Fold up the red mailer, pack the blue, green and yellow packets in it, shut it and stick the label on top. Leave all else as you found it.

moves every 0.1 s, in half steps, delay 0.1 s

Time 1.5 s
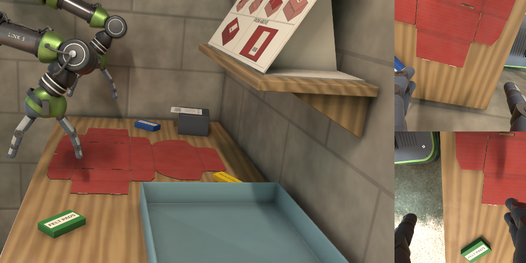C517 R420594491500600500595500530126t500425646i512574647m488574647e354512505 L418586615500600500405500470126t500575645i512426647m488426647e359489617

R498498501 L496498501
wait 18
B502496497
B508485489
B515471478
R503504492 B521458470
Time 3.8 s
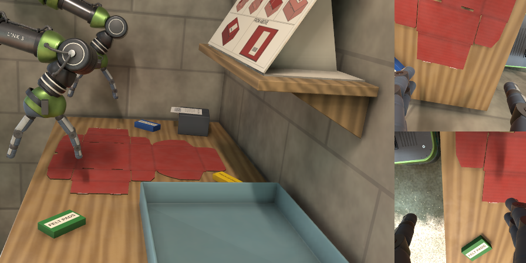C517 R420594489500600500596500529126t500425646i512574647m488574647e355512503 L420586613500600500404500471126t500575645i512426647m488426647e361489614

B525452465
B526451464
B523456468
B517466475
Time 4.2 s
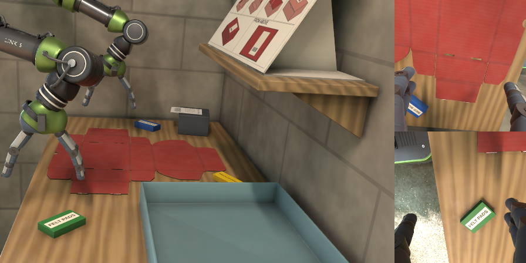C517 R429595459500600500598500520126t500425646i512574647m488574647e365512481 L441586583500600500402500481126t500575645i512426647m488426647e382489592

B509481485
hold
hold
hold
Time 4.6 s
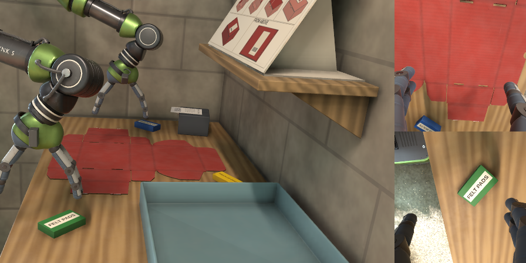C517 R431594445500600501599500515126t500425646i512574647m488574647e367513470 L449586568500600501401500485126t500575645i512426647m488426647e389491580

hold
hold
hold
hold
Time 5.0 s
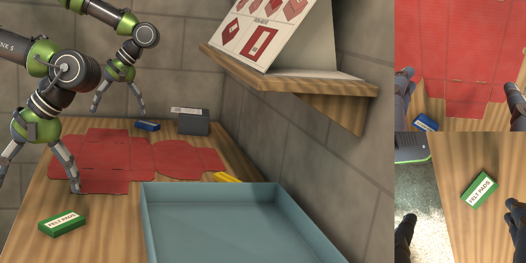C517 R430594447500600500599500515126t500425646i512574647m488574647e368512470 L448586570500600500401500485126t500575645i512426647m488426647e390489580

hold
hold
hold
hold
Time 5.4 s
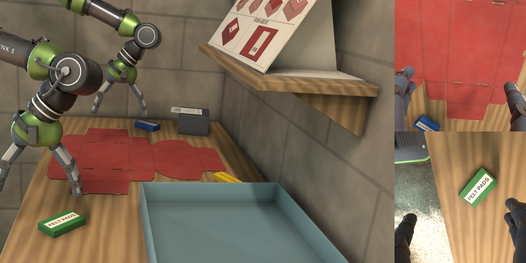C517 R431594445500600500599500515126t500425646i512574647m488574647e368512470 L449586568500600500401500485126t500575645i512426647m488426647e390490580

hold
R504492507508526485500t500503500i500497500m500497500 L487496509498482501500t500497500i500504500m500504500
R504482520518552472500t500512500i500489500m500489500 L472494519494460502500t500488500i500512500m500512500
R504470539524578464500i500489500m500489500 L452492536490434503500t500488500i500512500m500512500
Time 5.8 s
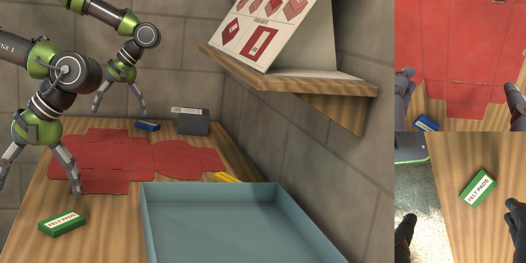C517 R431594446502600501599498512126t500426646i512573647m488573647e368512470 L449586569500600500401500483126t500574646i512427647m488427647e390490580

R501458560528588468500t500511499i500489499m500489499 L440490546487416503500t500489500i500511500m500511500
R498450586533592477500t500511499i500490499m500490499 L429490555483398502500t500489500i500511500m500511500
R493450609538592486500t500511500i500489500m500489500 L422490559482386500500t500489500i500511500m500511500
R488458621539592496500t500512500i500488500m500488500 L419490562480376496500t500489500i500511500m500511500
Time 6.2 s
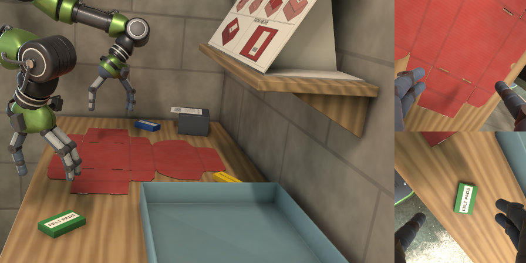C517 R433588455524597510591481462100t500441645i512558647m488558647e355515472 L440585576500600493419496441100t500560646i512442647m488442647e372504588

R483468628541590505500t500512497i500487498m500487498 L416488562481372493500t500489499i500511498m500511498
R481480629540590510500t500512494i500488494m500488494 L414488560481372490500t500489495i500511494m500511494
R480488633539592512500t500513487i500487487m500487487 L416488556484376487500t500489490i500512488m500512488
R479494642534598515500t500510493i500494496m500494496 L425488551488386486500t500487485i500512486m500512486
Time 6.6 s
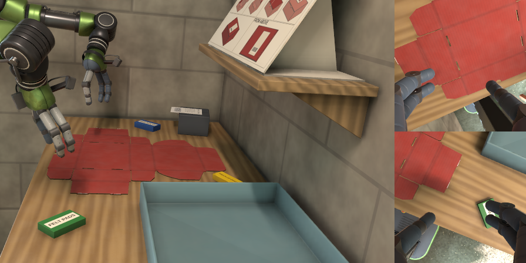C517 R431582477531594516557495418069t500456643i512542644m488542644e341517477 L426583586511598486480488403071t500545644i512457645m488457645e341515591

R477498649530604519500t500512497i500492499m500492499 L434490546491400487500t500493499i500504500m500504500
R478500640525598523500t500503494i500497493m500497493 L449492536495422488500t500499497i500501497m500501497
R482500621523584520500i500498493m500498493 L464494526498442491500t500498499i500501499m500501499
R490500577516554513500t500499495i500500494m500500494 L480496514500466494500t500487493i500510494m500510494
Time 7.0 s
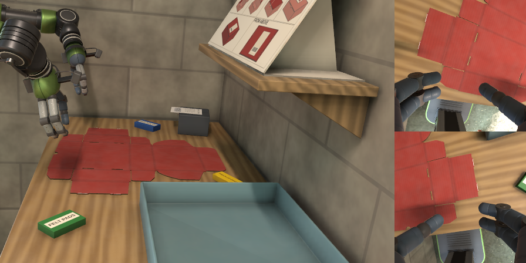C517 R427581501529595514500514401046t500469635i512532637m488532637e326515478 L415581594526596491539481410052t500535637i512466637m488466637e315516583

R496500538t500503498i500499499m500499499 Lt500498496i500501498m500501498
Rt500512494i500491496m500491496 Lt500494497i500504498m500504498
Rt500499500i500499499m500499499 Lt500502498i500500498m500500498
Lt500503499i500498499m500498499
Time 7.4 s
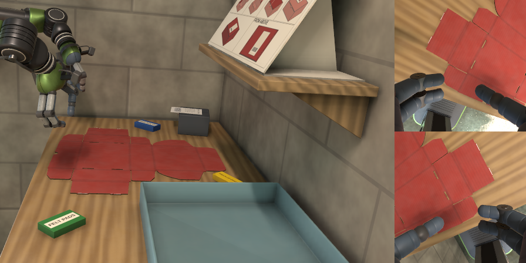C517 R426581511527595514475520405036t500475627i512527630m488527630e322515475 L413581596530595495552480417040t500528631i512471632m488471632e309515580

Ri500504501m500504501 L497500500i500497499m500497499
Lt500503500
hold
L496500498
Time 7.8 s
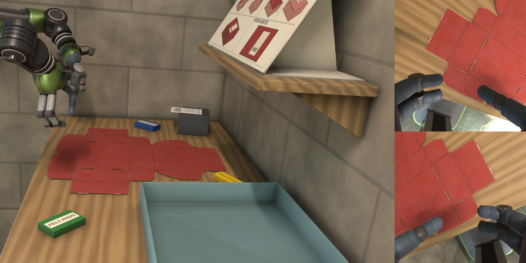C517 R426581511527595514476520405046t500468630i512531631m488531631e322515475 L413581596530595495552480417045t500532630i512469631m488469631e309515580

hold
hold
R496498498
hold
hold
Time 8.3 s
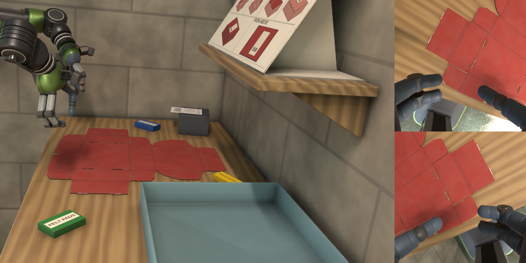C517 R426581511527595514476520405046t500468630i512531631m488531631e322515475 L412581596530595495552480417046t500532630i512469631m488469631e309515580

R499504498 L497502500
R500514500e503516500 L498514501e500516500
R500532500e503534500 L498530501e500532500
R498548501e503548500 L500548500e501548502
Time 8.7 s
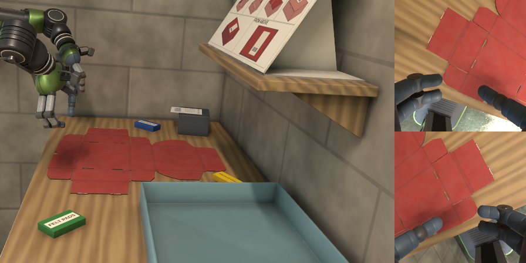C517 R426582511527595514476520405046t500468630i512531631m488531631e322515475 L412582596530595495552480417046t500532630i512469631m488469631e309515580

R497562500e503552500 L499562498e503552500
R497560500e503552500 L499560498e501552502
R499556498e503552500 L497556500e500552500
R500548500e500552500 L497548500e500552500
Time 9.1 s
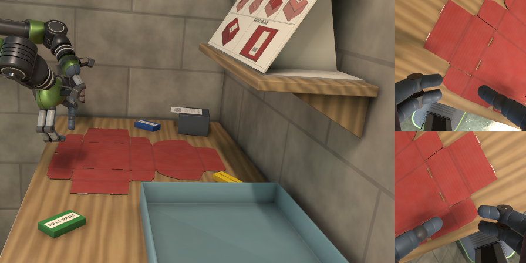C517 R425592511527595514476520405046t500468630i512531631m488531631e323524475 L412592596529595495552480417046t500532630i512469631m488469631e309524580

R497550500e500552500 L497550500e500552500
R497550500e500552500 L497550500e500552500
R497548500e500552500 L497550500e500552500
R499540498e500552500 L500540500e499552498
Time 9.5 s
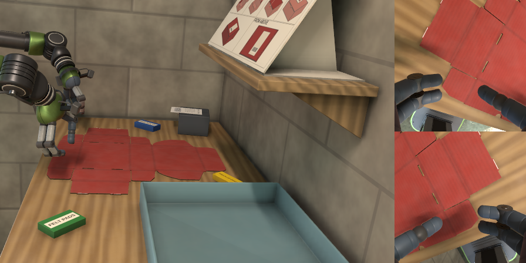C517 R426601511527595514476520405046t500468630i512531631m488531631e323533475 L412600596529595495552480417046t500532630i512469631m488469631e309533580

R499524498e500540500 L500526500e499540498
L499510498
hold
hold
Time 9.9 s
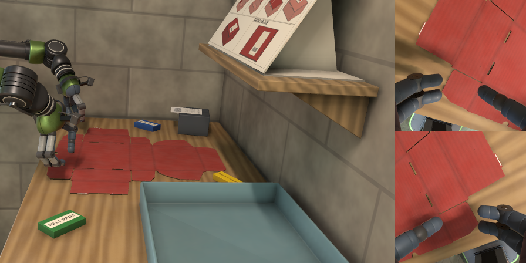C517 R426606511527595514476520405046t500468630i512531631m488531631e322540475 L412606596530595495552480417046t500532630i512469631m488469631e309540580

hold
R498500501
Rt500502500i500498500m500498500 L498500501t500498500i500502500m500502500
R499510498t500503499 L500508503t500497499
R499520496t500501500i500499500m500499500 L500520506t500499500i500501500m500501500
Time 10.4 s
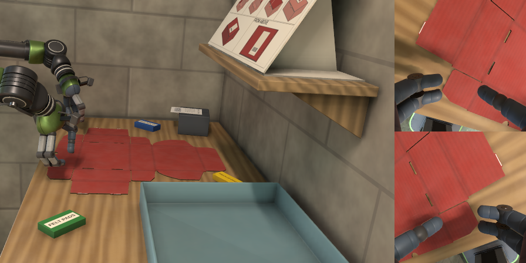C517 R426606511527595514476520405044t500469630i512530631m488530631e322540475 L412606596530595495552480417044t500531630i512470631m488470631e309540580

R498534494t500502500i500499500m500499500 L499534508t500496500i500505500m500505500
R498542494t500508497i500494498m500494498 L498542510t500494498i500504499m500504499
R499544496t500505500i500495500m500495500 L497544508500502500500t500499500i500501500m500501500
R497540497t500506498i500495499m500495499 L497540505t500497499i500502499m500502499
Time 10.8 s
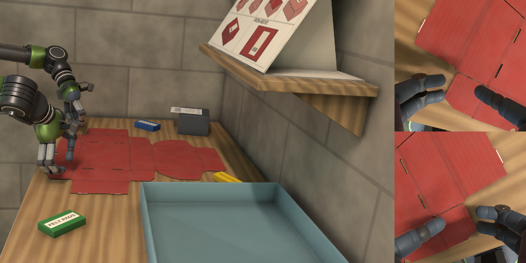C517 R426612510527595514476520405036t500474628i512526630m488526630e323540475 L412612597529595495552480417036t500526629i512474630m488474630e310540580

R499534498t500499502i500500501m500500501 L498532501t500492497i500507498m500507498
R497528500i500500501m500500501 L500526500t500500501i500500501m500500501
R497518500 L499518498t500502502i500500501m500500501
hold
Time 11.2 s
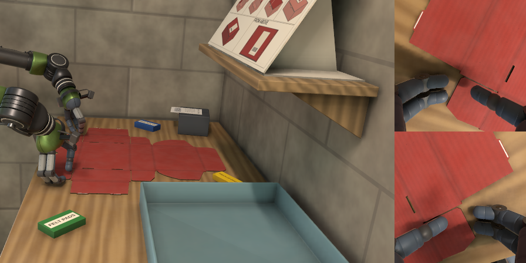C517 R426618509527595514476520405033t500475629i512525631m488524630e325540476 L412618598529595495551480416030t500523628i512476630m488476630e312541581

R497506500501500502500 L497504500
Lm500499502
Rm500502502
R497506503500500500500m500502503 Lm500498502
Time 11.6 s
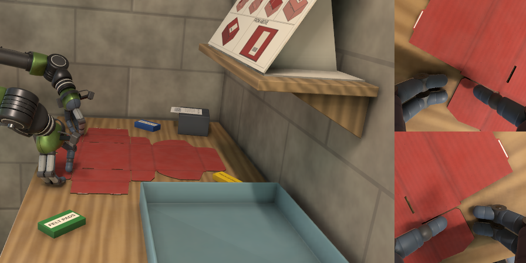C517 R426618509526596514476520405033t500474630i512525631m488523629e325540476 L412618598529595495551480416033t500526630i512475630m488477629e313541581

R497502508m500503503 L499502490m500497503
R496500520 L502500480
R494494524m500503503 L502496475
R494488524m500502503 L502490477m500498503
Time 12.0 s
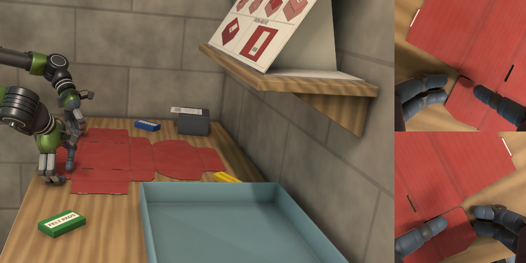C517 R425617511526596513476520405034t500474630i512525631m488525631e325540475 L413617596529596495551480416033t500526630i512475630m488475631e312541581

R494470524504500499500 L500472479496500498500
R494450526 L499452474
R494436536506504498500m500494499 L501436465495498497500m500506498
R491432547507508499500m500489497 L504432452495492497500m500510496
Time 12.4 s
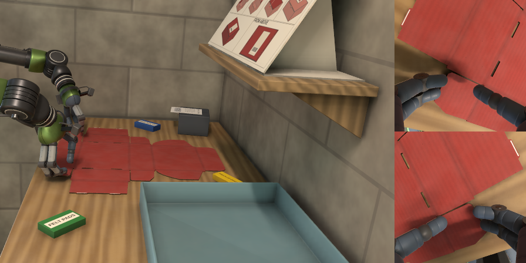C517 R425612515527595514476521405039t500474630i512525631m488536635e324540475 L413612593530595494550479416039t500526630i512475630m488465635e310541581

R490442562510518499500m500484495 L506442439490484495500m500515495
R487456571514526501500m500478493 L507456428486474496500m500521494
R485482581515534503500m500473493 L506480418483468499500m500525494
R486510585517536504500m500474495 L509506416483464499500m500524496
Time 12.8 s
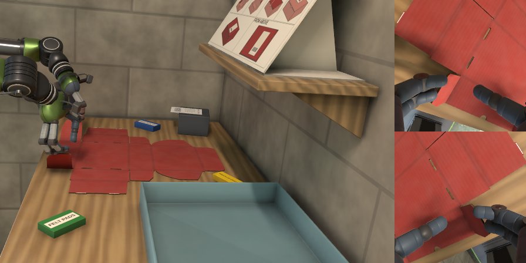C517 R424601524528595515467524409037t500474630i512525631m488532629e322539472 L415601584532595494557476422036t500526630i512475630m488470628e305539582

R495532578515538503500m500487499 L517526425486464499500m500511500
R499544567514538504500m500496502 L518538435486464499500m500505501
R496552551511532504500m500500502 L511548448487468500500m500501502
R494554536510522502500m500503503 L504556465490474501500m500498502
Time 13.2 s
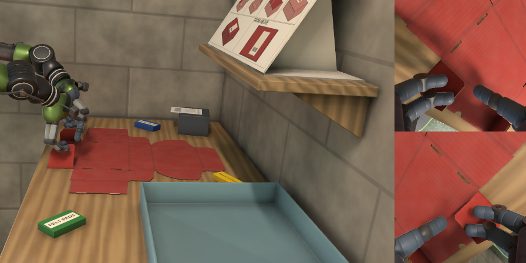C517 R423608537529594516445530422028t500474630i512525631m488513627e327540468 L418607571533594493574470440028t500526630i512475630m488486627e302539587

R493546519507512502500m500506503 L500550479493484501500m500495502
R495534510m500507503 L498540489m500493503
R503498497500498503500m500508503 L503504500498502501500m500492503
R512458487495492504500m500507502 L506464513503508503500m500493502
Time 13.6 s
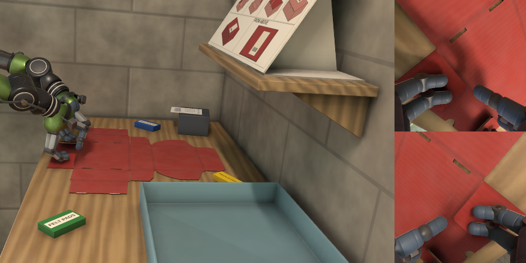C517 R422614540528594517441531425031t500474630i512525631m488519630e329541469 L418614568532594492578469446031t500526630i512475630m488480630e304540588

R530432474493486504500m500507501 L519434531505514503500m500494501
R547428463491480502500 L531426545507518505500m500495501
R580442452490474498500m500502500 L560438564510524502500m500498500
R615460447492470494500 L591456582510528499500
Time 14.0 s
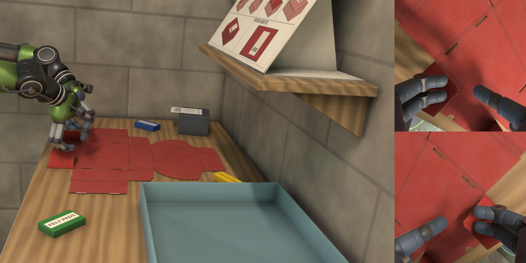C517 R428604535525596515447527420034t500474630i512525631m488526631e329541471 L421604573530595492574472439034t500526630i512475630m488475631e306540587

R641484443492470494500m500499500 L616480593511530498500m500501499
R653504442492472494500 L629500598509528498500
R658522444490474495500 L633520597510526499500m500501500
R656534445490476495500 L634532596510524499500
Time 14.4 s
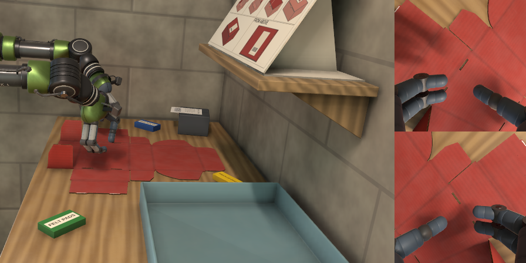C517 R455603525526595515465524410034t500474630i512525631m488525631e351541480 L444602591530595493561476424033t500526630i512475630m488475630e334541589

R636538452492480497500 L622538585510522499500
R609536462493484498500 L604536572509518498500
R571524476495490497500 L567526548
L532512525
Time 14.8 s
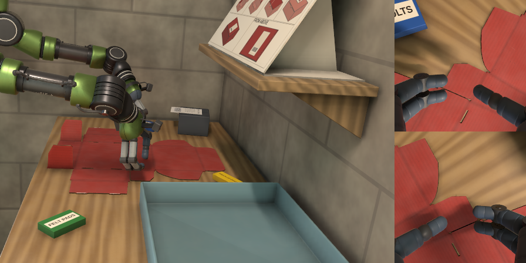C517 R475609518526596514474521406034t500474630i512525631m488525631e371537482 L462608604529595494552479417033t500526630i512475630m488476631e354536596

R507502496499498498500
R496498498 L497498500
hold
R499500498
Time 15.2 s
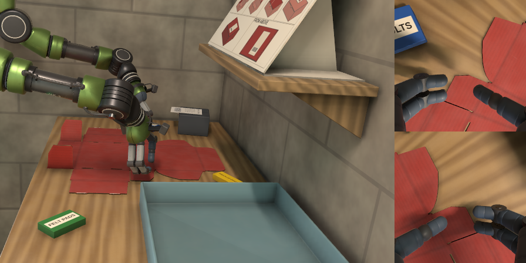C517 R478609518526596514476520405034t500474630i512525631m488525631e376535482 L464609606530595495551479417033t500526630i512475630m488476631e360534598

R498516501 L500516497
R496538501500502500500 L497538497500502500500
R494546502 L496550495
R494540502 L495544497
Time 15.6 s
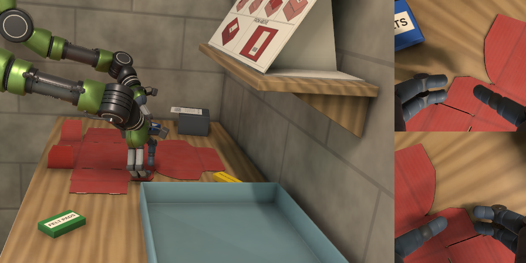C517 R478613518526596514475520405034t500474630i512525631m488525631e377534482 L465613605529595494551479416033t500526630i512475630m488476631e361534598

R495524507 L498528491
R493512516 L500512482
R494496521 L500496479
R494484521502500499500 L499486480
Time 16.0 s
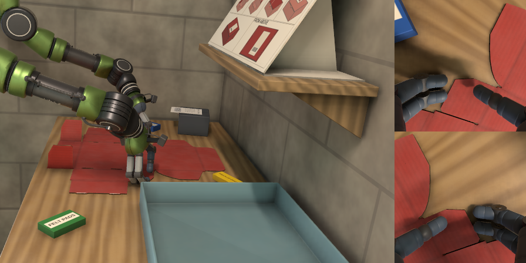C517 R477617519526596513475520405034t500474630i512525631m488525630e379533483 L465617604529595495551480416033t500526630i512475630m488476630e364532599

R494464524m500498500 L499468477
R493444529504500499500m500495498 L501448473497500497500
R491434539506504498500m500491497 L503434461495496497500m500508497
R489434552509510498500m500487496 L503434448493492498500m500512496
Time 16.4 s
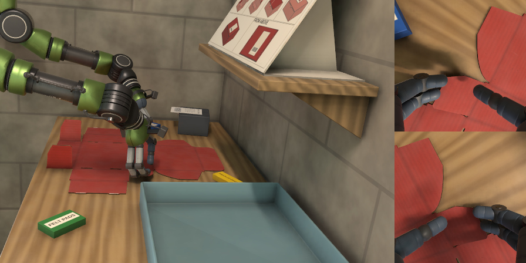C517 R477611523527595514475521405039t500474630i512525631m488535633e377534484 L466612601530595494550479416039t500526630i512475630m488465633e361534597

R488448566510520499500m500483495 L505444435490484498500m500516495
R486464575514528501500m500479495 L506462424487474498500m500520495
R486490583515532503500m500480496 L508488420485468497500m500520496
R492512580514534504500m500488500 L513508420486466499500m500513500
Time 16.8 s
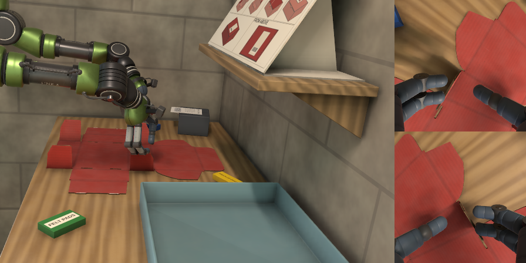C517 R475601533529594516465526410032t500474630i512525631m488521626e372536486 L466601591532595493558475422032t500526630i512475630m488478626e357536593

R496530572512536505500m500496502 L517524430487464500500m500505502
R495540562512536505500m500500503 L512536437487464500500m500501502
R492548546510530502500m500502503 L504546449489468499500m500498502
R492552531507522502500m500504503 L499552464490476501500m500496503
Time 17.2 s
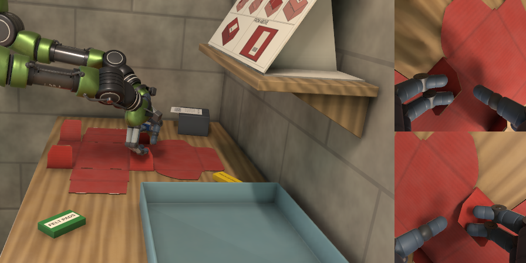C517 R475607545529594516446530421029t500474630i512525631m488515628e371536490 L470606579533594493573470438029t500526630i512475630m488485628e355537589

R493546516504512502500m500506503 L497548479493484501500m500494503
R497534508m500507502 L499538490497494503500m500494502
R499498498493482501500m500507502 L502504499507514502500m500494502
R497456487480454501500t500502500i500498500 L497464508517540504500t500499499i500501500
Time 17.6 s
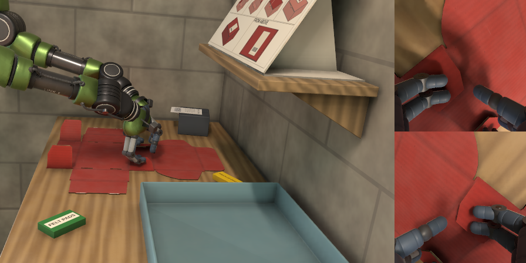C517 R474614548529594516441531426032t500474630i512525631m488521631e374534493 L470614576532594492578469446031t500526630i512475630m488480630e357536588

R492444462471424506500 L485450529526568512500t500499500m500496501
R484460438465402514500m500499500 L472460547529592522500t500498500m500500501
R478482424464400520500t500502499i500498499m500497499 L462482564530600529500t500498499i500501500m500503499
R475494421465408524500t500506497i500496498m500494497 L457496573529598533500t500493496i500505498m500508497
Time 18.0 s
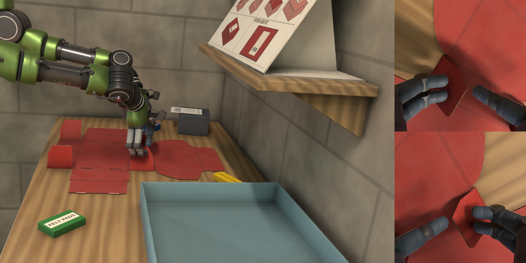C517 R472607541519598510479514403030t500476630i512523631m488524632e378533491 L467608581522597496551485415031t500524630i512476630m488476632e361535590

R479498439474434519500t500509495i500493497m500492496 L464502560521572527500t500488494i500509497m500511495
Rt500500501i500500501m500500501 L476500536511542516500t500501501i500500501m500499500
Rm500502502 L486498515505516509500t500504504i500499502
Lt500506504i500497502
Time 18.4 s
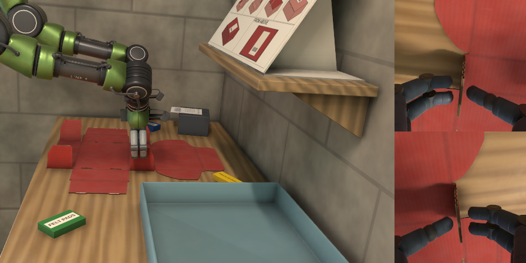C517 R470607532508600501514500401021t500481628i512519630m488519630e387529491 L461609590508600501515500401020t500518627i512481629m488483629e371529594

Rm500502500
R499498498 L499498498
hold
hold
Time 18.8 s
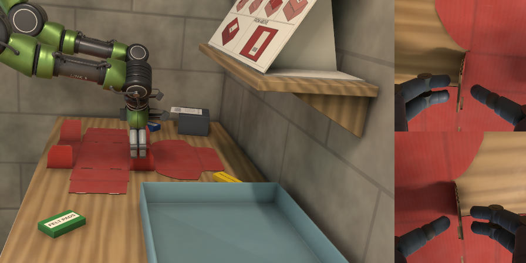C517 R469607532507600501514500401026t500478630i512521631m488521631e387528491 L461608590507600501514500401026t500522630i512479631m488479630e372528594

R499498498 L500498497
R499498498 L500498497
hold
hold
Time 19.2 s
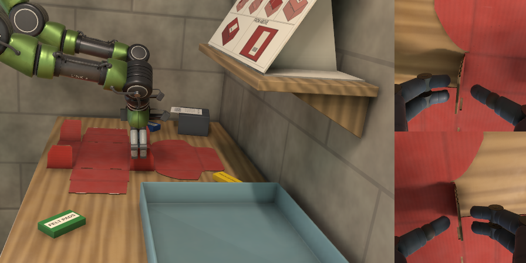C517 R470607531507600501514500401026t500478630i512521631m488521631e387528491 L461608590506600501514500401026t500522630i512479631m488479630e373528594

R495500504t500502500i500498500m500498500 L496512498t500498500i500502500m500501500
R494502508t500505500i500495500m500495500 L496524498t500495500i500505500m500505500
Rt500505500i500495500 L495522497t500495500
R495500504t500505500i500495500m500495500 Lt500495500i500505500m500505500
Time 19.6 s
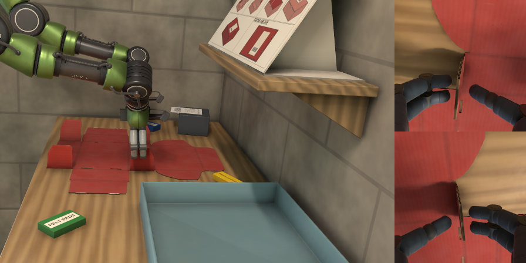C517 R469608532507600501514500401019t500482630i512518631m488518631e387528491 L461611590506600501514500401019t500518630i512483631m488482630e374528594

Rt500505500i500495500m500495500 L497500497t500495500i500505500m500505500
R496498501t500505500i500495500m500495500 L497498497t500495500i500505500m500505500
Rt500505500i500495500m500495500 L497498497t500495500i500505500m500505500
R498498501t500505500i500495500m500495500 Lt500495500i500505500m500505500
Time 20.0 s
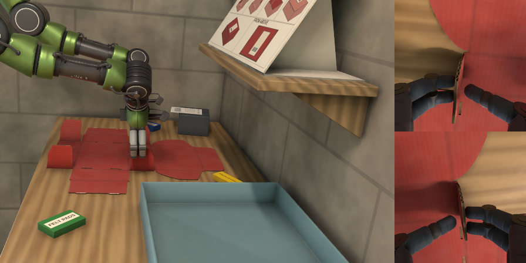C517 R469608533507600501514500401009t500487630i512513631m488513631e387528491 L461612589506600501514500401009t500513630i512487631m488487630e374528594

Rt500505500i500495500m500495500 L499498498t500495500i500505500m500505500
Rt500505500i500495500m500495500 L499498498500500497500t500495500i500505500m500505500
R497500500500500494500t500501500i500495500m500495500 L497498497500500494500t500498500i500501500m500505500
R494500500502500487500t500507495i500495496m500495497 L495498497502500487500t500496497i500503498m500502498
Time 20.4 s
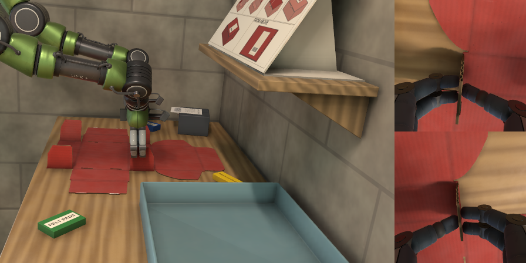C517 R469607533507600501514500401000t500491630i512508632m488508631e387528491 L461612589507600501514500401000t500509630i512492631m488492631e374528594

R489500499504500471500t500514489i500490492m500491493 L492498497504500471500t500489492i500508495m500507495
R483500499506500455500t500519484i500486490m500487491 L486498496505500454500t500483486i500513491m500512491
R477498498507498444500t500517486i500487491 L483496496507500444500t500483485i500515490m500513491
R475500498507498441500t500517487i500486491 L480494496507500441500t500483486m500514492
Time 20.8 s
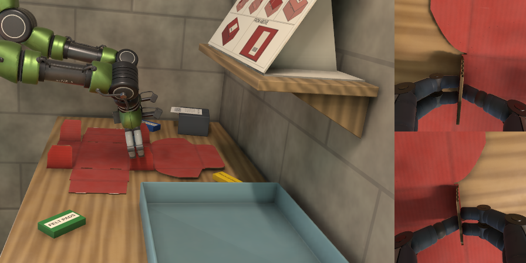C517 R468608533525597504514500401000t500493628i512507630m488508629e378533489 L461611589525597504514500401000t500507628i512492630m488492629e364533592

R473502499509500443500 L480496496507500444500t500484488m500514493
R473506499509500445500 L480498496507500444500
R472508498508500448500 L480502496507500447500
R469510498508500448500 L478504495507502449500
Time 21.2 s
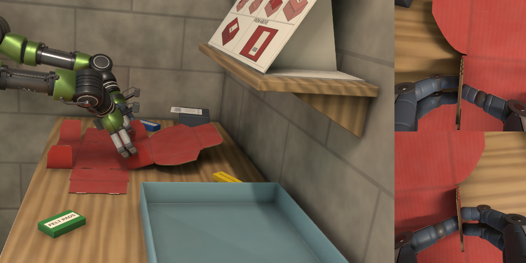C517 R465607533555583508514500401000t500493628i512507630m488508629e359540484 L458610588556583508515500401000t500506628i512492630m488492629e345539590

R468512496508500451500 L476506494507502452500
R471514496506500458500 L478508495506500458500
R479514497503500473500 L483510496505500472500
L492510497501500486500
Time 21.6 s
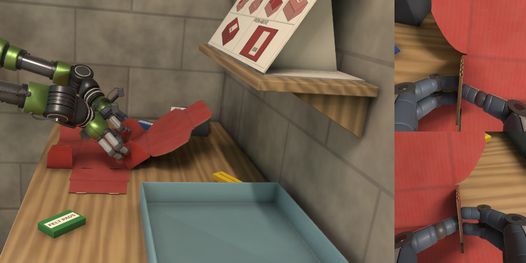C517 R461607532576564510514500401000t500494628i512508630m488508629e346541480 L455609588576564512515500401000t500506628i512492630m488492629e332541588

R493510501502498496500t500516488i500485490
R496510501
hold
hold
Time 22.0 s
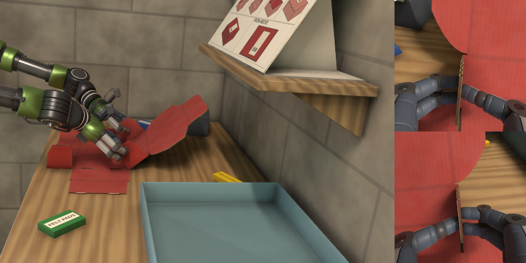C517 R460607532578561511514500401000t500494628i512508630m488508629e344542479 L455609588578561512515500401000t500506628i512492630m488492629e330542588

R486514499499498511500t500514490i500486491m500488494 L490512495498502507500t500486490i500514491m500512494
R477518498498498520500t500512492i500488492m500490495 L482514494499500514500t500489493i500512493m500510496
R469524498496498529500t500510494i500490494m500491496 L474520494497500521500t500490494i500510494m500509496
R465530496496498535500t500509495i500491495m500492496 L471524493497500524500t500492495i500509495m500508496
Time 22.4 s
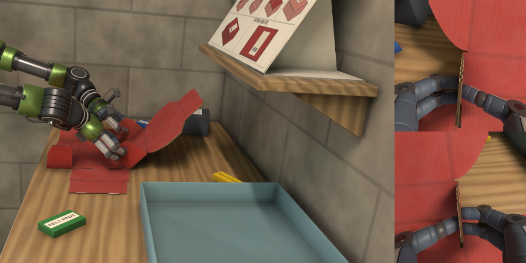C517 R459607532575566511515500401000t500494628i512508630m488508630e344542479 L454610588576564512515500401000t500507628i512492629m488492630e330542588

R464536494495500541500t500507496i500491496m500493496 L468530493497500527500t500493496i500509496m500507496
R466540495494500542500i500492497 L469534495495500528500t500494497i500508497
R473540497493500541500t500506497 L475534495495502528500
R479536497494500536500t500505498i500494498m500495497 L480534496495502525500i500507497
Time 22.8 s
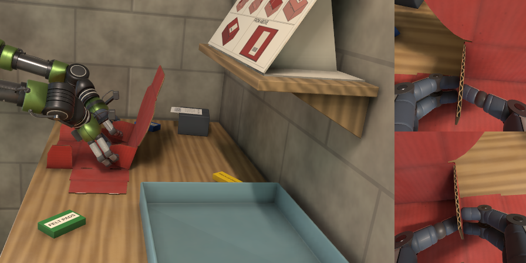C517 R453613531559581509515500401000t500493628i512508629m488508631e345542479 L449613587566574510515500401000t500507628i512492629m488492631e329542587

R486526499497500527500t500502499i500498499m500498499 L490528498497500518500t500495498m500507495
Rt500499500i500501500m500501500 L499522498499500511500i500507498
Rt500498499i500502500m500502499 L503514500
R493502498t500497499i500503500m500503499
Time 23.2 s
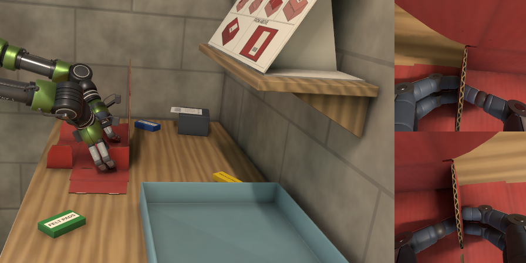C517 R451617530547588507515500401000t500492629i512509629m488509632e350541481 L447616587559580509515500401000t500507627i512492629m488492631e331541588

R471482493500500494500t500496500i500504500m500504500 Lt500496499
R441460487501500486500t500495501i500505501m500505501
R407448480503500473500t500487501i500512501m500512500 Li500506498
R385450477505500466500t500495501i500504501m500504500
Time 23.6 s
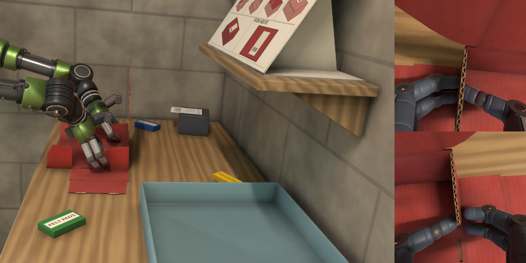C517 R445613529551586507515500401010t500487629i512514630m488514631e344542479 L447616587559580509515501401000t500507627i512492629m488492630e332541588

R378462478506498461500t500491501i500507501m500507500
R388472480506498461500t500495500
R425484486504500471500m500504500
hold
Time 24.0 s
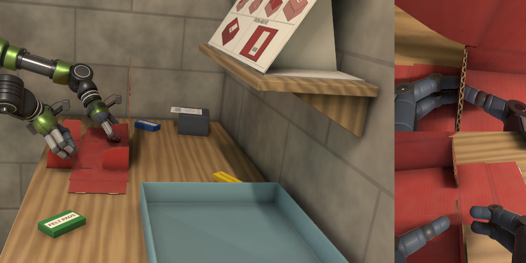C517 R425606525568573510515500401028t500477629i512521631m488522631e319539467 L447616587559580509515501401000t500507628i512492629m488492630e332541588

hold
hold
hold
R500500500 Lt500496500i500506499m500508495
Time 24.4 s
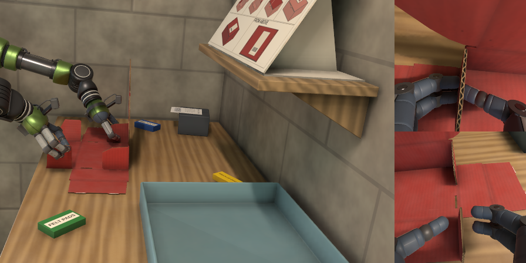C517 R423606525571569510515500401030t500476629i512522631m488523631e314537464 L447616587559580509515501401000t500507628i512492629m488492630e332541588

hold
R498502501t500505501i500495500m500494500 L502510499501498502500t500492496i500509496m500511492
R498506507t500505501 L502512499504496499500t500485491i500514493m500515489
R497508508500502500500t500505500i500495500 L502512499510494497500t500485489i500514492m500516488
Rt500506500i500495500m500494500 L500510500513492494500t500485490
R498502504t500506500i500495500m500494500 L499510498513492494500
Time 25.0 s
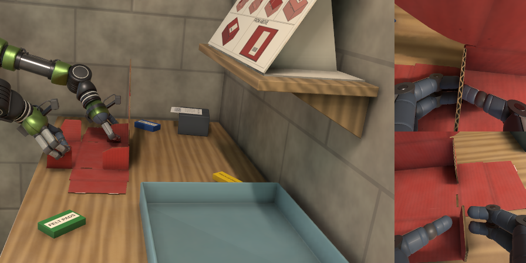C517 R422606525571569510514500401019t500481630i512517631m488517631e315537463 L448617587560579514517504402000t500506627i512492629m488492629e331541588

Rt500505500i500495500m500494500 L499510498510492494500t500486491
Rt500506500i500495500m500494500
Rt500506500i500495500m500494500
R501500502t500506500i500495500m500494500
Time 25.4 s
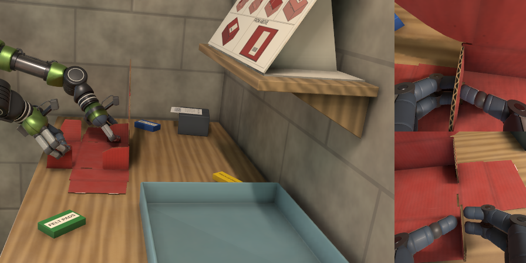C517 R422607526571569510514500401006t500488630i512512631m488510631e315537463 L448617587562576521522509403000t500506627i512492629m488492629e329542587

Rt500505499i500495499m500494499
R504500505499500511500t500500499i500495499m500499499
R510500505498500528500t500507495i500495497m500494496
R515500505495500544500t500515489i500491494m500489492
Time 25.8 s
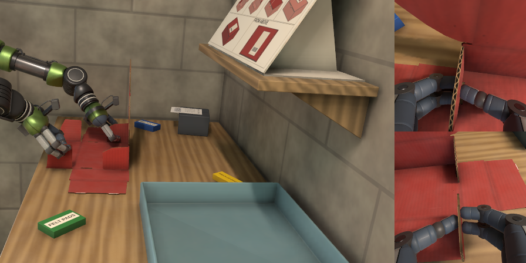C517 R423607526569572510514500401000t500491630i512507631m488508632e316537463 L448616587562576521522509403000t500506627i512492629m488492629e329542587

R521500503492500552500t500520484i500488491m500484489
R524502503491500555500t500518485i500488492
R529506504493500559500t500517487 Lt500487492
R529508504493500559500
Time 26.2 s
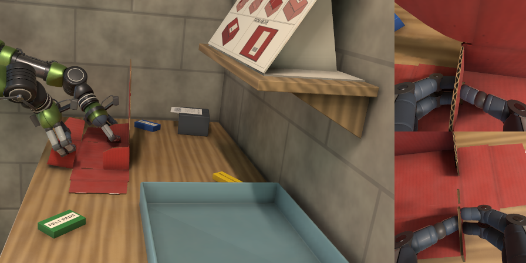C517 R426607527542591506514500401000t500493628i512508628m488508631e328541472 L448616587562576521522509403000t500506627i512492629m488492629e329542587

R531510505491500557500i500487494
R525510505494500545500
R515510503
R507510502499500511500
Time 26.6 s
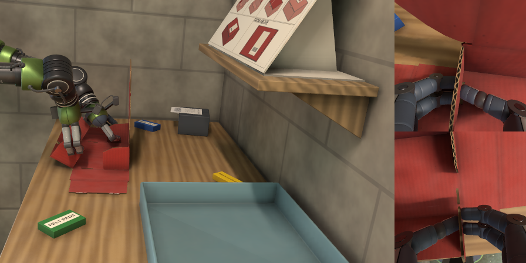C517 R429607527517599502514500401000t500494628i512508629m488508630e341542478 L448617587562576521522509403000t500506627i512492629m488492629e329542587

hold
hold
R513512502t500515489i500488494m500485491 Lt500488494i500513493m500515489
R526518506502500499500t500512492i500490496m500487493 Lt500491497i500511495m500513491
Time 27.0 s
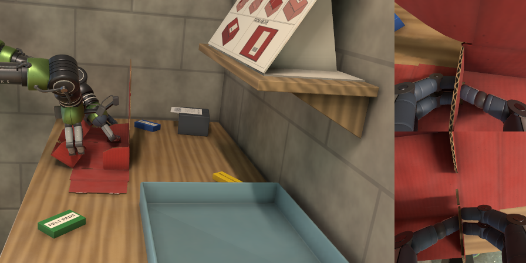C517 R430607527514599501514499401000t500494628i512508629m488508630e345542479 L448616587562576521522509403000t500506627i512492629m488492629e329542587

R539526506502500496500t500510494i500492497m500489494 Lt500493498i500510496m500512492
R543534508502500493500t500509495m500490495 Lt500494499i500509496m500511493
R542542506502500493500t500508496i500493497 Lt500495499m500510493
R536546506503500492500t500507496i500493496m500491496 Li500508496
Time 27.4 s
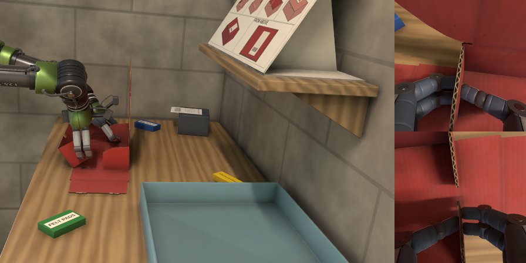C517 R436610528516599502514500401000t500494627i512508631m488508630e349541480 L448616587562576521522509403000t500507628i512492630m488492629e329542587

R528546505502500493500t500507497 L500510500502500499500t500496499
R520540504502500493500t500506497m500491497 L500510500502500493500i500507497m500509494
R510528502 L499510498503500479500t500496500
R506516500t500506497 L499510498504500468500
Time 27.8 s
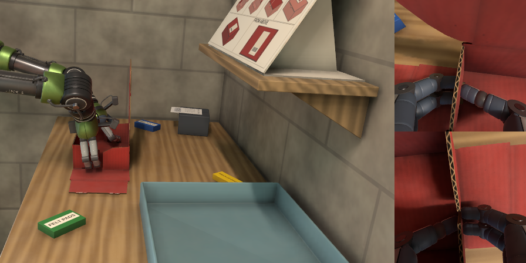C517 R440617529519598503514500401000t500493628i512508631m488508630e353541482 L448616587564574521522509403000t500507628i512492630m488492629e329542587

L499510498506500464500
Rt500504499i500495497m500494498 L498510501504500468500t500496499i500507496m500508495
R501504502t500502499i500498499m500498499 L498510501503500479500
R501498502t500499500i500501500m500501500
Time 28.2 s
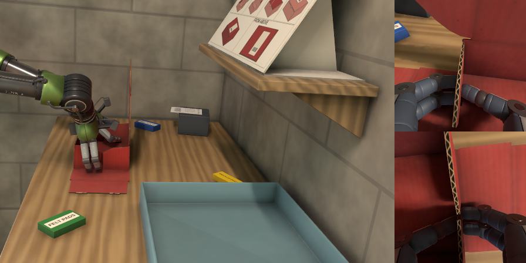C517 R441617529520598503514500401000t500493628i512508631m488508630e354541482 L448616587577559523523507403000t500508629i512492631m488493628e325542587

R501484502t500498500i500502500m500502500
R503464500t500497500i500503500m500503500 Lm500507497
R503426495t500496500i500504500m500504500 Lt500492495m500504500
R505398485t500487500i500511499m500512500
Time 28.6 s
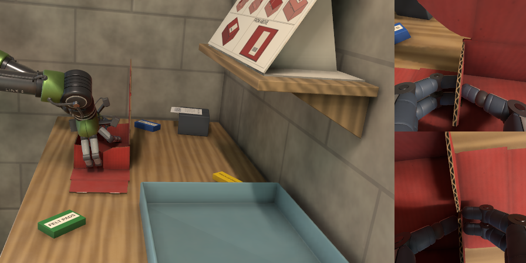C517 R441613529520598503514500401004t500490628i512511631m488511630e353541482 L448616587578558523524508403000t500508629i512493631m488493628e324542587

R511402470499496498500t500480501i500518499m500519501
R516426454496486498500m500515501
R522462439492458494500
R524488430485424489500
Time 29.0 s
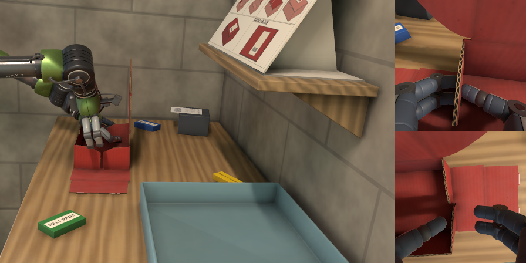C517 R443598523521598503519499402039t500472629i512527631m488527631e351541481 L448616587578558523524508403000t500507629i512492631m488493628e325542587

R523504425482392482500
R521510426478376477500
R522510434475376477500
R523512444469384479500
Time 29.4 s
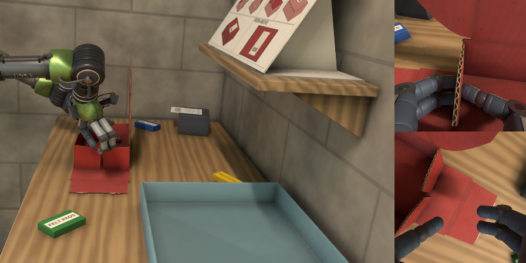C517 R447598510530595508572484432043t500470629i512530631m488529631e358540480 L448616587578558524524508403000t500507629i512492631m488493628e324542587

R525516452459394480500
R527518458455400478500 Li500506496m500505499
R526522462458400478500
R524526466464396483500
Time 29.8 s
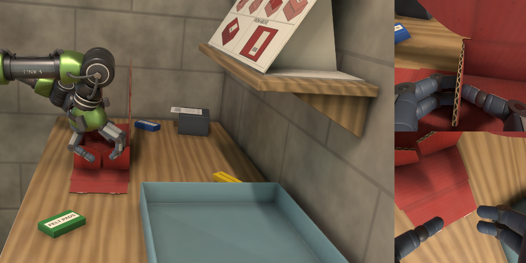C517 R453602500538592508593462501043t500470629i512530631m488529631e363539481 L448616587578558524524508403000t500507629i512492631m488493628e324542587

R521534469471388491500
R518540472473384497500
R513540476476392500500
R510536481479410500500
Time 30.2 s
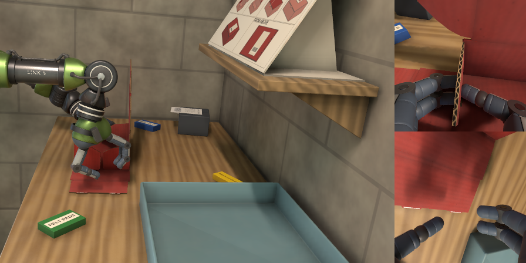C517 R456607496534592517573463557043t500470629i512530631m488529631e365538482 L448616587578558524524508403000t500507629i512492631m488493628e325542587

R507522489484442500500
hold
R500502500497492500500
hold
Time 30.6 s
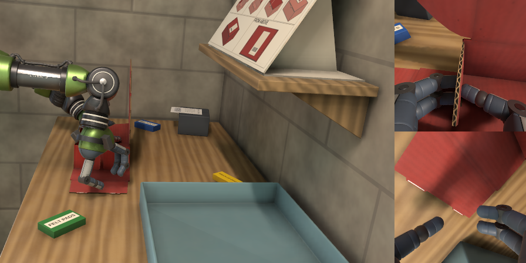C517 R457611494528594519550468581043t500470629i512530631m488529631e367538482 L448616587578558524524508403000t500507629i512492631m488493628e324542587

hold
hold
hold
R498500504
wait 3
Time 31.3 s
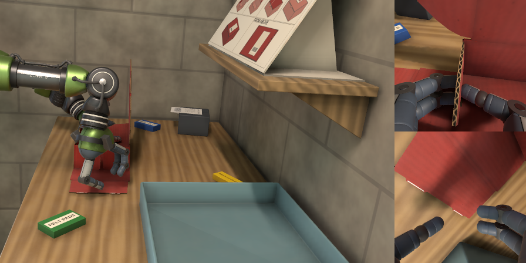C517 R457611494528594520550468581043t500470629i512530631m488529631e367538482 L448616587578558524524508403000t500507629i512492631m488493628e324542587

hold
R487474524509526495500i500499500
R473446549519554492500
R457420576527584485500t500503499i500498499m500498499
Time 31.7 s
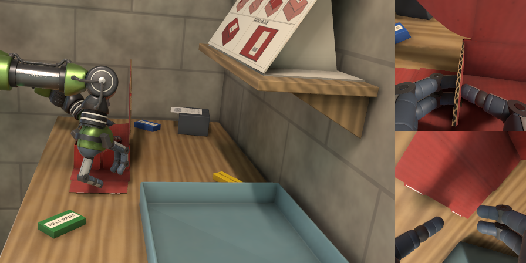C517 R455608498533592520559464572042t500470629i512529631m488529631e364539482 L448616587578558524524508403000t500507629i512492631m488493628e324542587

R449412588530602485500t500501500i500499500m500499500
R449420585528608489500t500503499i500498499m500498499
R453434574527606498500t500501500i500499500m500499500
R460452561532600510500t500502500i500498500m500498500
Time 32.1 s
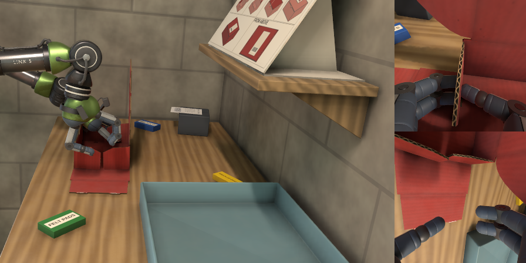C517 R448595510548587511583451526039t500472629i512528630m488528630e355540482 L448616587578558524524508403000t500507629i512492631m488493628e325542587

R465464548541594520500t500501501i500499501
R471474540546592523500t500502500i500499500
R477480535546594523500t500500501i500500501m500500501
R484492537541604526500i500499500
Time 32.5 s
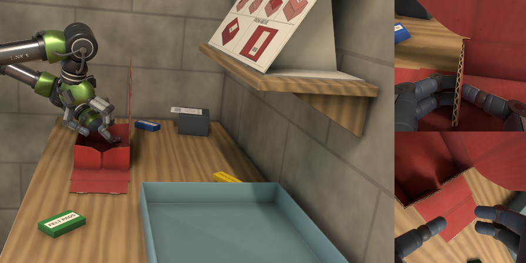C517 R442589518543590505586461466036t500474629i512527630m488526630e353541482 L448616587578558524524508403000t500507629i512492631m488493628e325542587

R488504539533612530500t500501500i500499500
R491520539533618532500t500501500m500499500
R493532535533614532500
R494542526528590526500t500503499i500498500m500497499
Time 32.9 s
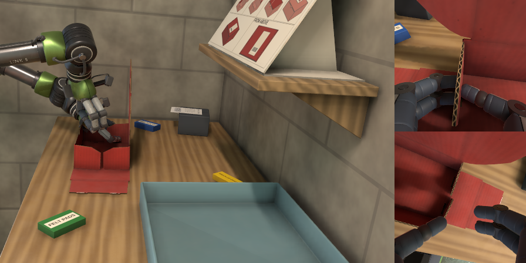C517 R440590524528596500548486413035t500474630i512526631m488526631e352541481 L448616587578558524524508403000t500507629i512492631m488493628e325542587

R496550517520560517500t500502500i500497500m500497500
R498566510511532507500t500503499i500498499m500498499
R498582504t500502500i500497500m500497500
R498586501i500499500m500499500
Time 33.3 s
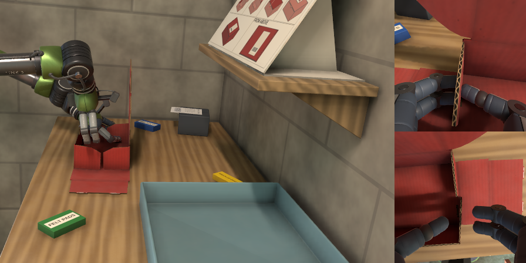C517 R440599527518598503515500401030t500477629i512524630m488523630e351541481 L448616587578558524524508403000t500507629i512492631m488493628e325542587

R500578500t500504498i500497499m500497499
R500552500t500501500i500499500m500499500
Rt500504499i500497499m500497499
Rt500498502i500500501m500500501
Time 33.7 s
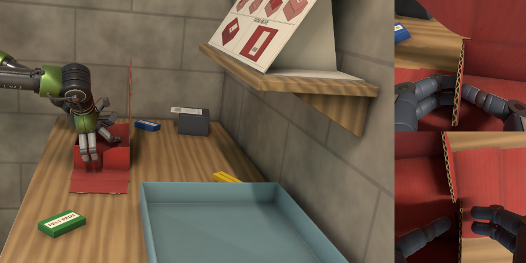C517 R439612527519598503515500401025t500479628i512521630m488521630e351541481 L448616587578558524524508403000t500507629i512492631m488493628e325542587

Rt500498501i500500501
hold
R498500501t500504500i500496500m500496500
R500508503i500495500m500495500
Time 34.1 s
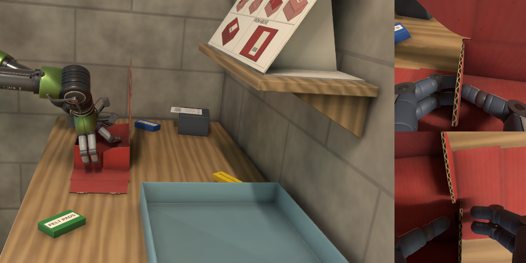C517 R439612527519598503515500401026t500478629i512521631m488521631e351541481 L448616587578558524524508403000t500507629i512492631m488493628e325542587

R500514506t500505500i500495500m500495500
R500514506t500505500i500495500m500495500
Rt500505500i500495500m500495500
R498502504t500505500i500495500m500495500
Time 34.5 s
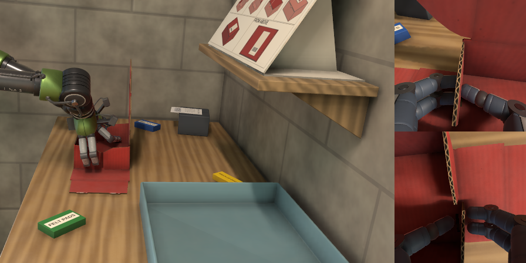C517 R439614528519598503515500401014t500484629i512515631m488515631e352541481 L448616587578558524524508403000t500507629i512492631m488493628e325542587

Rt500505500i500495500m500495500
Rt500505500i500495500m500495500
R500500503t500505500i500495500m500495500
Rt500505500i500495500m500495500
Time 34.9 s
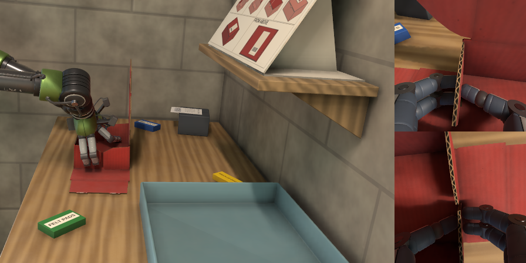C517 R439614528519598503515500401002t500490629i512510631m488509631e352541481 L448616587578558524524508403000t500507629i512492631m488493628e325542587

Rt500501499i500499499m500499499 L498510501500500497500
Rt500503497i500497498m500497498 L498508501498500507500
R500502500t500506495i500495496m500495496 L500508500496500517500
R504510502t500507494m500494496 L500508500497500521500
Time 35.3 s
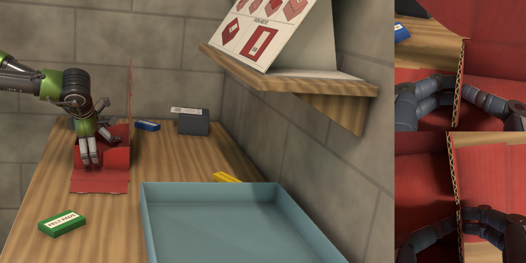C517 R439614528519598503515500401000t500492629i512508630m488508631e352541482 L448616587576560523524508403000t500507629i512492631m488493628e325542587

R507520502500500497500t500507496 L498508501497500518500
R510524502i500495498 L497508500500500503500
R508522503t500505498i500496499m500496499 L497508500502500487500
R507522502t500501500i500498500m500498500 L499508498503500479500
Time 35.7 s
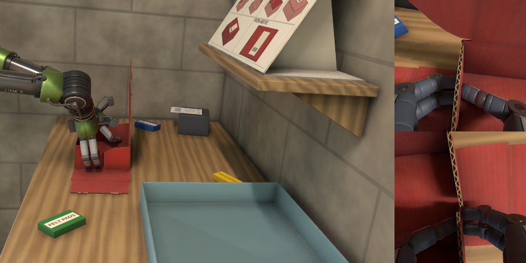C517 R440615529520598503515500401000t500493627i512508629m488508629e353541482 L448616587572566523523508403000t500507628i512492630m488493629e326542587

Rt500498501i500500501m500500501 L500508500503500479500
R503510500t500497501i500502500m500501500 L498508501
R503494500t500496500i500503500m500503500
R500466500t500496500i500505500m500504500 L497508500
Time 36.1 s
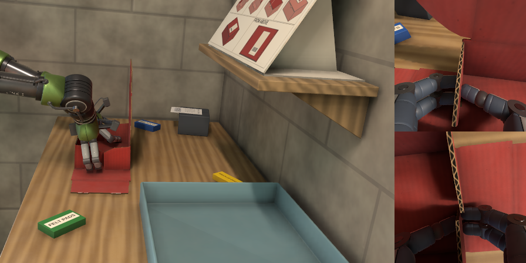C517 R441617529520598503515500401003t500490628i512510630m488510630e354541482 L448616587578558524524508403000t500507629i512492631m488493628e324542587

R502438499t500487501i500512501m500512501
R505408490t500481502i500518501m500518501
R507396478500498500500
R512414461499492498500
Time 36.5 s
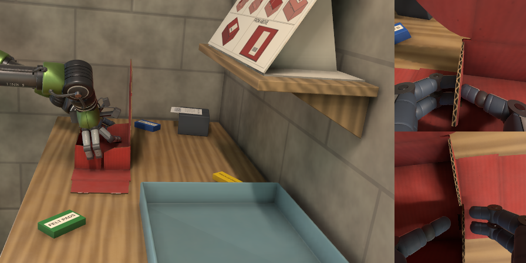C517 R442604528520598503515500401035t500473629i512525631m488525631e352541481 L448616587578558524524508403000t500507629i512492631m488493628e325542587

R514446446495478497500i500504500m500504500
R517476433486448493500
R516492423478414487500
R515500419473390481500
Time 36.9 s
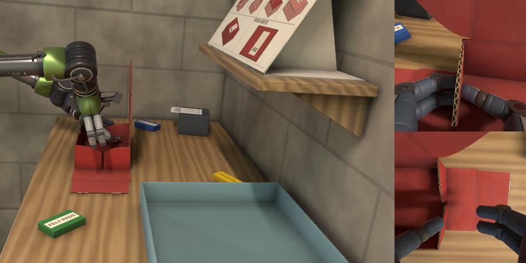C517 R444597519523597503533495406042t500470629i512529631m488529631e353541481 L448616587578558524524508403000t500507629i512492631m488493628e325542587

R513504420473378478500
R516508426471382478500
R517512433466390479500
R517518440461398478500
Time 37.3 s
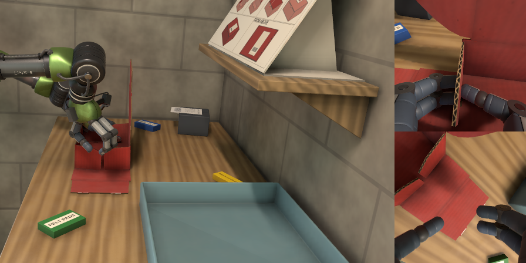C517 R448598505533594507583474451042t500470629i512529631m488529631e358540480 L448616587578558524524508403000t500507629i512492631m488493628e324542587

R518524448458402478500
R517528459462402480500
R519532470470398486500
R523536480474390494500
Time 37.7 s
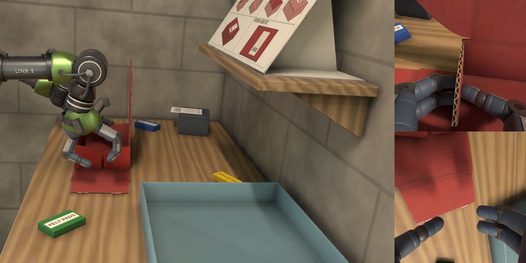C517 R451602496541591508590458512042t500470629i512529631m488529631e359540480 L448616587578558524524508403000t500507629i512492631m488493628e324542587

R529540488474386501500
R532540494474394504500
R527536498477412504500
R517522501484444503500
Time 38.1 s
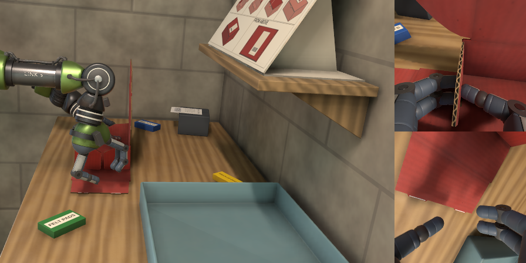C517 R456609494532593519562464569042t500470629i512529631m488529631e364539481 L448616587578558524524508403000t500507629i512492631m488493628e325542587

hold
R500502503497492500500
R498500501
hold
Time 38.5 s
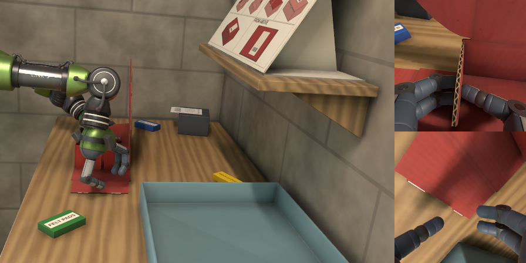C517 R458611494528594520549468581042t500470629i512529631m488529631e367538482 L448616587578558524524508403000t500507629i512492631m488493628e324542587

R497494503502504499500
R492474512512526495500
R482448526522552492500t500501500i500499500m500499500
R473422542530582485500
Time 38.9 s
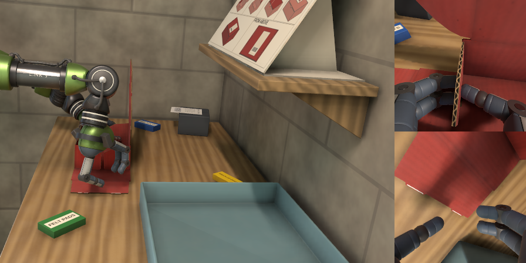C517 R457607496533592521558463572042t500470629i512529631m488529631e364539482 L448616587578558524524508403000t500507629i512492631m488493628e324542587

R466410553534602484500
R464418557531608490500t500503499i500498499m500498499
R466434558530606498500t500501500i500499500m500499500
R469452556530598511500t500503499i500498499m500498499
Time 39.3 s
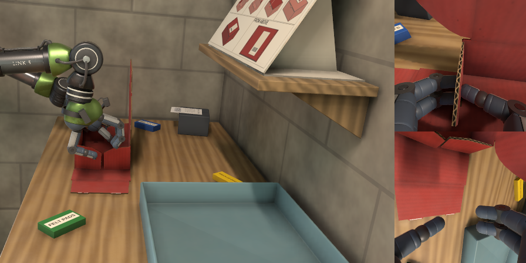C517 R452594504549586513582449526039t500472629i512528630m488528630e356540481 L448616587578558524524508403000t500507629i512492631m488493628e324542587

R472464553537594521500t500500501i500500501m500500501
R475472551543592526500t500502500i500498500m500498500
R475480551545594528500t500500501i500500501m500500501
R473492552538604528500t500503499i500498499m500498499
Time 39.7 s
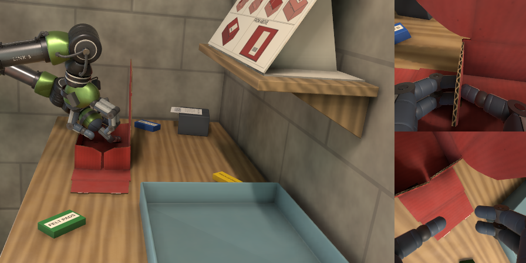C517 R447588514542590505584463459036t500473629i512526631m488526631e355541481 L448616587578558524524508403000t500507629i512492631m488493628e324542587

R470502554533614532500t500501500i500499500m500499500
R468516559531618534500
R469526556531614534500
R474536543528590526500t500502499i500498499m500498499
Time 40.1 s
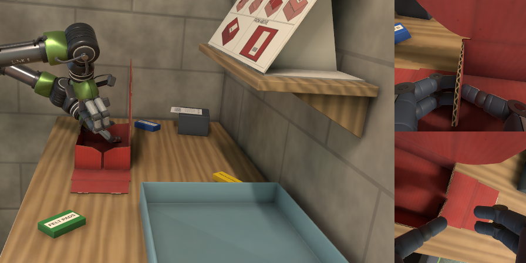C517 R441590523525597500542489410034t500474629i512526630m488526630e353541481 L448616587578558524524508403000t500507629i512492631m488493628e325542587

R482544528520562517500t500502500i500497500m500497500
R490562513512532508500t500502500i500498500m500498500
R497578505t500502501i500498501m500498501
R498586501t500501500i500499500m500499500
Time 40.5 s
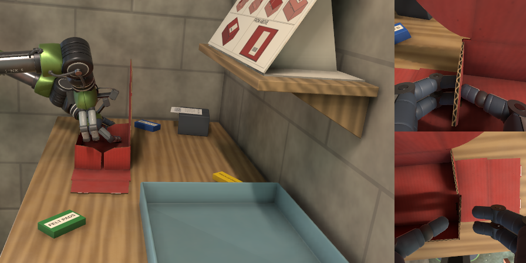C517 R439600527518598503516500401030t500477629i512523630m488523630e350541481 L448616587578558524524508403000t500507629i512492631m488493628e325542587

R499580498t500505498i500496499m500496499
R499554498t500501500i500499500m500499500
Rt500504499i500497499m500497499
Rt500498501i500500501m500500501
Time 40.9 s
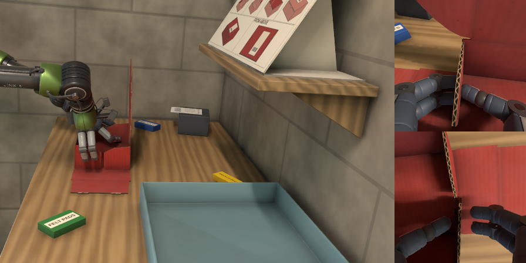C517 R439610527518598503516500401025t500479629i512521630m488521630e351541481 L448616587578558524524508403000t500507629i512492631m488493628e324542587

hold
Lt500493496i500506497m500506498
R498500501t500504501i500496500m500496500
R498508504i500495500m500495500
R498514507t500505500i500495500m500495500
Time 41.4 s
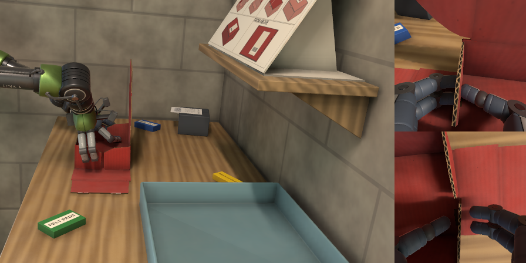C517 R439611527518598503516500401022t500480630i512519631m488519631e351541481 L448616587578558524524508403000t500507629i512492631m488493628e325542587

R498512507t500505500i500495500m500495500
R500506506t500505500i500495500m500495500
Rt500505500i500495500m500495500
Rt500505500i500495500m500495500
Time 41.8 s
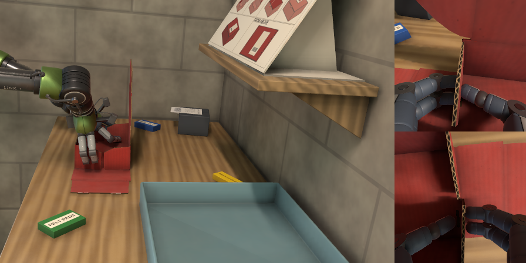C517 R439613528518598503516500401010t500486630i512513631m488513631e351541481 L448616587578558524524508403000t500507629i512492631m488493628e325542587

R498500501t500505500i500495500m500495500
Rt500505500i500495500m500495500
Rt500505500i500494500m500495500
R498500501t500502499i500499499m500499499
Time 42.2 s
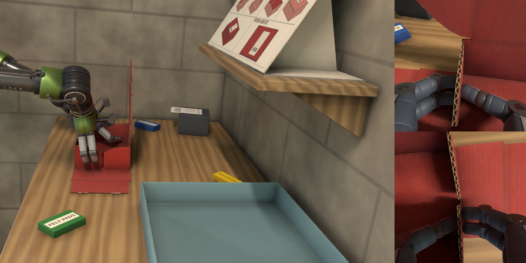C517 R439613528518598503516500401000t500491630i512509631m488508631e352541481 L448616587578558524524508403000t500507629i512492631m488493628e325542587

R498500501t500504496i500497497m500497497 L499508498498500507500
R501502502t500507494i500495496m500495496 L499508498497498518500
R507514502500500497500t500507494i500494496 L499508498495498522500
R514528504t500507496m500494497 L497508500497498518500
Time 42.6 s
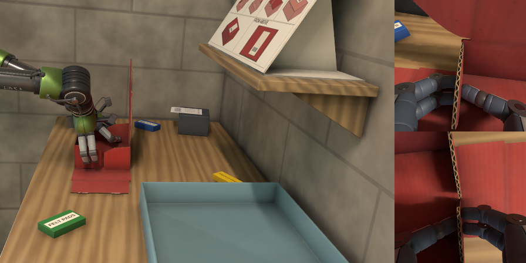C517 R439613528518598503516500401000t500492628i512508630m488508630e352541481 L448616587573565524524508403000t500507628i512492631m488493628e326542587

R517534504502500496500 L497508500500500503500
R514532504t500504498i500496498m500495498 L497508500501500486500
R510528502500500497500t500501500i500498500m500498499 L499508498503500479500
Rt500498501i500500501m500499500 L497508500503500479500
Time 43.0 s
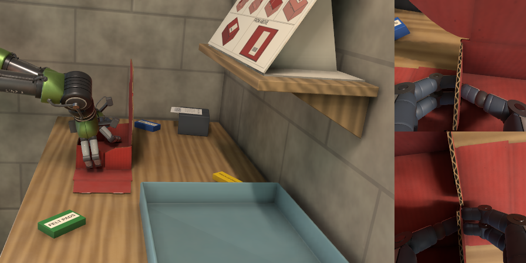C517 R441616529520598504516500401000t500493627i512508629m488509630e353541482 L448616587574563524524508403000t500507629i512492631m488493628e326542587

R503510500t500497501i500502500m500501500
R502494499t500496500i500503500m500503500
R500466500t500496500i500504500m500504500
R502438499t500487501i500512501m500513501
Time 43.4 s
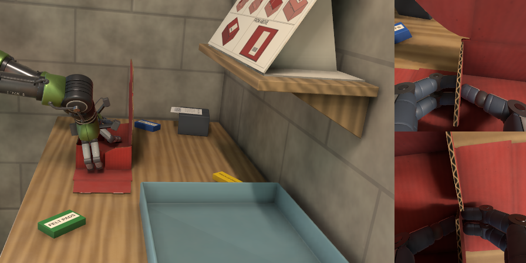C517 R442617529521598503516500401004t500489627i512510629m488510629e354541482 L448616587577558525525508403000t500507629i512492631m488493628e324542587

R505408490t500481502i500518501m500518501
R509396477
R512414461497492500500
R514446446494478500500i500504500m500504500
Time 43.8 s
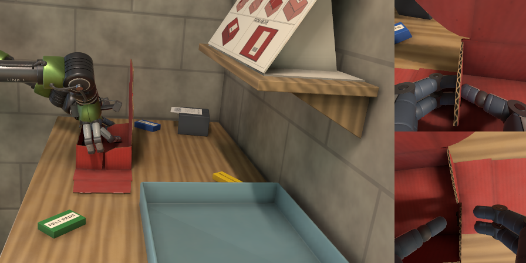C517 R443602527521598504516500401038t500472629i512527631m488527631e352541481 L448616587577558525525508404000t500507629i512492631m488493628e324542587

R517478433485446495500
R517494422478414490500
R516502420474390482500
R516504423475380480500
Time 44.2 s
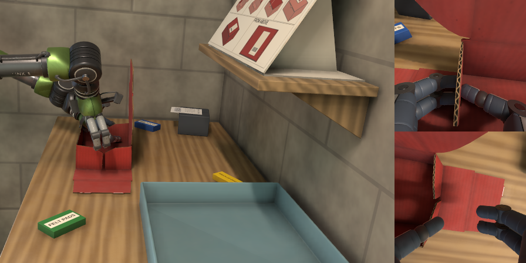C517 R446597515524597503548490413042t500470629i512529631m488529631e355541481 L448616587577558525525508403000t500507629i512492631m488493628e324542587

R515510429472382479500
R516514436466388479500
R517520443464396476500
R518524450462400474500
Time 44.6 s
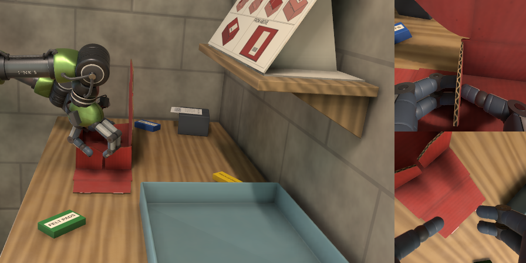C517 R449599503534594507589470467042t500470629i512529631m488529631e360540480 L448616587577558525525508403000t500507629i512492631m488493628e324542587

R519528460466400479500
R521530469470398486500
R524534479472392495500
R530538485473388499500
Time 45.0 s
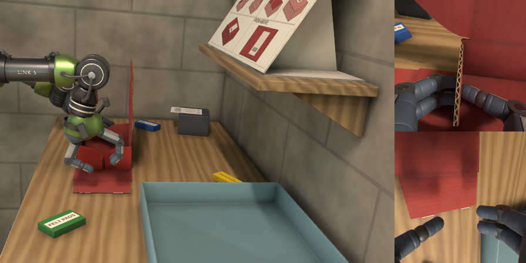C517 R454605495539591514583459536042t500470629i512529631m488529631e362539481 L448616587577558525525508404000t500507629i512492631m488493628e324542587

R529536491474396501500
R526532496477412501500
R514520498486444502500
hold
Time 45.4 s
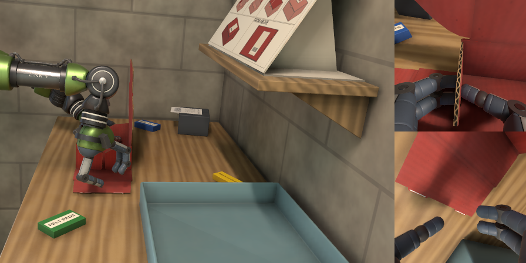C517 R458610494529593520554466577042t500470629i512529631m488529631e366538482 L448616587577558525525508404000t500507629i512492631m488493628e324542587

R498502501497492500500
hold
hold
R493472514509528495500
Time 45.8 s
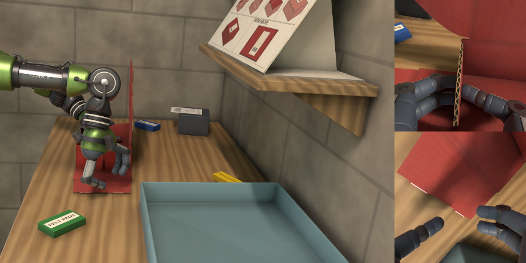C517 R458611494528594520548468581042t500470629i512529631m488529631e367538482 L448616587577558525525508404000t500507629i512492631m488493628e324542587

R485446529518556490500
R474418546527588485500t500501500i500499500m500499500
R467410554530604482500t500500501i500499500m500499500
R466418558529610488500t500503499i500498499m500498499
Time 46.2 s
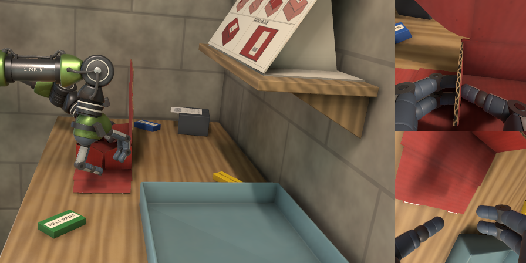C517 R456602499541590518570457556042t500470629i512529631m488529631e362539482 L448616587577558525525508404000t500507629i512492631m488493628e324542587

R468434559527606498500t500502500i500498500m500498500
R473452555532598510500t500503499i500498500m500498500
R475464551541590517500t500501500
R475474548548588519500t500502500i500498500m500498500
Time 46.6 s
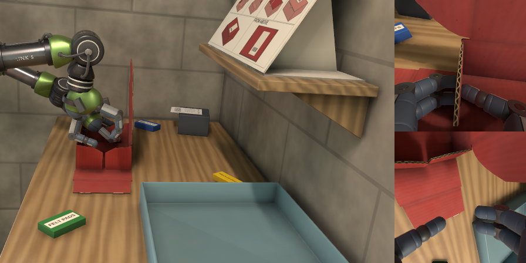C517 R451590509549587504587451497037t500473629i512527630m488527630e356540482 L448616587577558525525508404000t500507629i512492631m488493628e325542587

R475482548548592519500t500500501i500500501m500500501
R475494551541602523500t500502500i500498500m500498500
R474506556534612531500t500500501i500499500m500499500
R471520559534616537500
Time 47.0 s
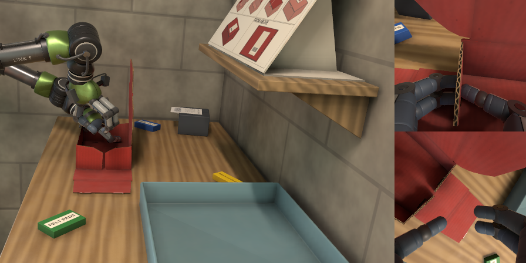C517 R446588519537593501568474432034t500474629i512525631m488526631e355541482 L448616587577558525525508404000t500507629i512492631m488493628e324542587

R472532556534612537500t500501500
R477544544529590528500i500499500m500499500
R485552529521560519500t500502500i500497500m500497500
R490568513512532508500t500503499i500498500m500498500
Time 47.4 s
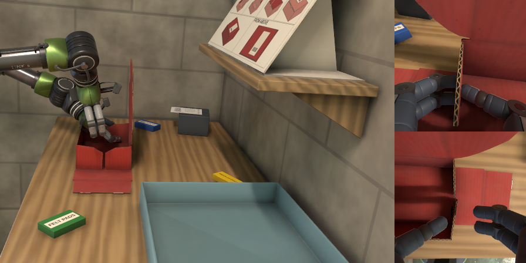C517 R442594526521598501526495404033t500475630i512525631m488525631e353541482 L448616587577558525525508404000t500507629i512492631m488493628e324542587

R494582505t500503500i500497500m500497500
R496586501t500502499i500499500m500499500
R499578498t500505498i500496499m500496499
R500552500t500500501i500499500m500499500
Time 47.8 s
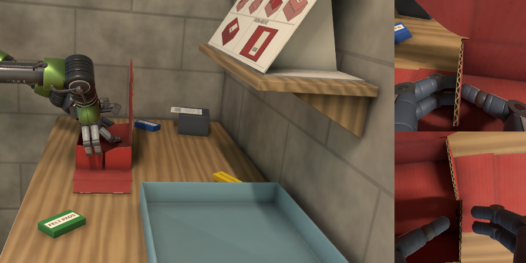C517 R441607528519598503517500401028t500478629i512522630m488522630e352541481 L448616587577558525525508404000t500507629i512492631m488493628e324542587

Rt500499501
Lt500494497i500507496
hold
hold
R498506501t500505500i500495500m500495500
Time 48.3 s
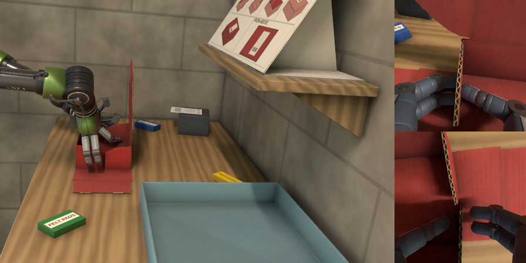C517 R441612528519598503517499401026t500478630i512521630m488521630e353541482 L448616587577558525525508404000t500507629i512492631m488493628e324542587

R498514504
R497514505501500502500t500505500i500495500m500495500
Rt500505500i500495500m500495500
R498500504t500505500i500495500m500495500
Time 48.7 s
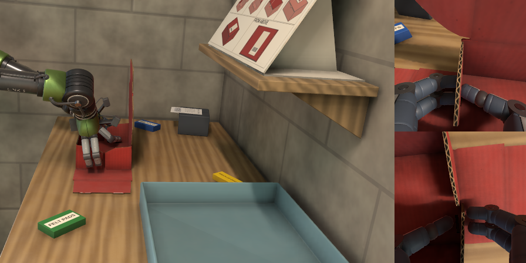C517 R441614528519598503517500401016t500483630i512516630m488516630e354541482 L448616587577558525525508404000t500507629i512492631m488493628e324542587

Rt500505500i500495500m500495500
Rt500505500i500495500m500495500
Rt500505500i500495500m500495500
R498500501t500505500i500495500m500495500
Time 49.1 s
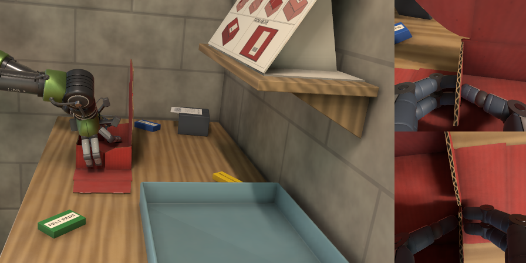C517 R441614528518598503517500401003t500490630i512510631m488510631e354541482 L448616587577558525525508404000t500507629i512492631m488493628e324542587

Rt500505500i500495500m500495500
Rt500501499i500499499m500499499 L499506498498500507500
R500502500t500504497i500497498m500498498 L499506498496498517500
R504510502500500497500t500507494i500495496m500495496 L499506498495498522500
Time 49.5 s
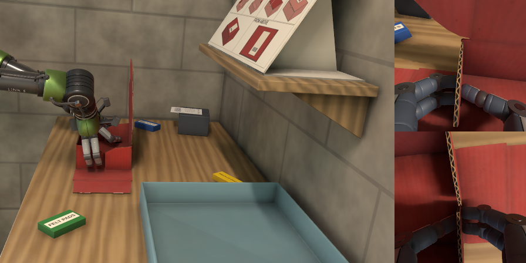C517 R441614529518598503517500401000t500491630i512508631m488508631e354541482 L448616587576560525525508404000t500507629i512492631m488493628e325542587

R507518502t500508495i500494497 L497506500497498518500
R508522503500500497500 L497506500500498503500
R507522502500500497500t500505497i500496498m500496499 L497506500502500487500
Rt500501500i500498500m500498500 L499506498503500479500
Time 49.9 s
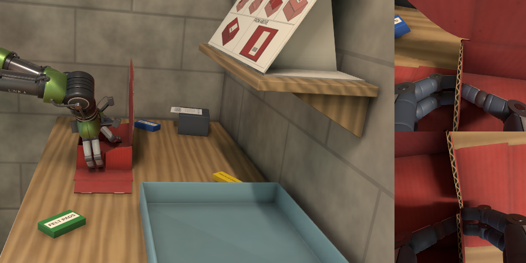C517 R442616529520598504517500401000t500493627i512508629m488508629e355541482 L448616587571566525526508404000t500508629i512492631m488493629e326542587

Rt500498502i500500501m500500501 L499506498504500480500
R503510500t500497502i500502501m500501501 L497506500502500487500
R503496500t500496500i500503500m500503500 L497506500502500493500
R500466500t500496500i500505500m500504500
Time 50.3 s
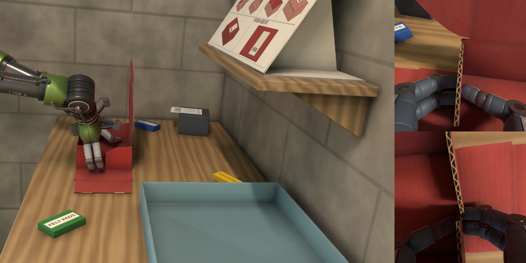C517 R442618529520598503517500401002t500490629i512509630m488509630e355541483 L448616587577558526527507404000t500508629i512492631m488493628e324542587

R499436498t500487500i500512500m500513500
R502408490t500481501i500518501m500519501
R509396477500498500500
R514414461497492500500
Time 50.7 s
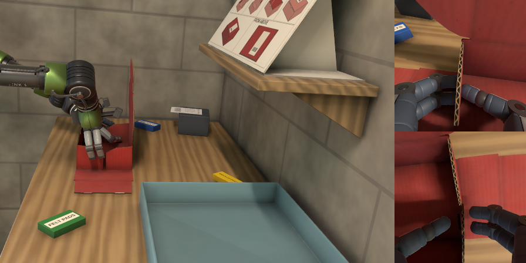C517 R443606528521598504517500401031t500475629i512523631m488523630e353541482 L448616587577558526527507404000t500508629i512492631m488493628e324542587

R517446446493478498500
R517476433486446493500m500501500
R516494423478414487500
R515502419474390482500
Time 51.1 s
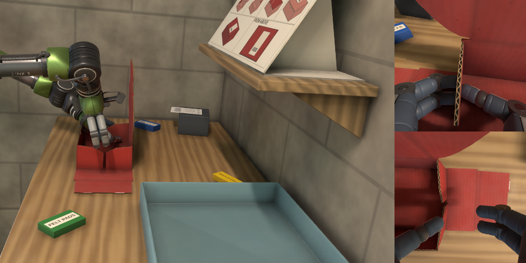C517 R446597519523597503536495407043t500470629i512529631m488529631e355541481 L448616587577558526527508404000t500508629i512492631m488493628e324542587

R513506420473380478500
R514508427471382478500
R515512435468388478500
R519518442462398477500
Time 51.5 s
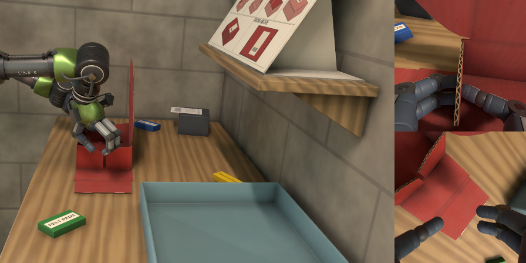C517 R449598505533594507584474453043t500470629i512529631m488529631e360540480 L448616587577558526527508404000t500508629i512492631m488493628e324542587

R520522449461402476500
R519526460466402479500
R519530470470398486500
R526536481474390494500
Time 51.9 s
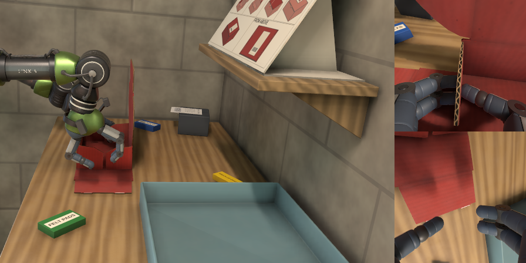C517 R453602497541591510590458514043t500470629i512529631m488529631e361540481 L448616587577558526527508404000t500508629i512492631m488493628e324542587

R532540488473386499500
R532540494474396504500
R527534498477414504500
R517522501486444502500
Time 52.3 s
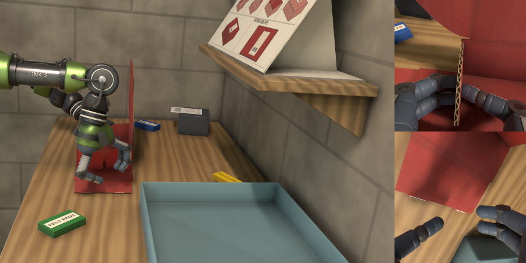C517 R458609495531593520561464570043t500470629i512529631m488529631e366538482 L448616587577558526527508404000t500508629i512492631m488493628e324542587

R507510502492472499500
hold
R498498501
hold
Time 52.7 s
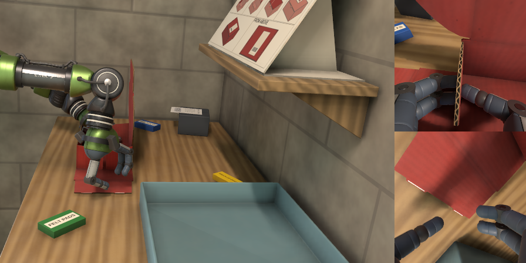C517 R460611495528594521547468582043t500470629i512529631m488529631e369537483 L448616587577558526527508404000t500508629i512492631m488493628e324542587

R498502501 Lt500491495i500508496m500507497
R501516502 Lt500486490i500512492m500511494
R504530505 Lt500484488i500514491m500513492
R501534507
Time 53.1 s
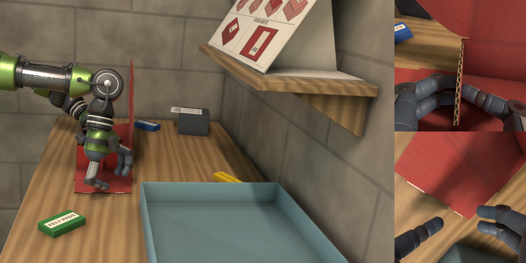C517 R460613495528594520547468582043t500470629i512529631m488529631e369537483 L448616587577558526527508404000t500507629i512492631m488493628e324542587

R499526511
R496514520
R495504525
R494502524
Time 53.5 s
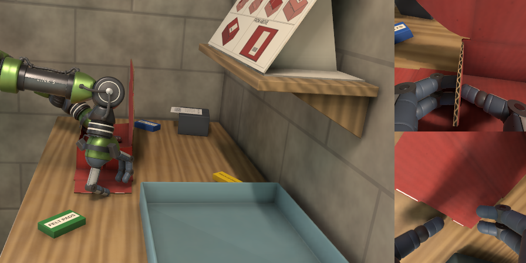C517 R460617497528594520547468582042t500470629i512529631m488529631e371537484 L448616587577558526527508404000t500507628i512493631m488493628e324542587

R494500518t500499501
R496488511503498500500
R497472508507500499500t500500501
R498452510516502497500
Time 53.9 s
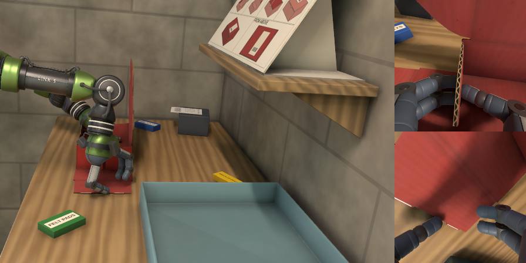C517 R459616499528594521547468582045t500467630i512529631m488529631e371537484 L448616587577558526527508404000t500507628i512493631m488493628e324542587

R498438510525504492500
R496436511528506489500t500504499
R496440514526508488500t500505499
R496460511518508490500
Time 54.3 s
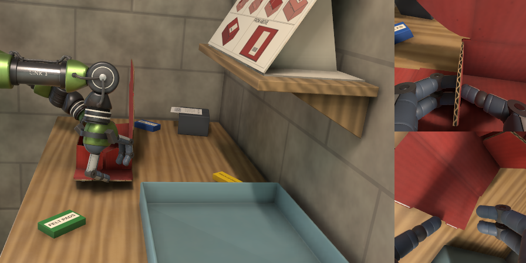C517 R459606501532589532547456576046t500467630i512529631m488529631e366538482 L448616587577558526527508404000t500507628i512493631m488493628e324542587

R498478510t500505499
hold
Rt500504498
hold
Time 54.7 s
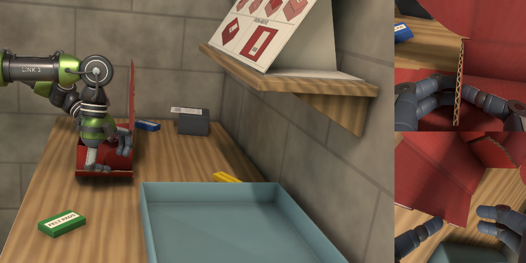C517 R459602502536586535547450573043t500469630i512529631m488529631e363539481 L448616587577558526527508404000t500507628i512493631m488493628e324542587

Rt500504499
Rt500503499
R498496504503502500500
R498480513510510497500t500502500
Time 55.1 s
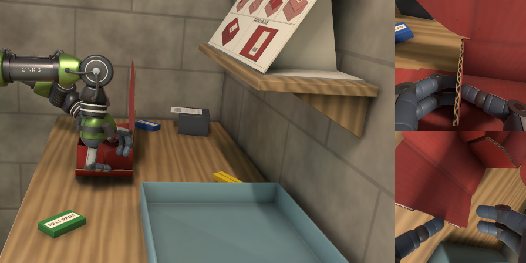C517 R459602502536586536547450573042t500470629i512529631m488529631e362539481 L448616587577558526527508404000t500507628i512493631m488493628e324542587

R497460521519522494500
R498448528523536493500
R499444533526548496500
R499448533533558501500t500501500
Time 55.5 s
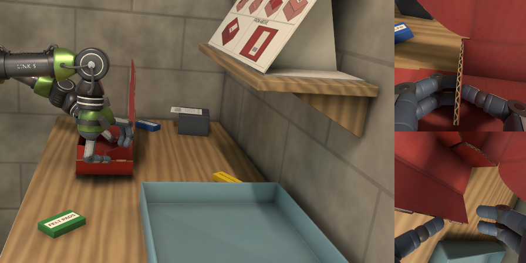C517 R459596505544582538555442560042t500470629i512529631m488529631e360540481 L448616587577558526527508404000t500507628i512493631m488493628e324542587

R500454531536566506500i500501500
R499466527541570507500
R497474524541570507500t500499500i500502499m500501500
R494482521542570512500t500498500
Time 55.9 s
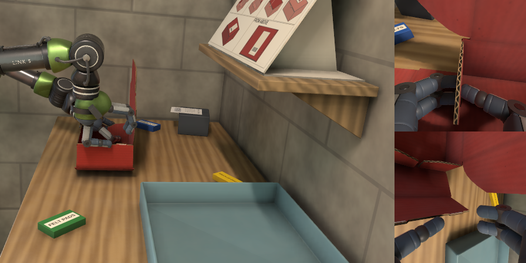C517 R460588510556575535573436521042t500471629i512530631m488529631e357540480 L448616587577558526527508404000t500507628i512493631m488493628e324542587

R492488518544570518500t500497500i500502500m500502500
R490492516548572522500
R489496518549574527500t500496502i500502501m500502501
R486498520547578531500t500496502
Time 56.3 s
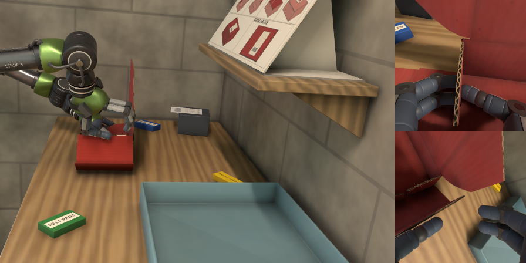C517 R459586513562573529579445472046t500468629i512531631m488531631e353541479 L448616587577558526527508404000t500507628i512493631m488493628e324542587

R482502526544582536500t500496503i500502502m500502502
R479508531544580542500t500497502
R476516536545578546500t500497503i500502502m500502502
R474524541546568548500
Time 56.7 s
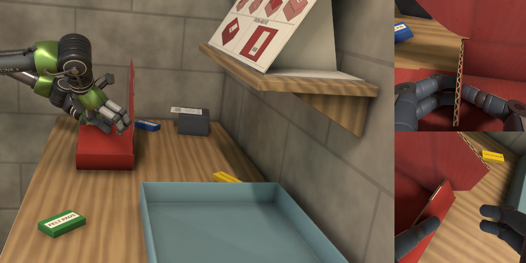C517 R456587517556580521563475426053t500464632i512534633m488533633e350541479 L448616587577558526527508404000t500507628i512493631m488493628e324542587

R477530544545558546500t500497503i500501502m500502502
R479538547544542539500t500498503i500501502
R484544546540528531500t500498503i500501502m500501502
R488552544538512523500 Lt500485490i500514490m500514492
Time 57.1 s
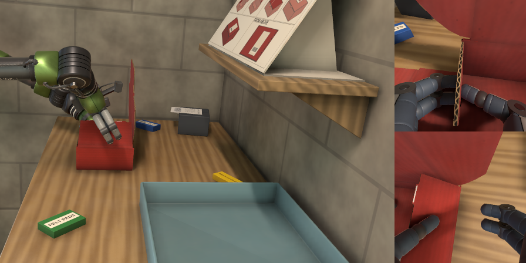C517 R452592525541587527537511408056t500462635i512536635m488536635e350541479 L448616587577558526527508404000t500507628i512493631m488493628e324542587

R493556541531504515500i500501501
R494556542512504505500t500499501m500500501
R491552542489510499500
R489548533467518492500
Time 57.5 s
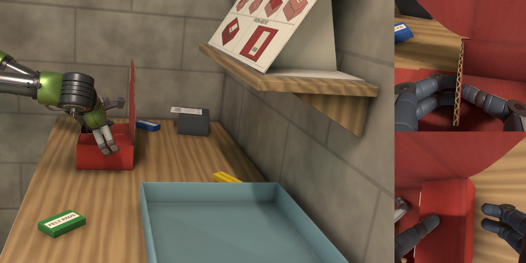C517 R450602533536586536529527408058t500461637i512537636m488536636e353541480 L448616587577558526527508404000t500507628i512493631m488493628e324542587

R490542519456522488500t500503496i500497497m500498497
R494538508453524488500t500506499i500496499m500497499
R497536500456522488500
R498536494467516492500t500504499i500497499m500497499
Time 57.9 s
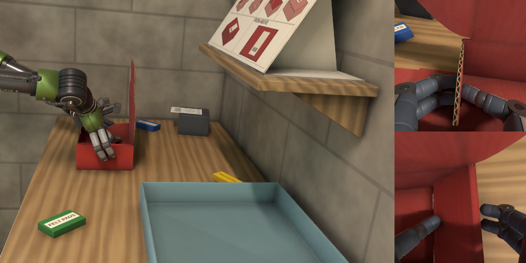C517 R449609535543590511519503402052t500465635i512534635m488534635e350541481 L448616587577558526527508404000t500507628i512493631m488493628e324542587

R498532491479510494500
R499524490
R501520492m500499499
R502512490502500499500t500501499i500499499
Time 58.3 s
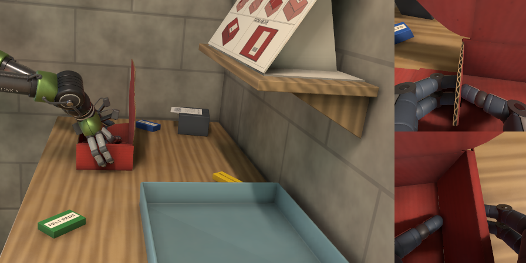C517 R449614534546589498513491401047t500468633i512532634m488532634e350541482 L448616587577558526527508404000t500507628i512493631m488493628e324542587

R502506490506496500500
R502502490511494501500m500500499
R502500490516490500500
R502500490520490499500t500501499i500500499m500500499
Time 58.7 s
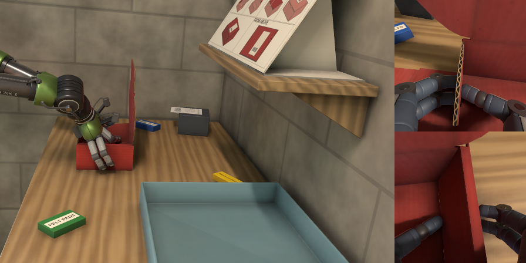C517 R449615532546589502515495401046t500467633i512531633m488531633e350541482 L448616587577558526527508404000t500507628i512493631m488493628e324542587

R501500492521488500500
R501500492521490500500t500502499
R501498492518492500500m500499500
R500498494513494500500t500503498i500499499m500499499
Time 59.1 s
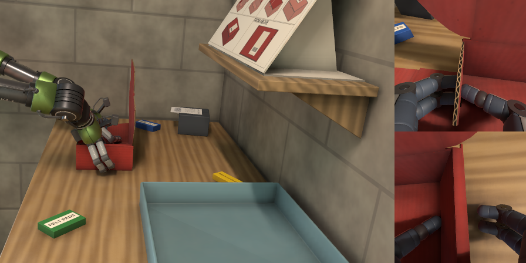C517 R450616531545587517522508403047t500467633i512530632m488531632e350541480 L448616587577558526527508404000t500507628i512493631m488493628e324542587

Rt500504498i500498499m500498499
Rt500505497i500497498m500497498
Rt500506495i500496498m500496497
Rt500507496m500496498
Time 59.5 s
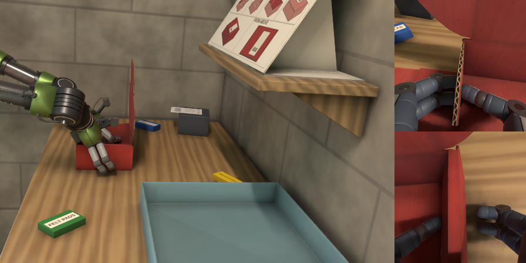C517 R450615531545587521523511403041t500470630i512528630m488528630e350541480 L448616587577558526527508404000t500507628i512493631m488493628e324542587

Rt500508497i500494499m500495499
Rt500507497m500495499
Rt500507497i500495499m500495499
Rt500508497i500495499m500495499
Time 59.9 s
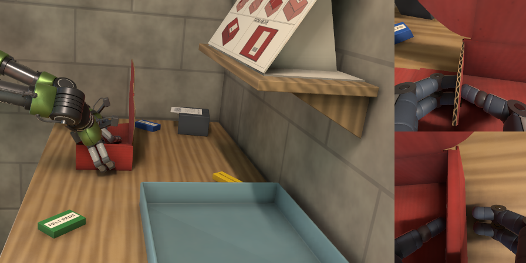C517 R450615531545587520523511403030t500476627i512522629m488522629e350541480 L448616587577558526527508404000t500507628i512493631m488493628e324542587

Rt500507498i500495499m500495499
Rt500507498i500495499m500495499
Rt500507498i500495499m500495499
Rt500508497i500495499m500495499
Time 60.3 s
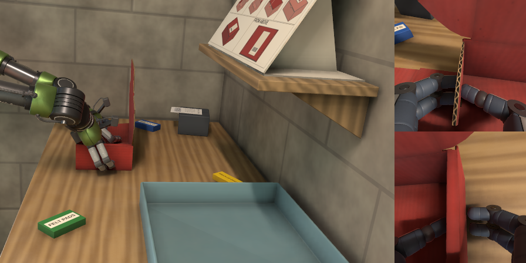C517 R450615531545587520523511403018t500481626i512517628m488517628e350541480 L448616587577558526527508404000t500507628i512493631m488493628e324542587

Rt500508497i500495499m500495499
Rt500508497i500495499m500495499
Rt500507497i500495499m500495499
Rt500507497i500494499m500494499
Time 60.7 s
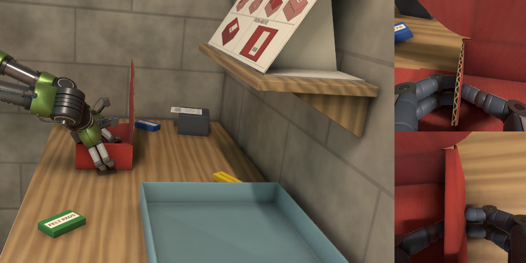C517 R450615531545587520523511403010t500486625i512513627m488513627e350541480 L448616587577558526527507404000t500507628i512493631m488493628e324542587

Rt500507497i500493498
Rt500507497i500493498m500493498
Rt500508496i500492497
Rt500509496m500492497
Rt500510495i500491496m500491496
Rt500510494i500490495m500490495
Rt500511494i500489495m500489495
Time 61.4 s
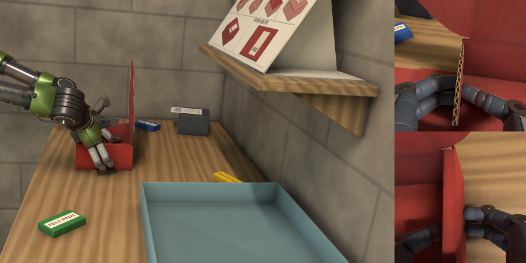C517 R450615531545587520523510403005t500489627i512511629m488511629e350541480 L448616587577558526527508404000t500507628i512493631m488493628e324542587

Rt500511493i500488494
hold
Rt500512491m500488493
hold
Rt500513491i500487493m500487493
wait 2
Rt500510494i500490495m500490495 Lt500493496i500507496m500508496
Rt500508496i500491496m500492496 Lt500501500i500501500m500501500
Rt500506497i500493497m500493497 Lt500501500i500499500m500499500
Rt500505497 Lt500502500i500497500m500497500
R498500501i500494497m500494497 Lt500503499i500496499m500496500
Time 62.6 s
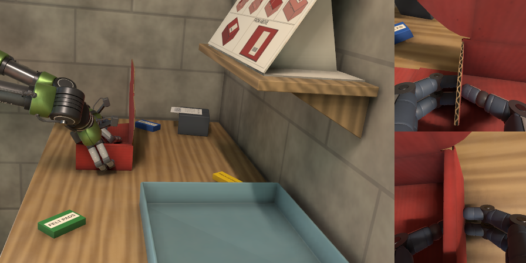C517 R450615531545587520523510403006t500489627i512511630m488511629e350541480 L448616587577558526527508404000t500509629i512492631m488493628e324542587

Rt500504498 L497504500t500509500i500491499m500491501
Rm500495497 Lt500513500i500488499m500484502
Ri500495497 Lt500510501i500491500m500482503
Rt500503498 Lm500484503
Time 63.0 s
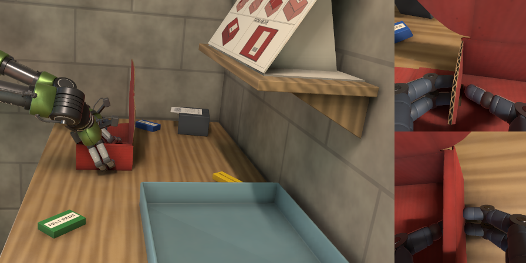C517 R450615531545587520523511403006t500488627i512511630m488511629e350541480 L448616587577559526527508404015t500517629i512484630m488486627e324542587

Rm500495498 Lm500488503
R498500501500500497500 L499498498m500491503
R498498501499502493500m500496498 L497490500m500494503
R498498501494508481500i500496498 L497466497495502504500m500497503
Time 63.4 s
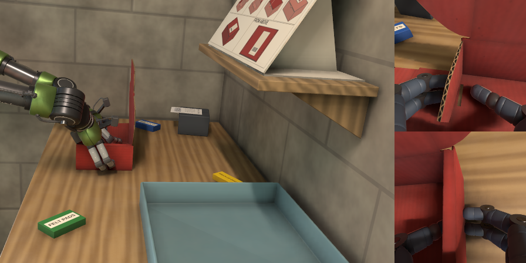C517 R450615531545587520523511403006t500488627i512511629m488511629e350541480 L448616587577558526527508404030t500522629i512479630m488472630e324542587

R498496501487514464500i500495498m500495498 L495434497489504518500m500504501
R497496500485516458500t500504499 L489406496482508537500m500509499
R496498498487512464500 L482396500479516552500m500509498
R496504498492508478500 L479402513492532552500t500501500i500499500
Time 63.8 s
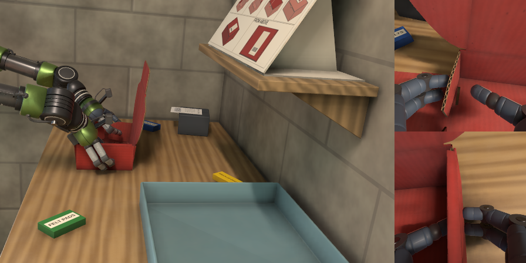C517 R450615531560579512518502402005t500488627i512511630m488510629e344542479 L447607586572566520523504403030t500522629i512479630m488472632e321542587

R499518498 L483418533510556536500
R500528500 L486440554530584517500t500502500i500498500m500499500
R499532498499502496500 L488454569541606502500t500502500i500498500
R497530500t500503499i500498499m500499500 L489470573546616495500t500503500i500497500m500498500
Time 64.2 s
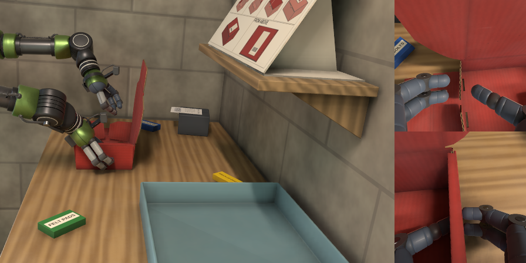C517 R451615531566575508515498401005t500488628i512510630m488510628e342542478 L444592590558581504494509401029t500523629i512478631m488478630e328542588

Rt500501500i500500501m500500501 L489484567549614495500t500502500i500498500
Rt500498500i500502500m500502500 L493500559554606501500t500502500i500498500m500498500
Rt500497500i500503500m500503500 L495510552565594505500
Rt500496500i500504500m500504500 L495518549569586507500t500502500i500498500m500497500
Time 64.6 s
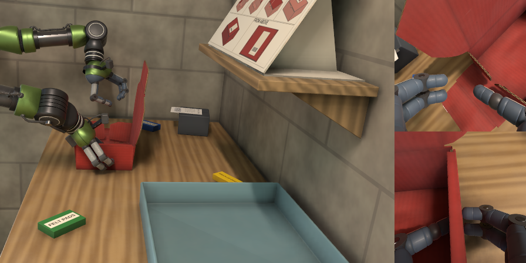C517 R450615531564577508515498401007t500487628i512510630m488510629e343542479 L441589601558581489436536432034t500526630i512475631m488476631e339540592

Rt500493500i500508500m500507500 L493522551566584504500m500498500
Rt500498501i500496501m500497502 L493538553559590505500t500503500i500497500m500497500
Rt500499501i500496501m500497502 L492560562552600511500t500502500
Rt500499501 L494578563547606518500t500502500i500497500m500498500
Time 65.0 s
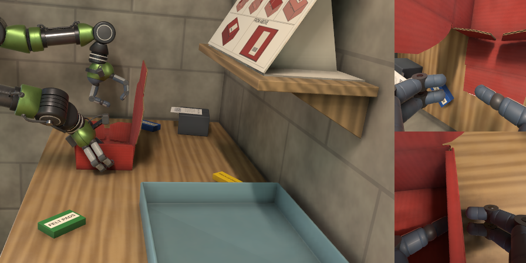C517 R451616530563577507514497401017t500481628i512515630m488515629e343542479 L440593610551586493414550489038t500528630i512473631m488473631e344540592

R497520503i500495500m500495500 L492588562544602520500
R497516503i500495500m500495500 L493576548534582518500i500499500
R496510501i500495500m500495500 L495550528523552512500
R496506501t500501500i500499500m500500499 L499524511
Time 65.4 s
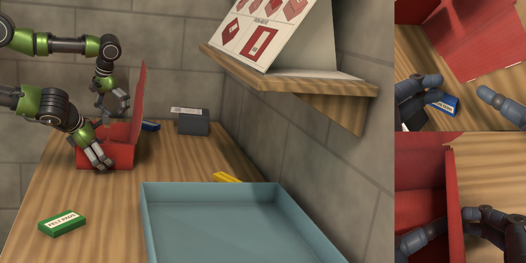C517 R451616530563577507514497401012t500480629i512509631m488509631e343542479 L438607621536593489422536551042t500530630i512471631m488471631e349538594

Rt500503499i500499498m500499498 L498508501
Rt500505497i500497497m500498497
Rt500506497i500496497m500496498 L496498498500500500500
hold
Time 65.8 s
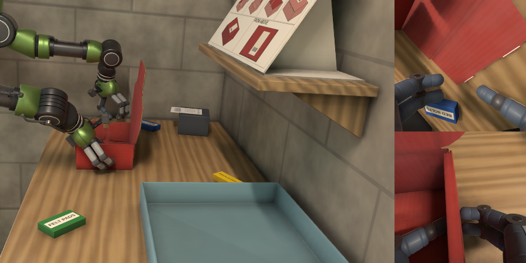C517 R451615530565576507514497401008t500482628i512508630m488508630e342542478 L438610623533594490427532561042t500530630i512471631m488471631e350538594

Rt500504498i500495497m500495498
L500500500
Rt500504499 L498510501
L492528507500498500500
Ri500495498 L490540506
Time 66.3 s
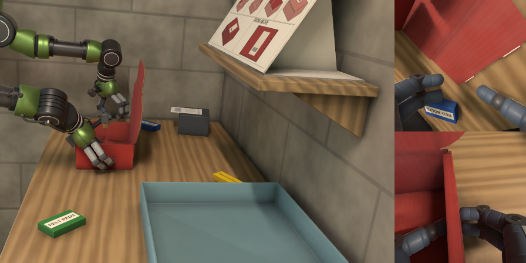C517 R451615530565575507514497401006t500484628i512507630m488507630e342542478 L438610623533594490427532561042t500530630i512471631m488471631e350538594

Rm500495498 L491542502
L496530493
L500516482
L505506475
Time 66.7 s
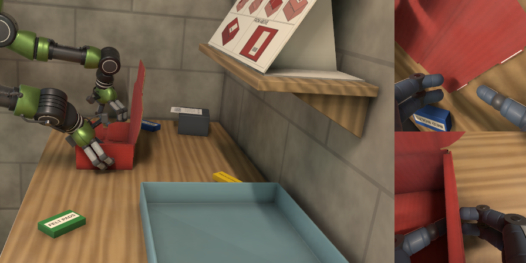C517 R451615530565575507514497401005t500484628i512506631m488507630e342542478 L436617623533594491427532560042t500530629i512471631m488471631e351538594

L503504473
L502496480t500502501
L500484487
L499466490493498495500
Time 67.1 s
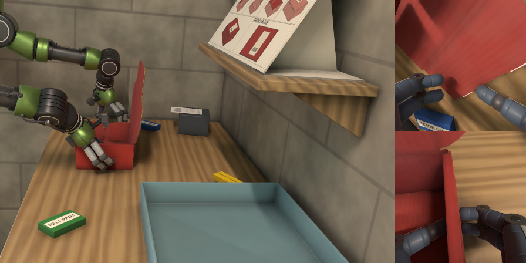C517 R451615531565575507514497401005t500484628i512506631m488507630e342542478 L437617620533594491427531560043t500530629i512471631m488471631e351538593

L499446490484496487500
L501434489479494481500
L500432484476492478500t500496499
L500446484482492482500t500495499
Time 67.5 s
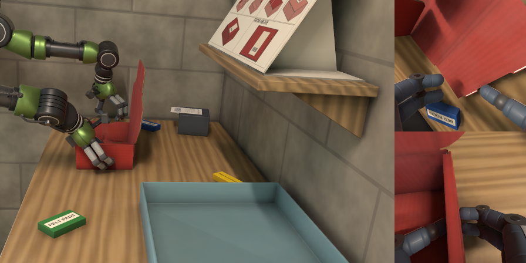C517 R451615531565575507515497401005t500484628i512506631m488507630e342542478 L437609619538591485428539557047t500535631i512471631m488471631e347539593

L500466487t500494499
L499486490495498494500t500494499
Lt500495499
Lt500496499
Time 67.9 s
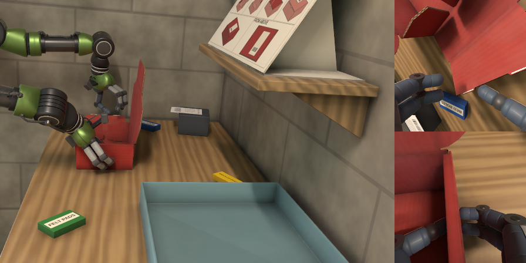C517 R451615530565575507514497401005t500484628i512506631m488507630e342542478 L438602617546587480430549551043t500531630i512471631m488471631e343540593

L499500496
L501490492495494497500
L503472482488482492500
L506454474481470487500
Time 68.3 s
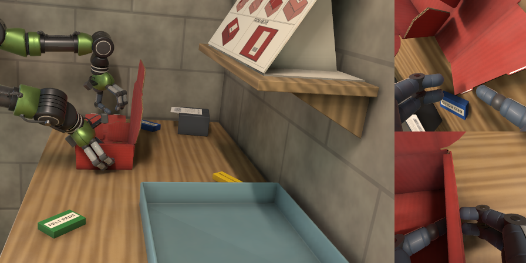C517 R451615530565575507514497401005t500484628i512506631m488507630e342542478 L438602617547586480430550551042t500530629i512471631m488471631e342540593

L508446467478458487500
L510446468474448488500t500499500
R496510501 L508452469468438490500
L509460474462432493500t500501500m500499500
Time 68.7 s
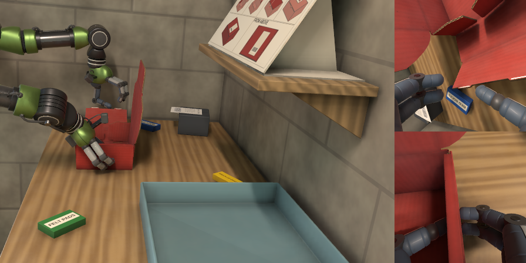C517 R451615530565575507514497401005t500484628i512506631m488507630e342542478 L440592612559579483424561523041t500529629i512471631m488471631e338541591

L508470475459430493500
L505478478458430494500t500502500i500499500m500498500
Ri500494497m500494497 L502486480453430498500t500503501
L500490482450428503500t500504501i500498500m500498500
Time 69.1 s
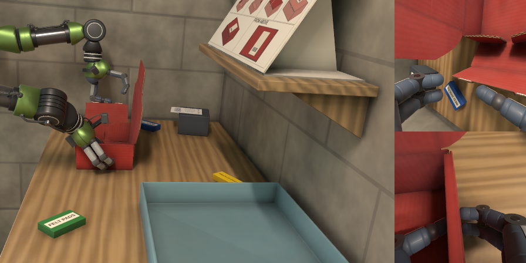C517 R451615530565575507514497401005t500484628i512506631m488507630e342542478 L441587609567574490426564482042t500529629i512470631m488470631e335541590

L497494481446426507500t500504501
L495498478444424511500t500504501i500498500
L494500474446420514500t500503501
L493504467447420521500t500504502i500498502m500498502
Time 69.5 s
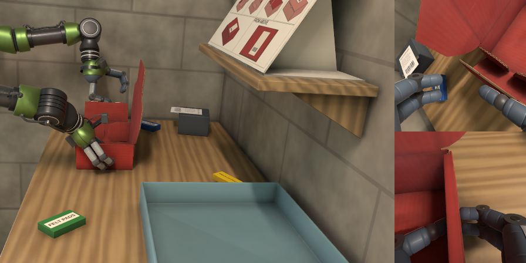C517 R451615530565575507514497401005t500484628i512506631m488507630e342542478 L441586605566575498446546429048t500534630i512468631m488468631e332541589

L489512459444420527500t500503502
L488520455441426529500t500504504i500498503m500498503
L490528451441436527500
L495534451444450524500t500502503i500498502m500498502
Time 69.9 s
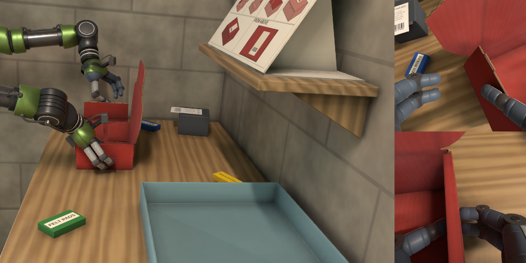C517 R451615530565575507514497401005t500484628i512506631m488507630e342542478 L439588599556583500478516404054t500537632i512466633m488466633e330542589

L500542450449466517500t500501503
L504548455454480511500i500499502m500499502
L506554458459492504500t500501502
L507556459474496501500t500502502i500499501m500499501
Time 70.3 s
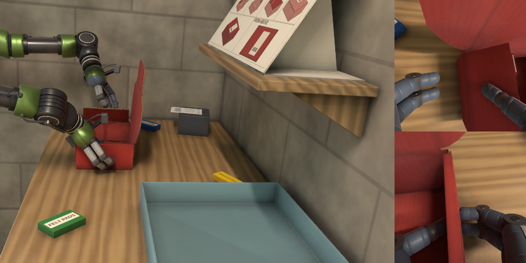C517 R451615530565575507514497401005t500484628i512506631m488507630e342542478 L439595591547587486502483402056t500538636i512464635m488464635e331541589

L508554457498492504500
L505548459522486505500
L501542470541480505500t500501500
L497538484548478504500t500498500i500502500m500502500
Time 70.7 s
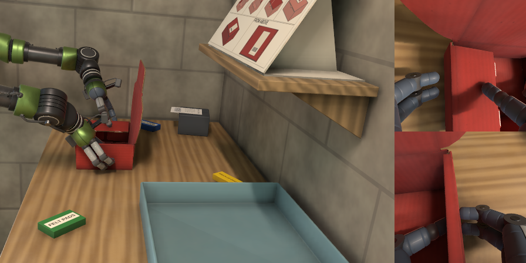C517 R451615530565575507514497401005t500484628i512506631m488507630e342542478 L440604583546587482507476403059t500539637i512464636m488464636e332541589

L495538497546476505500t500494499i500504499m500504499
L495536504538480504500
L495534507527486503500t500496499
L497530508t500498499
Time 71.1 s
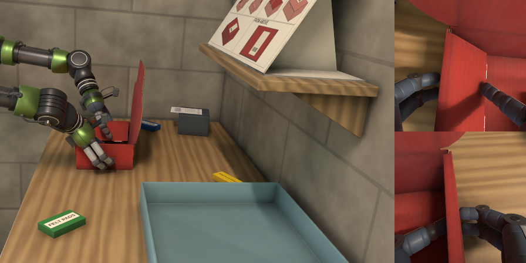C517 R451615530565575507514497401005t500484628i512506631m488506630e342542478 L440611582544589512521503402052t500535636i512467635m488467635e328542587

L497524508508498501500i500501499m500501499
L498516510503500500500
L499508508499502498500i500501499
L499504508492504497500t500499499
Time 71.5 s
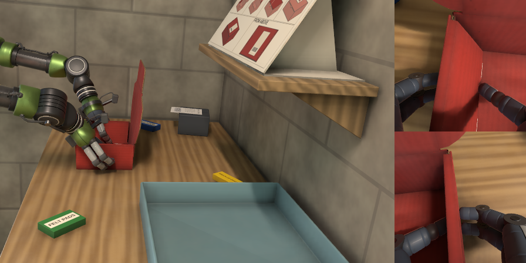C517 R451615530565575507514497401005t500484628i512506631m488506630e342542478 L439615584542589519523510403048t500533635i512468635m488468634e329542587

L498502510488508495500
L498500510484510493500
L499500511481510493500i500500499m500501499
L499498508479510491500
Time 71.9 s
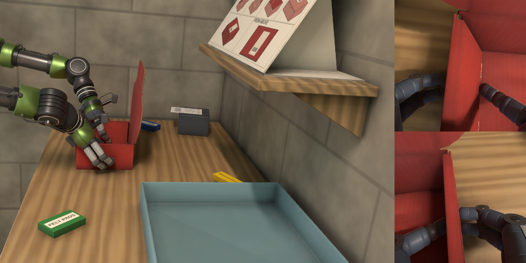C517 R451615530565575507514497401005t500484628i512506631m488506630e342542478 L439616585546588510519502402049t500534635i512469634m488468634e328542587

L499498508481510493500t500498499
L500498506485508495500t500497499i500501500
Lt500496498i500501499m500501499
L500498503t500495498i500502499
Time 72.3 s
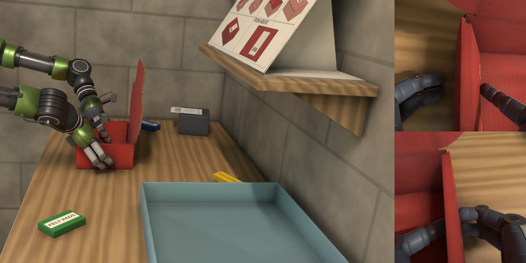C517 R451615531565575507514497401005t500484628i512505630m488506630e342542478 L439616586549587498513491401048t500534635i512469633m488469633e329542588

Lt500495498i500502499m500502499
Lt500495498i500502499m500502499
Lt500495498i500502499m500502499
Lt500492493i500505497m500505497
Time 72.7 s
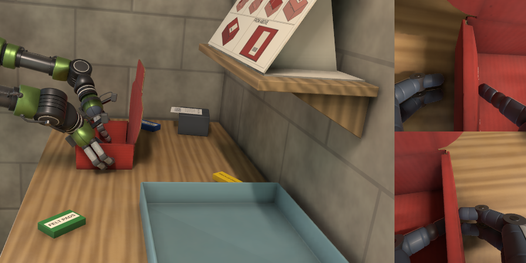C517 R451615531565575507514497401005t500484628i512505630m488506630e342542478 L439616587550587498513490401044t500532633i512471632m488471632e329542588

Lt500492493i500505497m500505497
Lt500490494i500508497m500508497
Lt500491496i500507498m500507498
Lt500491497i500506499m500506499
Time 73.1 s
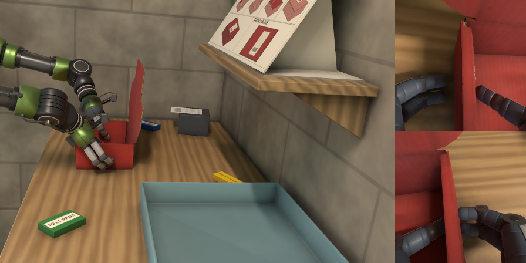C517 R451615531565575507515497401005t500483628i512505630m488506630e342542478 L439616586549587498513490401033t500526628i512476629m488477629e329542588

Lt500491497i500505499m500505499
Lt500491496i500505499m500505499
Lt500490496i500505499m500505499
Lt500490496i500505499m500505499
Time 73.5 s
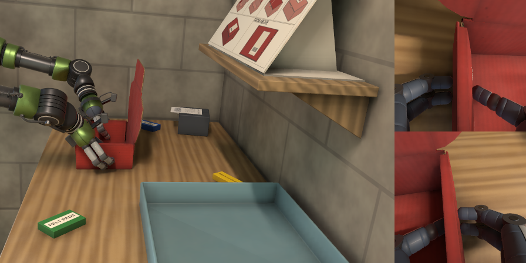C517 R451615531565575507515497401005t500483628i512504630m488505630e342542478 L439616586549587498513490401022t500522627i512483628m488483628e329542588

Lt500489496i500505499
Lt500488495i500506499m500505499
Lt500487494i500507498m500506498
Li500507497
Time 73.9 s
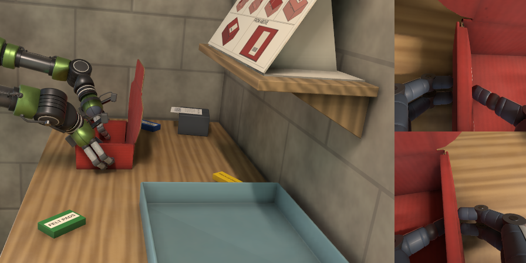C517 R451615531565575507515497401005t500483628i512505630m488505630e342542478 L439616586549587498513490401020t500521628i512484629m488484628e329542588

Lt500486493i500508497m500507497
hold
Lt500486492i500508496
Lt500485492i500509496m500508496
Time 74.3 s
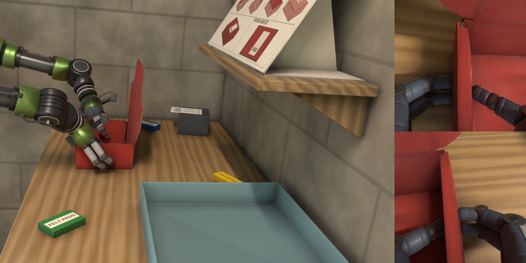C517 R451615531565575507515497401005t500483628i512505630m488505630e342542478 L439616586550587498513490401019t500521628i512484629m488485629e329542588

hold
hold
L500500503t500484491i500510495m500509496
Lt500484491i500512495m500511495
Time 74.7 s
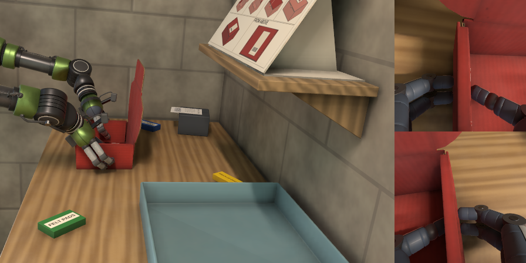C517 R451615531565575507515497401005t500483628i512505630m488505630e342542478 L439616586550587498513490401017t500519627i512485629m488485628e329542588

hold
Lt500490495i500510496m500509496
Lt500494498i500508497m500507498
Lt500493497i500509496m500509497
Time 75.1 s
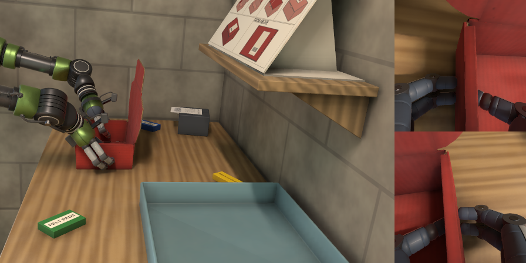C517 R451615531565575507515497401005t500483628i512505630m488505630e342542478 L439616587550587498514490401006t500511625i512488628m488489627e329542588

Lt500491495i500511494m500510495
Lt500490494m500511494
Lt500488493i500513493m500512493
L496496495503498495500t500491496i500511495m500510495
L493496495513492484500t500494498i500509496m500508497
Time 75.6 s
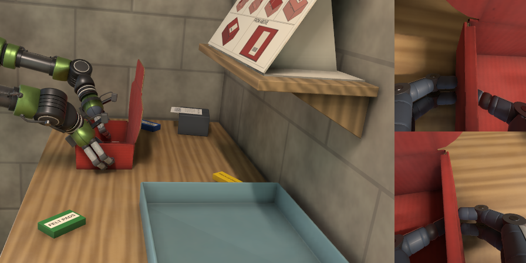C517 R451615531565575507514497401005t500483628i512505630m488505630e342542478 L440616587550587499514490401005t500511626i512489629m488489629e329542588

L489496496522486473500t500495498i500508496
L486496496527482467500t500496499m500507497
L486496496524484469500t500497499i500506496m500506497
L489500496517490480500t500498499m500505497
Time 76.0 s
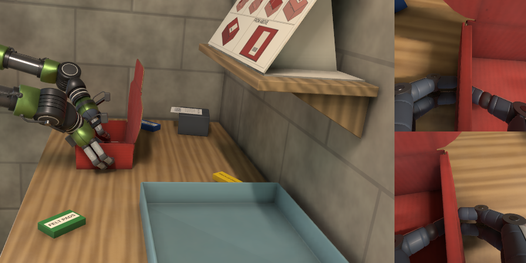C517 R451615531566575507515497401005t500483628i512505630m488505630e342542478 L439615588561578513521500402005t500512627i512489629m488490629e322542586

L495508497509494489500
L496520495t500496499i500506497m500505498
L496528495
L496528495t500495498i500504499m500503500
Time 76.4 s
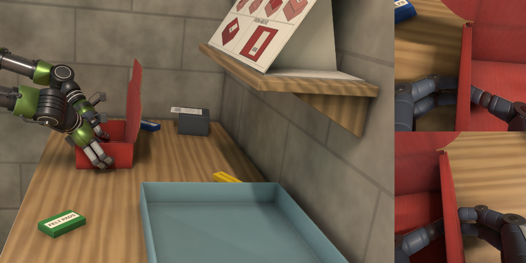C517 R450615531566575508515497401005t500483629i512504630m488505630e342542478 L438615588564575518524503403005t500512628i512490629m488490628e318541586

Rt500503499i500498498m500497498 L496528495t500497499i500502500m500502500
Rt500501500i500501500m500499500 Lt500500499i500499500m500500499
Rt500499500i500502500m500502500 Lt500502500i500498500m500499500
Rt500498500i500503500m500503500 Lt500503500i500497500m500497500
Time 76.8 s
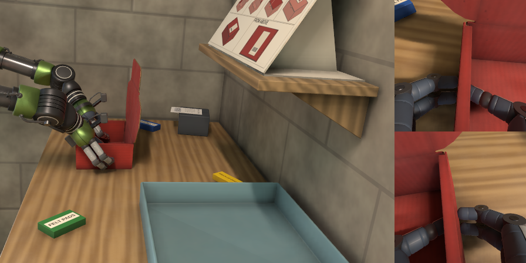C517 R450615531566575508515497401006t500482629i512505630m488506630e343542478 L438616588562576518525503403006t500513628i512489629m488490629e320541586

Rt500496500i500504500m500504500 Lt500504500i500496500m500496500
Rt500492500i500512500m500512500 Lt500507500i500493500m500492500
Rt500491500i500513500m500512500 Lt500506501i500493501m500493501
Rt500496500 Lm500494502
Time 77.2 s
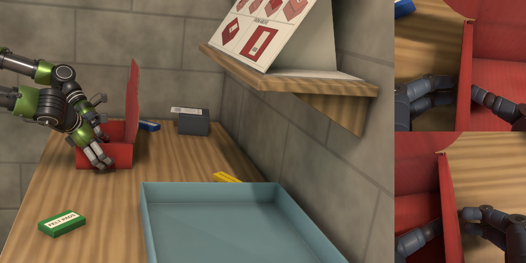C517 R451615530566575507514497401020t500476629i512513630m488513630e342542478 L438616588561577518525503403018t500519628i512484629m488484629e320542586

Rt500501500 Li500497501
Rt500505500
Rt500505500
hold
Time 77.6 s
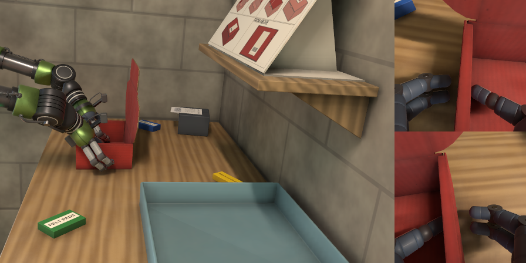C517 R451615530566575507514497401027t500476629i512520630m488520630e342542478 L438616588561577518525503403024t500521629i512480630m488480630e320542586

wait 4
R497510503500498494500 L498518494
R495508507500494494500 L498510494
R496504511 L499504496
R496502511500494494500 L499500496
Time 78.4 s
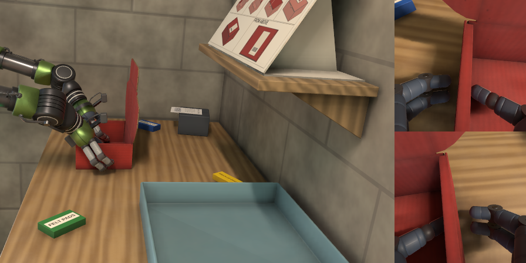C517 R450615531566575508515497401025t500478629i512520630m488520630e342542478 L438616588561577518525503403024t500521629i512480630m488480630e319542586

R498504510 L497500497507498489500
R498508507498500494500 L497502497
R497514505 L497510497506496492500
R497522503496504495500 L497520497
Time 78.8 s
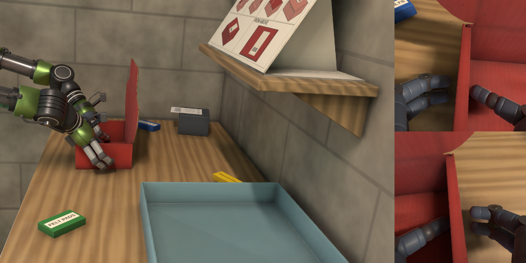C517 R450615532566574510518497402025t500478629i512520630m488520630e342542478 L438615588563575519525504403024t500521629i512480630m488480630e318542586

R497526503 L497524497
hold
R498522501498502494500 L497524497
R500522503
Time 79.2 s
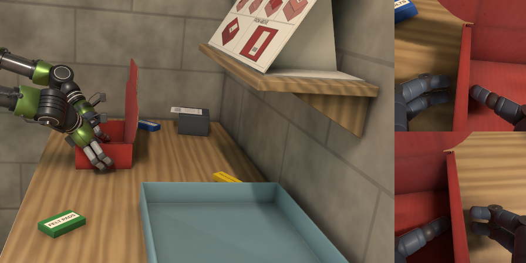C517 R450615532566575509518496402025t500478629i512520630m488520630e343541479 L438615588563575520526504403024t500521629i512480630m488480630e319541586

hold
hold
R500502503 L499502496
R500478503501502492500 L499478496503500492500
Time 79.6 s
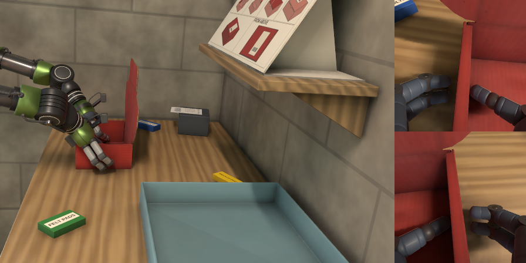C517 R450615532565576509518496402025t500478629i512520630m488520630e344542479 L438616588562576520526505404024t500521629i512480630m488480630e319542586

R495438504503498497500 L493442492497502497500
R490400501505496509500 L486406493493504504500t500501500i500498500m500499500
R478398493504494520500 L480396501489504515500
R472420482501498528500t500497500i500504500m500504500 L482408518490500522500t500504500i500496500m500495500
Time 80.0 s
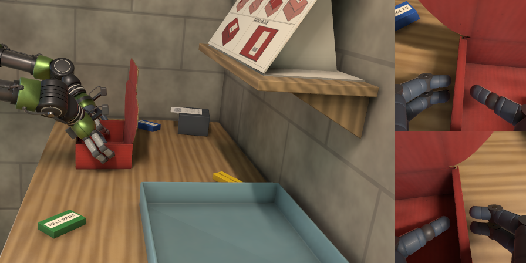C517 R449605533562578511520498402025t500478629i512520630m488520630e339542477 L437606587561578517524502403025t500522629i512479630m488480631e314541586

R473456460498506531500 L490432569490482525500t500508500i500492500m500492500
R480482433495518534500t500496500i500504500m500505500 L498456618491464526500t500504500i500496500m500496500
R484498398496530535500t500493500i500507500m500508500 L502474651490454525500t500510503i500490503m500490503
R485500368496540538500t500496500i500504500m500504500 L503486658490452525500t500504500i500496500m500496500
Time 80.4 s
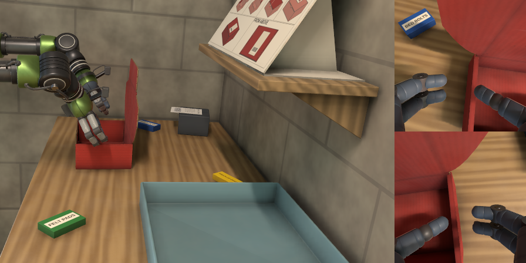C517 R445597527549586509517500402031t500475629i512524630m488524630e339542477 L435595596549585516532500405037t500528629i512474631m488474631e318542585

R485500341498548538500t500489506i500511506m500511506 L518492648487450524500t500511508i500489508m500489508
R485500323501554538500t500496501i500504500m500504500 L541496631485446526500t500508508i500493506m500493506
R489502309506558537500t500490509i500511509m500510509 L580504606481442527500t500510513i500487513m500487513
R493504304507560536500i500506506m500506506 L613512583478440527500t500504504i500497504m500496504
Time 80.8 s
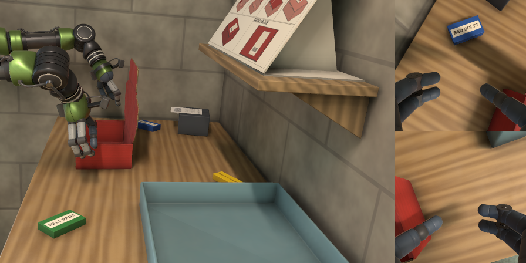C517 R443597502529596498491501400049t500466633i512532634m488533634e338542477 L437593622530593520558499419057t500538636i512463637m488463637e331541590

R494506308507558533500t500487512i500509511m500509511 L636522557478444524500t500509506i500491506m500491506
R496504320509556529500t500495504i500503504m500503504 L636526536480452517500t500516503i500486503m500486503
R495502341510550523500t500491505i500509506m500509506 L595520516488468510500t500517503i500484503m500485503
R496500366507542518500t500487502i500515503m500515503 L546508505m500489501
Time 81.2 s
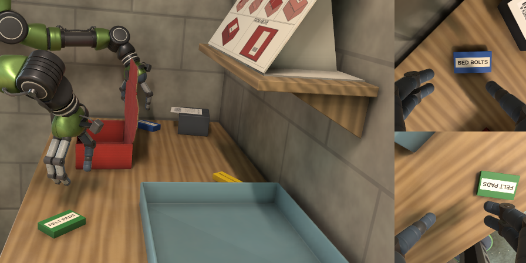C517 R441598469508600497458501409070t500455643i512542643m488542643e345542476 L458597634510598514582500442081t500550644i512451646m488451646e359534602

R496500412503526510500 L510502499i500495500m500495500
Rm500508501
Ri500503500
hold
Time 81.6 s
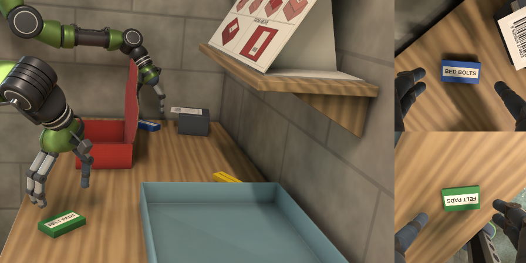C517 R441598451500600501442501419096t500443645i512556646m488556646e351541473 L464598635507599513586501448102t500560645i512441646m488441646e366530604

hold
hold
L499498498
hold
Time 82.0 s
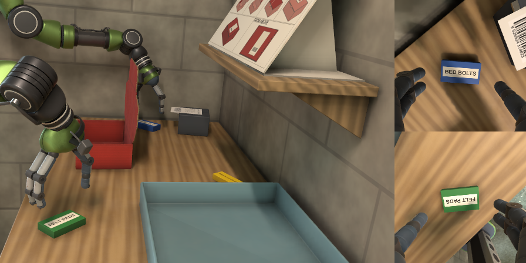C517 R441599451500600500441500419098t500442645i512557646m488557647e352541473 L464598635507599513585500448102t500560645i512441646m488441646e366530604

L496496498
hold
hold
hold
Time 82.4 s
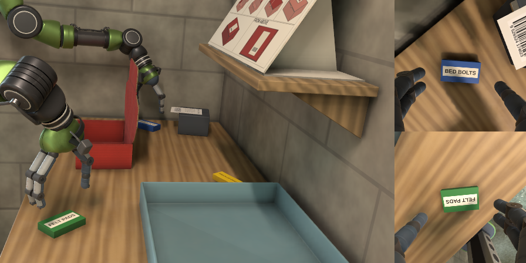C517 R441599451500600500441500419098t500442645i512557646m488557647e352541473 L464598635507599513585500448102t500560645i512441646m488441646e366531604

R498530501t500501500i500499500 L501530502498498501500t500499500i500501500m500501500
R497560500t500505501i500496501m500497501 L503560503t500495501i500504501m500504501
R497580500t500502500i500498500m500497500 L503578503t500499500i500501500m500501500
R498576501t500504500i500497500 L501576502499498498500t500496501i500504501m500504501
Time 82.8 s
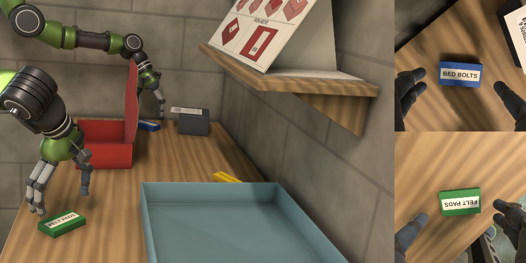C517 R441605451500600500441500419094t500444646i512555647m488556647e352541473 L464604635506599512586501449098t500558646i512443647m488443647e367530605

R498556501t500500499i500499500 L501556502t500501500i500499500m500499500
R498536501t500499500 L498536501t500500499i500500499m500500499
R497516500 L497516500t500501499i500499499m500499499
hold
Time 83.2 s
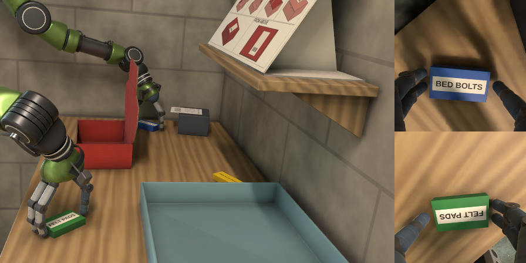C517 R441614451500600500441500419092t500445645i512554647m488554647e353541472 L465614635507599512586500449097t500558645i512443647m488443647e371527606

hold
Rt500505500i500496500m500497500 L499498498t500495500i500505500m500505500
Rt500512498i500489498m500489498 Lt500488500i500512500m500512500
R500500500i500489497m500489497 L500498500t500495501i500504501m500504501
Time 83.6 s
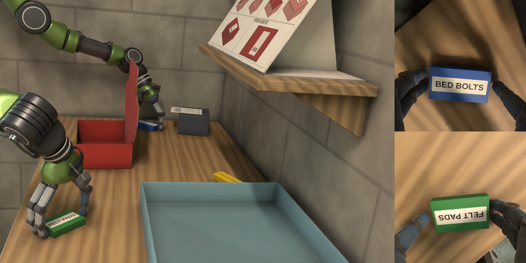C517 R441615451500600500441500419088t500447645i512552647m488553647e353541472 L465614635507599512586500449093t500555645i512446646m488446646e371527607

Rt500504500i500497500m500497500 Lt500497500i500503500m500503500
Rt500507501i500496501m500496501 Lt500497500i500502500m500502500
Rt500512501i500492502m500493502 Lt500492500i500507500m500507500
Rt500512500m500491500 Lt500488500i500509500m500509500
Ri500490500m500491500 Lt500487500i500510500m500510500
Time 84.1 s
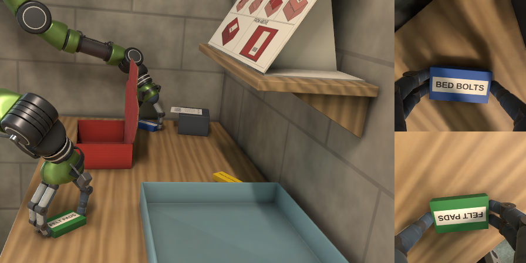C517 R441615451500600500441500419075t500454645i512546646m488547646e353541472 L465614635507599512586500449081t500549645i512451646m488451646e372527607

Li500510500m500510500
Li500511500m500511500
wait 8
R497498500 L497496500
R497486500 L497486500
R497472500 L497470500
R499446498 L496446495
R499430498 L495428494
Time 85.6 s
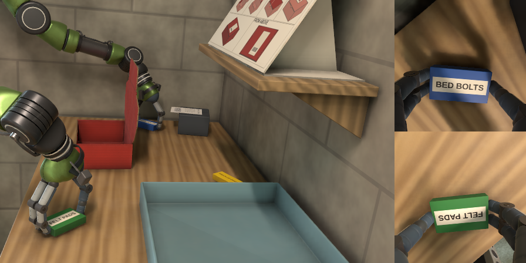C517 R441613451500600500441500419075t500454645i512546647m488546646e353541472 L465613635507599512586500449080t500548646i512452647m488452647e371527606

R497442500 L493440492
hold
hold
hold
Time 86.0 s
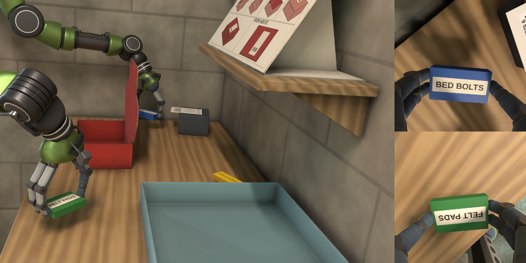C517 R441604451500600500441500419075t500454645i512546647m488546646e352541473 L464603634507599512586500449080t500548646i512452647m488452647e367530604

hold
hold
hold
R496498498 L496496501
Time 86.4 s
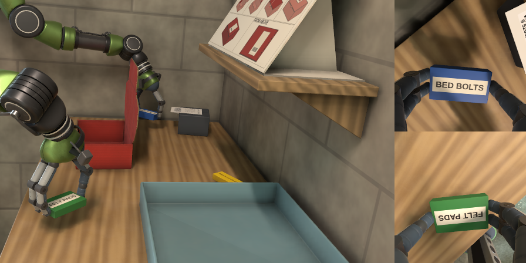C517 R441604451500600500441500419075t500454645i512546647m488546646e352541473 L464603634507599512586500449080t500548646i512452647m488452647e367530604

hold
R497498497
R499498498
hold
hold
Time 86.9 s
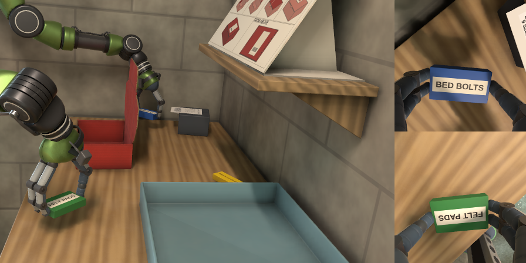C517 R441604451500600500441500419075t500454645i512546647m488546646e352541473 L464603635507599512586500449080t500548646i512452647m488452647e367530604

L461490488500506500500
L421482473500514500500
L376474456499522498500
L350466444499530498500
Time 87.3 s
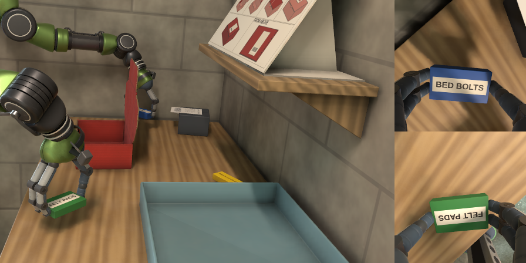C517 R441604451500600500441500419075t500454645i512546647m488546646e352541473 L457602632508599511584500445080t500548646i512452647m488452647e361533602

L343466434500534500500
L353466426500540500500
L378470412501544502500
L403474396501546502500
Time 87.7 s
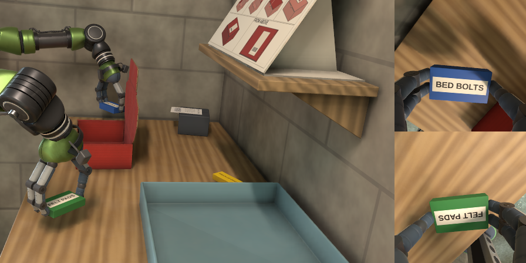C517 R441603451500600500441500419075t500454645i512546647m488546646e352541472 L429595618511599509568499427080t500548646i512452647m488452647e332541590

L436478373500546503500
L467482357500544503500
L501488347498542501500
L526494343500538500500
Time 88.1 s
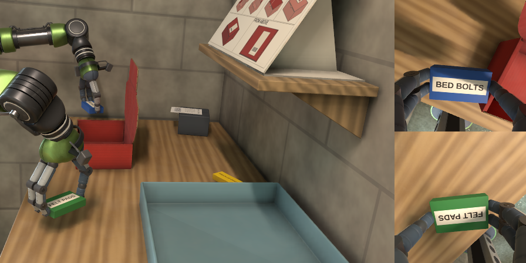C517 R441604451500600500441500419075t500454645i512546647m488546646e352541472 L421592598512599507549500413080t500548646i512452647m488452647e323542586

L547498339500534500500
L558500337498530501500
L558502353497526500500
L551502378497520500500
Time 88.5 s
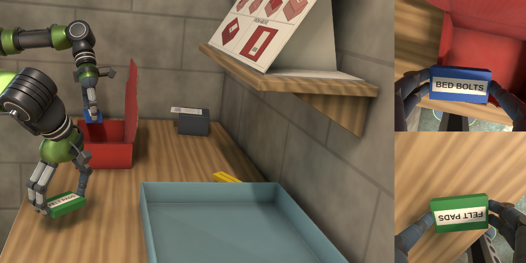C517 R441604451500600500441500419075t500454645i512546647m488546646e352541472 L429592571513599505531501405080t500548646i512452647m488452647e328542587

L533500422
L517498462499506498500
hold
hold
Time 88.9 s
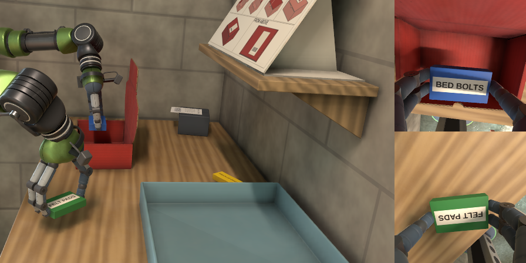C517 R441604451500600500441500419075t500454645i512546647m488546646e352541472 L435593558513599504524501403080t500548646i512452647m488452647e337541585

hold
hold
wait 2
L498498501
hold
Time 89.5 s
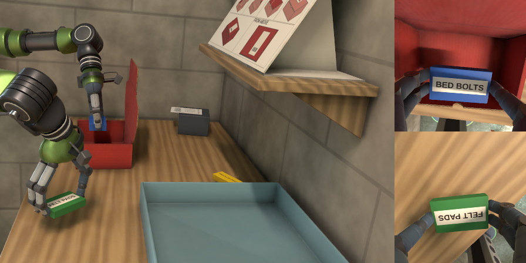C517 R441604451500600500441500419075t500454645i512546647m488546646e352541472 L435593558514599504524500403080t500548646i512452647m488452647e337541585

L498498501
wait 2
L503532503
L507566502
L510594505
L511596504
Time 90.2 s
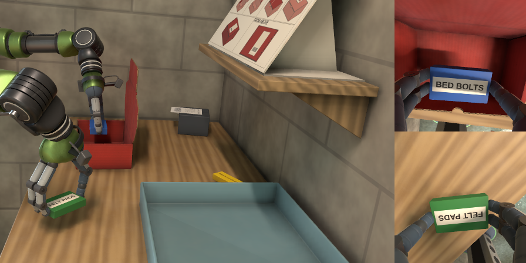C517 R441604451500600500441500419075t500454645i512546647m488546646e352541472 L436597558513599504524500403080t500548646i512452647m488452647e338541585

L508578503
L504558502t500491500i500508500m500508500
L501530502t500497500i500503500m500503500
L501514502t500501500i500499500m500499500
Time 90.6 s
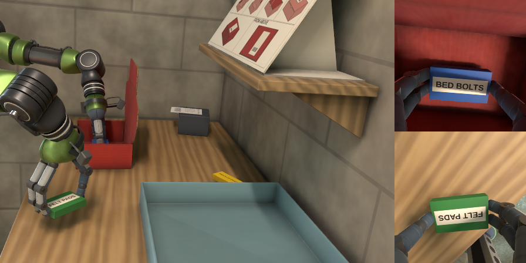C517 R441604451500600500441500419075t500454645i512546647m488546646e352541472 L438612559513599504524500403080t500548646i512452647m488452647e342540585

Lt500502500i500498500m500498500
Lt500503500i500497500m500497500
Lt500504500i500496500m500496500
Lt500506500i500495500m500494500
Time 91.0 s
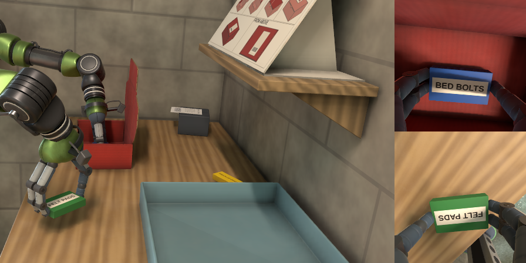C517 R441604451500600500441500419075t500454645i512546647m488546646e352541472 L438614559514599504524500403086t500551645i512449647m488449646e342540585

Lm500494500
Lm500495500
L496498501t500501500m500497500
Lm500498500
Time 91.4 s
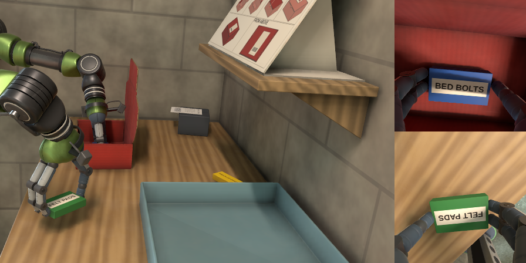C517 R441604451500600500441500419075t500454645i512546647m488546646e352541472 L438614559514599504524500403095t500556646i512445647m488444647e342540585

Lm500501500
R497498503
R497496508 Lm500502500
R497492524500496500500
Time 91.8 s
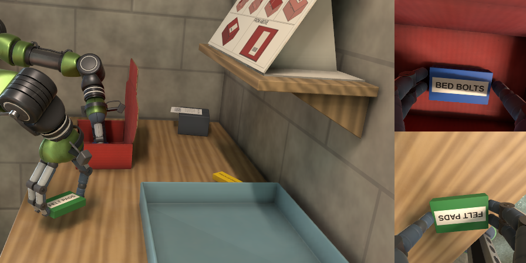C517 R441604451500600500441500419075t500454645i512546647m488546646e352541472 L438614559514599504524500403096t500557646i512445647m488443647e342540585

R495480568499484498500 L498492501
R494470616499474498500 L496480501
R492464651499466496500 L489440499
R490464664499462496500 L483400499t500499500i500501500m500501500
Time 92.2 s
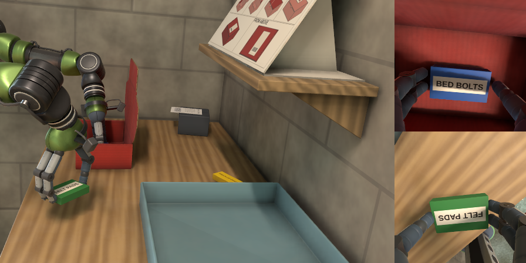C517 R440600467501600499452500412075t500454645i512546647m488546646e348541476 L437611559514599504524500403095t500557646i512445647m488444647e341540585

R490466661499462496500 L482382500
R489470654499464496500 L484392511502504496500t500496500i500504500m500504500
R493476648500466494500 L488418547507518484500t500495500i500505500m500505500
R493480648502466496500 L490444593515532469500t500491500i500508500m500509500
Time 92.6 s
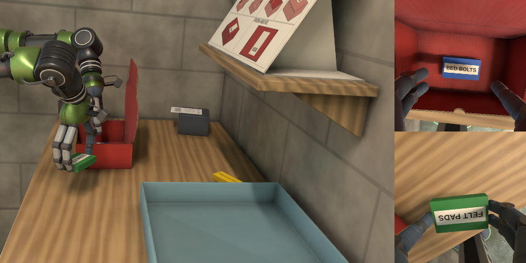C517 R439595491503600498470499405075t500454645i512546647m488546646e345542477 L435594560516599504523500403091t500554646i512447647m488446647e337541585

R493484648502466496500 L492462641518548450500t500497500i500501500m500501500
R491484650502466496500 L491470674519560439500t500495500i500504500m500504500
R491488650502466496500 L492476681515564435500t500494497i500507497m500507497
R492492651502466496500 L491482668511562436500t500488489i500512490m500512491
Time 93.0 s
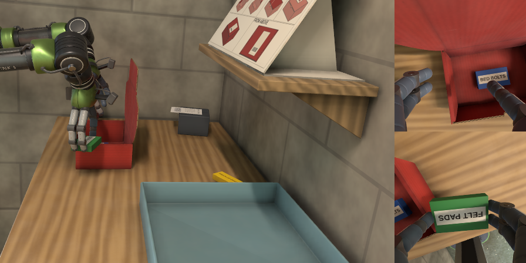C517 R438592517506600499490499401075t500454645i512546647m488546646e348541479 L435586584545589504495508400079t500548645i512452646m488452646e327542587

R493496658502464496500 L496490622507546452500t500491490i500510490m500511490
R494500663502462496500 L498496575504528471500m500505493
R494502653502464496500 L502498533t500499499i500500499m500499500
R493502630503468497500 L499500511502504496500t500496499i500502500m500502500
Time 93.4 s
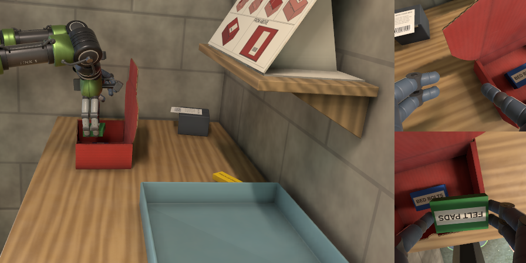C517 R436592544509600500511499401075t500454645i512546647m488546646e356540485 L434584604567574493472515405056t500537635i512464636m488464637e324542587

R493502585503480497500 L498498501t500498497i500502497m500502496
Lt500497499i500503499m500503499
Lt500495499i500504499m500504499
Lt500501499i500500499m500500499
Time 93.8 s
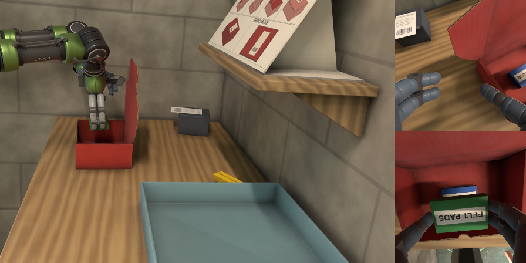C517 R436592559510599502523500403075t500454645i512546647m488546646e362538492 L434585605567574492472516405051t500534634i512466635m488466636e324542587

hold
hold
hold
hold
R500498497
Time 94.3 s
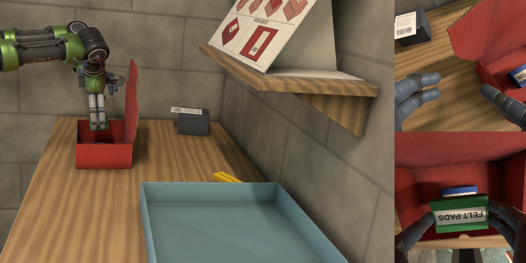C517 R436592558510599502523500403075t500454645i512546647m488546646e362538492 L434585605567574492472516405053t500536633i512466634m488466634e325542587

hold
hold
hold
R503534500
R507568502
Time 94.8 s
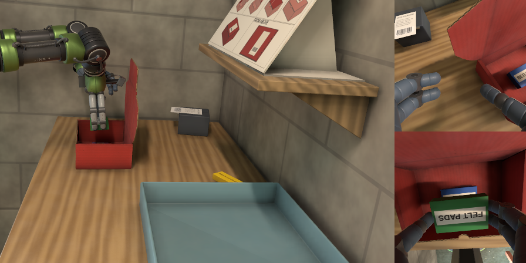C517 R436593558510599503523500403075t500454645i512546647m488546646e362538492 L434584605567574493472516405053t500536633i512466634m488466634e325542587

R507586502 L499500498499498498500
R507576502t500508500i500493500m500494500 L499500498495496494500
R506552500t500503500i500498500m500498500 L497500500487488485500
R503530500t500499500i500501500m500501500 L494498500480480477500
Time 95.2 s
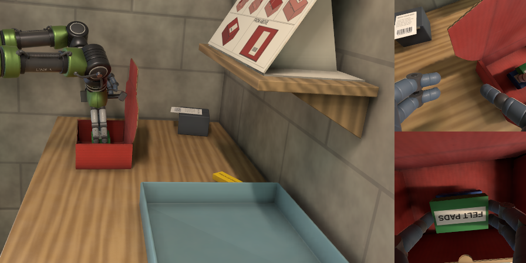C517 R437605559510600502523500403075t500454645i512546647m488546646e364537493 L434585605568573492473516405053t500536633i512466634m488466634e324542587

Rt500498500i500502500m500502500 L494498500479478476500
Rt500497500i500503500m500503500 L494496500483482480500
Rt500496500i500504500m500504500 L496498498490490488500
R499500498t500493500i500506500m500506500 L499498498
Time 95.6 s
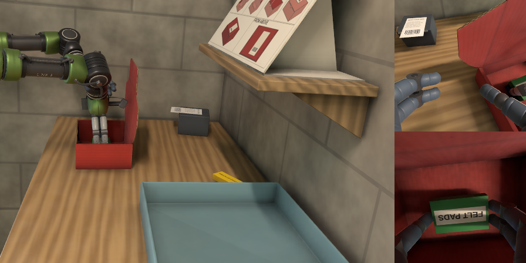C517 R438609559510599502523500403080t500452645i512548647m488548646e365537494 L434584605577563493485507401053t500536633i512466634m488466634e319541583

Rt500495500i500504500m500504500 L499500498499498498500
R499492498m500502500
R493466498
R488436495
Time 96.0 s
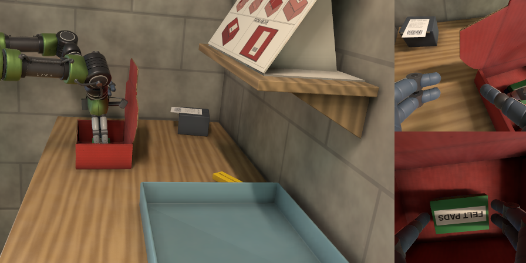C517 R438608559510599502523500403090t500446645i512553647m488553646e365537493 L434584605579561493487506401053t500536633i512466634m488466634e318541583

R488412492500498497500
R493406482502496493500t500499500i500502500m500501500
R514424451505486475500
R539448414512476456500t500497500i500503500m500503500
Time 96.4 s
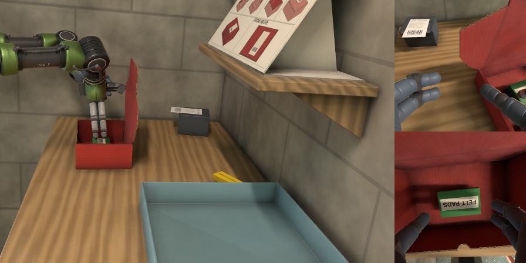C517 R436596558512599503524500403091t500446645i512553647m488553646e362538491 L434584605579561493487506401053t500536633i512466634m488466634e318541583

R564470374521464435500
R578480351529458423500t500497500i500502500m500503500
R581488349533458422500i500502500
R576494364532462430500
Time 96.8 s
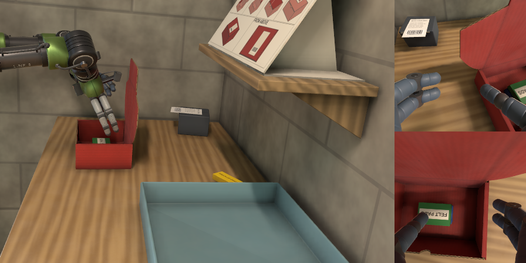C517 R449588537545586522544500410097t500443645i512556647m488556647e348541480 L434584605579561493487506401053t500536633i512466634m488466634e318541583

R553496408524474451500m500501500
R526498454
R508496488
hold
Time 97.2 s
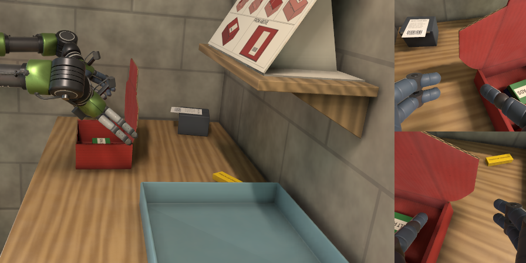C517 R458587522561568541556499417098t500442645i512557647m488557647e348541478 L434584604579561493487506401053t500536633i512466634m488466634e318541583

R498498501499500498500 L497498500
hold
R497500500
hold
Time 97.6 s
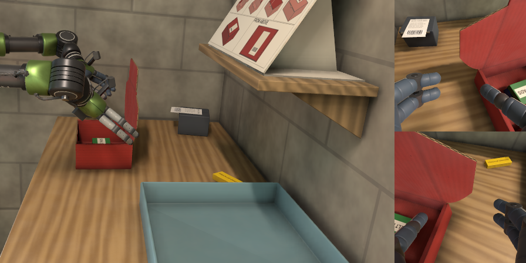C517 R458587522562567541557498418098t500442645i512557647m488557647e348541478 L434584605579561493487506401053t500536633i512466634m488466634e318541583

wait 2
R496498501 L499498498
hold
L497498497
hold
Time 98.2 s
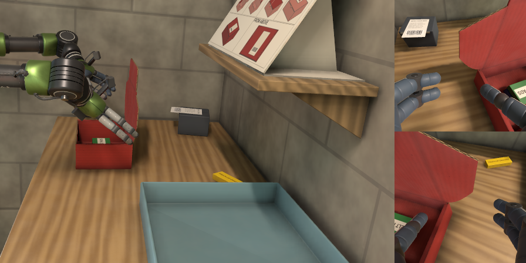C517 R458587522562567541557498418098t500442645i512557647m488557647e347542478 L434584604579561493487506401053t500536633i512466634m488466634e318541583

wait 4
Re500506500 Le500506500
hold
Re500518500 Le500518500
R499496498e500522500 L498496501e500522500
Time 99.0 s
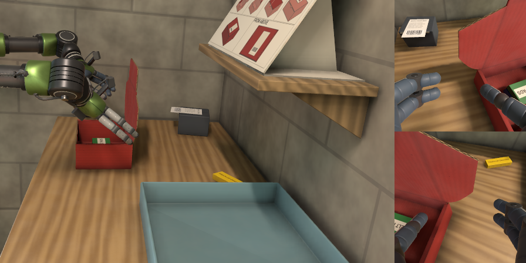C517 R458587522562567541557498418098t500442645i512557647m488557647e347542478 L434584604579561493487506401053t500536633i512466634m488466634e318542583

Re500528500 Le500528500
Re500528500 Le500528500
Re500532500 Le500532500
Re500536500 Le500536500
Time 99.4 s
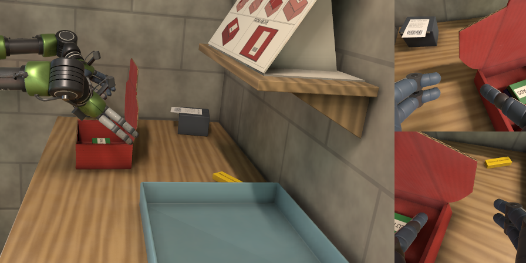C517 R458587522562567541557498418098t500442645i512557647m488557647e347546478 L434584604579561494487506401053t500536633i512466634m488466634e317546583

Re503540500 L499498498e501540502
Re503542500 Le501542502
Re503546500 Le504546502
Re506548500 Le504548502
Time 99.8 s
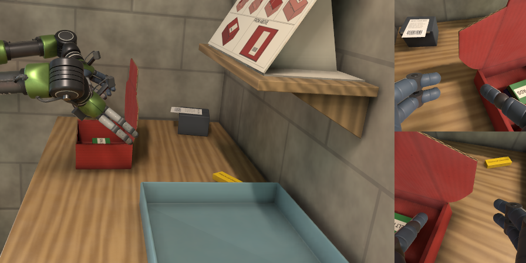C517 R458587522562567540557498418098t500442645i512557647m488557647e347555478 L434584604579561494487506401053t500536633i512466634m488466634e318555583

Re506550500 Le505550503
Re508550501 Le507552505
Re508552501 Le508552503
Re511552501 Le510552505
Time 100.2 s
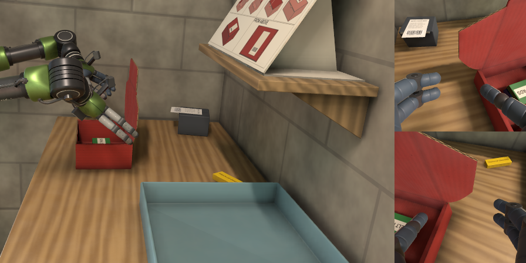C517 R458587522562567540557497418098t500442645i512557647m488557647e348561478 L434584604579561494487506401053t500536633i512466634m488466634e318561583

Re511550501 Le511552507
Re514550501 Le512552508
Re514550501 Le514552507
Re517550501 Le515552508
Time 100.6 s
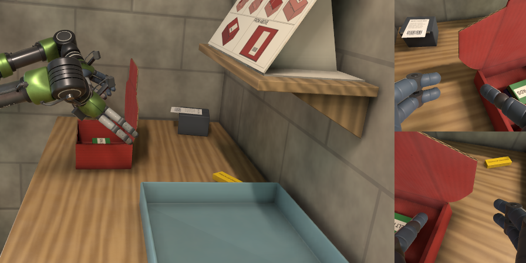C517 R458587522562567541557497418098t500442645i512557647m488557647e350572478 L434584604579561494487506401053t500536633i512466634m488466634e320573584

Re517550501 Le516552510
Re520550502 Le516552510
R500498500e520550502 Le519552510
Re523548502 Le520552512
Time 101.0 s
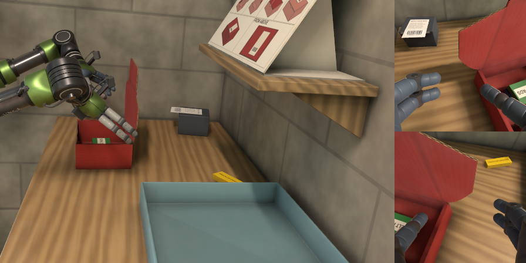C517 R458587522562567541557498418098t500442645i512557647m488557647e352579478 L434584604579561494487506401053t500536633i512466634m488466634e322579585

Re523548502 Le522552513
Re523548502 Le523552512
Re525548502 Le524550513
Re525546502 Le526550515
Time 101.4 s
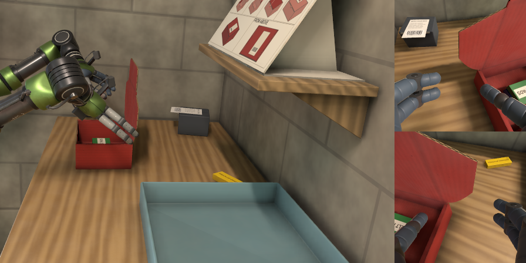C517 R458587522562567541557498418098t500442645i512557647m488557647e357589479 L434584604579561494487506401053t500536633i512466634m488466634e327591588

Re525546502 Le526550515
Re528544502 Le527548516
R497500500e525542502 Le527546516
Re525536502 L497500500e524538513
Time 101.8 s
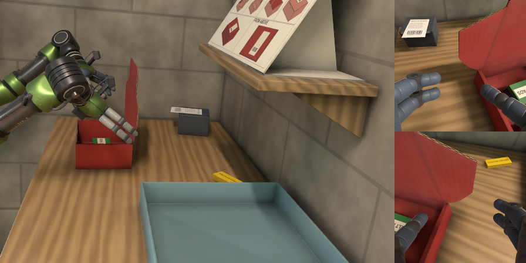C517 R458587522562567541557497418098t500442645i512557647m488557647e360595479 L434584604579561494487506401053t500536633i512466634m488466634e330597590

Re520530502 Le520532512
Re517524501 Le516526510
Re514520501 Le515520508
hold
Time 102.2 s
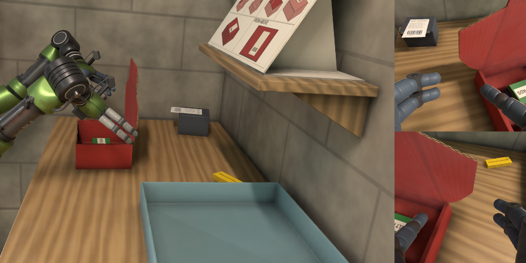C517 R458587522562567541557498418098t500442645i512557647m488557647e364601479 L434584604579561494487506401053t500536633i512466634m488466634e334603592

Re508512501 Le510512505
hold
hold
hold
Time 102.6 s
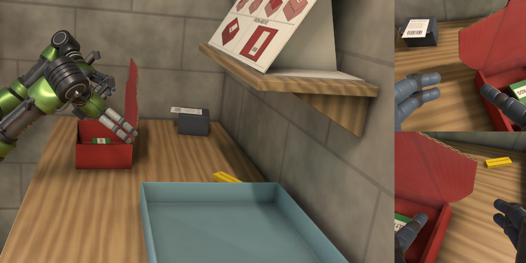C517 R458587522562567541557498418098t500442645i512557647m488557647e366603480 L434584604579561493487506401053t500536633i512466634m488466634e336605593

hold
R520504462500500497500t500498500i500502500m500502500
R546508424499500496500t500496500i500504500m500504500
R573512398499500493500t500496500i500504500m500504500
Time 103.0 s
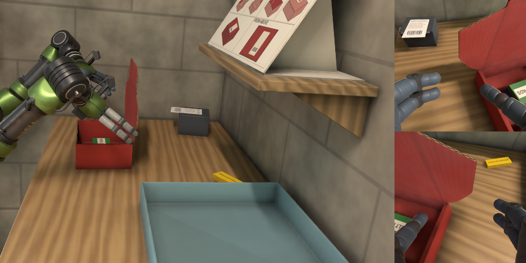C517 R459587520562567541557497418100t500441645i512558647m488558647e368602478 L434584604579561493487506401053t500536633i512466634m488466634e336605593

R591514401499500493500t500497500i500503500m500503500
R605518432499502493500t500497500i500503500m500503500
R615520468499502493500t500496500i500504500m500504500
R623522503499502493500
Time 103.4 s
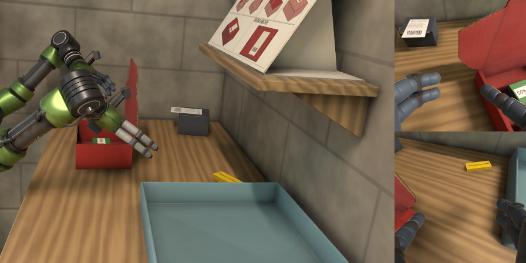C517 R473590505564565541557495418107t500437645i512562647m488562647e375600475 L434584604579561493487506401053t500536633i512466634m488466634e336605593

R630524523499502493500t500497501i500503500m500503500
R636526539498500494500
R638528548498500494500t500499500i500502500m500502500
R640528556m500501500
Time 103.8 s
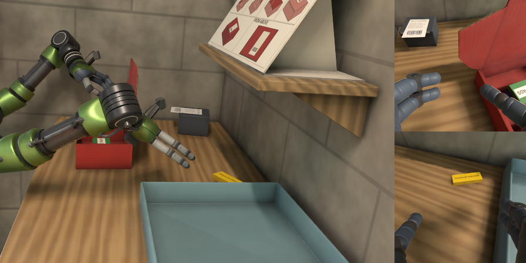C517 R496594507567563540556493418116t500433646i512566647m488566647e389593475 L434584604579561493487506401053t500536633i512466634m488466634e336605593

R636530560499502496500t500499500m500501500
R620526558499502496500t500499500
R595520550
R557512533
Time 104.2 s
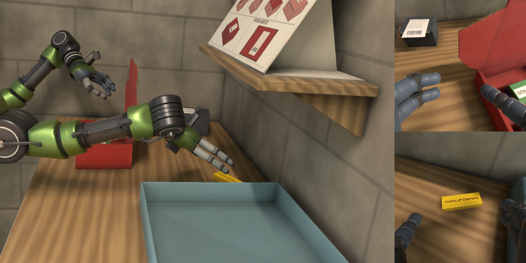C517 R522600518568561540556491418118t500432646i512567647m488567647e410576480 L434584604579561494487506401053t500536633i512466634m488466634e336605593

R526504518
hold
hold
hold
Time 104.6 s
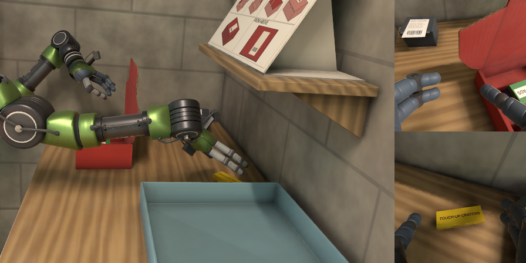C517 R527601521569561539556491417118t500432646i512567647m488567647e413573481 L434584604579561493487506401053t500536633i512466634m488466634e336605593

hold
hold
hold
R500498500
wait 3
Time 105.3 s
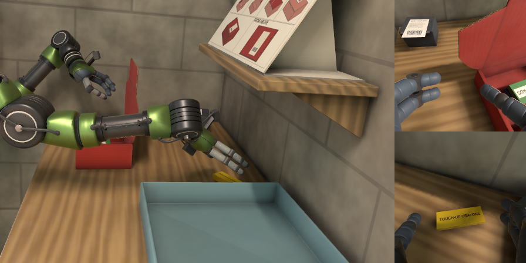C517 R528601521569561539556491417118t500432646i512567647m488567647e413573481 L434584604579561493487506401053t500536633i512466634m488466634e336605593

R509524508t500502500i500498500m500498500
R519552516499502498500t500503501m500497501
R521568519499504498500t500502500m500498500
R516562513t500503500i500498500m500498500
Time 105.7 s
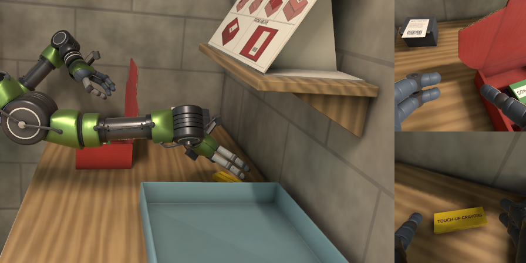C517 R530606523569561539555490417114t500434646i512565647m488565647e414571481 L434584604579561493487506401053t500536633i512466634m488466634e336605593

R508540506t500501500i500498500m500498500
R504524502t500509500i500490500m500490500
Rt500511500i500489500m500489500
Rt500507500i500495500m500495500
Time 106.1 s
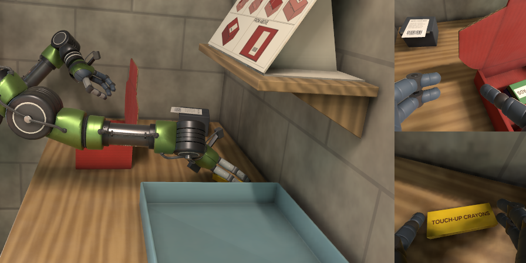C517 R532614524570561538554490417102t500440646i512559647m488559647e416568482 L434584604579561493487506401053t500536633i512466634m488466634e336605593

Rt500502500
Rt500505501i500498501m500494501
Rt500508501i500494501m500490501
Rt500508501
Rt500510500i500494500m500488501
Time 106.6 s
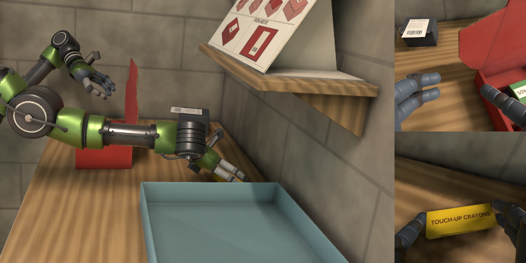C517 R532614524570561538554490417094t500444646i512552648m488558647e417568483 L434584604579561493487506401053t500536633i512466634m488466634e336605593

Ri500495500m500487501
Rt500510500
Rt500511500i500496499m500485500
hold
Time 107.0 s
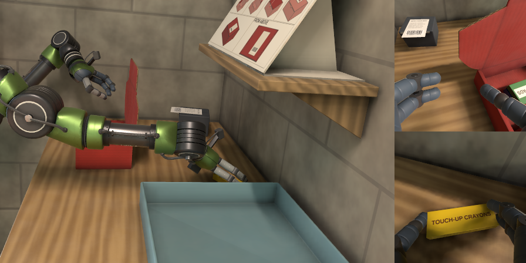C517 R532614524570561538554490417089t500446646i512545647m488559646e417568483 L434584604579561493487506401053t500536633i512466634m488466634e336605593

R497496500
R497486500t500508500i500501500m500486501
R493472498t500505500i500504500m500489501
R477456488t500503500i500505500m500490501
R459450480t500502501i500505500m500492502
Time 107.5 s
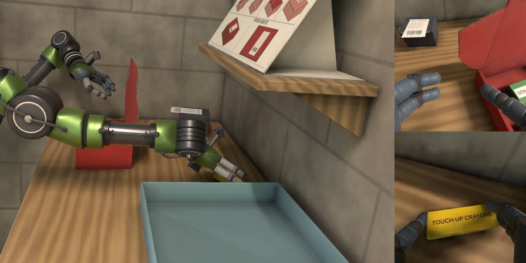C517 R532612524570561538554490416090t500445645i512545647m488559646e416568483 L434584604579561493487506401053t500536633i512466634m488466634e336605593

R462462480i500504500m500492501
R477478488t500505501i500501500m500489501
Rt500510501i500497500m500487501
Rt500513500i500495500m500487501 L500500500
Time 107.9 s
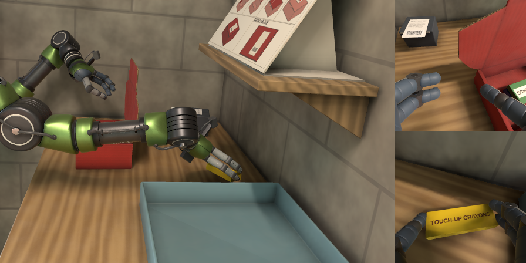C517 R527606521570561538554490416094t500443646i512550647m488558646e411575481 L434584604579561493487506401053t500536633i512466634m488466634e336605593

Ri500495500m500486501
Ri500496500m500485501
Rt500510500i500498500m500486501
R493496498t500507501i500501500m500488501
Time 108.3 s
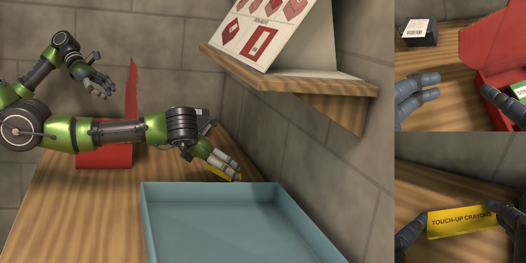C517 R527606521570561538554490416089t500446645i512545647m488559646e411575481 L434584604579561493487506401053t500536633i512466634m488466634e336605593

R472492489502502499500t500504501i500504500m500489501
R442486476500506500500t500503501i500505500m500490501
R400480457500510500500t500503500i500505500m500492501
R367470443500512500500t500507500i500501500m500488501
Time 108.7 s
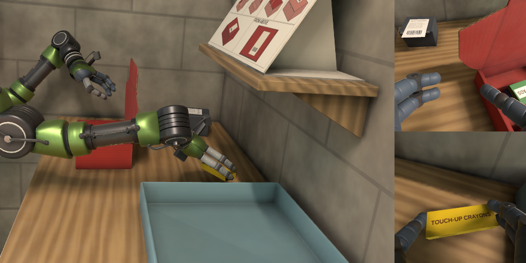C517 R521604519571561536552490415092t500444645i512548647m488558646e407579480 L434584604579561493487506401053t500536633i512466634m488466634e336605593

R345468435502514499500t500512500i500496500m500485501
R337466439503516500500t500513501i500494500m500484501
R336470450501516502500m500483501
R338474465500514500500t500509501i500499500m500487501
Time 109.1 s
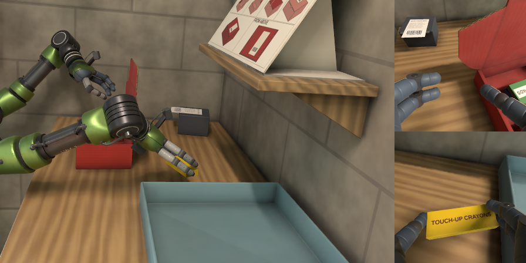C517 R495599508574560530545490411089t500445645i512545647m488558646e385595477 L434584604579561493487506401053t500536633i512466634m488466634e336605593

R341476481500514500500t500506501i500502500m500489501
R346478498500516500500t500505501i500504500m500490502
R358478522500518500500t500504500i500504499m500491501
R373480545500518500500t500505500i500503500m500489501
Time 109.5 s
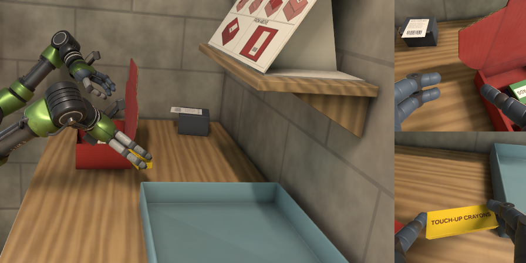C517 R468595504576560523536490407091t500444645i512547647m488558646e361604477 L434584604579561493487506401053t500536633i512466634m488466634e336605593

R386482579500520500500t500509500i500499500m500486501
R398484608500520500500t500513501i500495500m500484501
R416488632500520500500t500512501m500485501
R435494648500518500500t500510501i500498500m500487501
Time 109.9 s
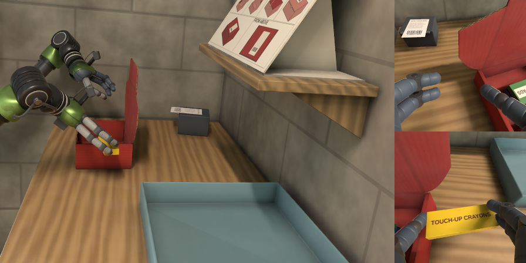C517 R449592518578561513525490404090t500445645i512546647m488558646e342606478 L434584604579561493487506401053t500536633i512466634m488466634e336605593

R451498661503516500500t500507501i500502500m500489501
R460500666503512500500t500505500i500504500m500490501
R467500652503510500500t500504500i500505500m500491501
R473500628502508499500
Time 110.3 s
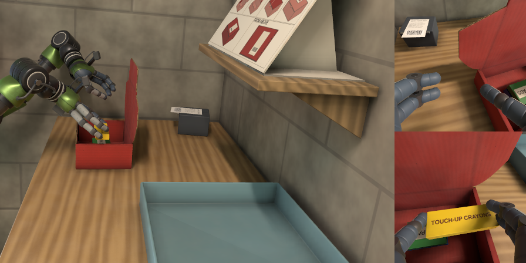C517 R441592545579561506515490402091t500444645i512547647m488558646e343606479 L434584604579561494487506401053t500536633i512466634m488466634e336605593

R481498582
R490498540t500507501i500499500m500488501
Rt500509501i500497500m500487501
Rt500510501
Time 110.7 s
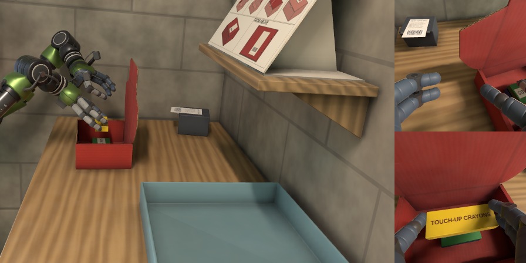C517 R438592559580560503512490401092t500444645i512549647m488558646e348606486 L434584605579561493487506401053t500536633i512466634m488466634e336605593

Rm500488501
Rt500508501m500489501
Rt500506501i500501500m500490501
Rt500505501i500502500m500491501
R499500496t500505501i500503500
Rt500507500i500501500m500488501
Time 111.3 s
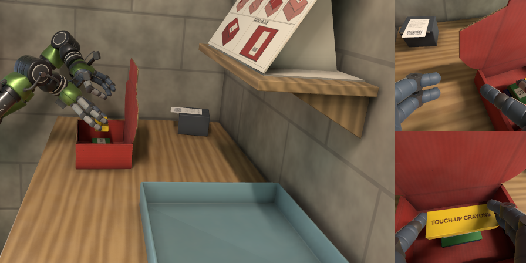C517 R438592559580560504512490401092t500444645i512548647m488558646e348606486 L434584604579561493487506401053t500536633i512466634m488466634e336605593

Rt500511500i500497500m500486501
Rt500513500i500495500m500484501
Rt500512501m500485501
Rt500508501i500499500m500487501
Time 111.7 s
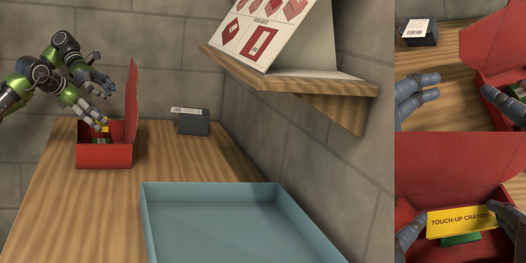C517 R438592559580560504512490401089t500445645i512545647m488558646e348606486 L434584604579561493487506401053t500536633i512466634m488466634e336605593

R500512500t500505501i500504500m500490501
R504544499t500504501i500505500m500491501
R508566501t500504500i500505500
R507566499i500502500m500490501
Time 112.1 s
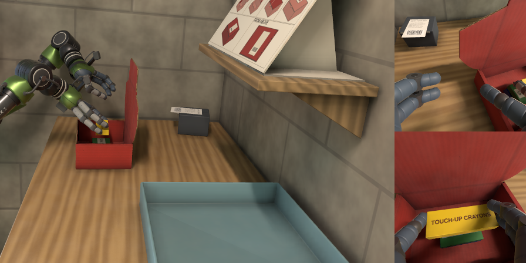C517 R438597559580560504512490401092t500444645i512548647m488558646e347606485 L434584604579561493487506401053t500536633i512466634m488466634e336605593

R503546500t500503500i500499500m500494501
R500524500t500501500m500499500
Rt500499500i500501500m500502500
Rt500497500i500502500m500503500
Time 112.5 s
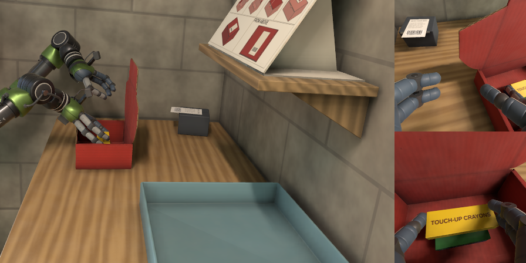C517 R439604559580560504512490401093t500444645i512548647m488559646e345606482 L434584604579561493487506401053t500536633i512466634m488466634e336605593

Rt500496500i500504500m500504500
Rt500493500i500510500m500506500
Ri500513500m500504501
Rm500500501
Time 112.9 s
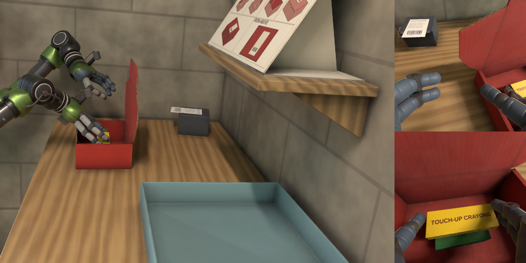C517 R439604559580560504512490401105t500438645i512555647m488564646e345606482 L434584604579561493487506401053t500536633i512466634m488466634e336605593

hold
hold
Rt500500501
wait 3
R499496498
R499490498
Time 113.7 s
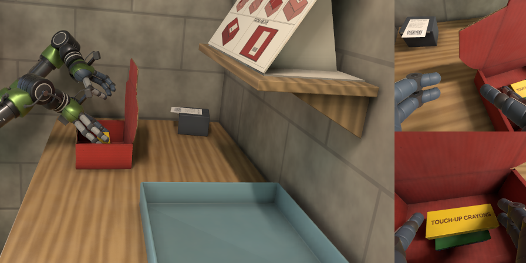C517 R439604559580560504512490401110t500436646i512563647m488563647e345606482 L434584604579561493487506401053t500536633i512466634m488466634e336605593

R496470498
R489434496
R486416493t500501500m500499500
R492428488501498502500t500505501i500497501m500496501
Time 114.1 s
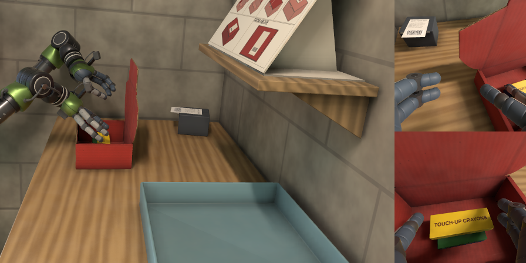C517 R439598559580560504512491401110t500436646i512563647m488563647e346606483 L434584604579561493487506401053t500536633i512466634m488466634e336605593

R500456482500494503500t500499500i500501500m500499500
R509474474500490503500t500503500i500498500m500497500
R513482466500488503500t500500499i500500499m500499499
R516484457501484504500t500503499i500497499m500496499
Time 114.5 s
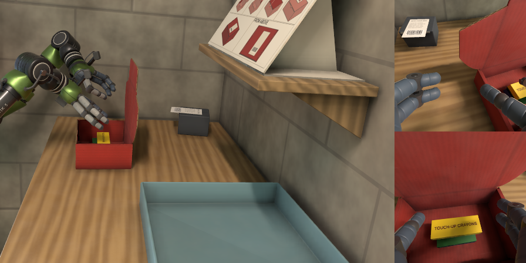C517 R439590556579561507516491402106t500438646i512561647m488560647e349606486 L434584604579561493487506401053t500536633i512466634m488466634e336605593

R518486450502482506500t500503500i500497500m500496500
R521488445502480506500t500505500i500495500m500495500
R523488441501478507500t500505500i500490500m500494500
R525490440500476506500t500504500i500496500m500495500
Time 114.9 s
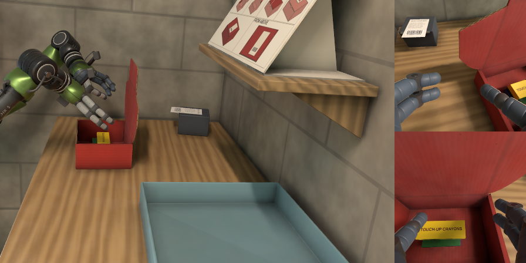C517 R442588548575564516527493404097t500442646i512557647m488556647e350606484 L434584604579561493487506401053t500536633i512466634m488466634e336605593

R525490440500476506500t500505500i500495500m500495500
R525492440500476506500t500505500i500495500m500494500
R523492441501478507500t500510499i500490499
R521494445500478506500t500505500i500495500m500495500
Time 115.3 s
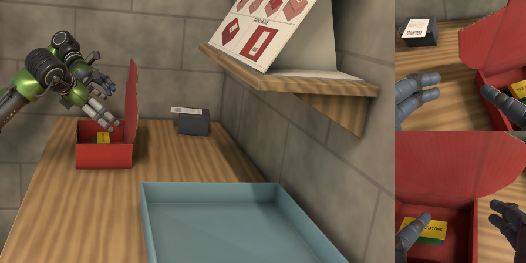C517 R447586538570566527541494409084t500448646i512550647m488549646e354605483 L434584604579561493487506401053t500536633i512466634m488466634e336605593

R520496449500480506500t500505500i500495499m500495499
R518496456498484504500t500505496i500495496m500495497
R514498467498488504500t500503500i500498500m500498500
R507498481t500506500i500496500m500496501
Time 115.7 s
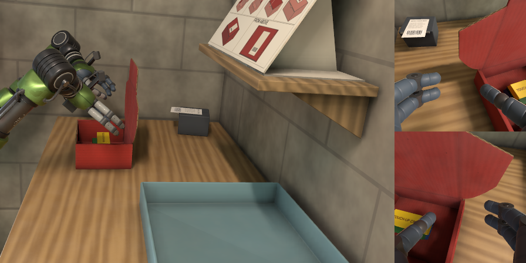C517 R450586530564569535552495415069t500456644i512542644m488543645e360604482 L434584604579561493487506401053t500536633i512466634m488466634e336605593

Rt500502500i500499500m500498500
Rt500505499i500495499m500495499
Rt500508498i500494498m500493498
Rt500509498i500493499m500493499
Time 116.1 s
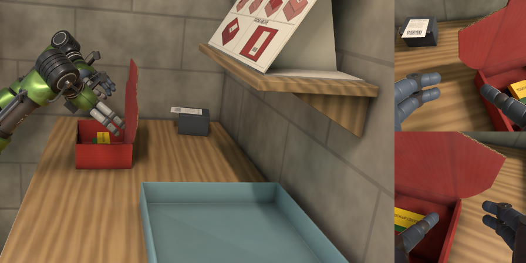C517 R451586528563569536554495416061t500461644i512539644m488539645e362604482 L434584604579561493487506401053t500536633i512466634m488466634e336605593

Rm500495499
Rt500492499i500505499m500505499
Ri500507499
R497500500m500506499
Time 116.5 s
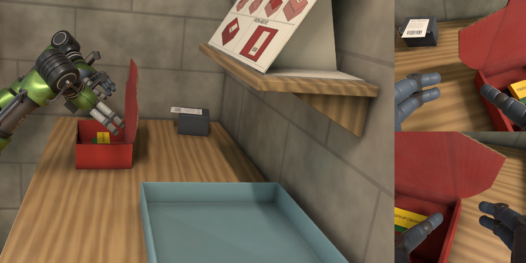C517 R451586528563569536553495416056t500463642i512536643m488537644e362604482 L434584604579561493487506401053t500536633i512466634m488466634e336605593

Re497494500 L497500500e495494497
Rt500499500 Le490490495
Re487484498 Le486484493
Re485480497 L499500498e485480492
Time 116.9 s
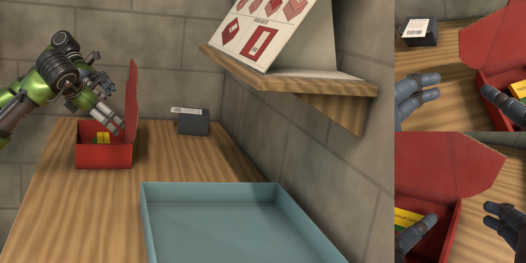C517 R451586528563569536553495416066t500458642i512541643m488541643e362603481 L434584604579561493487506401053t500536633i512466634m488466634e335605593

R499500498e483476496 Le484476490
Re482474497 Le481472490
Re479470497 Le480468488
Re478466495 Le478464487
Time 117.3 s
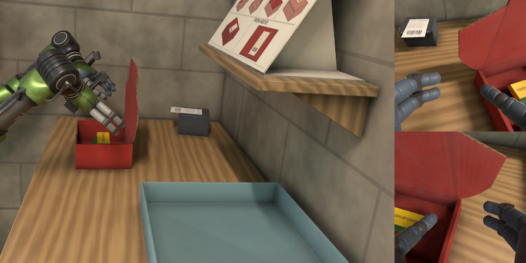C517 R451586528563569536553495416066t500458642i512541643m488541643e359599481 L434584604579561493487506401053t500536633i512466634m488466634e332601591

Re475462495 Le476460487
R497500500e475460495 Le476456487
Re475456495 L497500500e476454487
Re475454495 Le476452487
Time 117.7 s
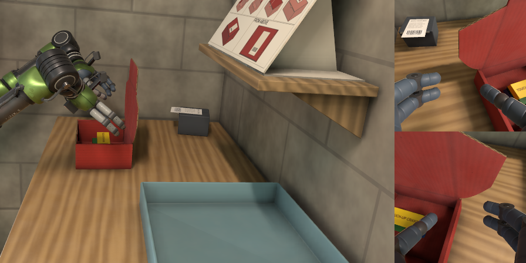C517 R451586528563569536553495416066t500458642i512541643m488541643e354593480 L434584604579561493487506401053t500536633i512466634m488466634e328594589

Re475452495 Le476450487
Re476450497 Le478448487
Re478450495 Le480448488
Re479450497 Le481448490
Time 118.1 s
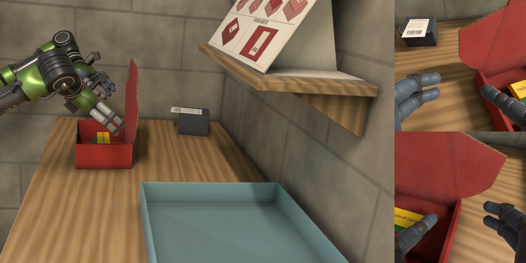C517 R451586528563569536553495416066t500458642i512541643m488541643e350585479 L434584604579561493487506401053t500536633i512466634m488466634e324586587

Re482450497 Le484448490
Re482450497 Le484448490
Re485450497 Le485448492
Re485450497 Le486448493
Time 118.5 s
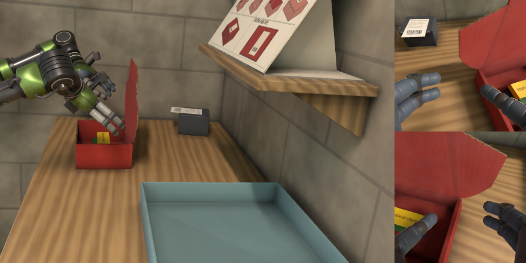C517 R451586528563569536553495416066t500458642i512541643m488541643e346576479 L434584604579561493487506401053t500536633i512466634m488466634e321577585

Re487450498 Le489448493
Re487450498 Le489448493
Re490450498 Le490448495
Re492450499 Le493448495
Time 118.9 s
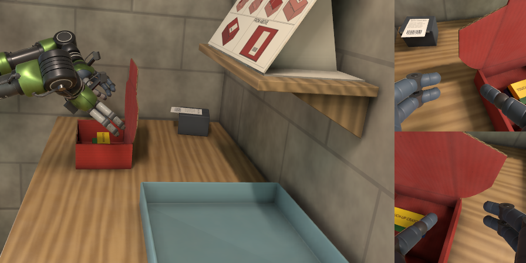C517 R451586528563569536553495416066t500458642i512541643m488541643e343568478 L434584604579561493487506401053t500536633i512466634m488466634e319568584

Re493450498 Le495448497
Re494448500 Le495448497
Re494448500 Le496448498
Re496448498 Le496448498
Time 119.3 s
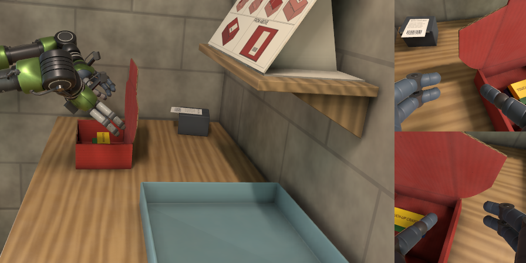C517 R451586528563569536553495416066t500458642i512541643m488541643e342559478 L434584604579561493487506401053t500536633i512466634m488466634e318559583

Re497448500 Le499448498
R497498500e500450500 Le500450500
Re500458500 L499498498e500458500
Re501464502 Le501464502
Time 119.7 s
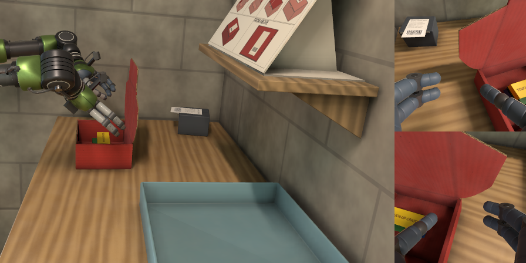C517 R451586528563569536553495416066t500458642i512541643m488541643e341548478 L434584604579561493487506401053t500536633i512466634m488466634e317548583

Re503472500 L499496498e501472502
R499496498e503476500 Le501476502
Re503480500 L497496500
hold
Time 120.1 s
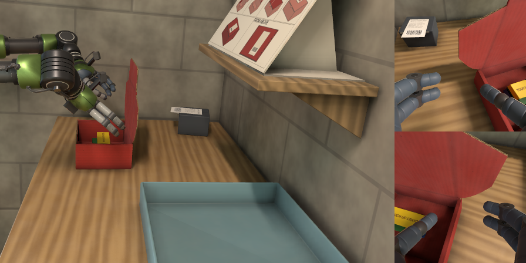C517 R451586528563569536553495416066t500458642i512541643m488541643e341544478 L434584604579561493487506401053t500536633i512466634m488466634e318544583

hold
Re503492500 Le501494502
hold
hold
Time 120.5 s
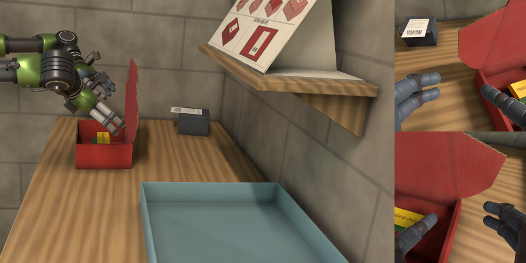C517 R451586528563569536553495416066t500458642i512541643m488541643e341543478 L434584604579561493487506401053t500536633i512466634m488466634e318542583

hold
hold
R520494483497488503500t500502498i500499499m500499499 L542494490506520516500
R541488468492478507500t500504500i500497500m500498500 L579488482513536531500
R562486465488470508500t500503496i500497496m500497496 L597484481517542535500
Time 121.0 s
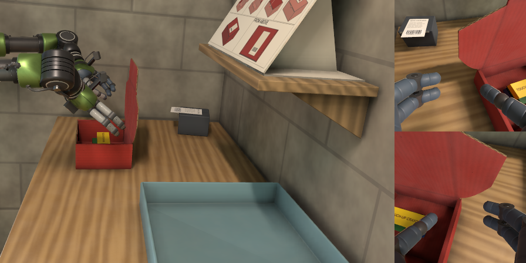C517 R452586528562570536555495416065t500458641i512541642m488540643e342542478 L435584604577563492485506401053t500536633i512466634m488466634e319542584

R569486476488470508500t500501500i500499500m500499500 L578488483515532530500
R565486499488468508500t500504499i500497500m500497500 L543492489507520518500
R555482521488470508500t500503495i500498496m500498496
R532484525491478505500t500502499i500498499m500498499
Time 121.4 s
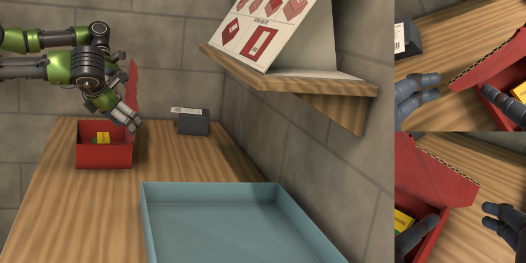C517 R463584524552575542569493428059t500462640i512538641m488538641e360540479 L450583601562576483464509407053t500536633i512466634m488466634e341540594

Rt500504499i500497499m500497499 L494496500
Rt500499498i500501499m500501499
Rt500501498i500499499m500499499
Rt500504498i500497499m500497499
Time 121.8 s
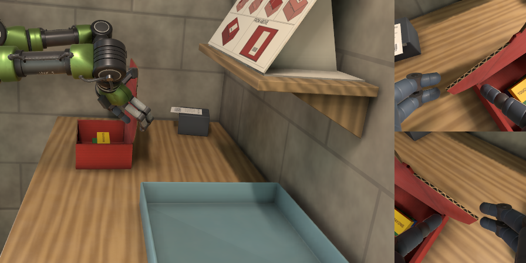C517 R467583527546577544576491435053t500465636i512535639m488535639e369538481 L449582601561577482462509408053t500536633i512466634m488466634e342540594

Rt500498500i500502500m500502500
Rt500501499i500500499m500500499
R496498511503504500500t500498500i500502500m500502500 L501498489497496500500
R495496534510510499500t500508497i500494498m500494498 L508496467490488498500
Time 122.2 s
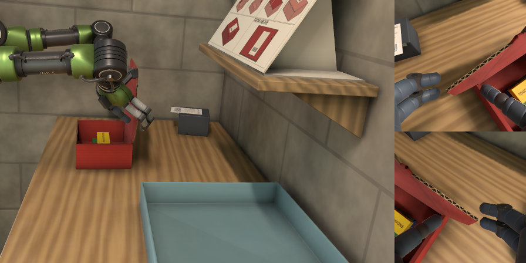C517 R467583527546577544576491435053t500466635i512535638m488535638e369538481 L450583601561577482462509408053t500536633i512466634m488466634e342540594

R495492546520520502500t500515494i500488497m500488497 L512494456479478494500
R495490544529528504500t500516493i500487496m500487496 L510490460469468492500
R492488528535536510500t500494499i500503498m500503498 L505486475462460493500
R491486511536542517500t500485502i500509498m500509498 L495486488460456500500
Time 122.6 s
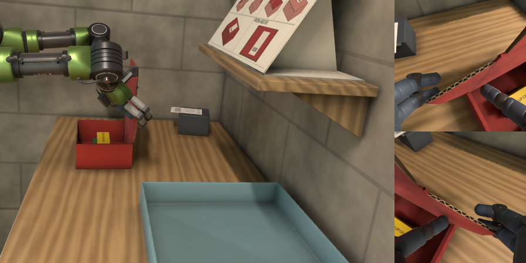C517 R467582533549574546569499428030t500478630i512525635m488526635e366539482 L452582595565574482473500404053t500536633i512466634m488466634e339541592

R487486498536546524500t500481503m500511498 L489486496458454507500
R486484493536550530500t500492501m500508498 L483486499455450512500
R482486494534556534500t500498501i500502500 L480486498452444515500
R480486496534560537500t500502500 L480486496452438518500m500500499
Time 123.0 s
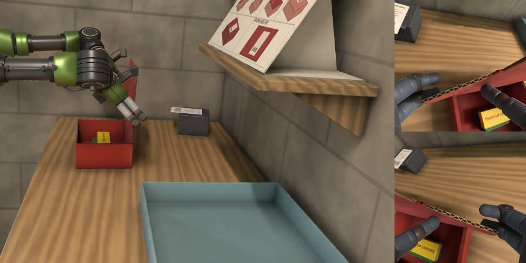C517 R466580535553571548546523414055t500462632i512534633m488536634e359540480 L451580593568571482500476403053t500536633i512466634m488466634e332542590

R476488500534562537500t500502501 L480488488452436518500t500499500
R476490502534562537500t500502500m500499499 L480490483455438518500
R474494512530558532500m500498500 L482492476461446515500
R471496522525550529500t500501500 L485494468468454515500
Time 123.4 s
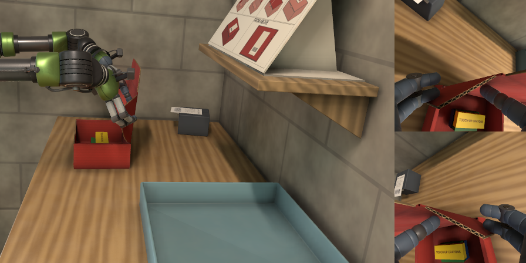C517 R462578534553574543507547412055t500464633i512534634m488538633e349542479 L448578592566574487537452420052t500535633i512466634m488465634e322542586

R473498533517536523500m500497500 L493498458476468512500
R475498545510520518500m500497500 L501500449485482510500m500502499
R480494538t500499500m500496500 L499492459492494507500t500502500m500503499
R485482513504500505500m500495500 L488478486496500501500
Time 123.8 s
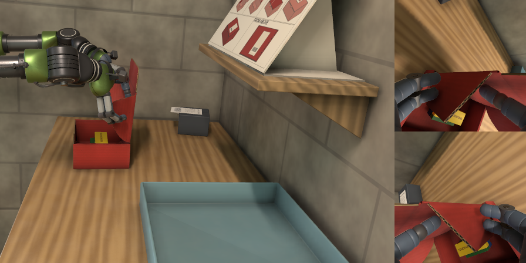C517 R458577539551577539478555420054t500465633i512534634m488538633e343542478 L446578586563577488557444439053t500534633i512466634m488463634e317542585

R488466474506498500500 L472462526493502501500m500504499
R494450434510496502500m500494500 L461448562490504503500m500504499
R505446414508498522500t500498502i500502502m500497502 L468448583481502521500t500501502i500498502m500502502
R524454408505502559500m500499503 L486458591469496553500m500501503
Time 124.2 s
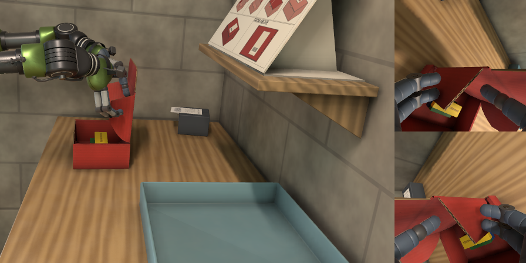C517 R456573537549577542477557421053t500465633i512534634m488535634e341542478 L443572588562577485557443441053t500536632i512466634m488465633e315542584

R544474423502510582500i500501502m500500503 L511478583463486571500t500501502m500499503
R557502459498522575500m500502501 L537506555469476566500m500498501
R558522500497526552500 L554526520481474545500
R543528535496522529500m500502499 L554530486491480526500
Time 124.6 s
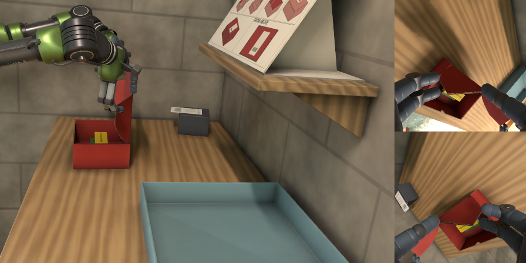C517 R463569524517589542450544426056t500463635i512536636m488534637e361540480 L444569602533590471580457458056t500537635i512464636m488465636e335541591

R524520543497514515500 L538520473495488512500
R507512533498506507500 L517508477
hold
hold
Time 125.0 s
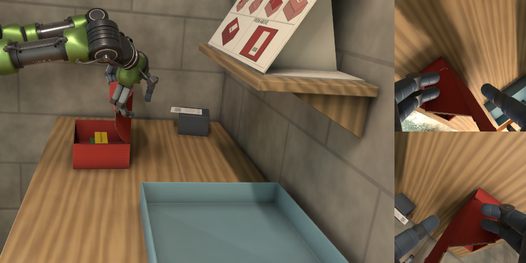C517 R467573530511591540440538429056t500463635i512536636m488536636e366539482 L450573598528591470586463465056t500537635i512464636m488464636e339541592

hold
hold
R499498498
R491496502500496500500 L495498494500504500500
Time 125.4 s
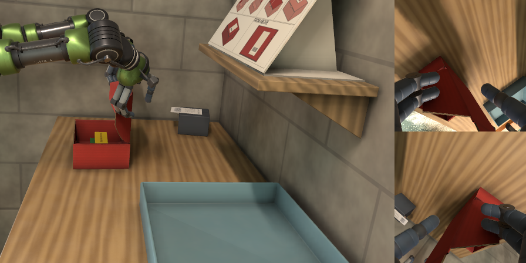C517 R468573531511591539440537429056t500463635i512536636m488536636e366539482 L451573598528591470586462465056t500537635i512464636m488464636e339541592

R478496511502486499500 L486498480499514498500
R466494521504480499500 L480496467496520498500
R464492528508484501500 L478492459493516498500
R465490533511490504500 L482490455490512498500
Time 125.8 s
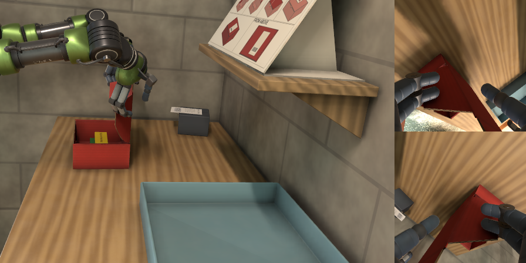C517 R465573532509591541445538426056t500463635i512536636m488536636e365539482 L449573596526591468583462460056t500537635i512464636m488464636e339541592

R467490536515490505500 L487490454486510499500
R466494534518482506500 L488492455482518497500
R467500529521468503500 L483498459479532494500
R462506520524458500500m500498500 L476504465478542490500m500502500
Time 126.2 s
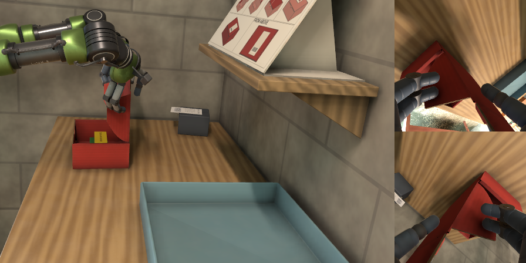C517 R459571538503588548450543425057t500463635i512536636m488537636e364539482 L447571588524588459580458457057t500537635i512464636m488463636e338541591

R457518508526458496500 L465516475477542485500
R452528499526462496500m500497500 L456528480480538486500
R449538493520464499500 L450540482481536490500m500503500
R449544493515466503500 L453546482486534496500
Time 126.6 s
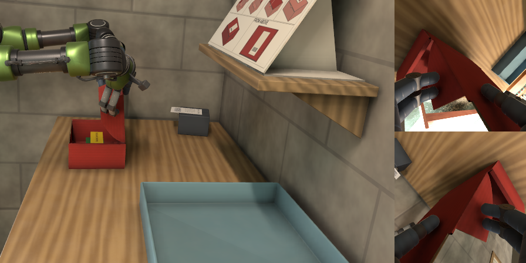C517 R451574541489579560471555422057t500463635i512536636m488537636e366539481 L441574582518579442562445444057t500537635i512464636m488463636e339541593

R455554494508472503500 L457554484490528498500m500503500
R462560493504482502500m500498500 L463560487494518500500
R468564490502492499500 L468564493499506498500
R474556491499500496500 L473556497503500497500
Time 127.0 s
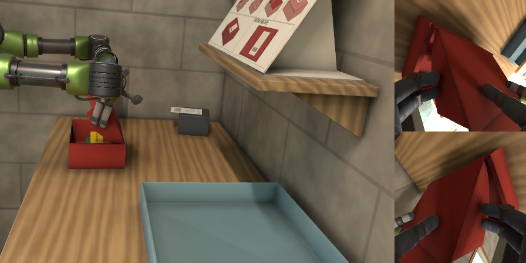C517 R444582540479576562482559422057t500462635i512536636m488536636e367538481 L434582579510576435553441439057t500538635i512464636m488464636e340541593

R484536493 L483536499t500499500
Rt500501501 L490516498503498497500
R497504500
hold
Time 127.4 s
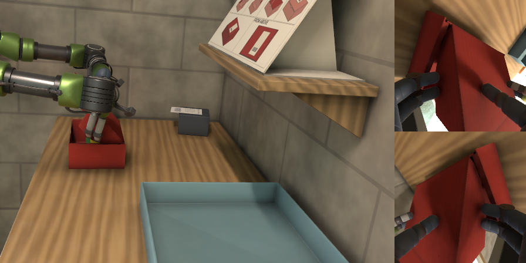C517 R441589538481576562483559421057t500462635i512536636m488536636e365539480 L431590579511576436552441438057t500538635i512464636m488465636e338541592

Rt500502500
R492504499493504501500 L494502500505496503500
R478514495477514504500 L477510501520490514500t500498500m500501499
R464522492458520507500 L463516500534484524500t500500503i500498502m500499502
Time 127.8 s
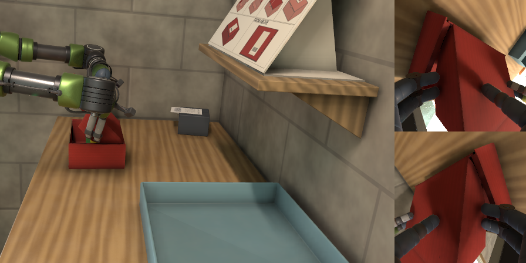C517 R441590538481577561482559421057t500462635i512536636m488536636e364539480 L431590579511577437553442438057t500538635i512464636m488464636e337541592

R462526490446518507500 L456518501546486532500
R467524492440514507500 L463516503550490534500t500503507i500496506m500497507
R476524494441508508500t500502499 L471514503549494532500t500504506m500497505
R483522496446506507500 L481514503546494529500t500506508i500496506m500495506
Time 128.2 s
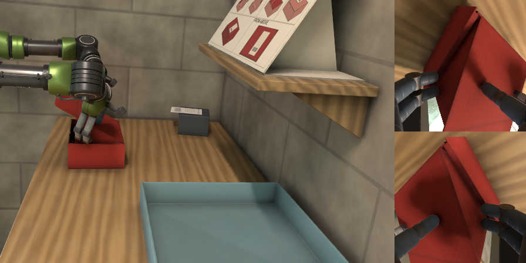C517 R435595536483592535471530409057t500462635i512536636m488536636e356541481 L424594580499592461566471431062t500540640i512460640m488461641e330542588

R489520496453504506500 L486512502539494524500t500505506
R490514498464504504500 L489502502531496518500t500507505i500496504m500495504
Rt500502500m500500499 L489482502518498511500t500506503
R496502498490502501500m500501500 L489466499t500507501i500495501m500495501
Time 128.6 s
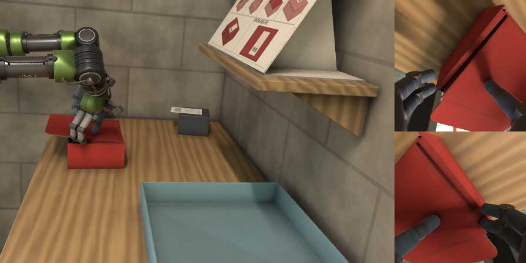C517 R433598535480597511468504405055t500463634i512536636m488535636e357540484 L421595581487597481571496429076t500548648i512455646m488455646e331542588

L488464489500498500500t500502498
L486472475497494497500t500502497i500495500m500495500
L484478456493490495500
L482482439491488492500t500504499i500494500m500494500
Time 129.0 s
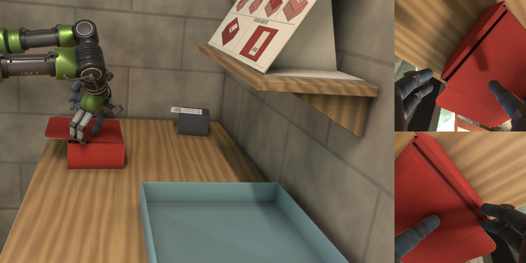C517 R433598535480598509467502406055t500463634i512536636m488535636e357540484 L419591580486597482572497430083t500552647i512451646m488451647e329542588

Rt500501501 L479484426488484489500
L476486420487482488500t500506500i500494500m500494500
L475490419487482488500
L476492420490484488500t500506500i500494500m500494500
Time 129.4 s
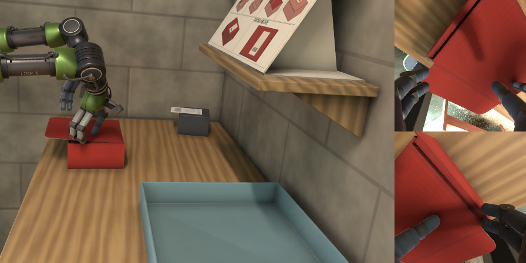C517 R433598535480598509467502405056t500463635i512536636m488535636e357540484 L417588568493597476577490437093t500556646i512445646m488445647e321542586

L479494429491486489500t500506500i500494500m500494500
L484496445492488491500
Rt500501500 L490498467
hold
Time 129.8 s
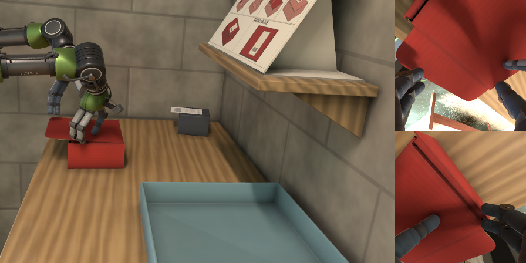C517 R433598535480598509467502406056t500463635i512536636m488535636e357540484 L413587555502595470582481445107t500563646i512439647m488439647e312541588

hold
hold
L494512500500500497500
L492526499502498493500
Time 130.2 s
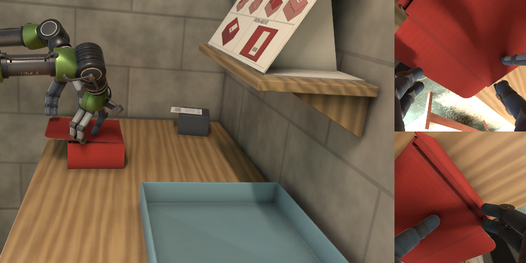C517 R433598535480598509467502405056t500463635i512536636m488535636e357540484 L413587554504595469582480447108t500564646i512438647m488438647e311541588

L490540501504498489500
R499500498 L492544499502498487500
R503488500 L493540501501498486500
R515472508500494497500t500499500 L496534501500498487500
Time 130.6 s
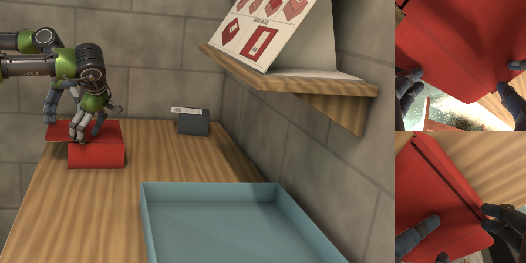C517 R433598535480598508467501405055t500464635i512536636m488535636e357540484 L412593554509595471581476447108t500564646i512438646m488438647e307540589

R550470534498470489500 L497524503498498491500i500499500
R586478563495444478500 L498518501496500493500
R604488598494428468500 L500514503
R598498621495426460500 L503510503496500495500i500500501
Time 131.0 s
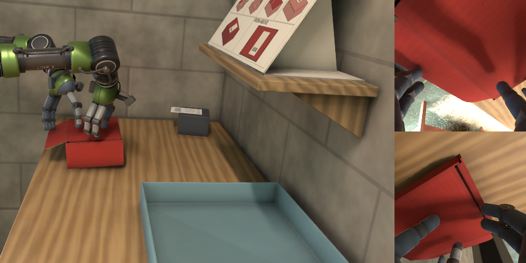C517 R443594541486599503487501401056t500463635i512536636m488535636e366538488 L412597554514594470581471448109t500564646i512437646m488438647e305540589

R576510638499434453500 L503508503498500494500
R553520642504444452500 L500508503496500493500
R525538618504462465500 L500508503495502491500
R505550585503480479500 L500510503494502490500
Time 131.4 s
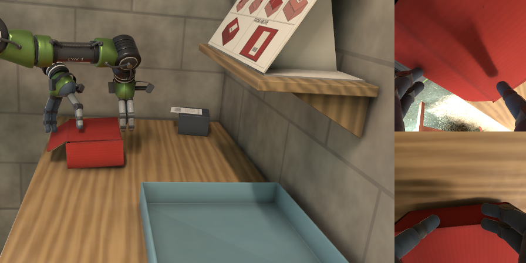C517 R456597565511599502526499403056t500463635i512536636m488535636e380530501 L412598554516594469580469449109t500564646i512438647m488438647e304540589

R491554545 L500514503489502484500
R487548516 L496520501484502475500
R490530501 L491526502477502470500
L487528503474502467500
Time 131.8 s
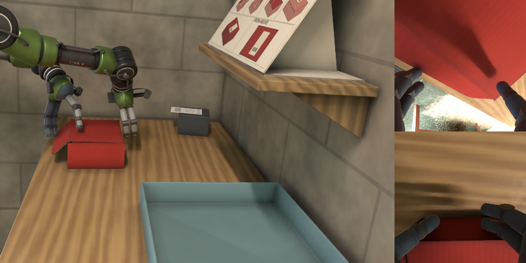C517 R456606573517598503531497405056t500463635i512536636m488535636e383527507 L412601555527588461575456451109t500564646i512436647m488438647e300539588

L494520508474502470500
R497500497 L503510510477504473500
L519492513482504479500
L528472511488502486500i500503501
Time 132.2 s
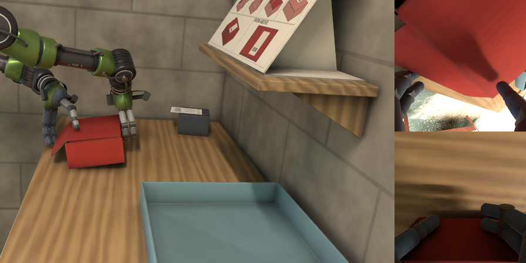C517 R456606573517598503530498405056t500463635i512536636m488535636e383527507 L412603556539577449566439457111t500564646i512434646m488438647e299538584

L529450507499500496500i500505501
L527432501508498503500i500508501
L527422498515498508500
L526424496516496510500i500509501
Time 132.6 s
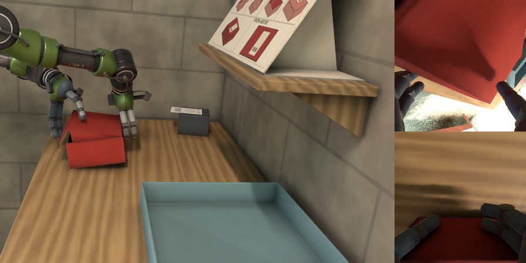C517 R456606573517599503530498405056t500463635i512536636m488535636e383527507 L416596557539577450567439458110t500564646i512434646m488438647e299539584

L531436497519496510500
R496500498 L536452499520496512500
L540474500519498513500i500505502
Rt500500499 L538490502516498515500
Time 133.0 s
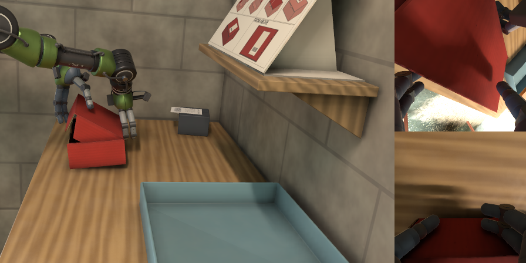C517 R456606573517599503530498405056t500463635i512536636m488535636e383527507 L421586557534585460572449454108t500564646i512439646m488438647e302539586

L527498501
L513498500505500506500
Rm500501500 Li500504501
hold
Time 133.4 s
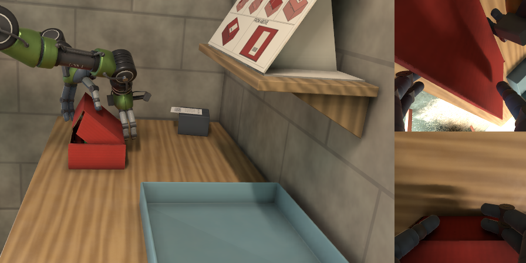C517 R456607573517598503530498405056t500463634i512536636m488536636e383527507 L425586557529589465576456452108t500564646i512439647m488438647e308541587

Li500503501
Rt500500501 L503500497501502502500
L513514494510504518500i500503500
L523528493517504535500i500503500
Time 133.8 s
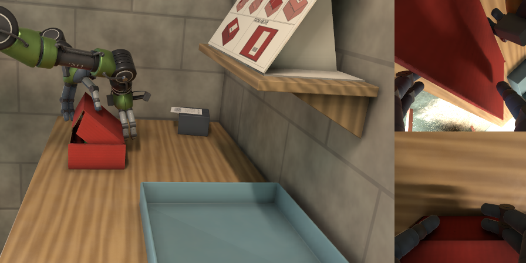C517 R456606573517598503531498405056t500463635i512536636m488536636e383527507 L425587557526590466577459451108t500564646i512439647m488438647e310541587

L526532494522502541500i500502500
L517528496521500537500
L502522496518500530500t500496501
L490520495515500524500t500493502i500505501
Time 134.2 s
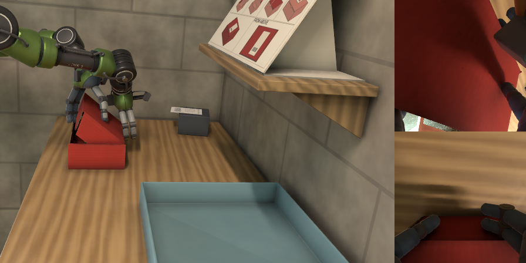C517 R456606573517598503531498405056t500463635i512536636m488536636e383527507 L428591556507597475583481448116t500570644i512436646m488438647e323542587

L484518493513496521500t500491502
L484516490513492518500t500491502i500506501
L481516490513488518500
L481518490511490519500t500492503
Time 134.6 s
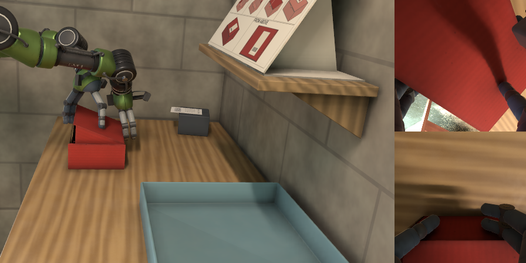C517 R456606573517598503531498405056t500463635i512536636m488536636e383527507 L426594555499598480586491450111t500566644i512438647m488438647e325542587

Rt500500499 L485516492511492519500t500492503
L490514495511496519500t500493502i500499500
L495510497510500515500i500497500
L494508500508500512500
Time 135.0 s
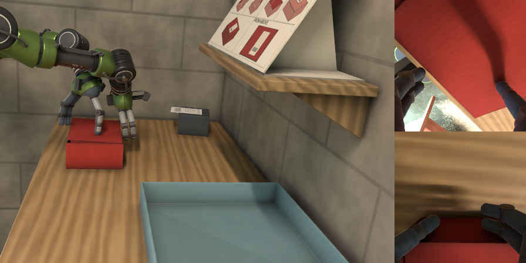C517 R455606573517598503531498405056t500463634i512536636m488536636e383527507 L424596554490598486588502453106t500563646i512441647m488438647e328542586

L494506500
Rt500500501 L494504500
Lt500496501
hold
Lt500497501
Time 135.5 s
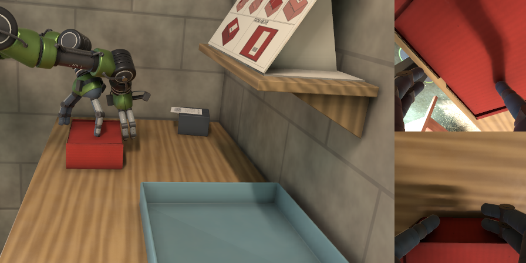C517 R455606573517598503531498405056t500463635i512536636m488536636e383527507 L424597554488598487588505454107t500562646i512439647m488438647e330542586

R499494498 L496500501
R502474499 L494482505
R505452496 L493462511
R507434496 L495450512t500499500
R506430495 L496456511t500503499
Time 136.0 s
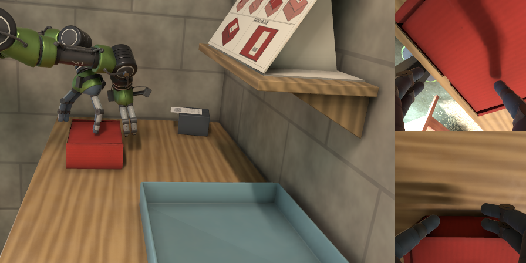C517 R456600573517598503531498405056t500463635i512536636m488536636e382528506 L423592556486598488588507453104t500560647i512439647m488438647e330542586

R505450496 L497472508
R502474496 Lt500503499
hold
L499498498
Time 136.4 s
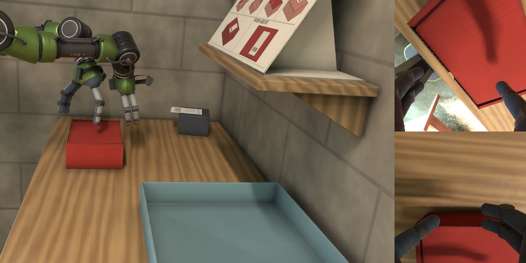C517 R457594572517598503531498405056t500463635i512536636m488536636e381528505 L423589557486598488588507453108t500563646i512439647m488438647e330542586

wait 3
R497498500
hold
hold
Lt500501500i500498500m500499500
R497498500 Lt500504500i500495500m500496500
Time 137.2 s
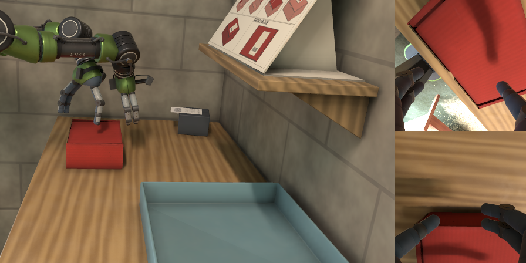C517 R457594572517598503531498405056t500463635i512536636m488536636e381528505 L423589557486598488588507453109t500564646i512438647m488438647e330542586

Lt500508500i500492500m500492500
Lt500509500i500490500m500490500
Lt500507500m500492500
Lt500504500
Li500499500
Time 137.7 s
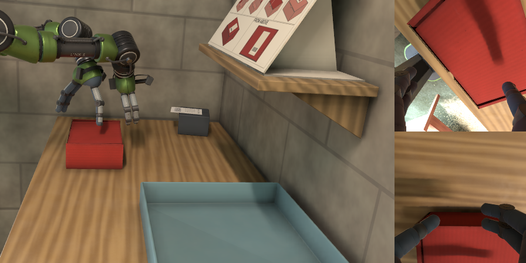C517 R457594572517598503531498405056t500463635i512536636m488536636e381528505 L423589557486598488588507453126t500574645i512426647m488426647e330542586

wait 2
R493494464500502503500t500508494i500492494m500491494 L498496520505522506500t500491500i500508500m500509500
R483490425500504506500t500502500i500498500m500498500 L500496543512546511500t500488500i500512500m500512500
R474486375498508510500t500509497i500493498m500493498 L504494570520574517500t500489499i500510499m500511499
R467480344498510513500t500502497i500497497m500498497 L506494584526592518500t500489499i500510499m500510499
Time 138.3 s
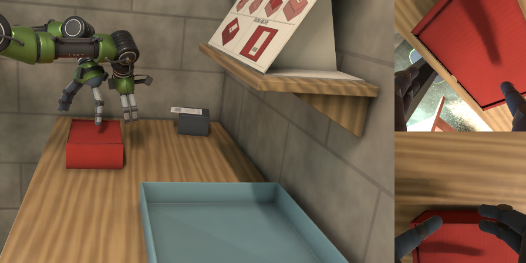C517 R456593567516599503530498405047t500468632i512531633m488531633e380530502 L423588560482598492582511444117t500568646i512434648m488434647e333542586

R463478324496510514500t500507496i500493496m500493496 L514492590531600515500t500488500i500510500m500511500
R463478321496510514500t500505497i500495497m500495497 L521492590533598511500t500487500i500512500m500512500
R466480340496510511500t500503500i500497500m500496500 L534494589532594507500t500487500i500512500m500512500
R470484370496508511500t500506498i500495499m500495499 L545494590531592502500t500488500i500511500m500512500
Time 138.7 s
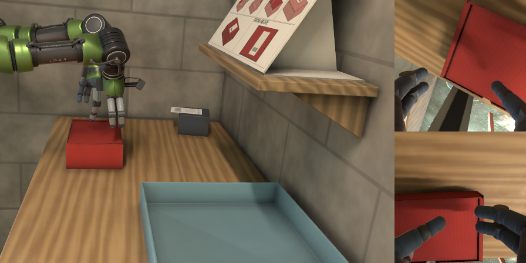C517 R451590539509600501524499403036t500474629i512526630m488526630e369537489 L425587575477595521540529413089t500553645i512446647m488447647e345540585

R481490416t500500501i500499500m500499500 L555496592531592497500t500488500i500512500m500512500
Rt500499500 L564498593532592494500t500488500i500512500m500512500
R497498487498502501500 L568500595531590490500t500488500i500512500m500512500
L572502596530590485500t500495500i500511500m500510500
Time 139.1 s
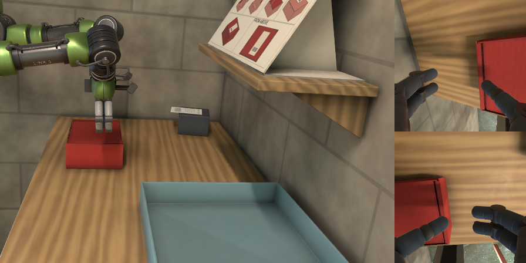C517 R447588522504600500521499402031t500476629i512523630m488523630e364539484 L434587592496588547490546412060t500538645i512460647m488461647e352538586

L576502598526592481500t500495500i500505500m500505500
L579502598524592479500t500499500i500501500m500501500
L584502602522594476500t500492499i500505499m500505499
L590504605519596470500t500498500i500503500m500502500
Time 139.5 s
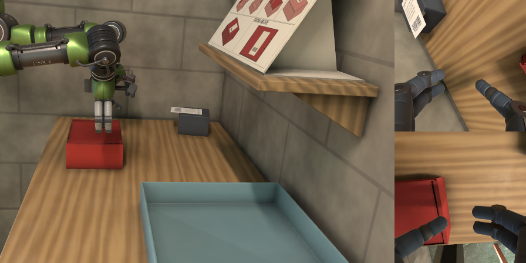C517 R447588521504600500520499402032t500475629i512524630m488524630e364539483 L450587611537577551450563441045t500531646i512469647m488470647e352538589

L599506613515602466500t500493499i500506499m500506499
L604506616511604464500t500502500i500500501m500499500
L598506608508596467500i500499500m500499500
L582502593504580471500
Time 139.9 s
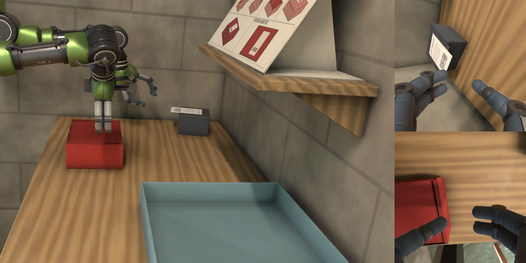C517 R447588521504600499520499402032t500475629i512524630m488524630e364539483 L466588628570565528439576476036t500526645i512473646m488474646e354537594

L552500561502552480500
hold
L505496506
hold
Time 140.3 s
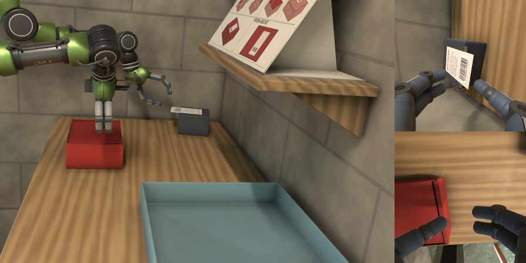C517 R447588522504600499520499402032t500475629i512524630m488524630e364539483 L477589640583555500445583499040t500529645i512472647m488472646e362533604

hold
hold
hold
hold
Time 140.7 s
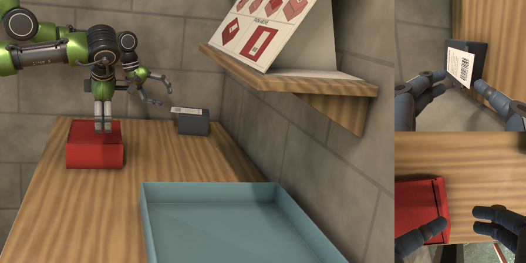C517 R447588521504600499520499402032t500475629i512524630m488524630e364539483 L477589640584555500445584499040t500529645i512472647m488472646e362533604

R500500500
hold
hold
hold
L511520501t500499500i500501500m500501500
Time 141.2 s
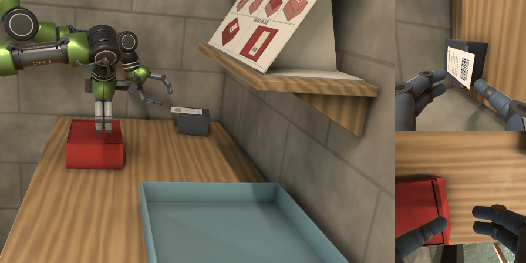C517 R447588522504600499520499402032t500475629i512524630m488524630e364539484 L477589640584555500445584499040t500529645i512472647m488472646e362533604

L527540501502500499500t500495499i500504499m500504499
R499498498 L538552502t500499500i500501500m500501500
L541548502t500497500i500503500m500502500
L537536500t500499501m500502501
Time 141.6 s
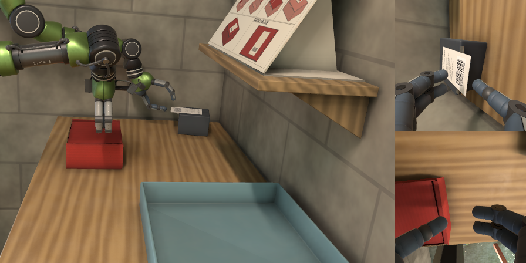C517 R447588522504600499520499402032t500475629i512524630m488524630e365539484 L482595640584554500446584500036t500527645i512474646m488474646e367530605

L530520498t500496501i500504501m500504501
L519504497t500496500i500504500m500504500
L509492498t500495500i500505500m500505500
L502488499t500495500i500505500m500505500
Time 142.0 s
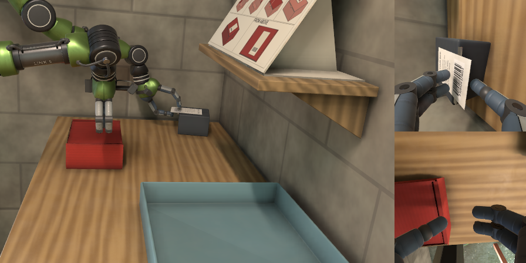C517 R447588522504600499520499402032t500475629i512524630m488524630e364539483 L487599640584554500446584500029t500523645i512477647m488478647e374525608

L499486498t500495500i500505500m500505500
L499490498t500495500i500505500m500505500
L499492498t500495500i500505500m500505500
L496494498t500495500i500505500m500505500
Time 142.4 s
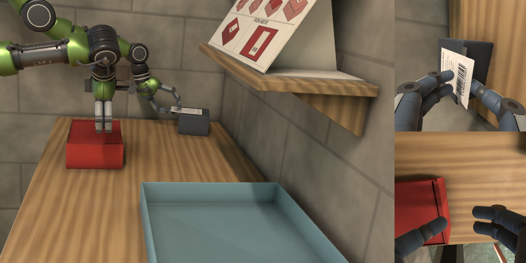C517 R447588522504600499520499402032t500475629i512524630m488524630e364539483 L488598640584554500446584500017t500517645i512483647m488483647e374525608

Lt500495500i500505500m500505500
L494496500t500495500i500505500m500505500
Lt500495500i500505500m500505500
Lt500495500i500505500m500505500
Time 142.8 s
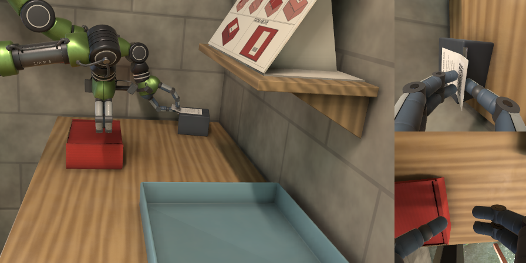C517 R447588522504600499520499402032t500475629i512524630m488524630e364539483 L487597640584554500446584500005t500511645i512489647m488489647e374525608

Lt500495500i500506500m500506500
L499494498t500499499i500502499m500502499
L500490497t500495498i500504498m500504498
L503480497500500497500t500491495i500506496m500506496
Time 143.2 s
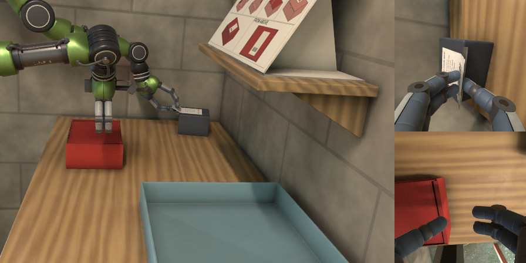C517 R447588522504600499520499402032t500475629i512524630m488524630e364539484 L487597640584554500446584500000t500509646i512492647m488492647e374525608

L503468497499500496500t500489495i500507497m500507497
L496456498501500492500
L485448497501500489500t500491496i500508497m500508497
L465444499500500484500
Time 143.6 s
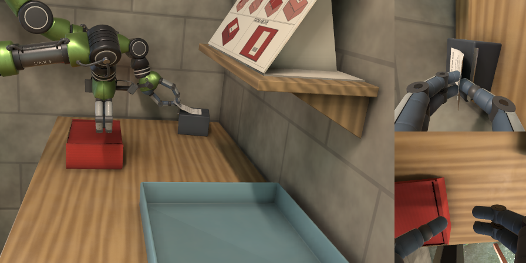C517 R447588522504600499520499402032t500475629i512524630m488524630e364539483 L488592640585552501448586500000t500506644i512493646m488493646e372526607

L446442499498500483500
L431446499498500483500
L426452500500500484500
L446468499
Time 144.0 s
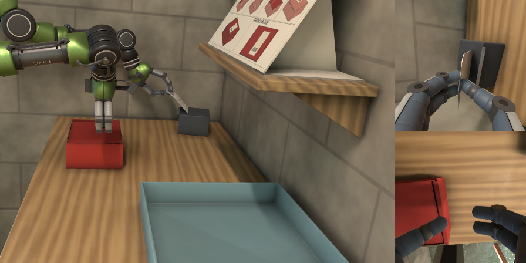C517 R447588522504600499520499402032t500475629i512524630m488524630e364539483 L479582640590544500456590499000t500506644i512493646m488493646e360533603

L473482499
L492494499
hold
hold
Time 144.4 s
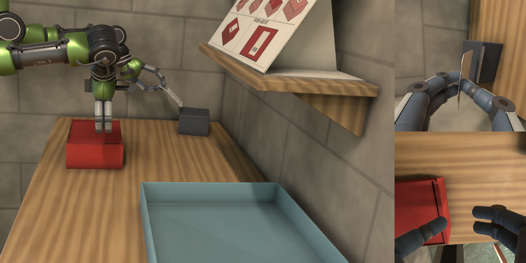C517 R447588521504600499520499402032t500475629i512524630m488524630e365539484 L474579640591541500459591499000t500506645i512493646m488493646e353537601

L484496475500498497500
L467492446
L449488412502496496500
L437484393502494496500
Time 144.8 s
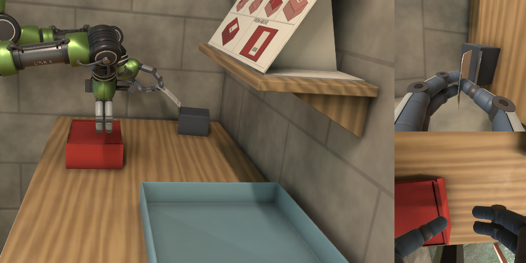C517 R447588522504600499520499402032t500475629i512524630m488524630e365539484 L471579635592540501460592499000t500506645i512493646m488493646e350538599

L434484383500492494500
L434482386
L439480392499494496500
L440478396500494497500
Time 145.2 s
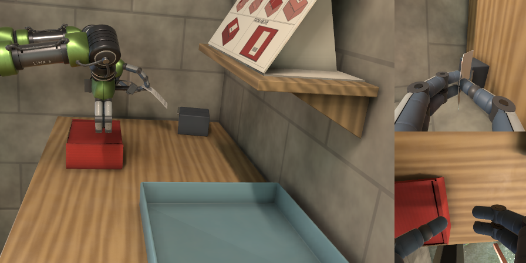C517 R447588521504600499520499402032t500475629i512524630m488524630e365539484 L460576615592538505462592498000t500506645i512493646m488493646e334542590

L441480398500494497500
L441484398502494496500
L441490398500494494500
L440496396499494496500
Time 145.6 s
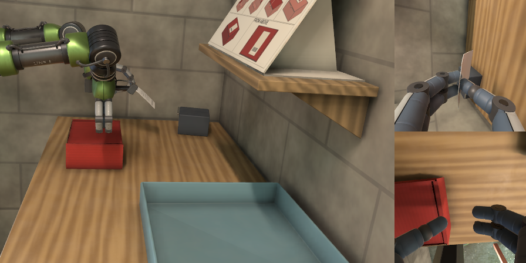C517 R447588521504600499520499402032t500475629i512524630m488524630e365539484 L449573595593536510464593497000t500506645i512493646m488493646e318542586

L440500396499494496500
L440504396500494497500
L440508396502494496500
L437510393
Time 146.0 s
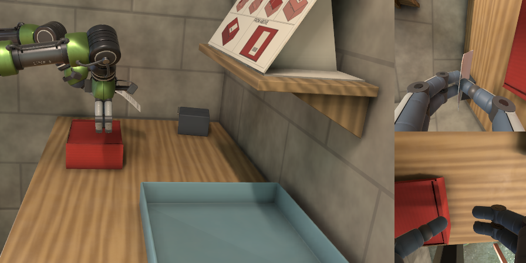C517 R447588521504600499520499402032t500475629i512524630m488524630e365539484 L440573580593534514466594496000t500506644i512493646m488493646e311541589

L436516389500494494500
L435522387499494496500
L440524396499494496500
L450522414499496496500
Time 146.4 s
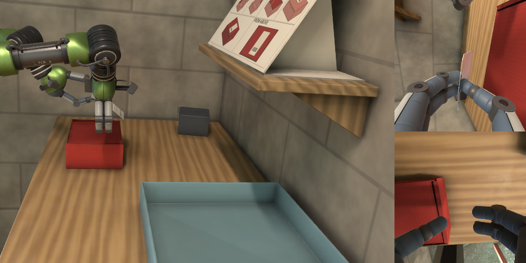C517 R447588521504600499520499402032t500475629i512524630m488524630e365539484 L429577558593532518469595495000t500506644i512493646m488493646e310540596

L467514446
hold
L495500494
hold
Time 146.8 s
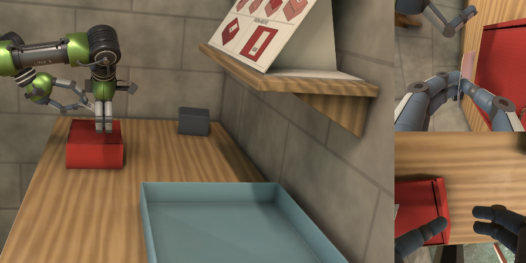C517 R447588521504600499520499402032t500475629i512524630m488524630e365539484 L425578551593530519470595494000t500506644i512493646m488493646e312541597

hold
L497514500
L497530500500500503500
R497500503 L497548500498500504500
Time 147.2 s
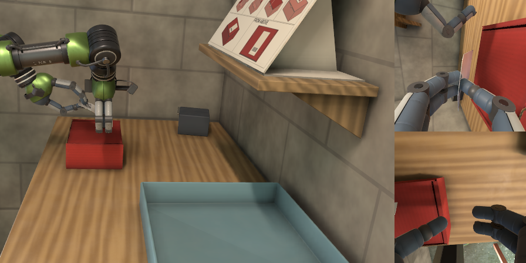C517 R447588521504600499520499402032t500475629i512524630m488524630e365539484 L425581551593531519470595494000t500506644i512493646m488493646e312541597

R496500511 L498554501498500507500
R491504542498500501500 L497552500496500514500
R486508575498500504500 L497544500495500522500t500494498i500505498m500506498
R478514613 L503532500495500534500t500498499i500502499m500502499
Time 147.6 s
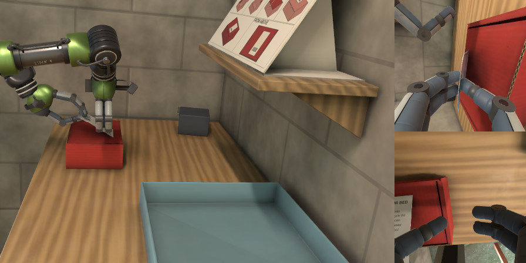C517 R446589525503600499520498402032t500475629i512524630m488524630e365539484 L425589551591536518465593493000t500506645i512493646m488493646e313541596

R476520631498502504500 L507520502493500541500t500501500i500499500m500499500
R472526627 L507508502493502532500t500502500i500498500m500498500
R469530605 L503502500496502520500t500503500i500496500m500496500
R468538570501500502500 L500500500t500505500i500495500m500495500
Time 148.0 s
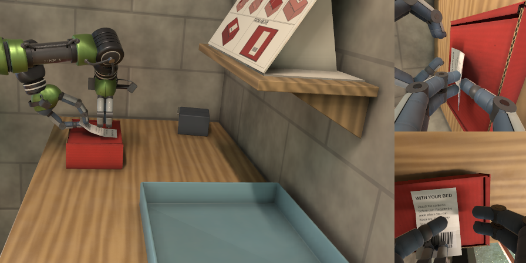C517 R442593546501600497519497402032t500475629i512524630m488524630e368537491 L426593552583554516447584489000t500508645i512492646m488492646e317542592

R470544542 Lt500509500i500493500m500493500
R479546518 Lt500510500
R490542506 Lt500509500
R497526500 L496500498t500506500
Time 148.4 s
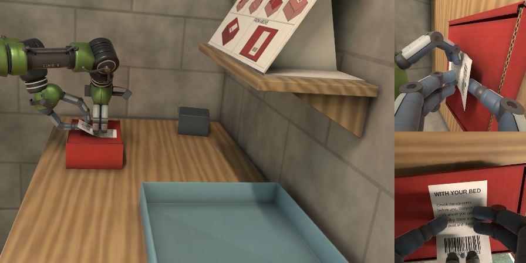C517 R438601554500600498520498402031t500476628i512524630m488524630e367537494 L426593552581556516445583489018t500520645i512485646m488485646e318542591

L490498498t500502500
R499512496t500498502 L486500499t500498500
Rt500497503i500501501 L487500498t500496500
Rm500501501 L490500498
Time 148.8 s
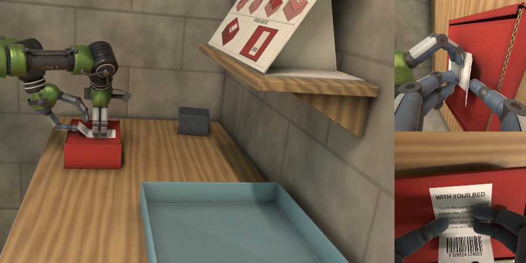C517 R438601554501600499520499402031t500476627i512524630m488524630e367537494 L424593551581556516445583489019t500520645i512484646m488484646e317542592

Rt500496504
hold
Rt500495504
Ri500501501
Rt500494504
Rt500494505m500501501
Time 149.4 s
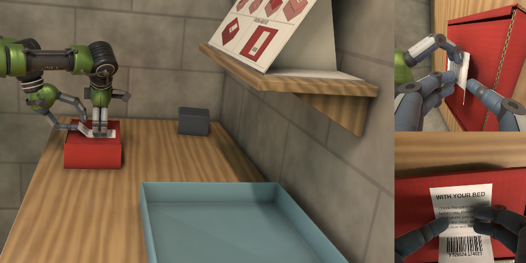C517 R438601554501600499520499402031t500476628i512524630m488524630e367537494 L423593551581556516445583489016t500517645i512484646m488484646e316541592

Rt500493505
Ri500501502
hold
Rt500492504i500501501 L497500500
Rt500492505
Ri500502501 L494500500
Rt500492505 L494498500
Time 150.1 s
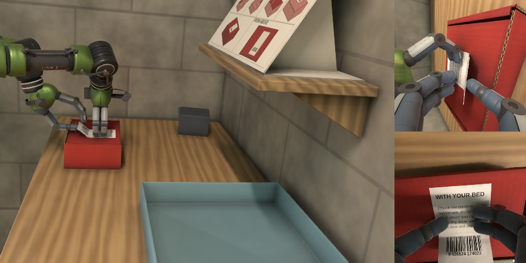C517 R438601554501600499520499402032t500476629i512524631m488525631e367537493 L423593551581556516445583489016t500517645i512484646m488484646e316541593

Rt500491505 L487498498
L482498497
L472496495
Ri500502500m500500499 L466496495
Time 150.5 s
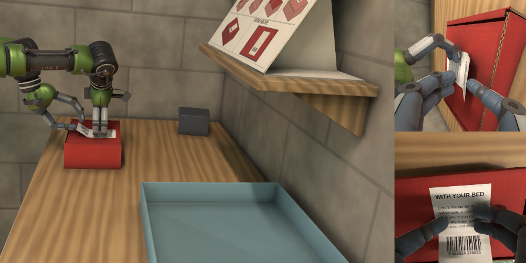C517 R438601554501600500520500402032t500476629i512524631m488525631e367537493 L420593551582556516445583489016t500517645i512484646m488484646e315541594

Rt500490504 L472496495
Rt500490505
hold
Rt500490505i500499500
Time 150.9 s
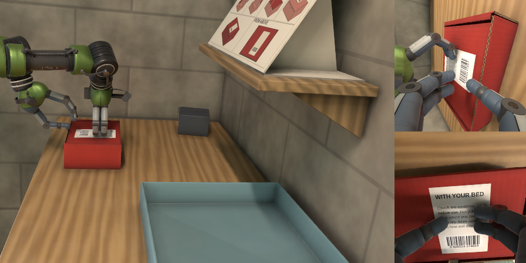C517 R438601554501600500520500402033t500475629i512526631m488525630e367537493 L416592550582556516445583489016t500517645i512484646m488484646e313541596

hold
Rt500489505
hold
L501500502
hold
L501502502
Rt500489505
hold
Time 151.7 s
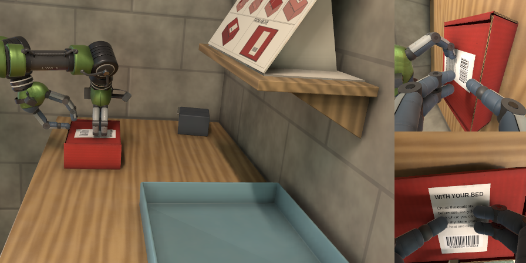C517 R438601554501600500520500402033t500475629i512525631m488525630e367537493 L416592550581556516445583489016t500517645i512484646m488484646e313541596

hold
R500498500 L494484539500500503500t500502500i500498500m500498500
R506486500 L488470579498498504500t500504500i500496500m500496500
R520490504 L486466610497492508500
R532502507497502500500 L487468617496484511500t500504500i500495500m500495500
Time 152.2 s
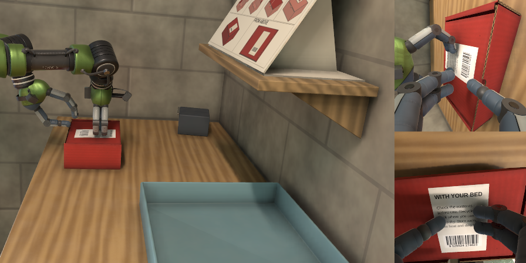C517 R438600554500600499520499402038t500470632i512525631m488525630e368537493 L416590555581557516444582489019t500519645i512483646m488483646e310540597

R528514505t500501500 L492472620498476513500t500504500i500495500m500495500
R516518500t500505498 L501472621497472515500t500504500i500495500m500495500
R505512496t500506498 L513470626497472515500t500509500i500490500m500491500
R499502493t500506498 L520466625496474514500t500504500i500495500m500496500
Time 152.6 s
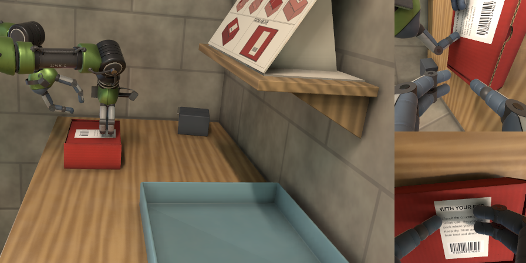C517 R443600556500600499519499402041t500467632i512525631m488525630e372535496 L414585576574563523440577480030t500524645i512477646m488477647e302539595

R487492490t500506499 L521470608498480510500t500509500i500491500m500491500
R464484489t500505499 L518476582498486507500m500493500
R422484485t500504499 L509484548
R391490480t500503499
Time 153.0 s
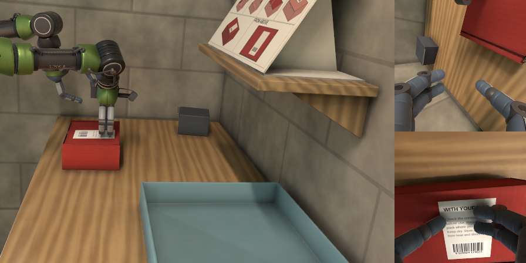C517 R441600554500600498519498402035t500473630i512525631m488525630e370536494 L418581596566569530437572471048t500533645i512468646m488468647e306540588

R402506481t500502499
R439518487
R479524494t500501499 L502500499500498500500
R496524498
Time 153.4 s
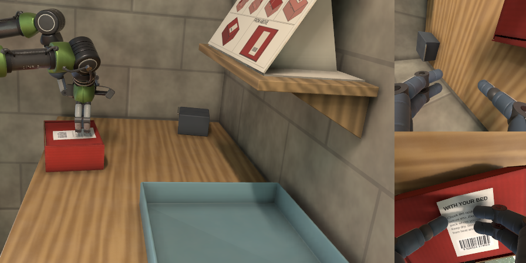C517 R426600551501600498519498402032t500476630i512525631m488525630e357540488 L417579598565569531438572470052t500535645i512466646m488466647e307540587

hold
hold
R500514497t500498501 L499500498
Rt500498502i500499501
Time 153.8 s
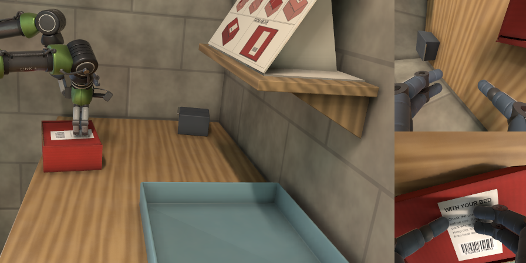C517 R425601552501600499519499402031t500477628i512525630m488525630e356540488 L418579598565569531438572469052t500535645i512466646m488466647e307540587

R499508496t500497502
R500500494t500497503
R504474486499500498500t500496503i500499502
R509446477500500497500t500495503i500502502m500502501
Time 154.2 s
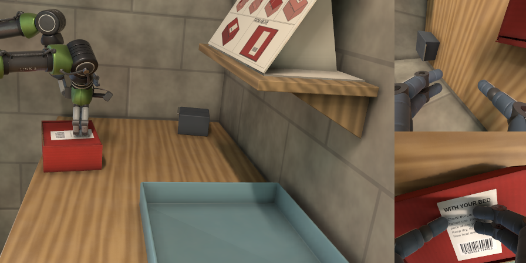C517 R425601551501600499519499402032t500475629i512524630m488525630e356540488 L418580598565569531438572469052t500535645i512466646m488466647e307540587

R515430456500500494500t500496501i500502500m500502500
R519428433t500495500i500504499m500504500
R530434403500500494500t500494499i500505499m500504500
R539438377
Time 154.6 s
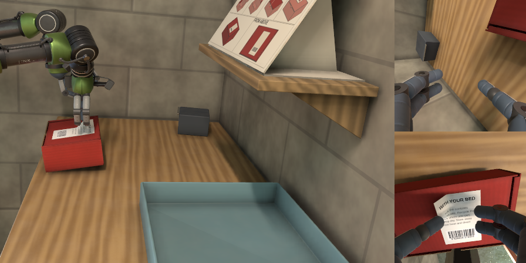C517 R428590543503600499519498402041t500469631i512527631m488527631e354541485 L418579598565569531438572469052t500535645i512466646m488466647e307540587

R546446360500500494500t500492503i500507504m500507504
R545452356t500494503
R542462367500500497500t500492507i500507507m500507507
R533470388500500497500t500498505
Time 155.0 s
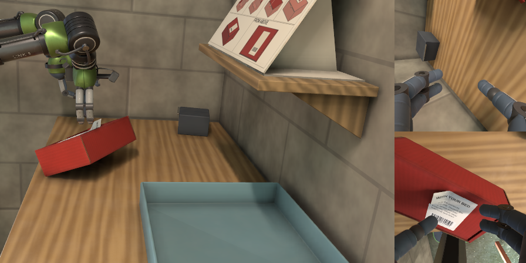C517 R436581520506600500519499402057t500460634i512534634m488534634e354541481 L418579598565569531438572469052t500535645i512466646m488466647e307540587

R520482428t500502503
R510492465t500504500
hold
hold
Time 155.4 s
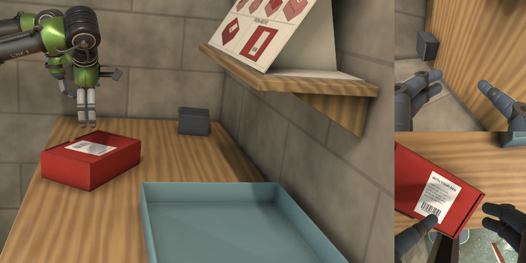C517 R440578508507600500519499402061t500460637i512538638m488538638e356541480 L418579598565569531438572469052t500535645i512466646m488466647e307540587

hold
hold
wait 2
L496498498
hold
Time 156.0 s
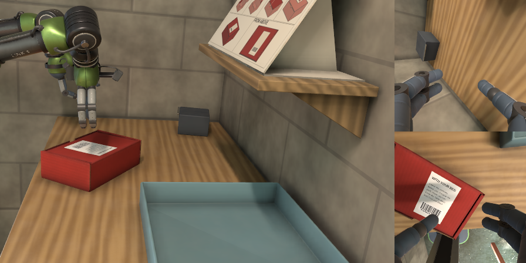C517 R440578508507600500519499402060t500461637i512538638m488538638e356541480 L418579598565569531438572469052t500535645i512466646m488466647e307540587

hold
hold
R495524528498474504500
R494550558498448507500
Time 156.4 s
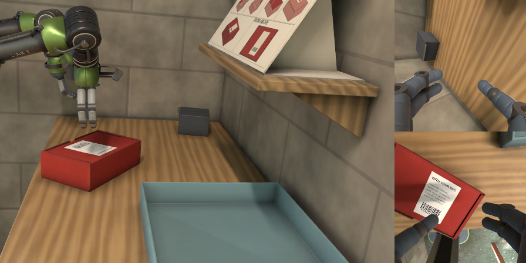C517 R440578508507600500519498402060t500461637i512538638m488538638e356541480 L418579598565569531438572469052t500535645i512466646m488466647e307540587

R492576580498430510500
R492584580499430511500
R493578556499450508500
R493564529501472504500
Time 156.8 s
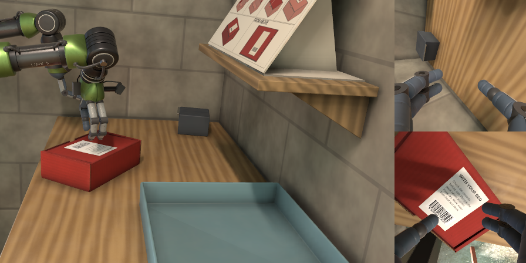C517 R439591521501600500555499416060t500461637i512538638m488538638e364539483 L418579598565569531438572469052t500535645i512466646m488466647e307540587

R495548510500490500500
R496534501
R499520498
hold
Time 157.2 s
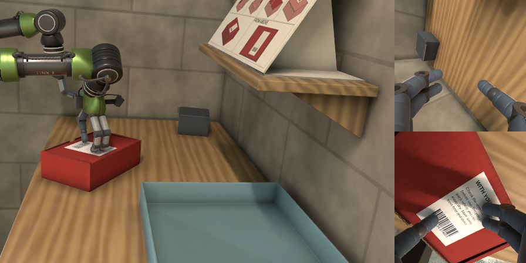C517 R439599523501600499561499421060t500461637i512538638m488537638e367538485 L417579598565569531438572469052t500535645i512466646m488466647e307540587

hold
hold
Rm500501501
hold
R497506500m500502501
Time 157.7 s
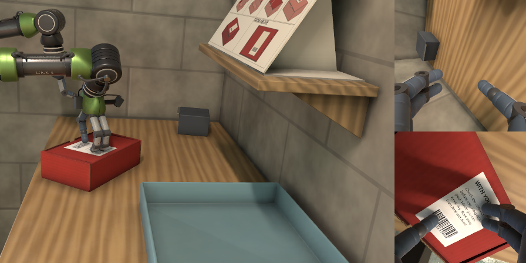C517 R439599523501600499561498421059t500461637i512537637m488537638e367538485 L417579598565569531438572469052t500535645i512466646m488466647e307540587

R497504500i500501502
R497496500
R497486500i500501502
R499478498i500501501
R499474498
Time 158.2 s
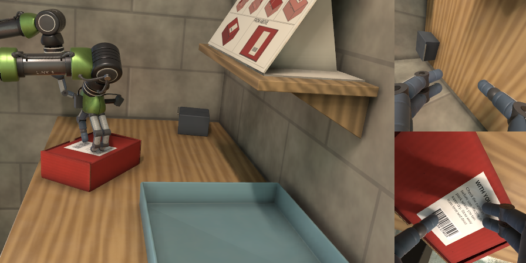C517 R439598523501600499561499421060t500461637i512538639m488538639e366538485 L418579598565570531438572469052t500535645i512466646m488466647e307540587

Ri500500499m500499500
hold
R497496500
hold
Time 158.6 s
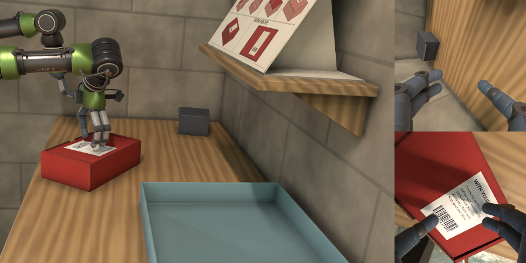C517 R439595523500600500561500421060t500461637i512538638m488538639e366538485 L417579598565569531438572469052t500535645i512466646m488466647e307540587

hold
R499472496502510499500
R501446492505520496500
R503428479505530493500
R507428462505536490500t500499501i500501501m500501501
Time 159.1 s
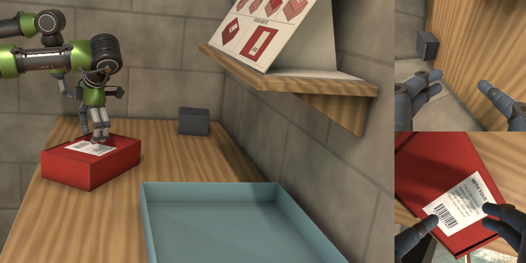C517 R439592522501600500557500418060t500461637i512538638m488538639e365539484 L418579598565569531438572469052t500535645i512466646m488466647e307540587

R516436423505540490500
R526444386505542490500t500498503i500502503m500502503
R533452351502542490500
R537458334502540490500t500498503i500501503m500502503
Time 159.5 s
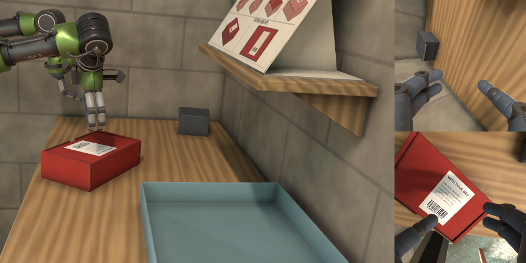C517 R442580511507600503537500407063t500460638i512540640m488539640e361540481 L417579598565569531438572469052t500535645i512466646m488466647e307540587

R535466341501534492500
R531476363501526492500
R518486413499516496500
R509494458
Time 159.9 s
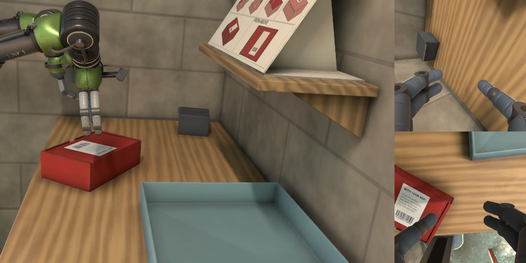C517 R449574485513599503517501401067t500458641i512541642m488541643e361540475 L418579598565569531438572469052t500535645i512466646m488466647e307540587

R501498489
hold
R498498501499500498500
hold
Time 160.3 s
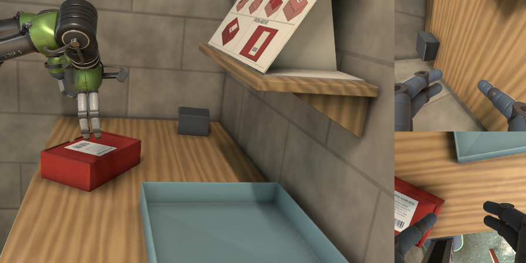C517 R450573479513599502513500401067t500458641i512541643m488541643e362540474 L418579598565569531438572469052t500535645i512466646m488466647e307540587

hold
R497500500
hold
hold
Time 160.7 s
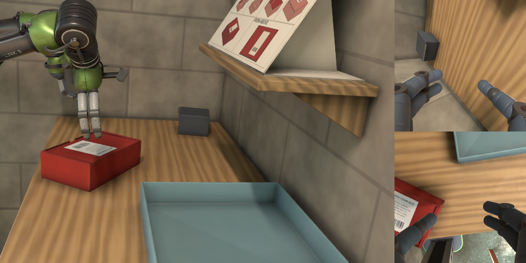C517 R450573479514599502513500401067t500458641i512541643m488541643e362540474 L418579598565569531438572469052t500535645i512466646m488466647e307540587

hold
hold
hold
hold
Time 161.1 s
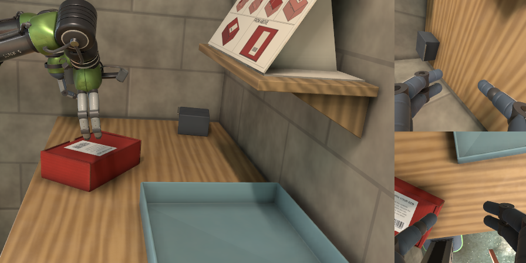C517 R450573479514599502513500401067t500458641i512541643m488541643e362540474 L418579598565569531438572469052t500535645i512466646m488466647e307540587

done
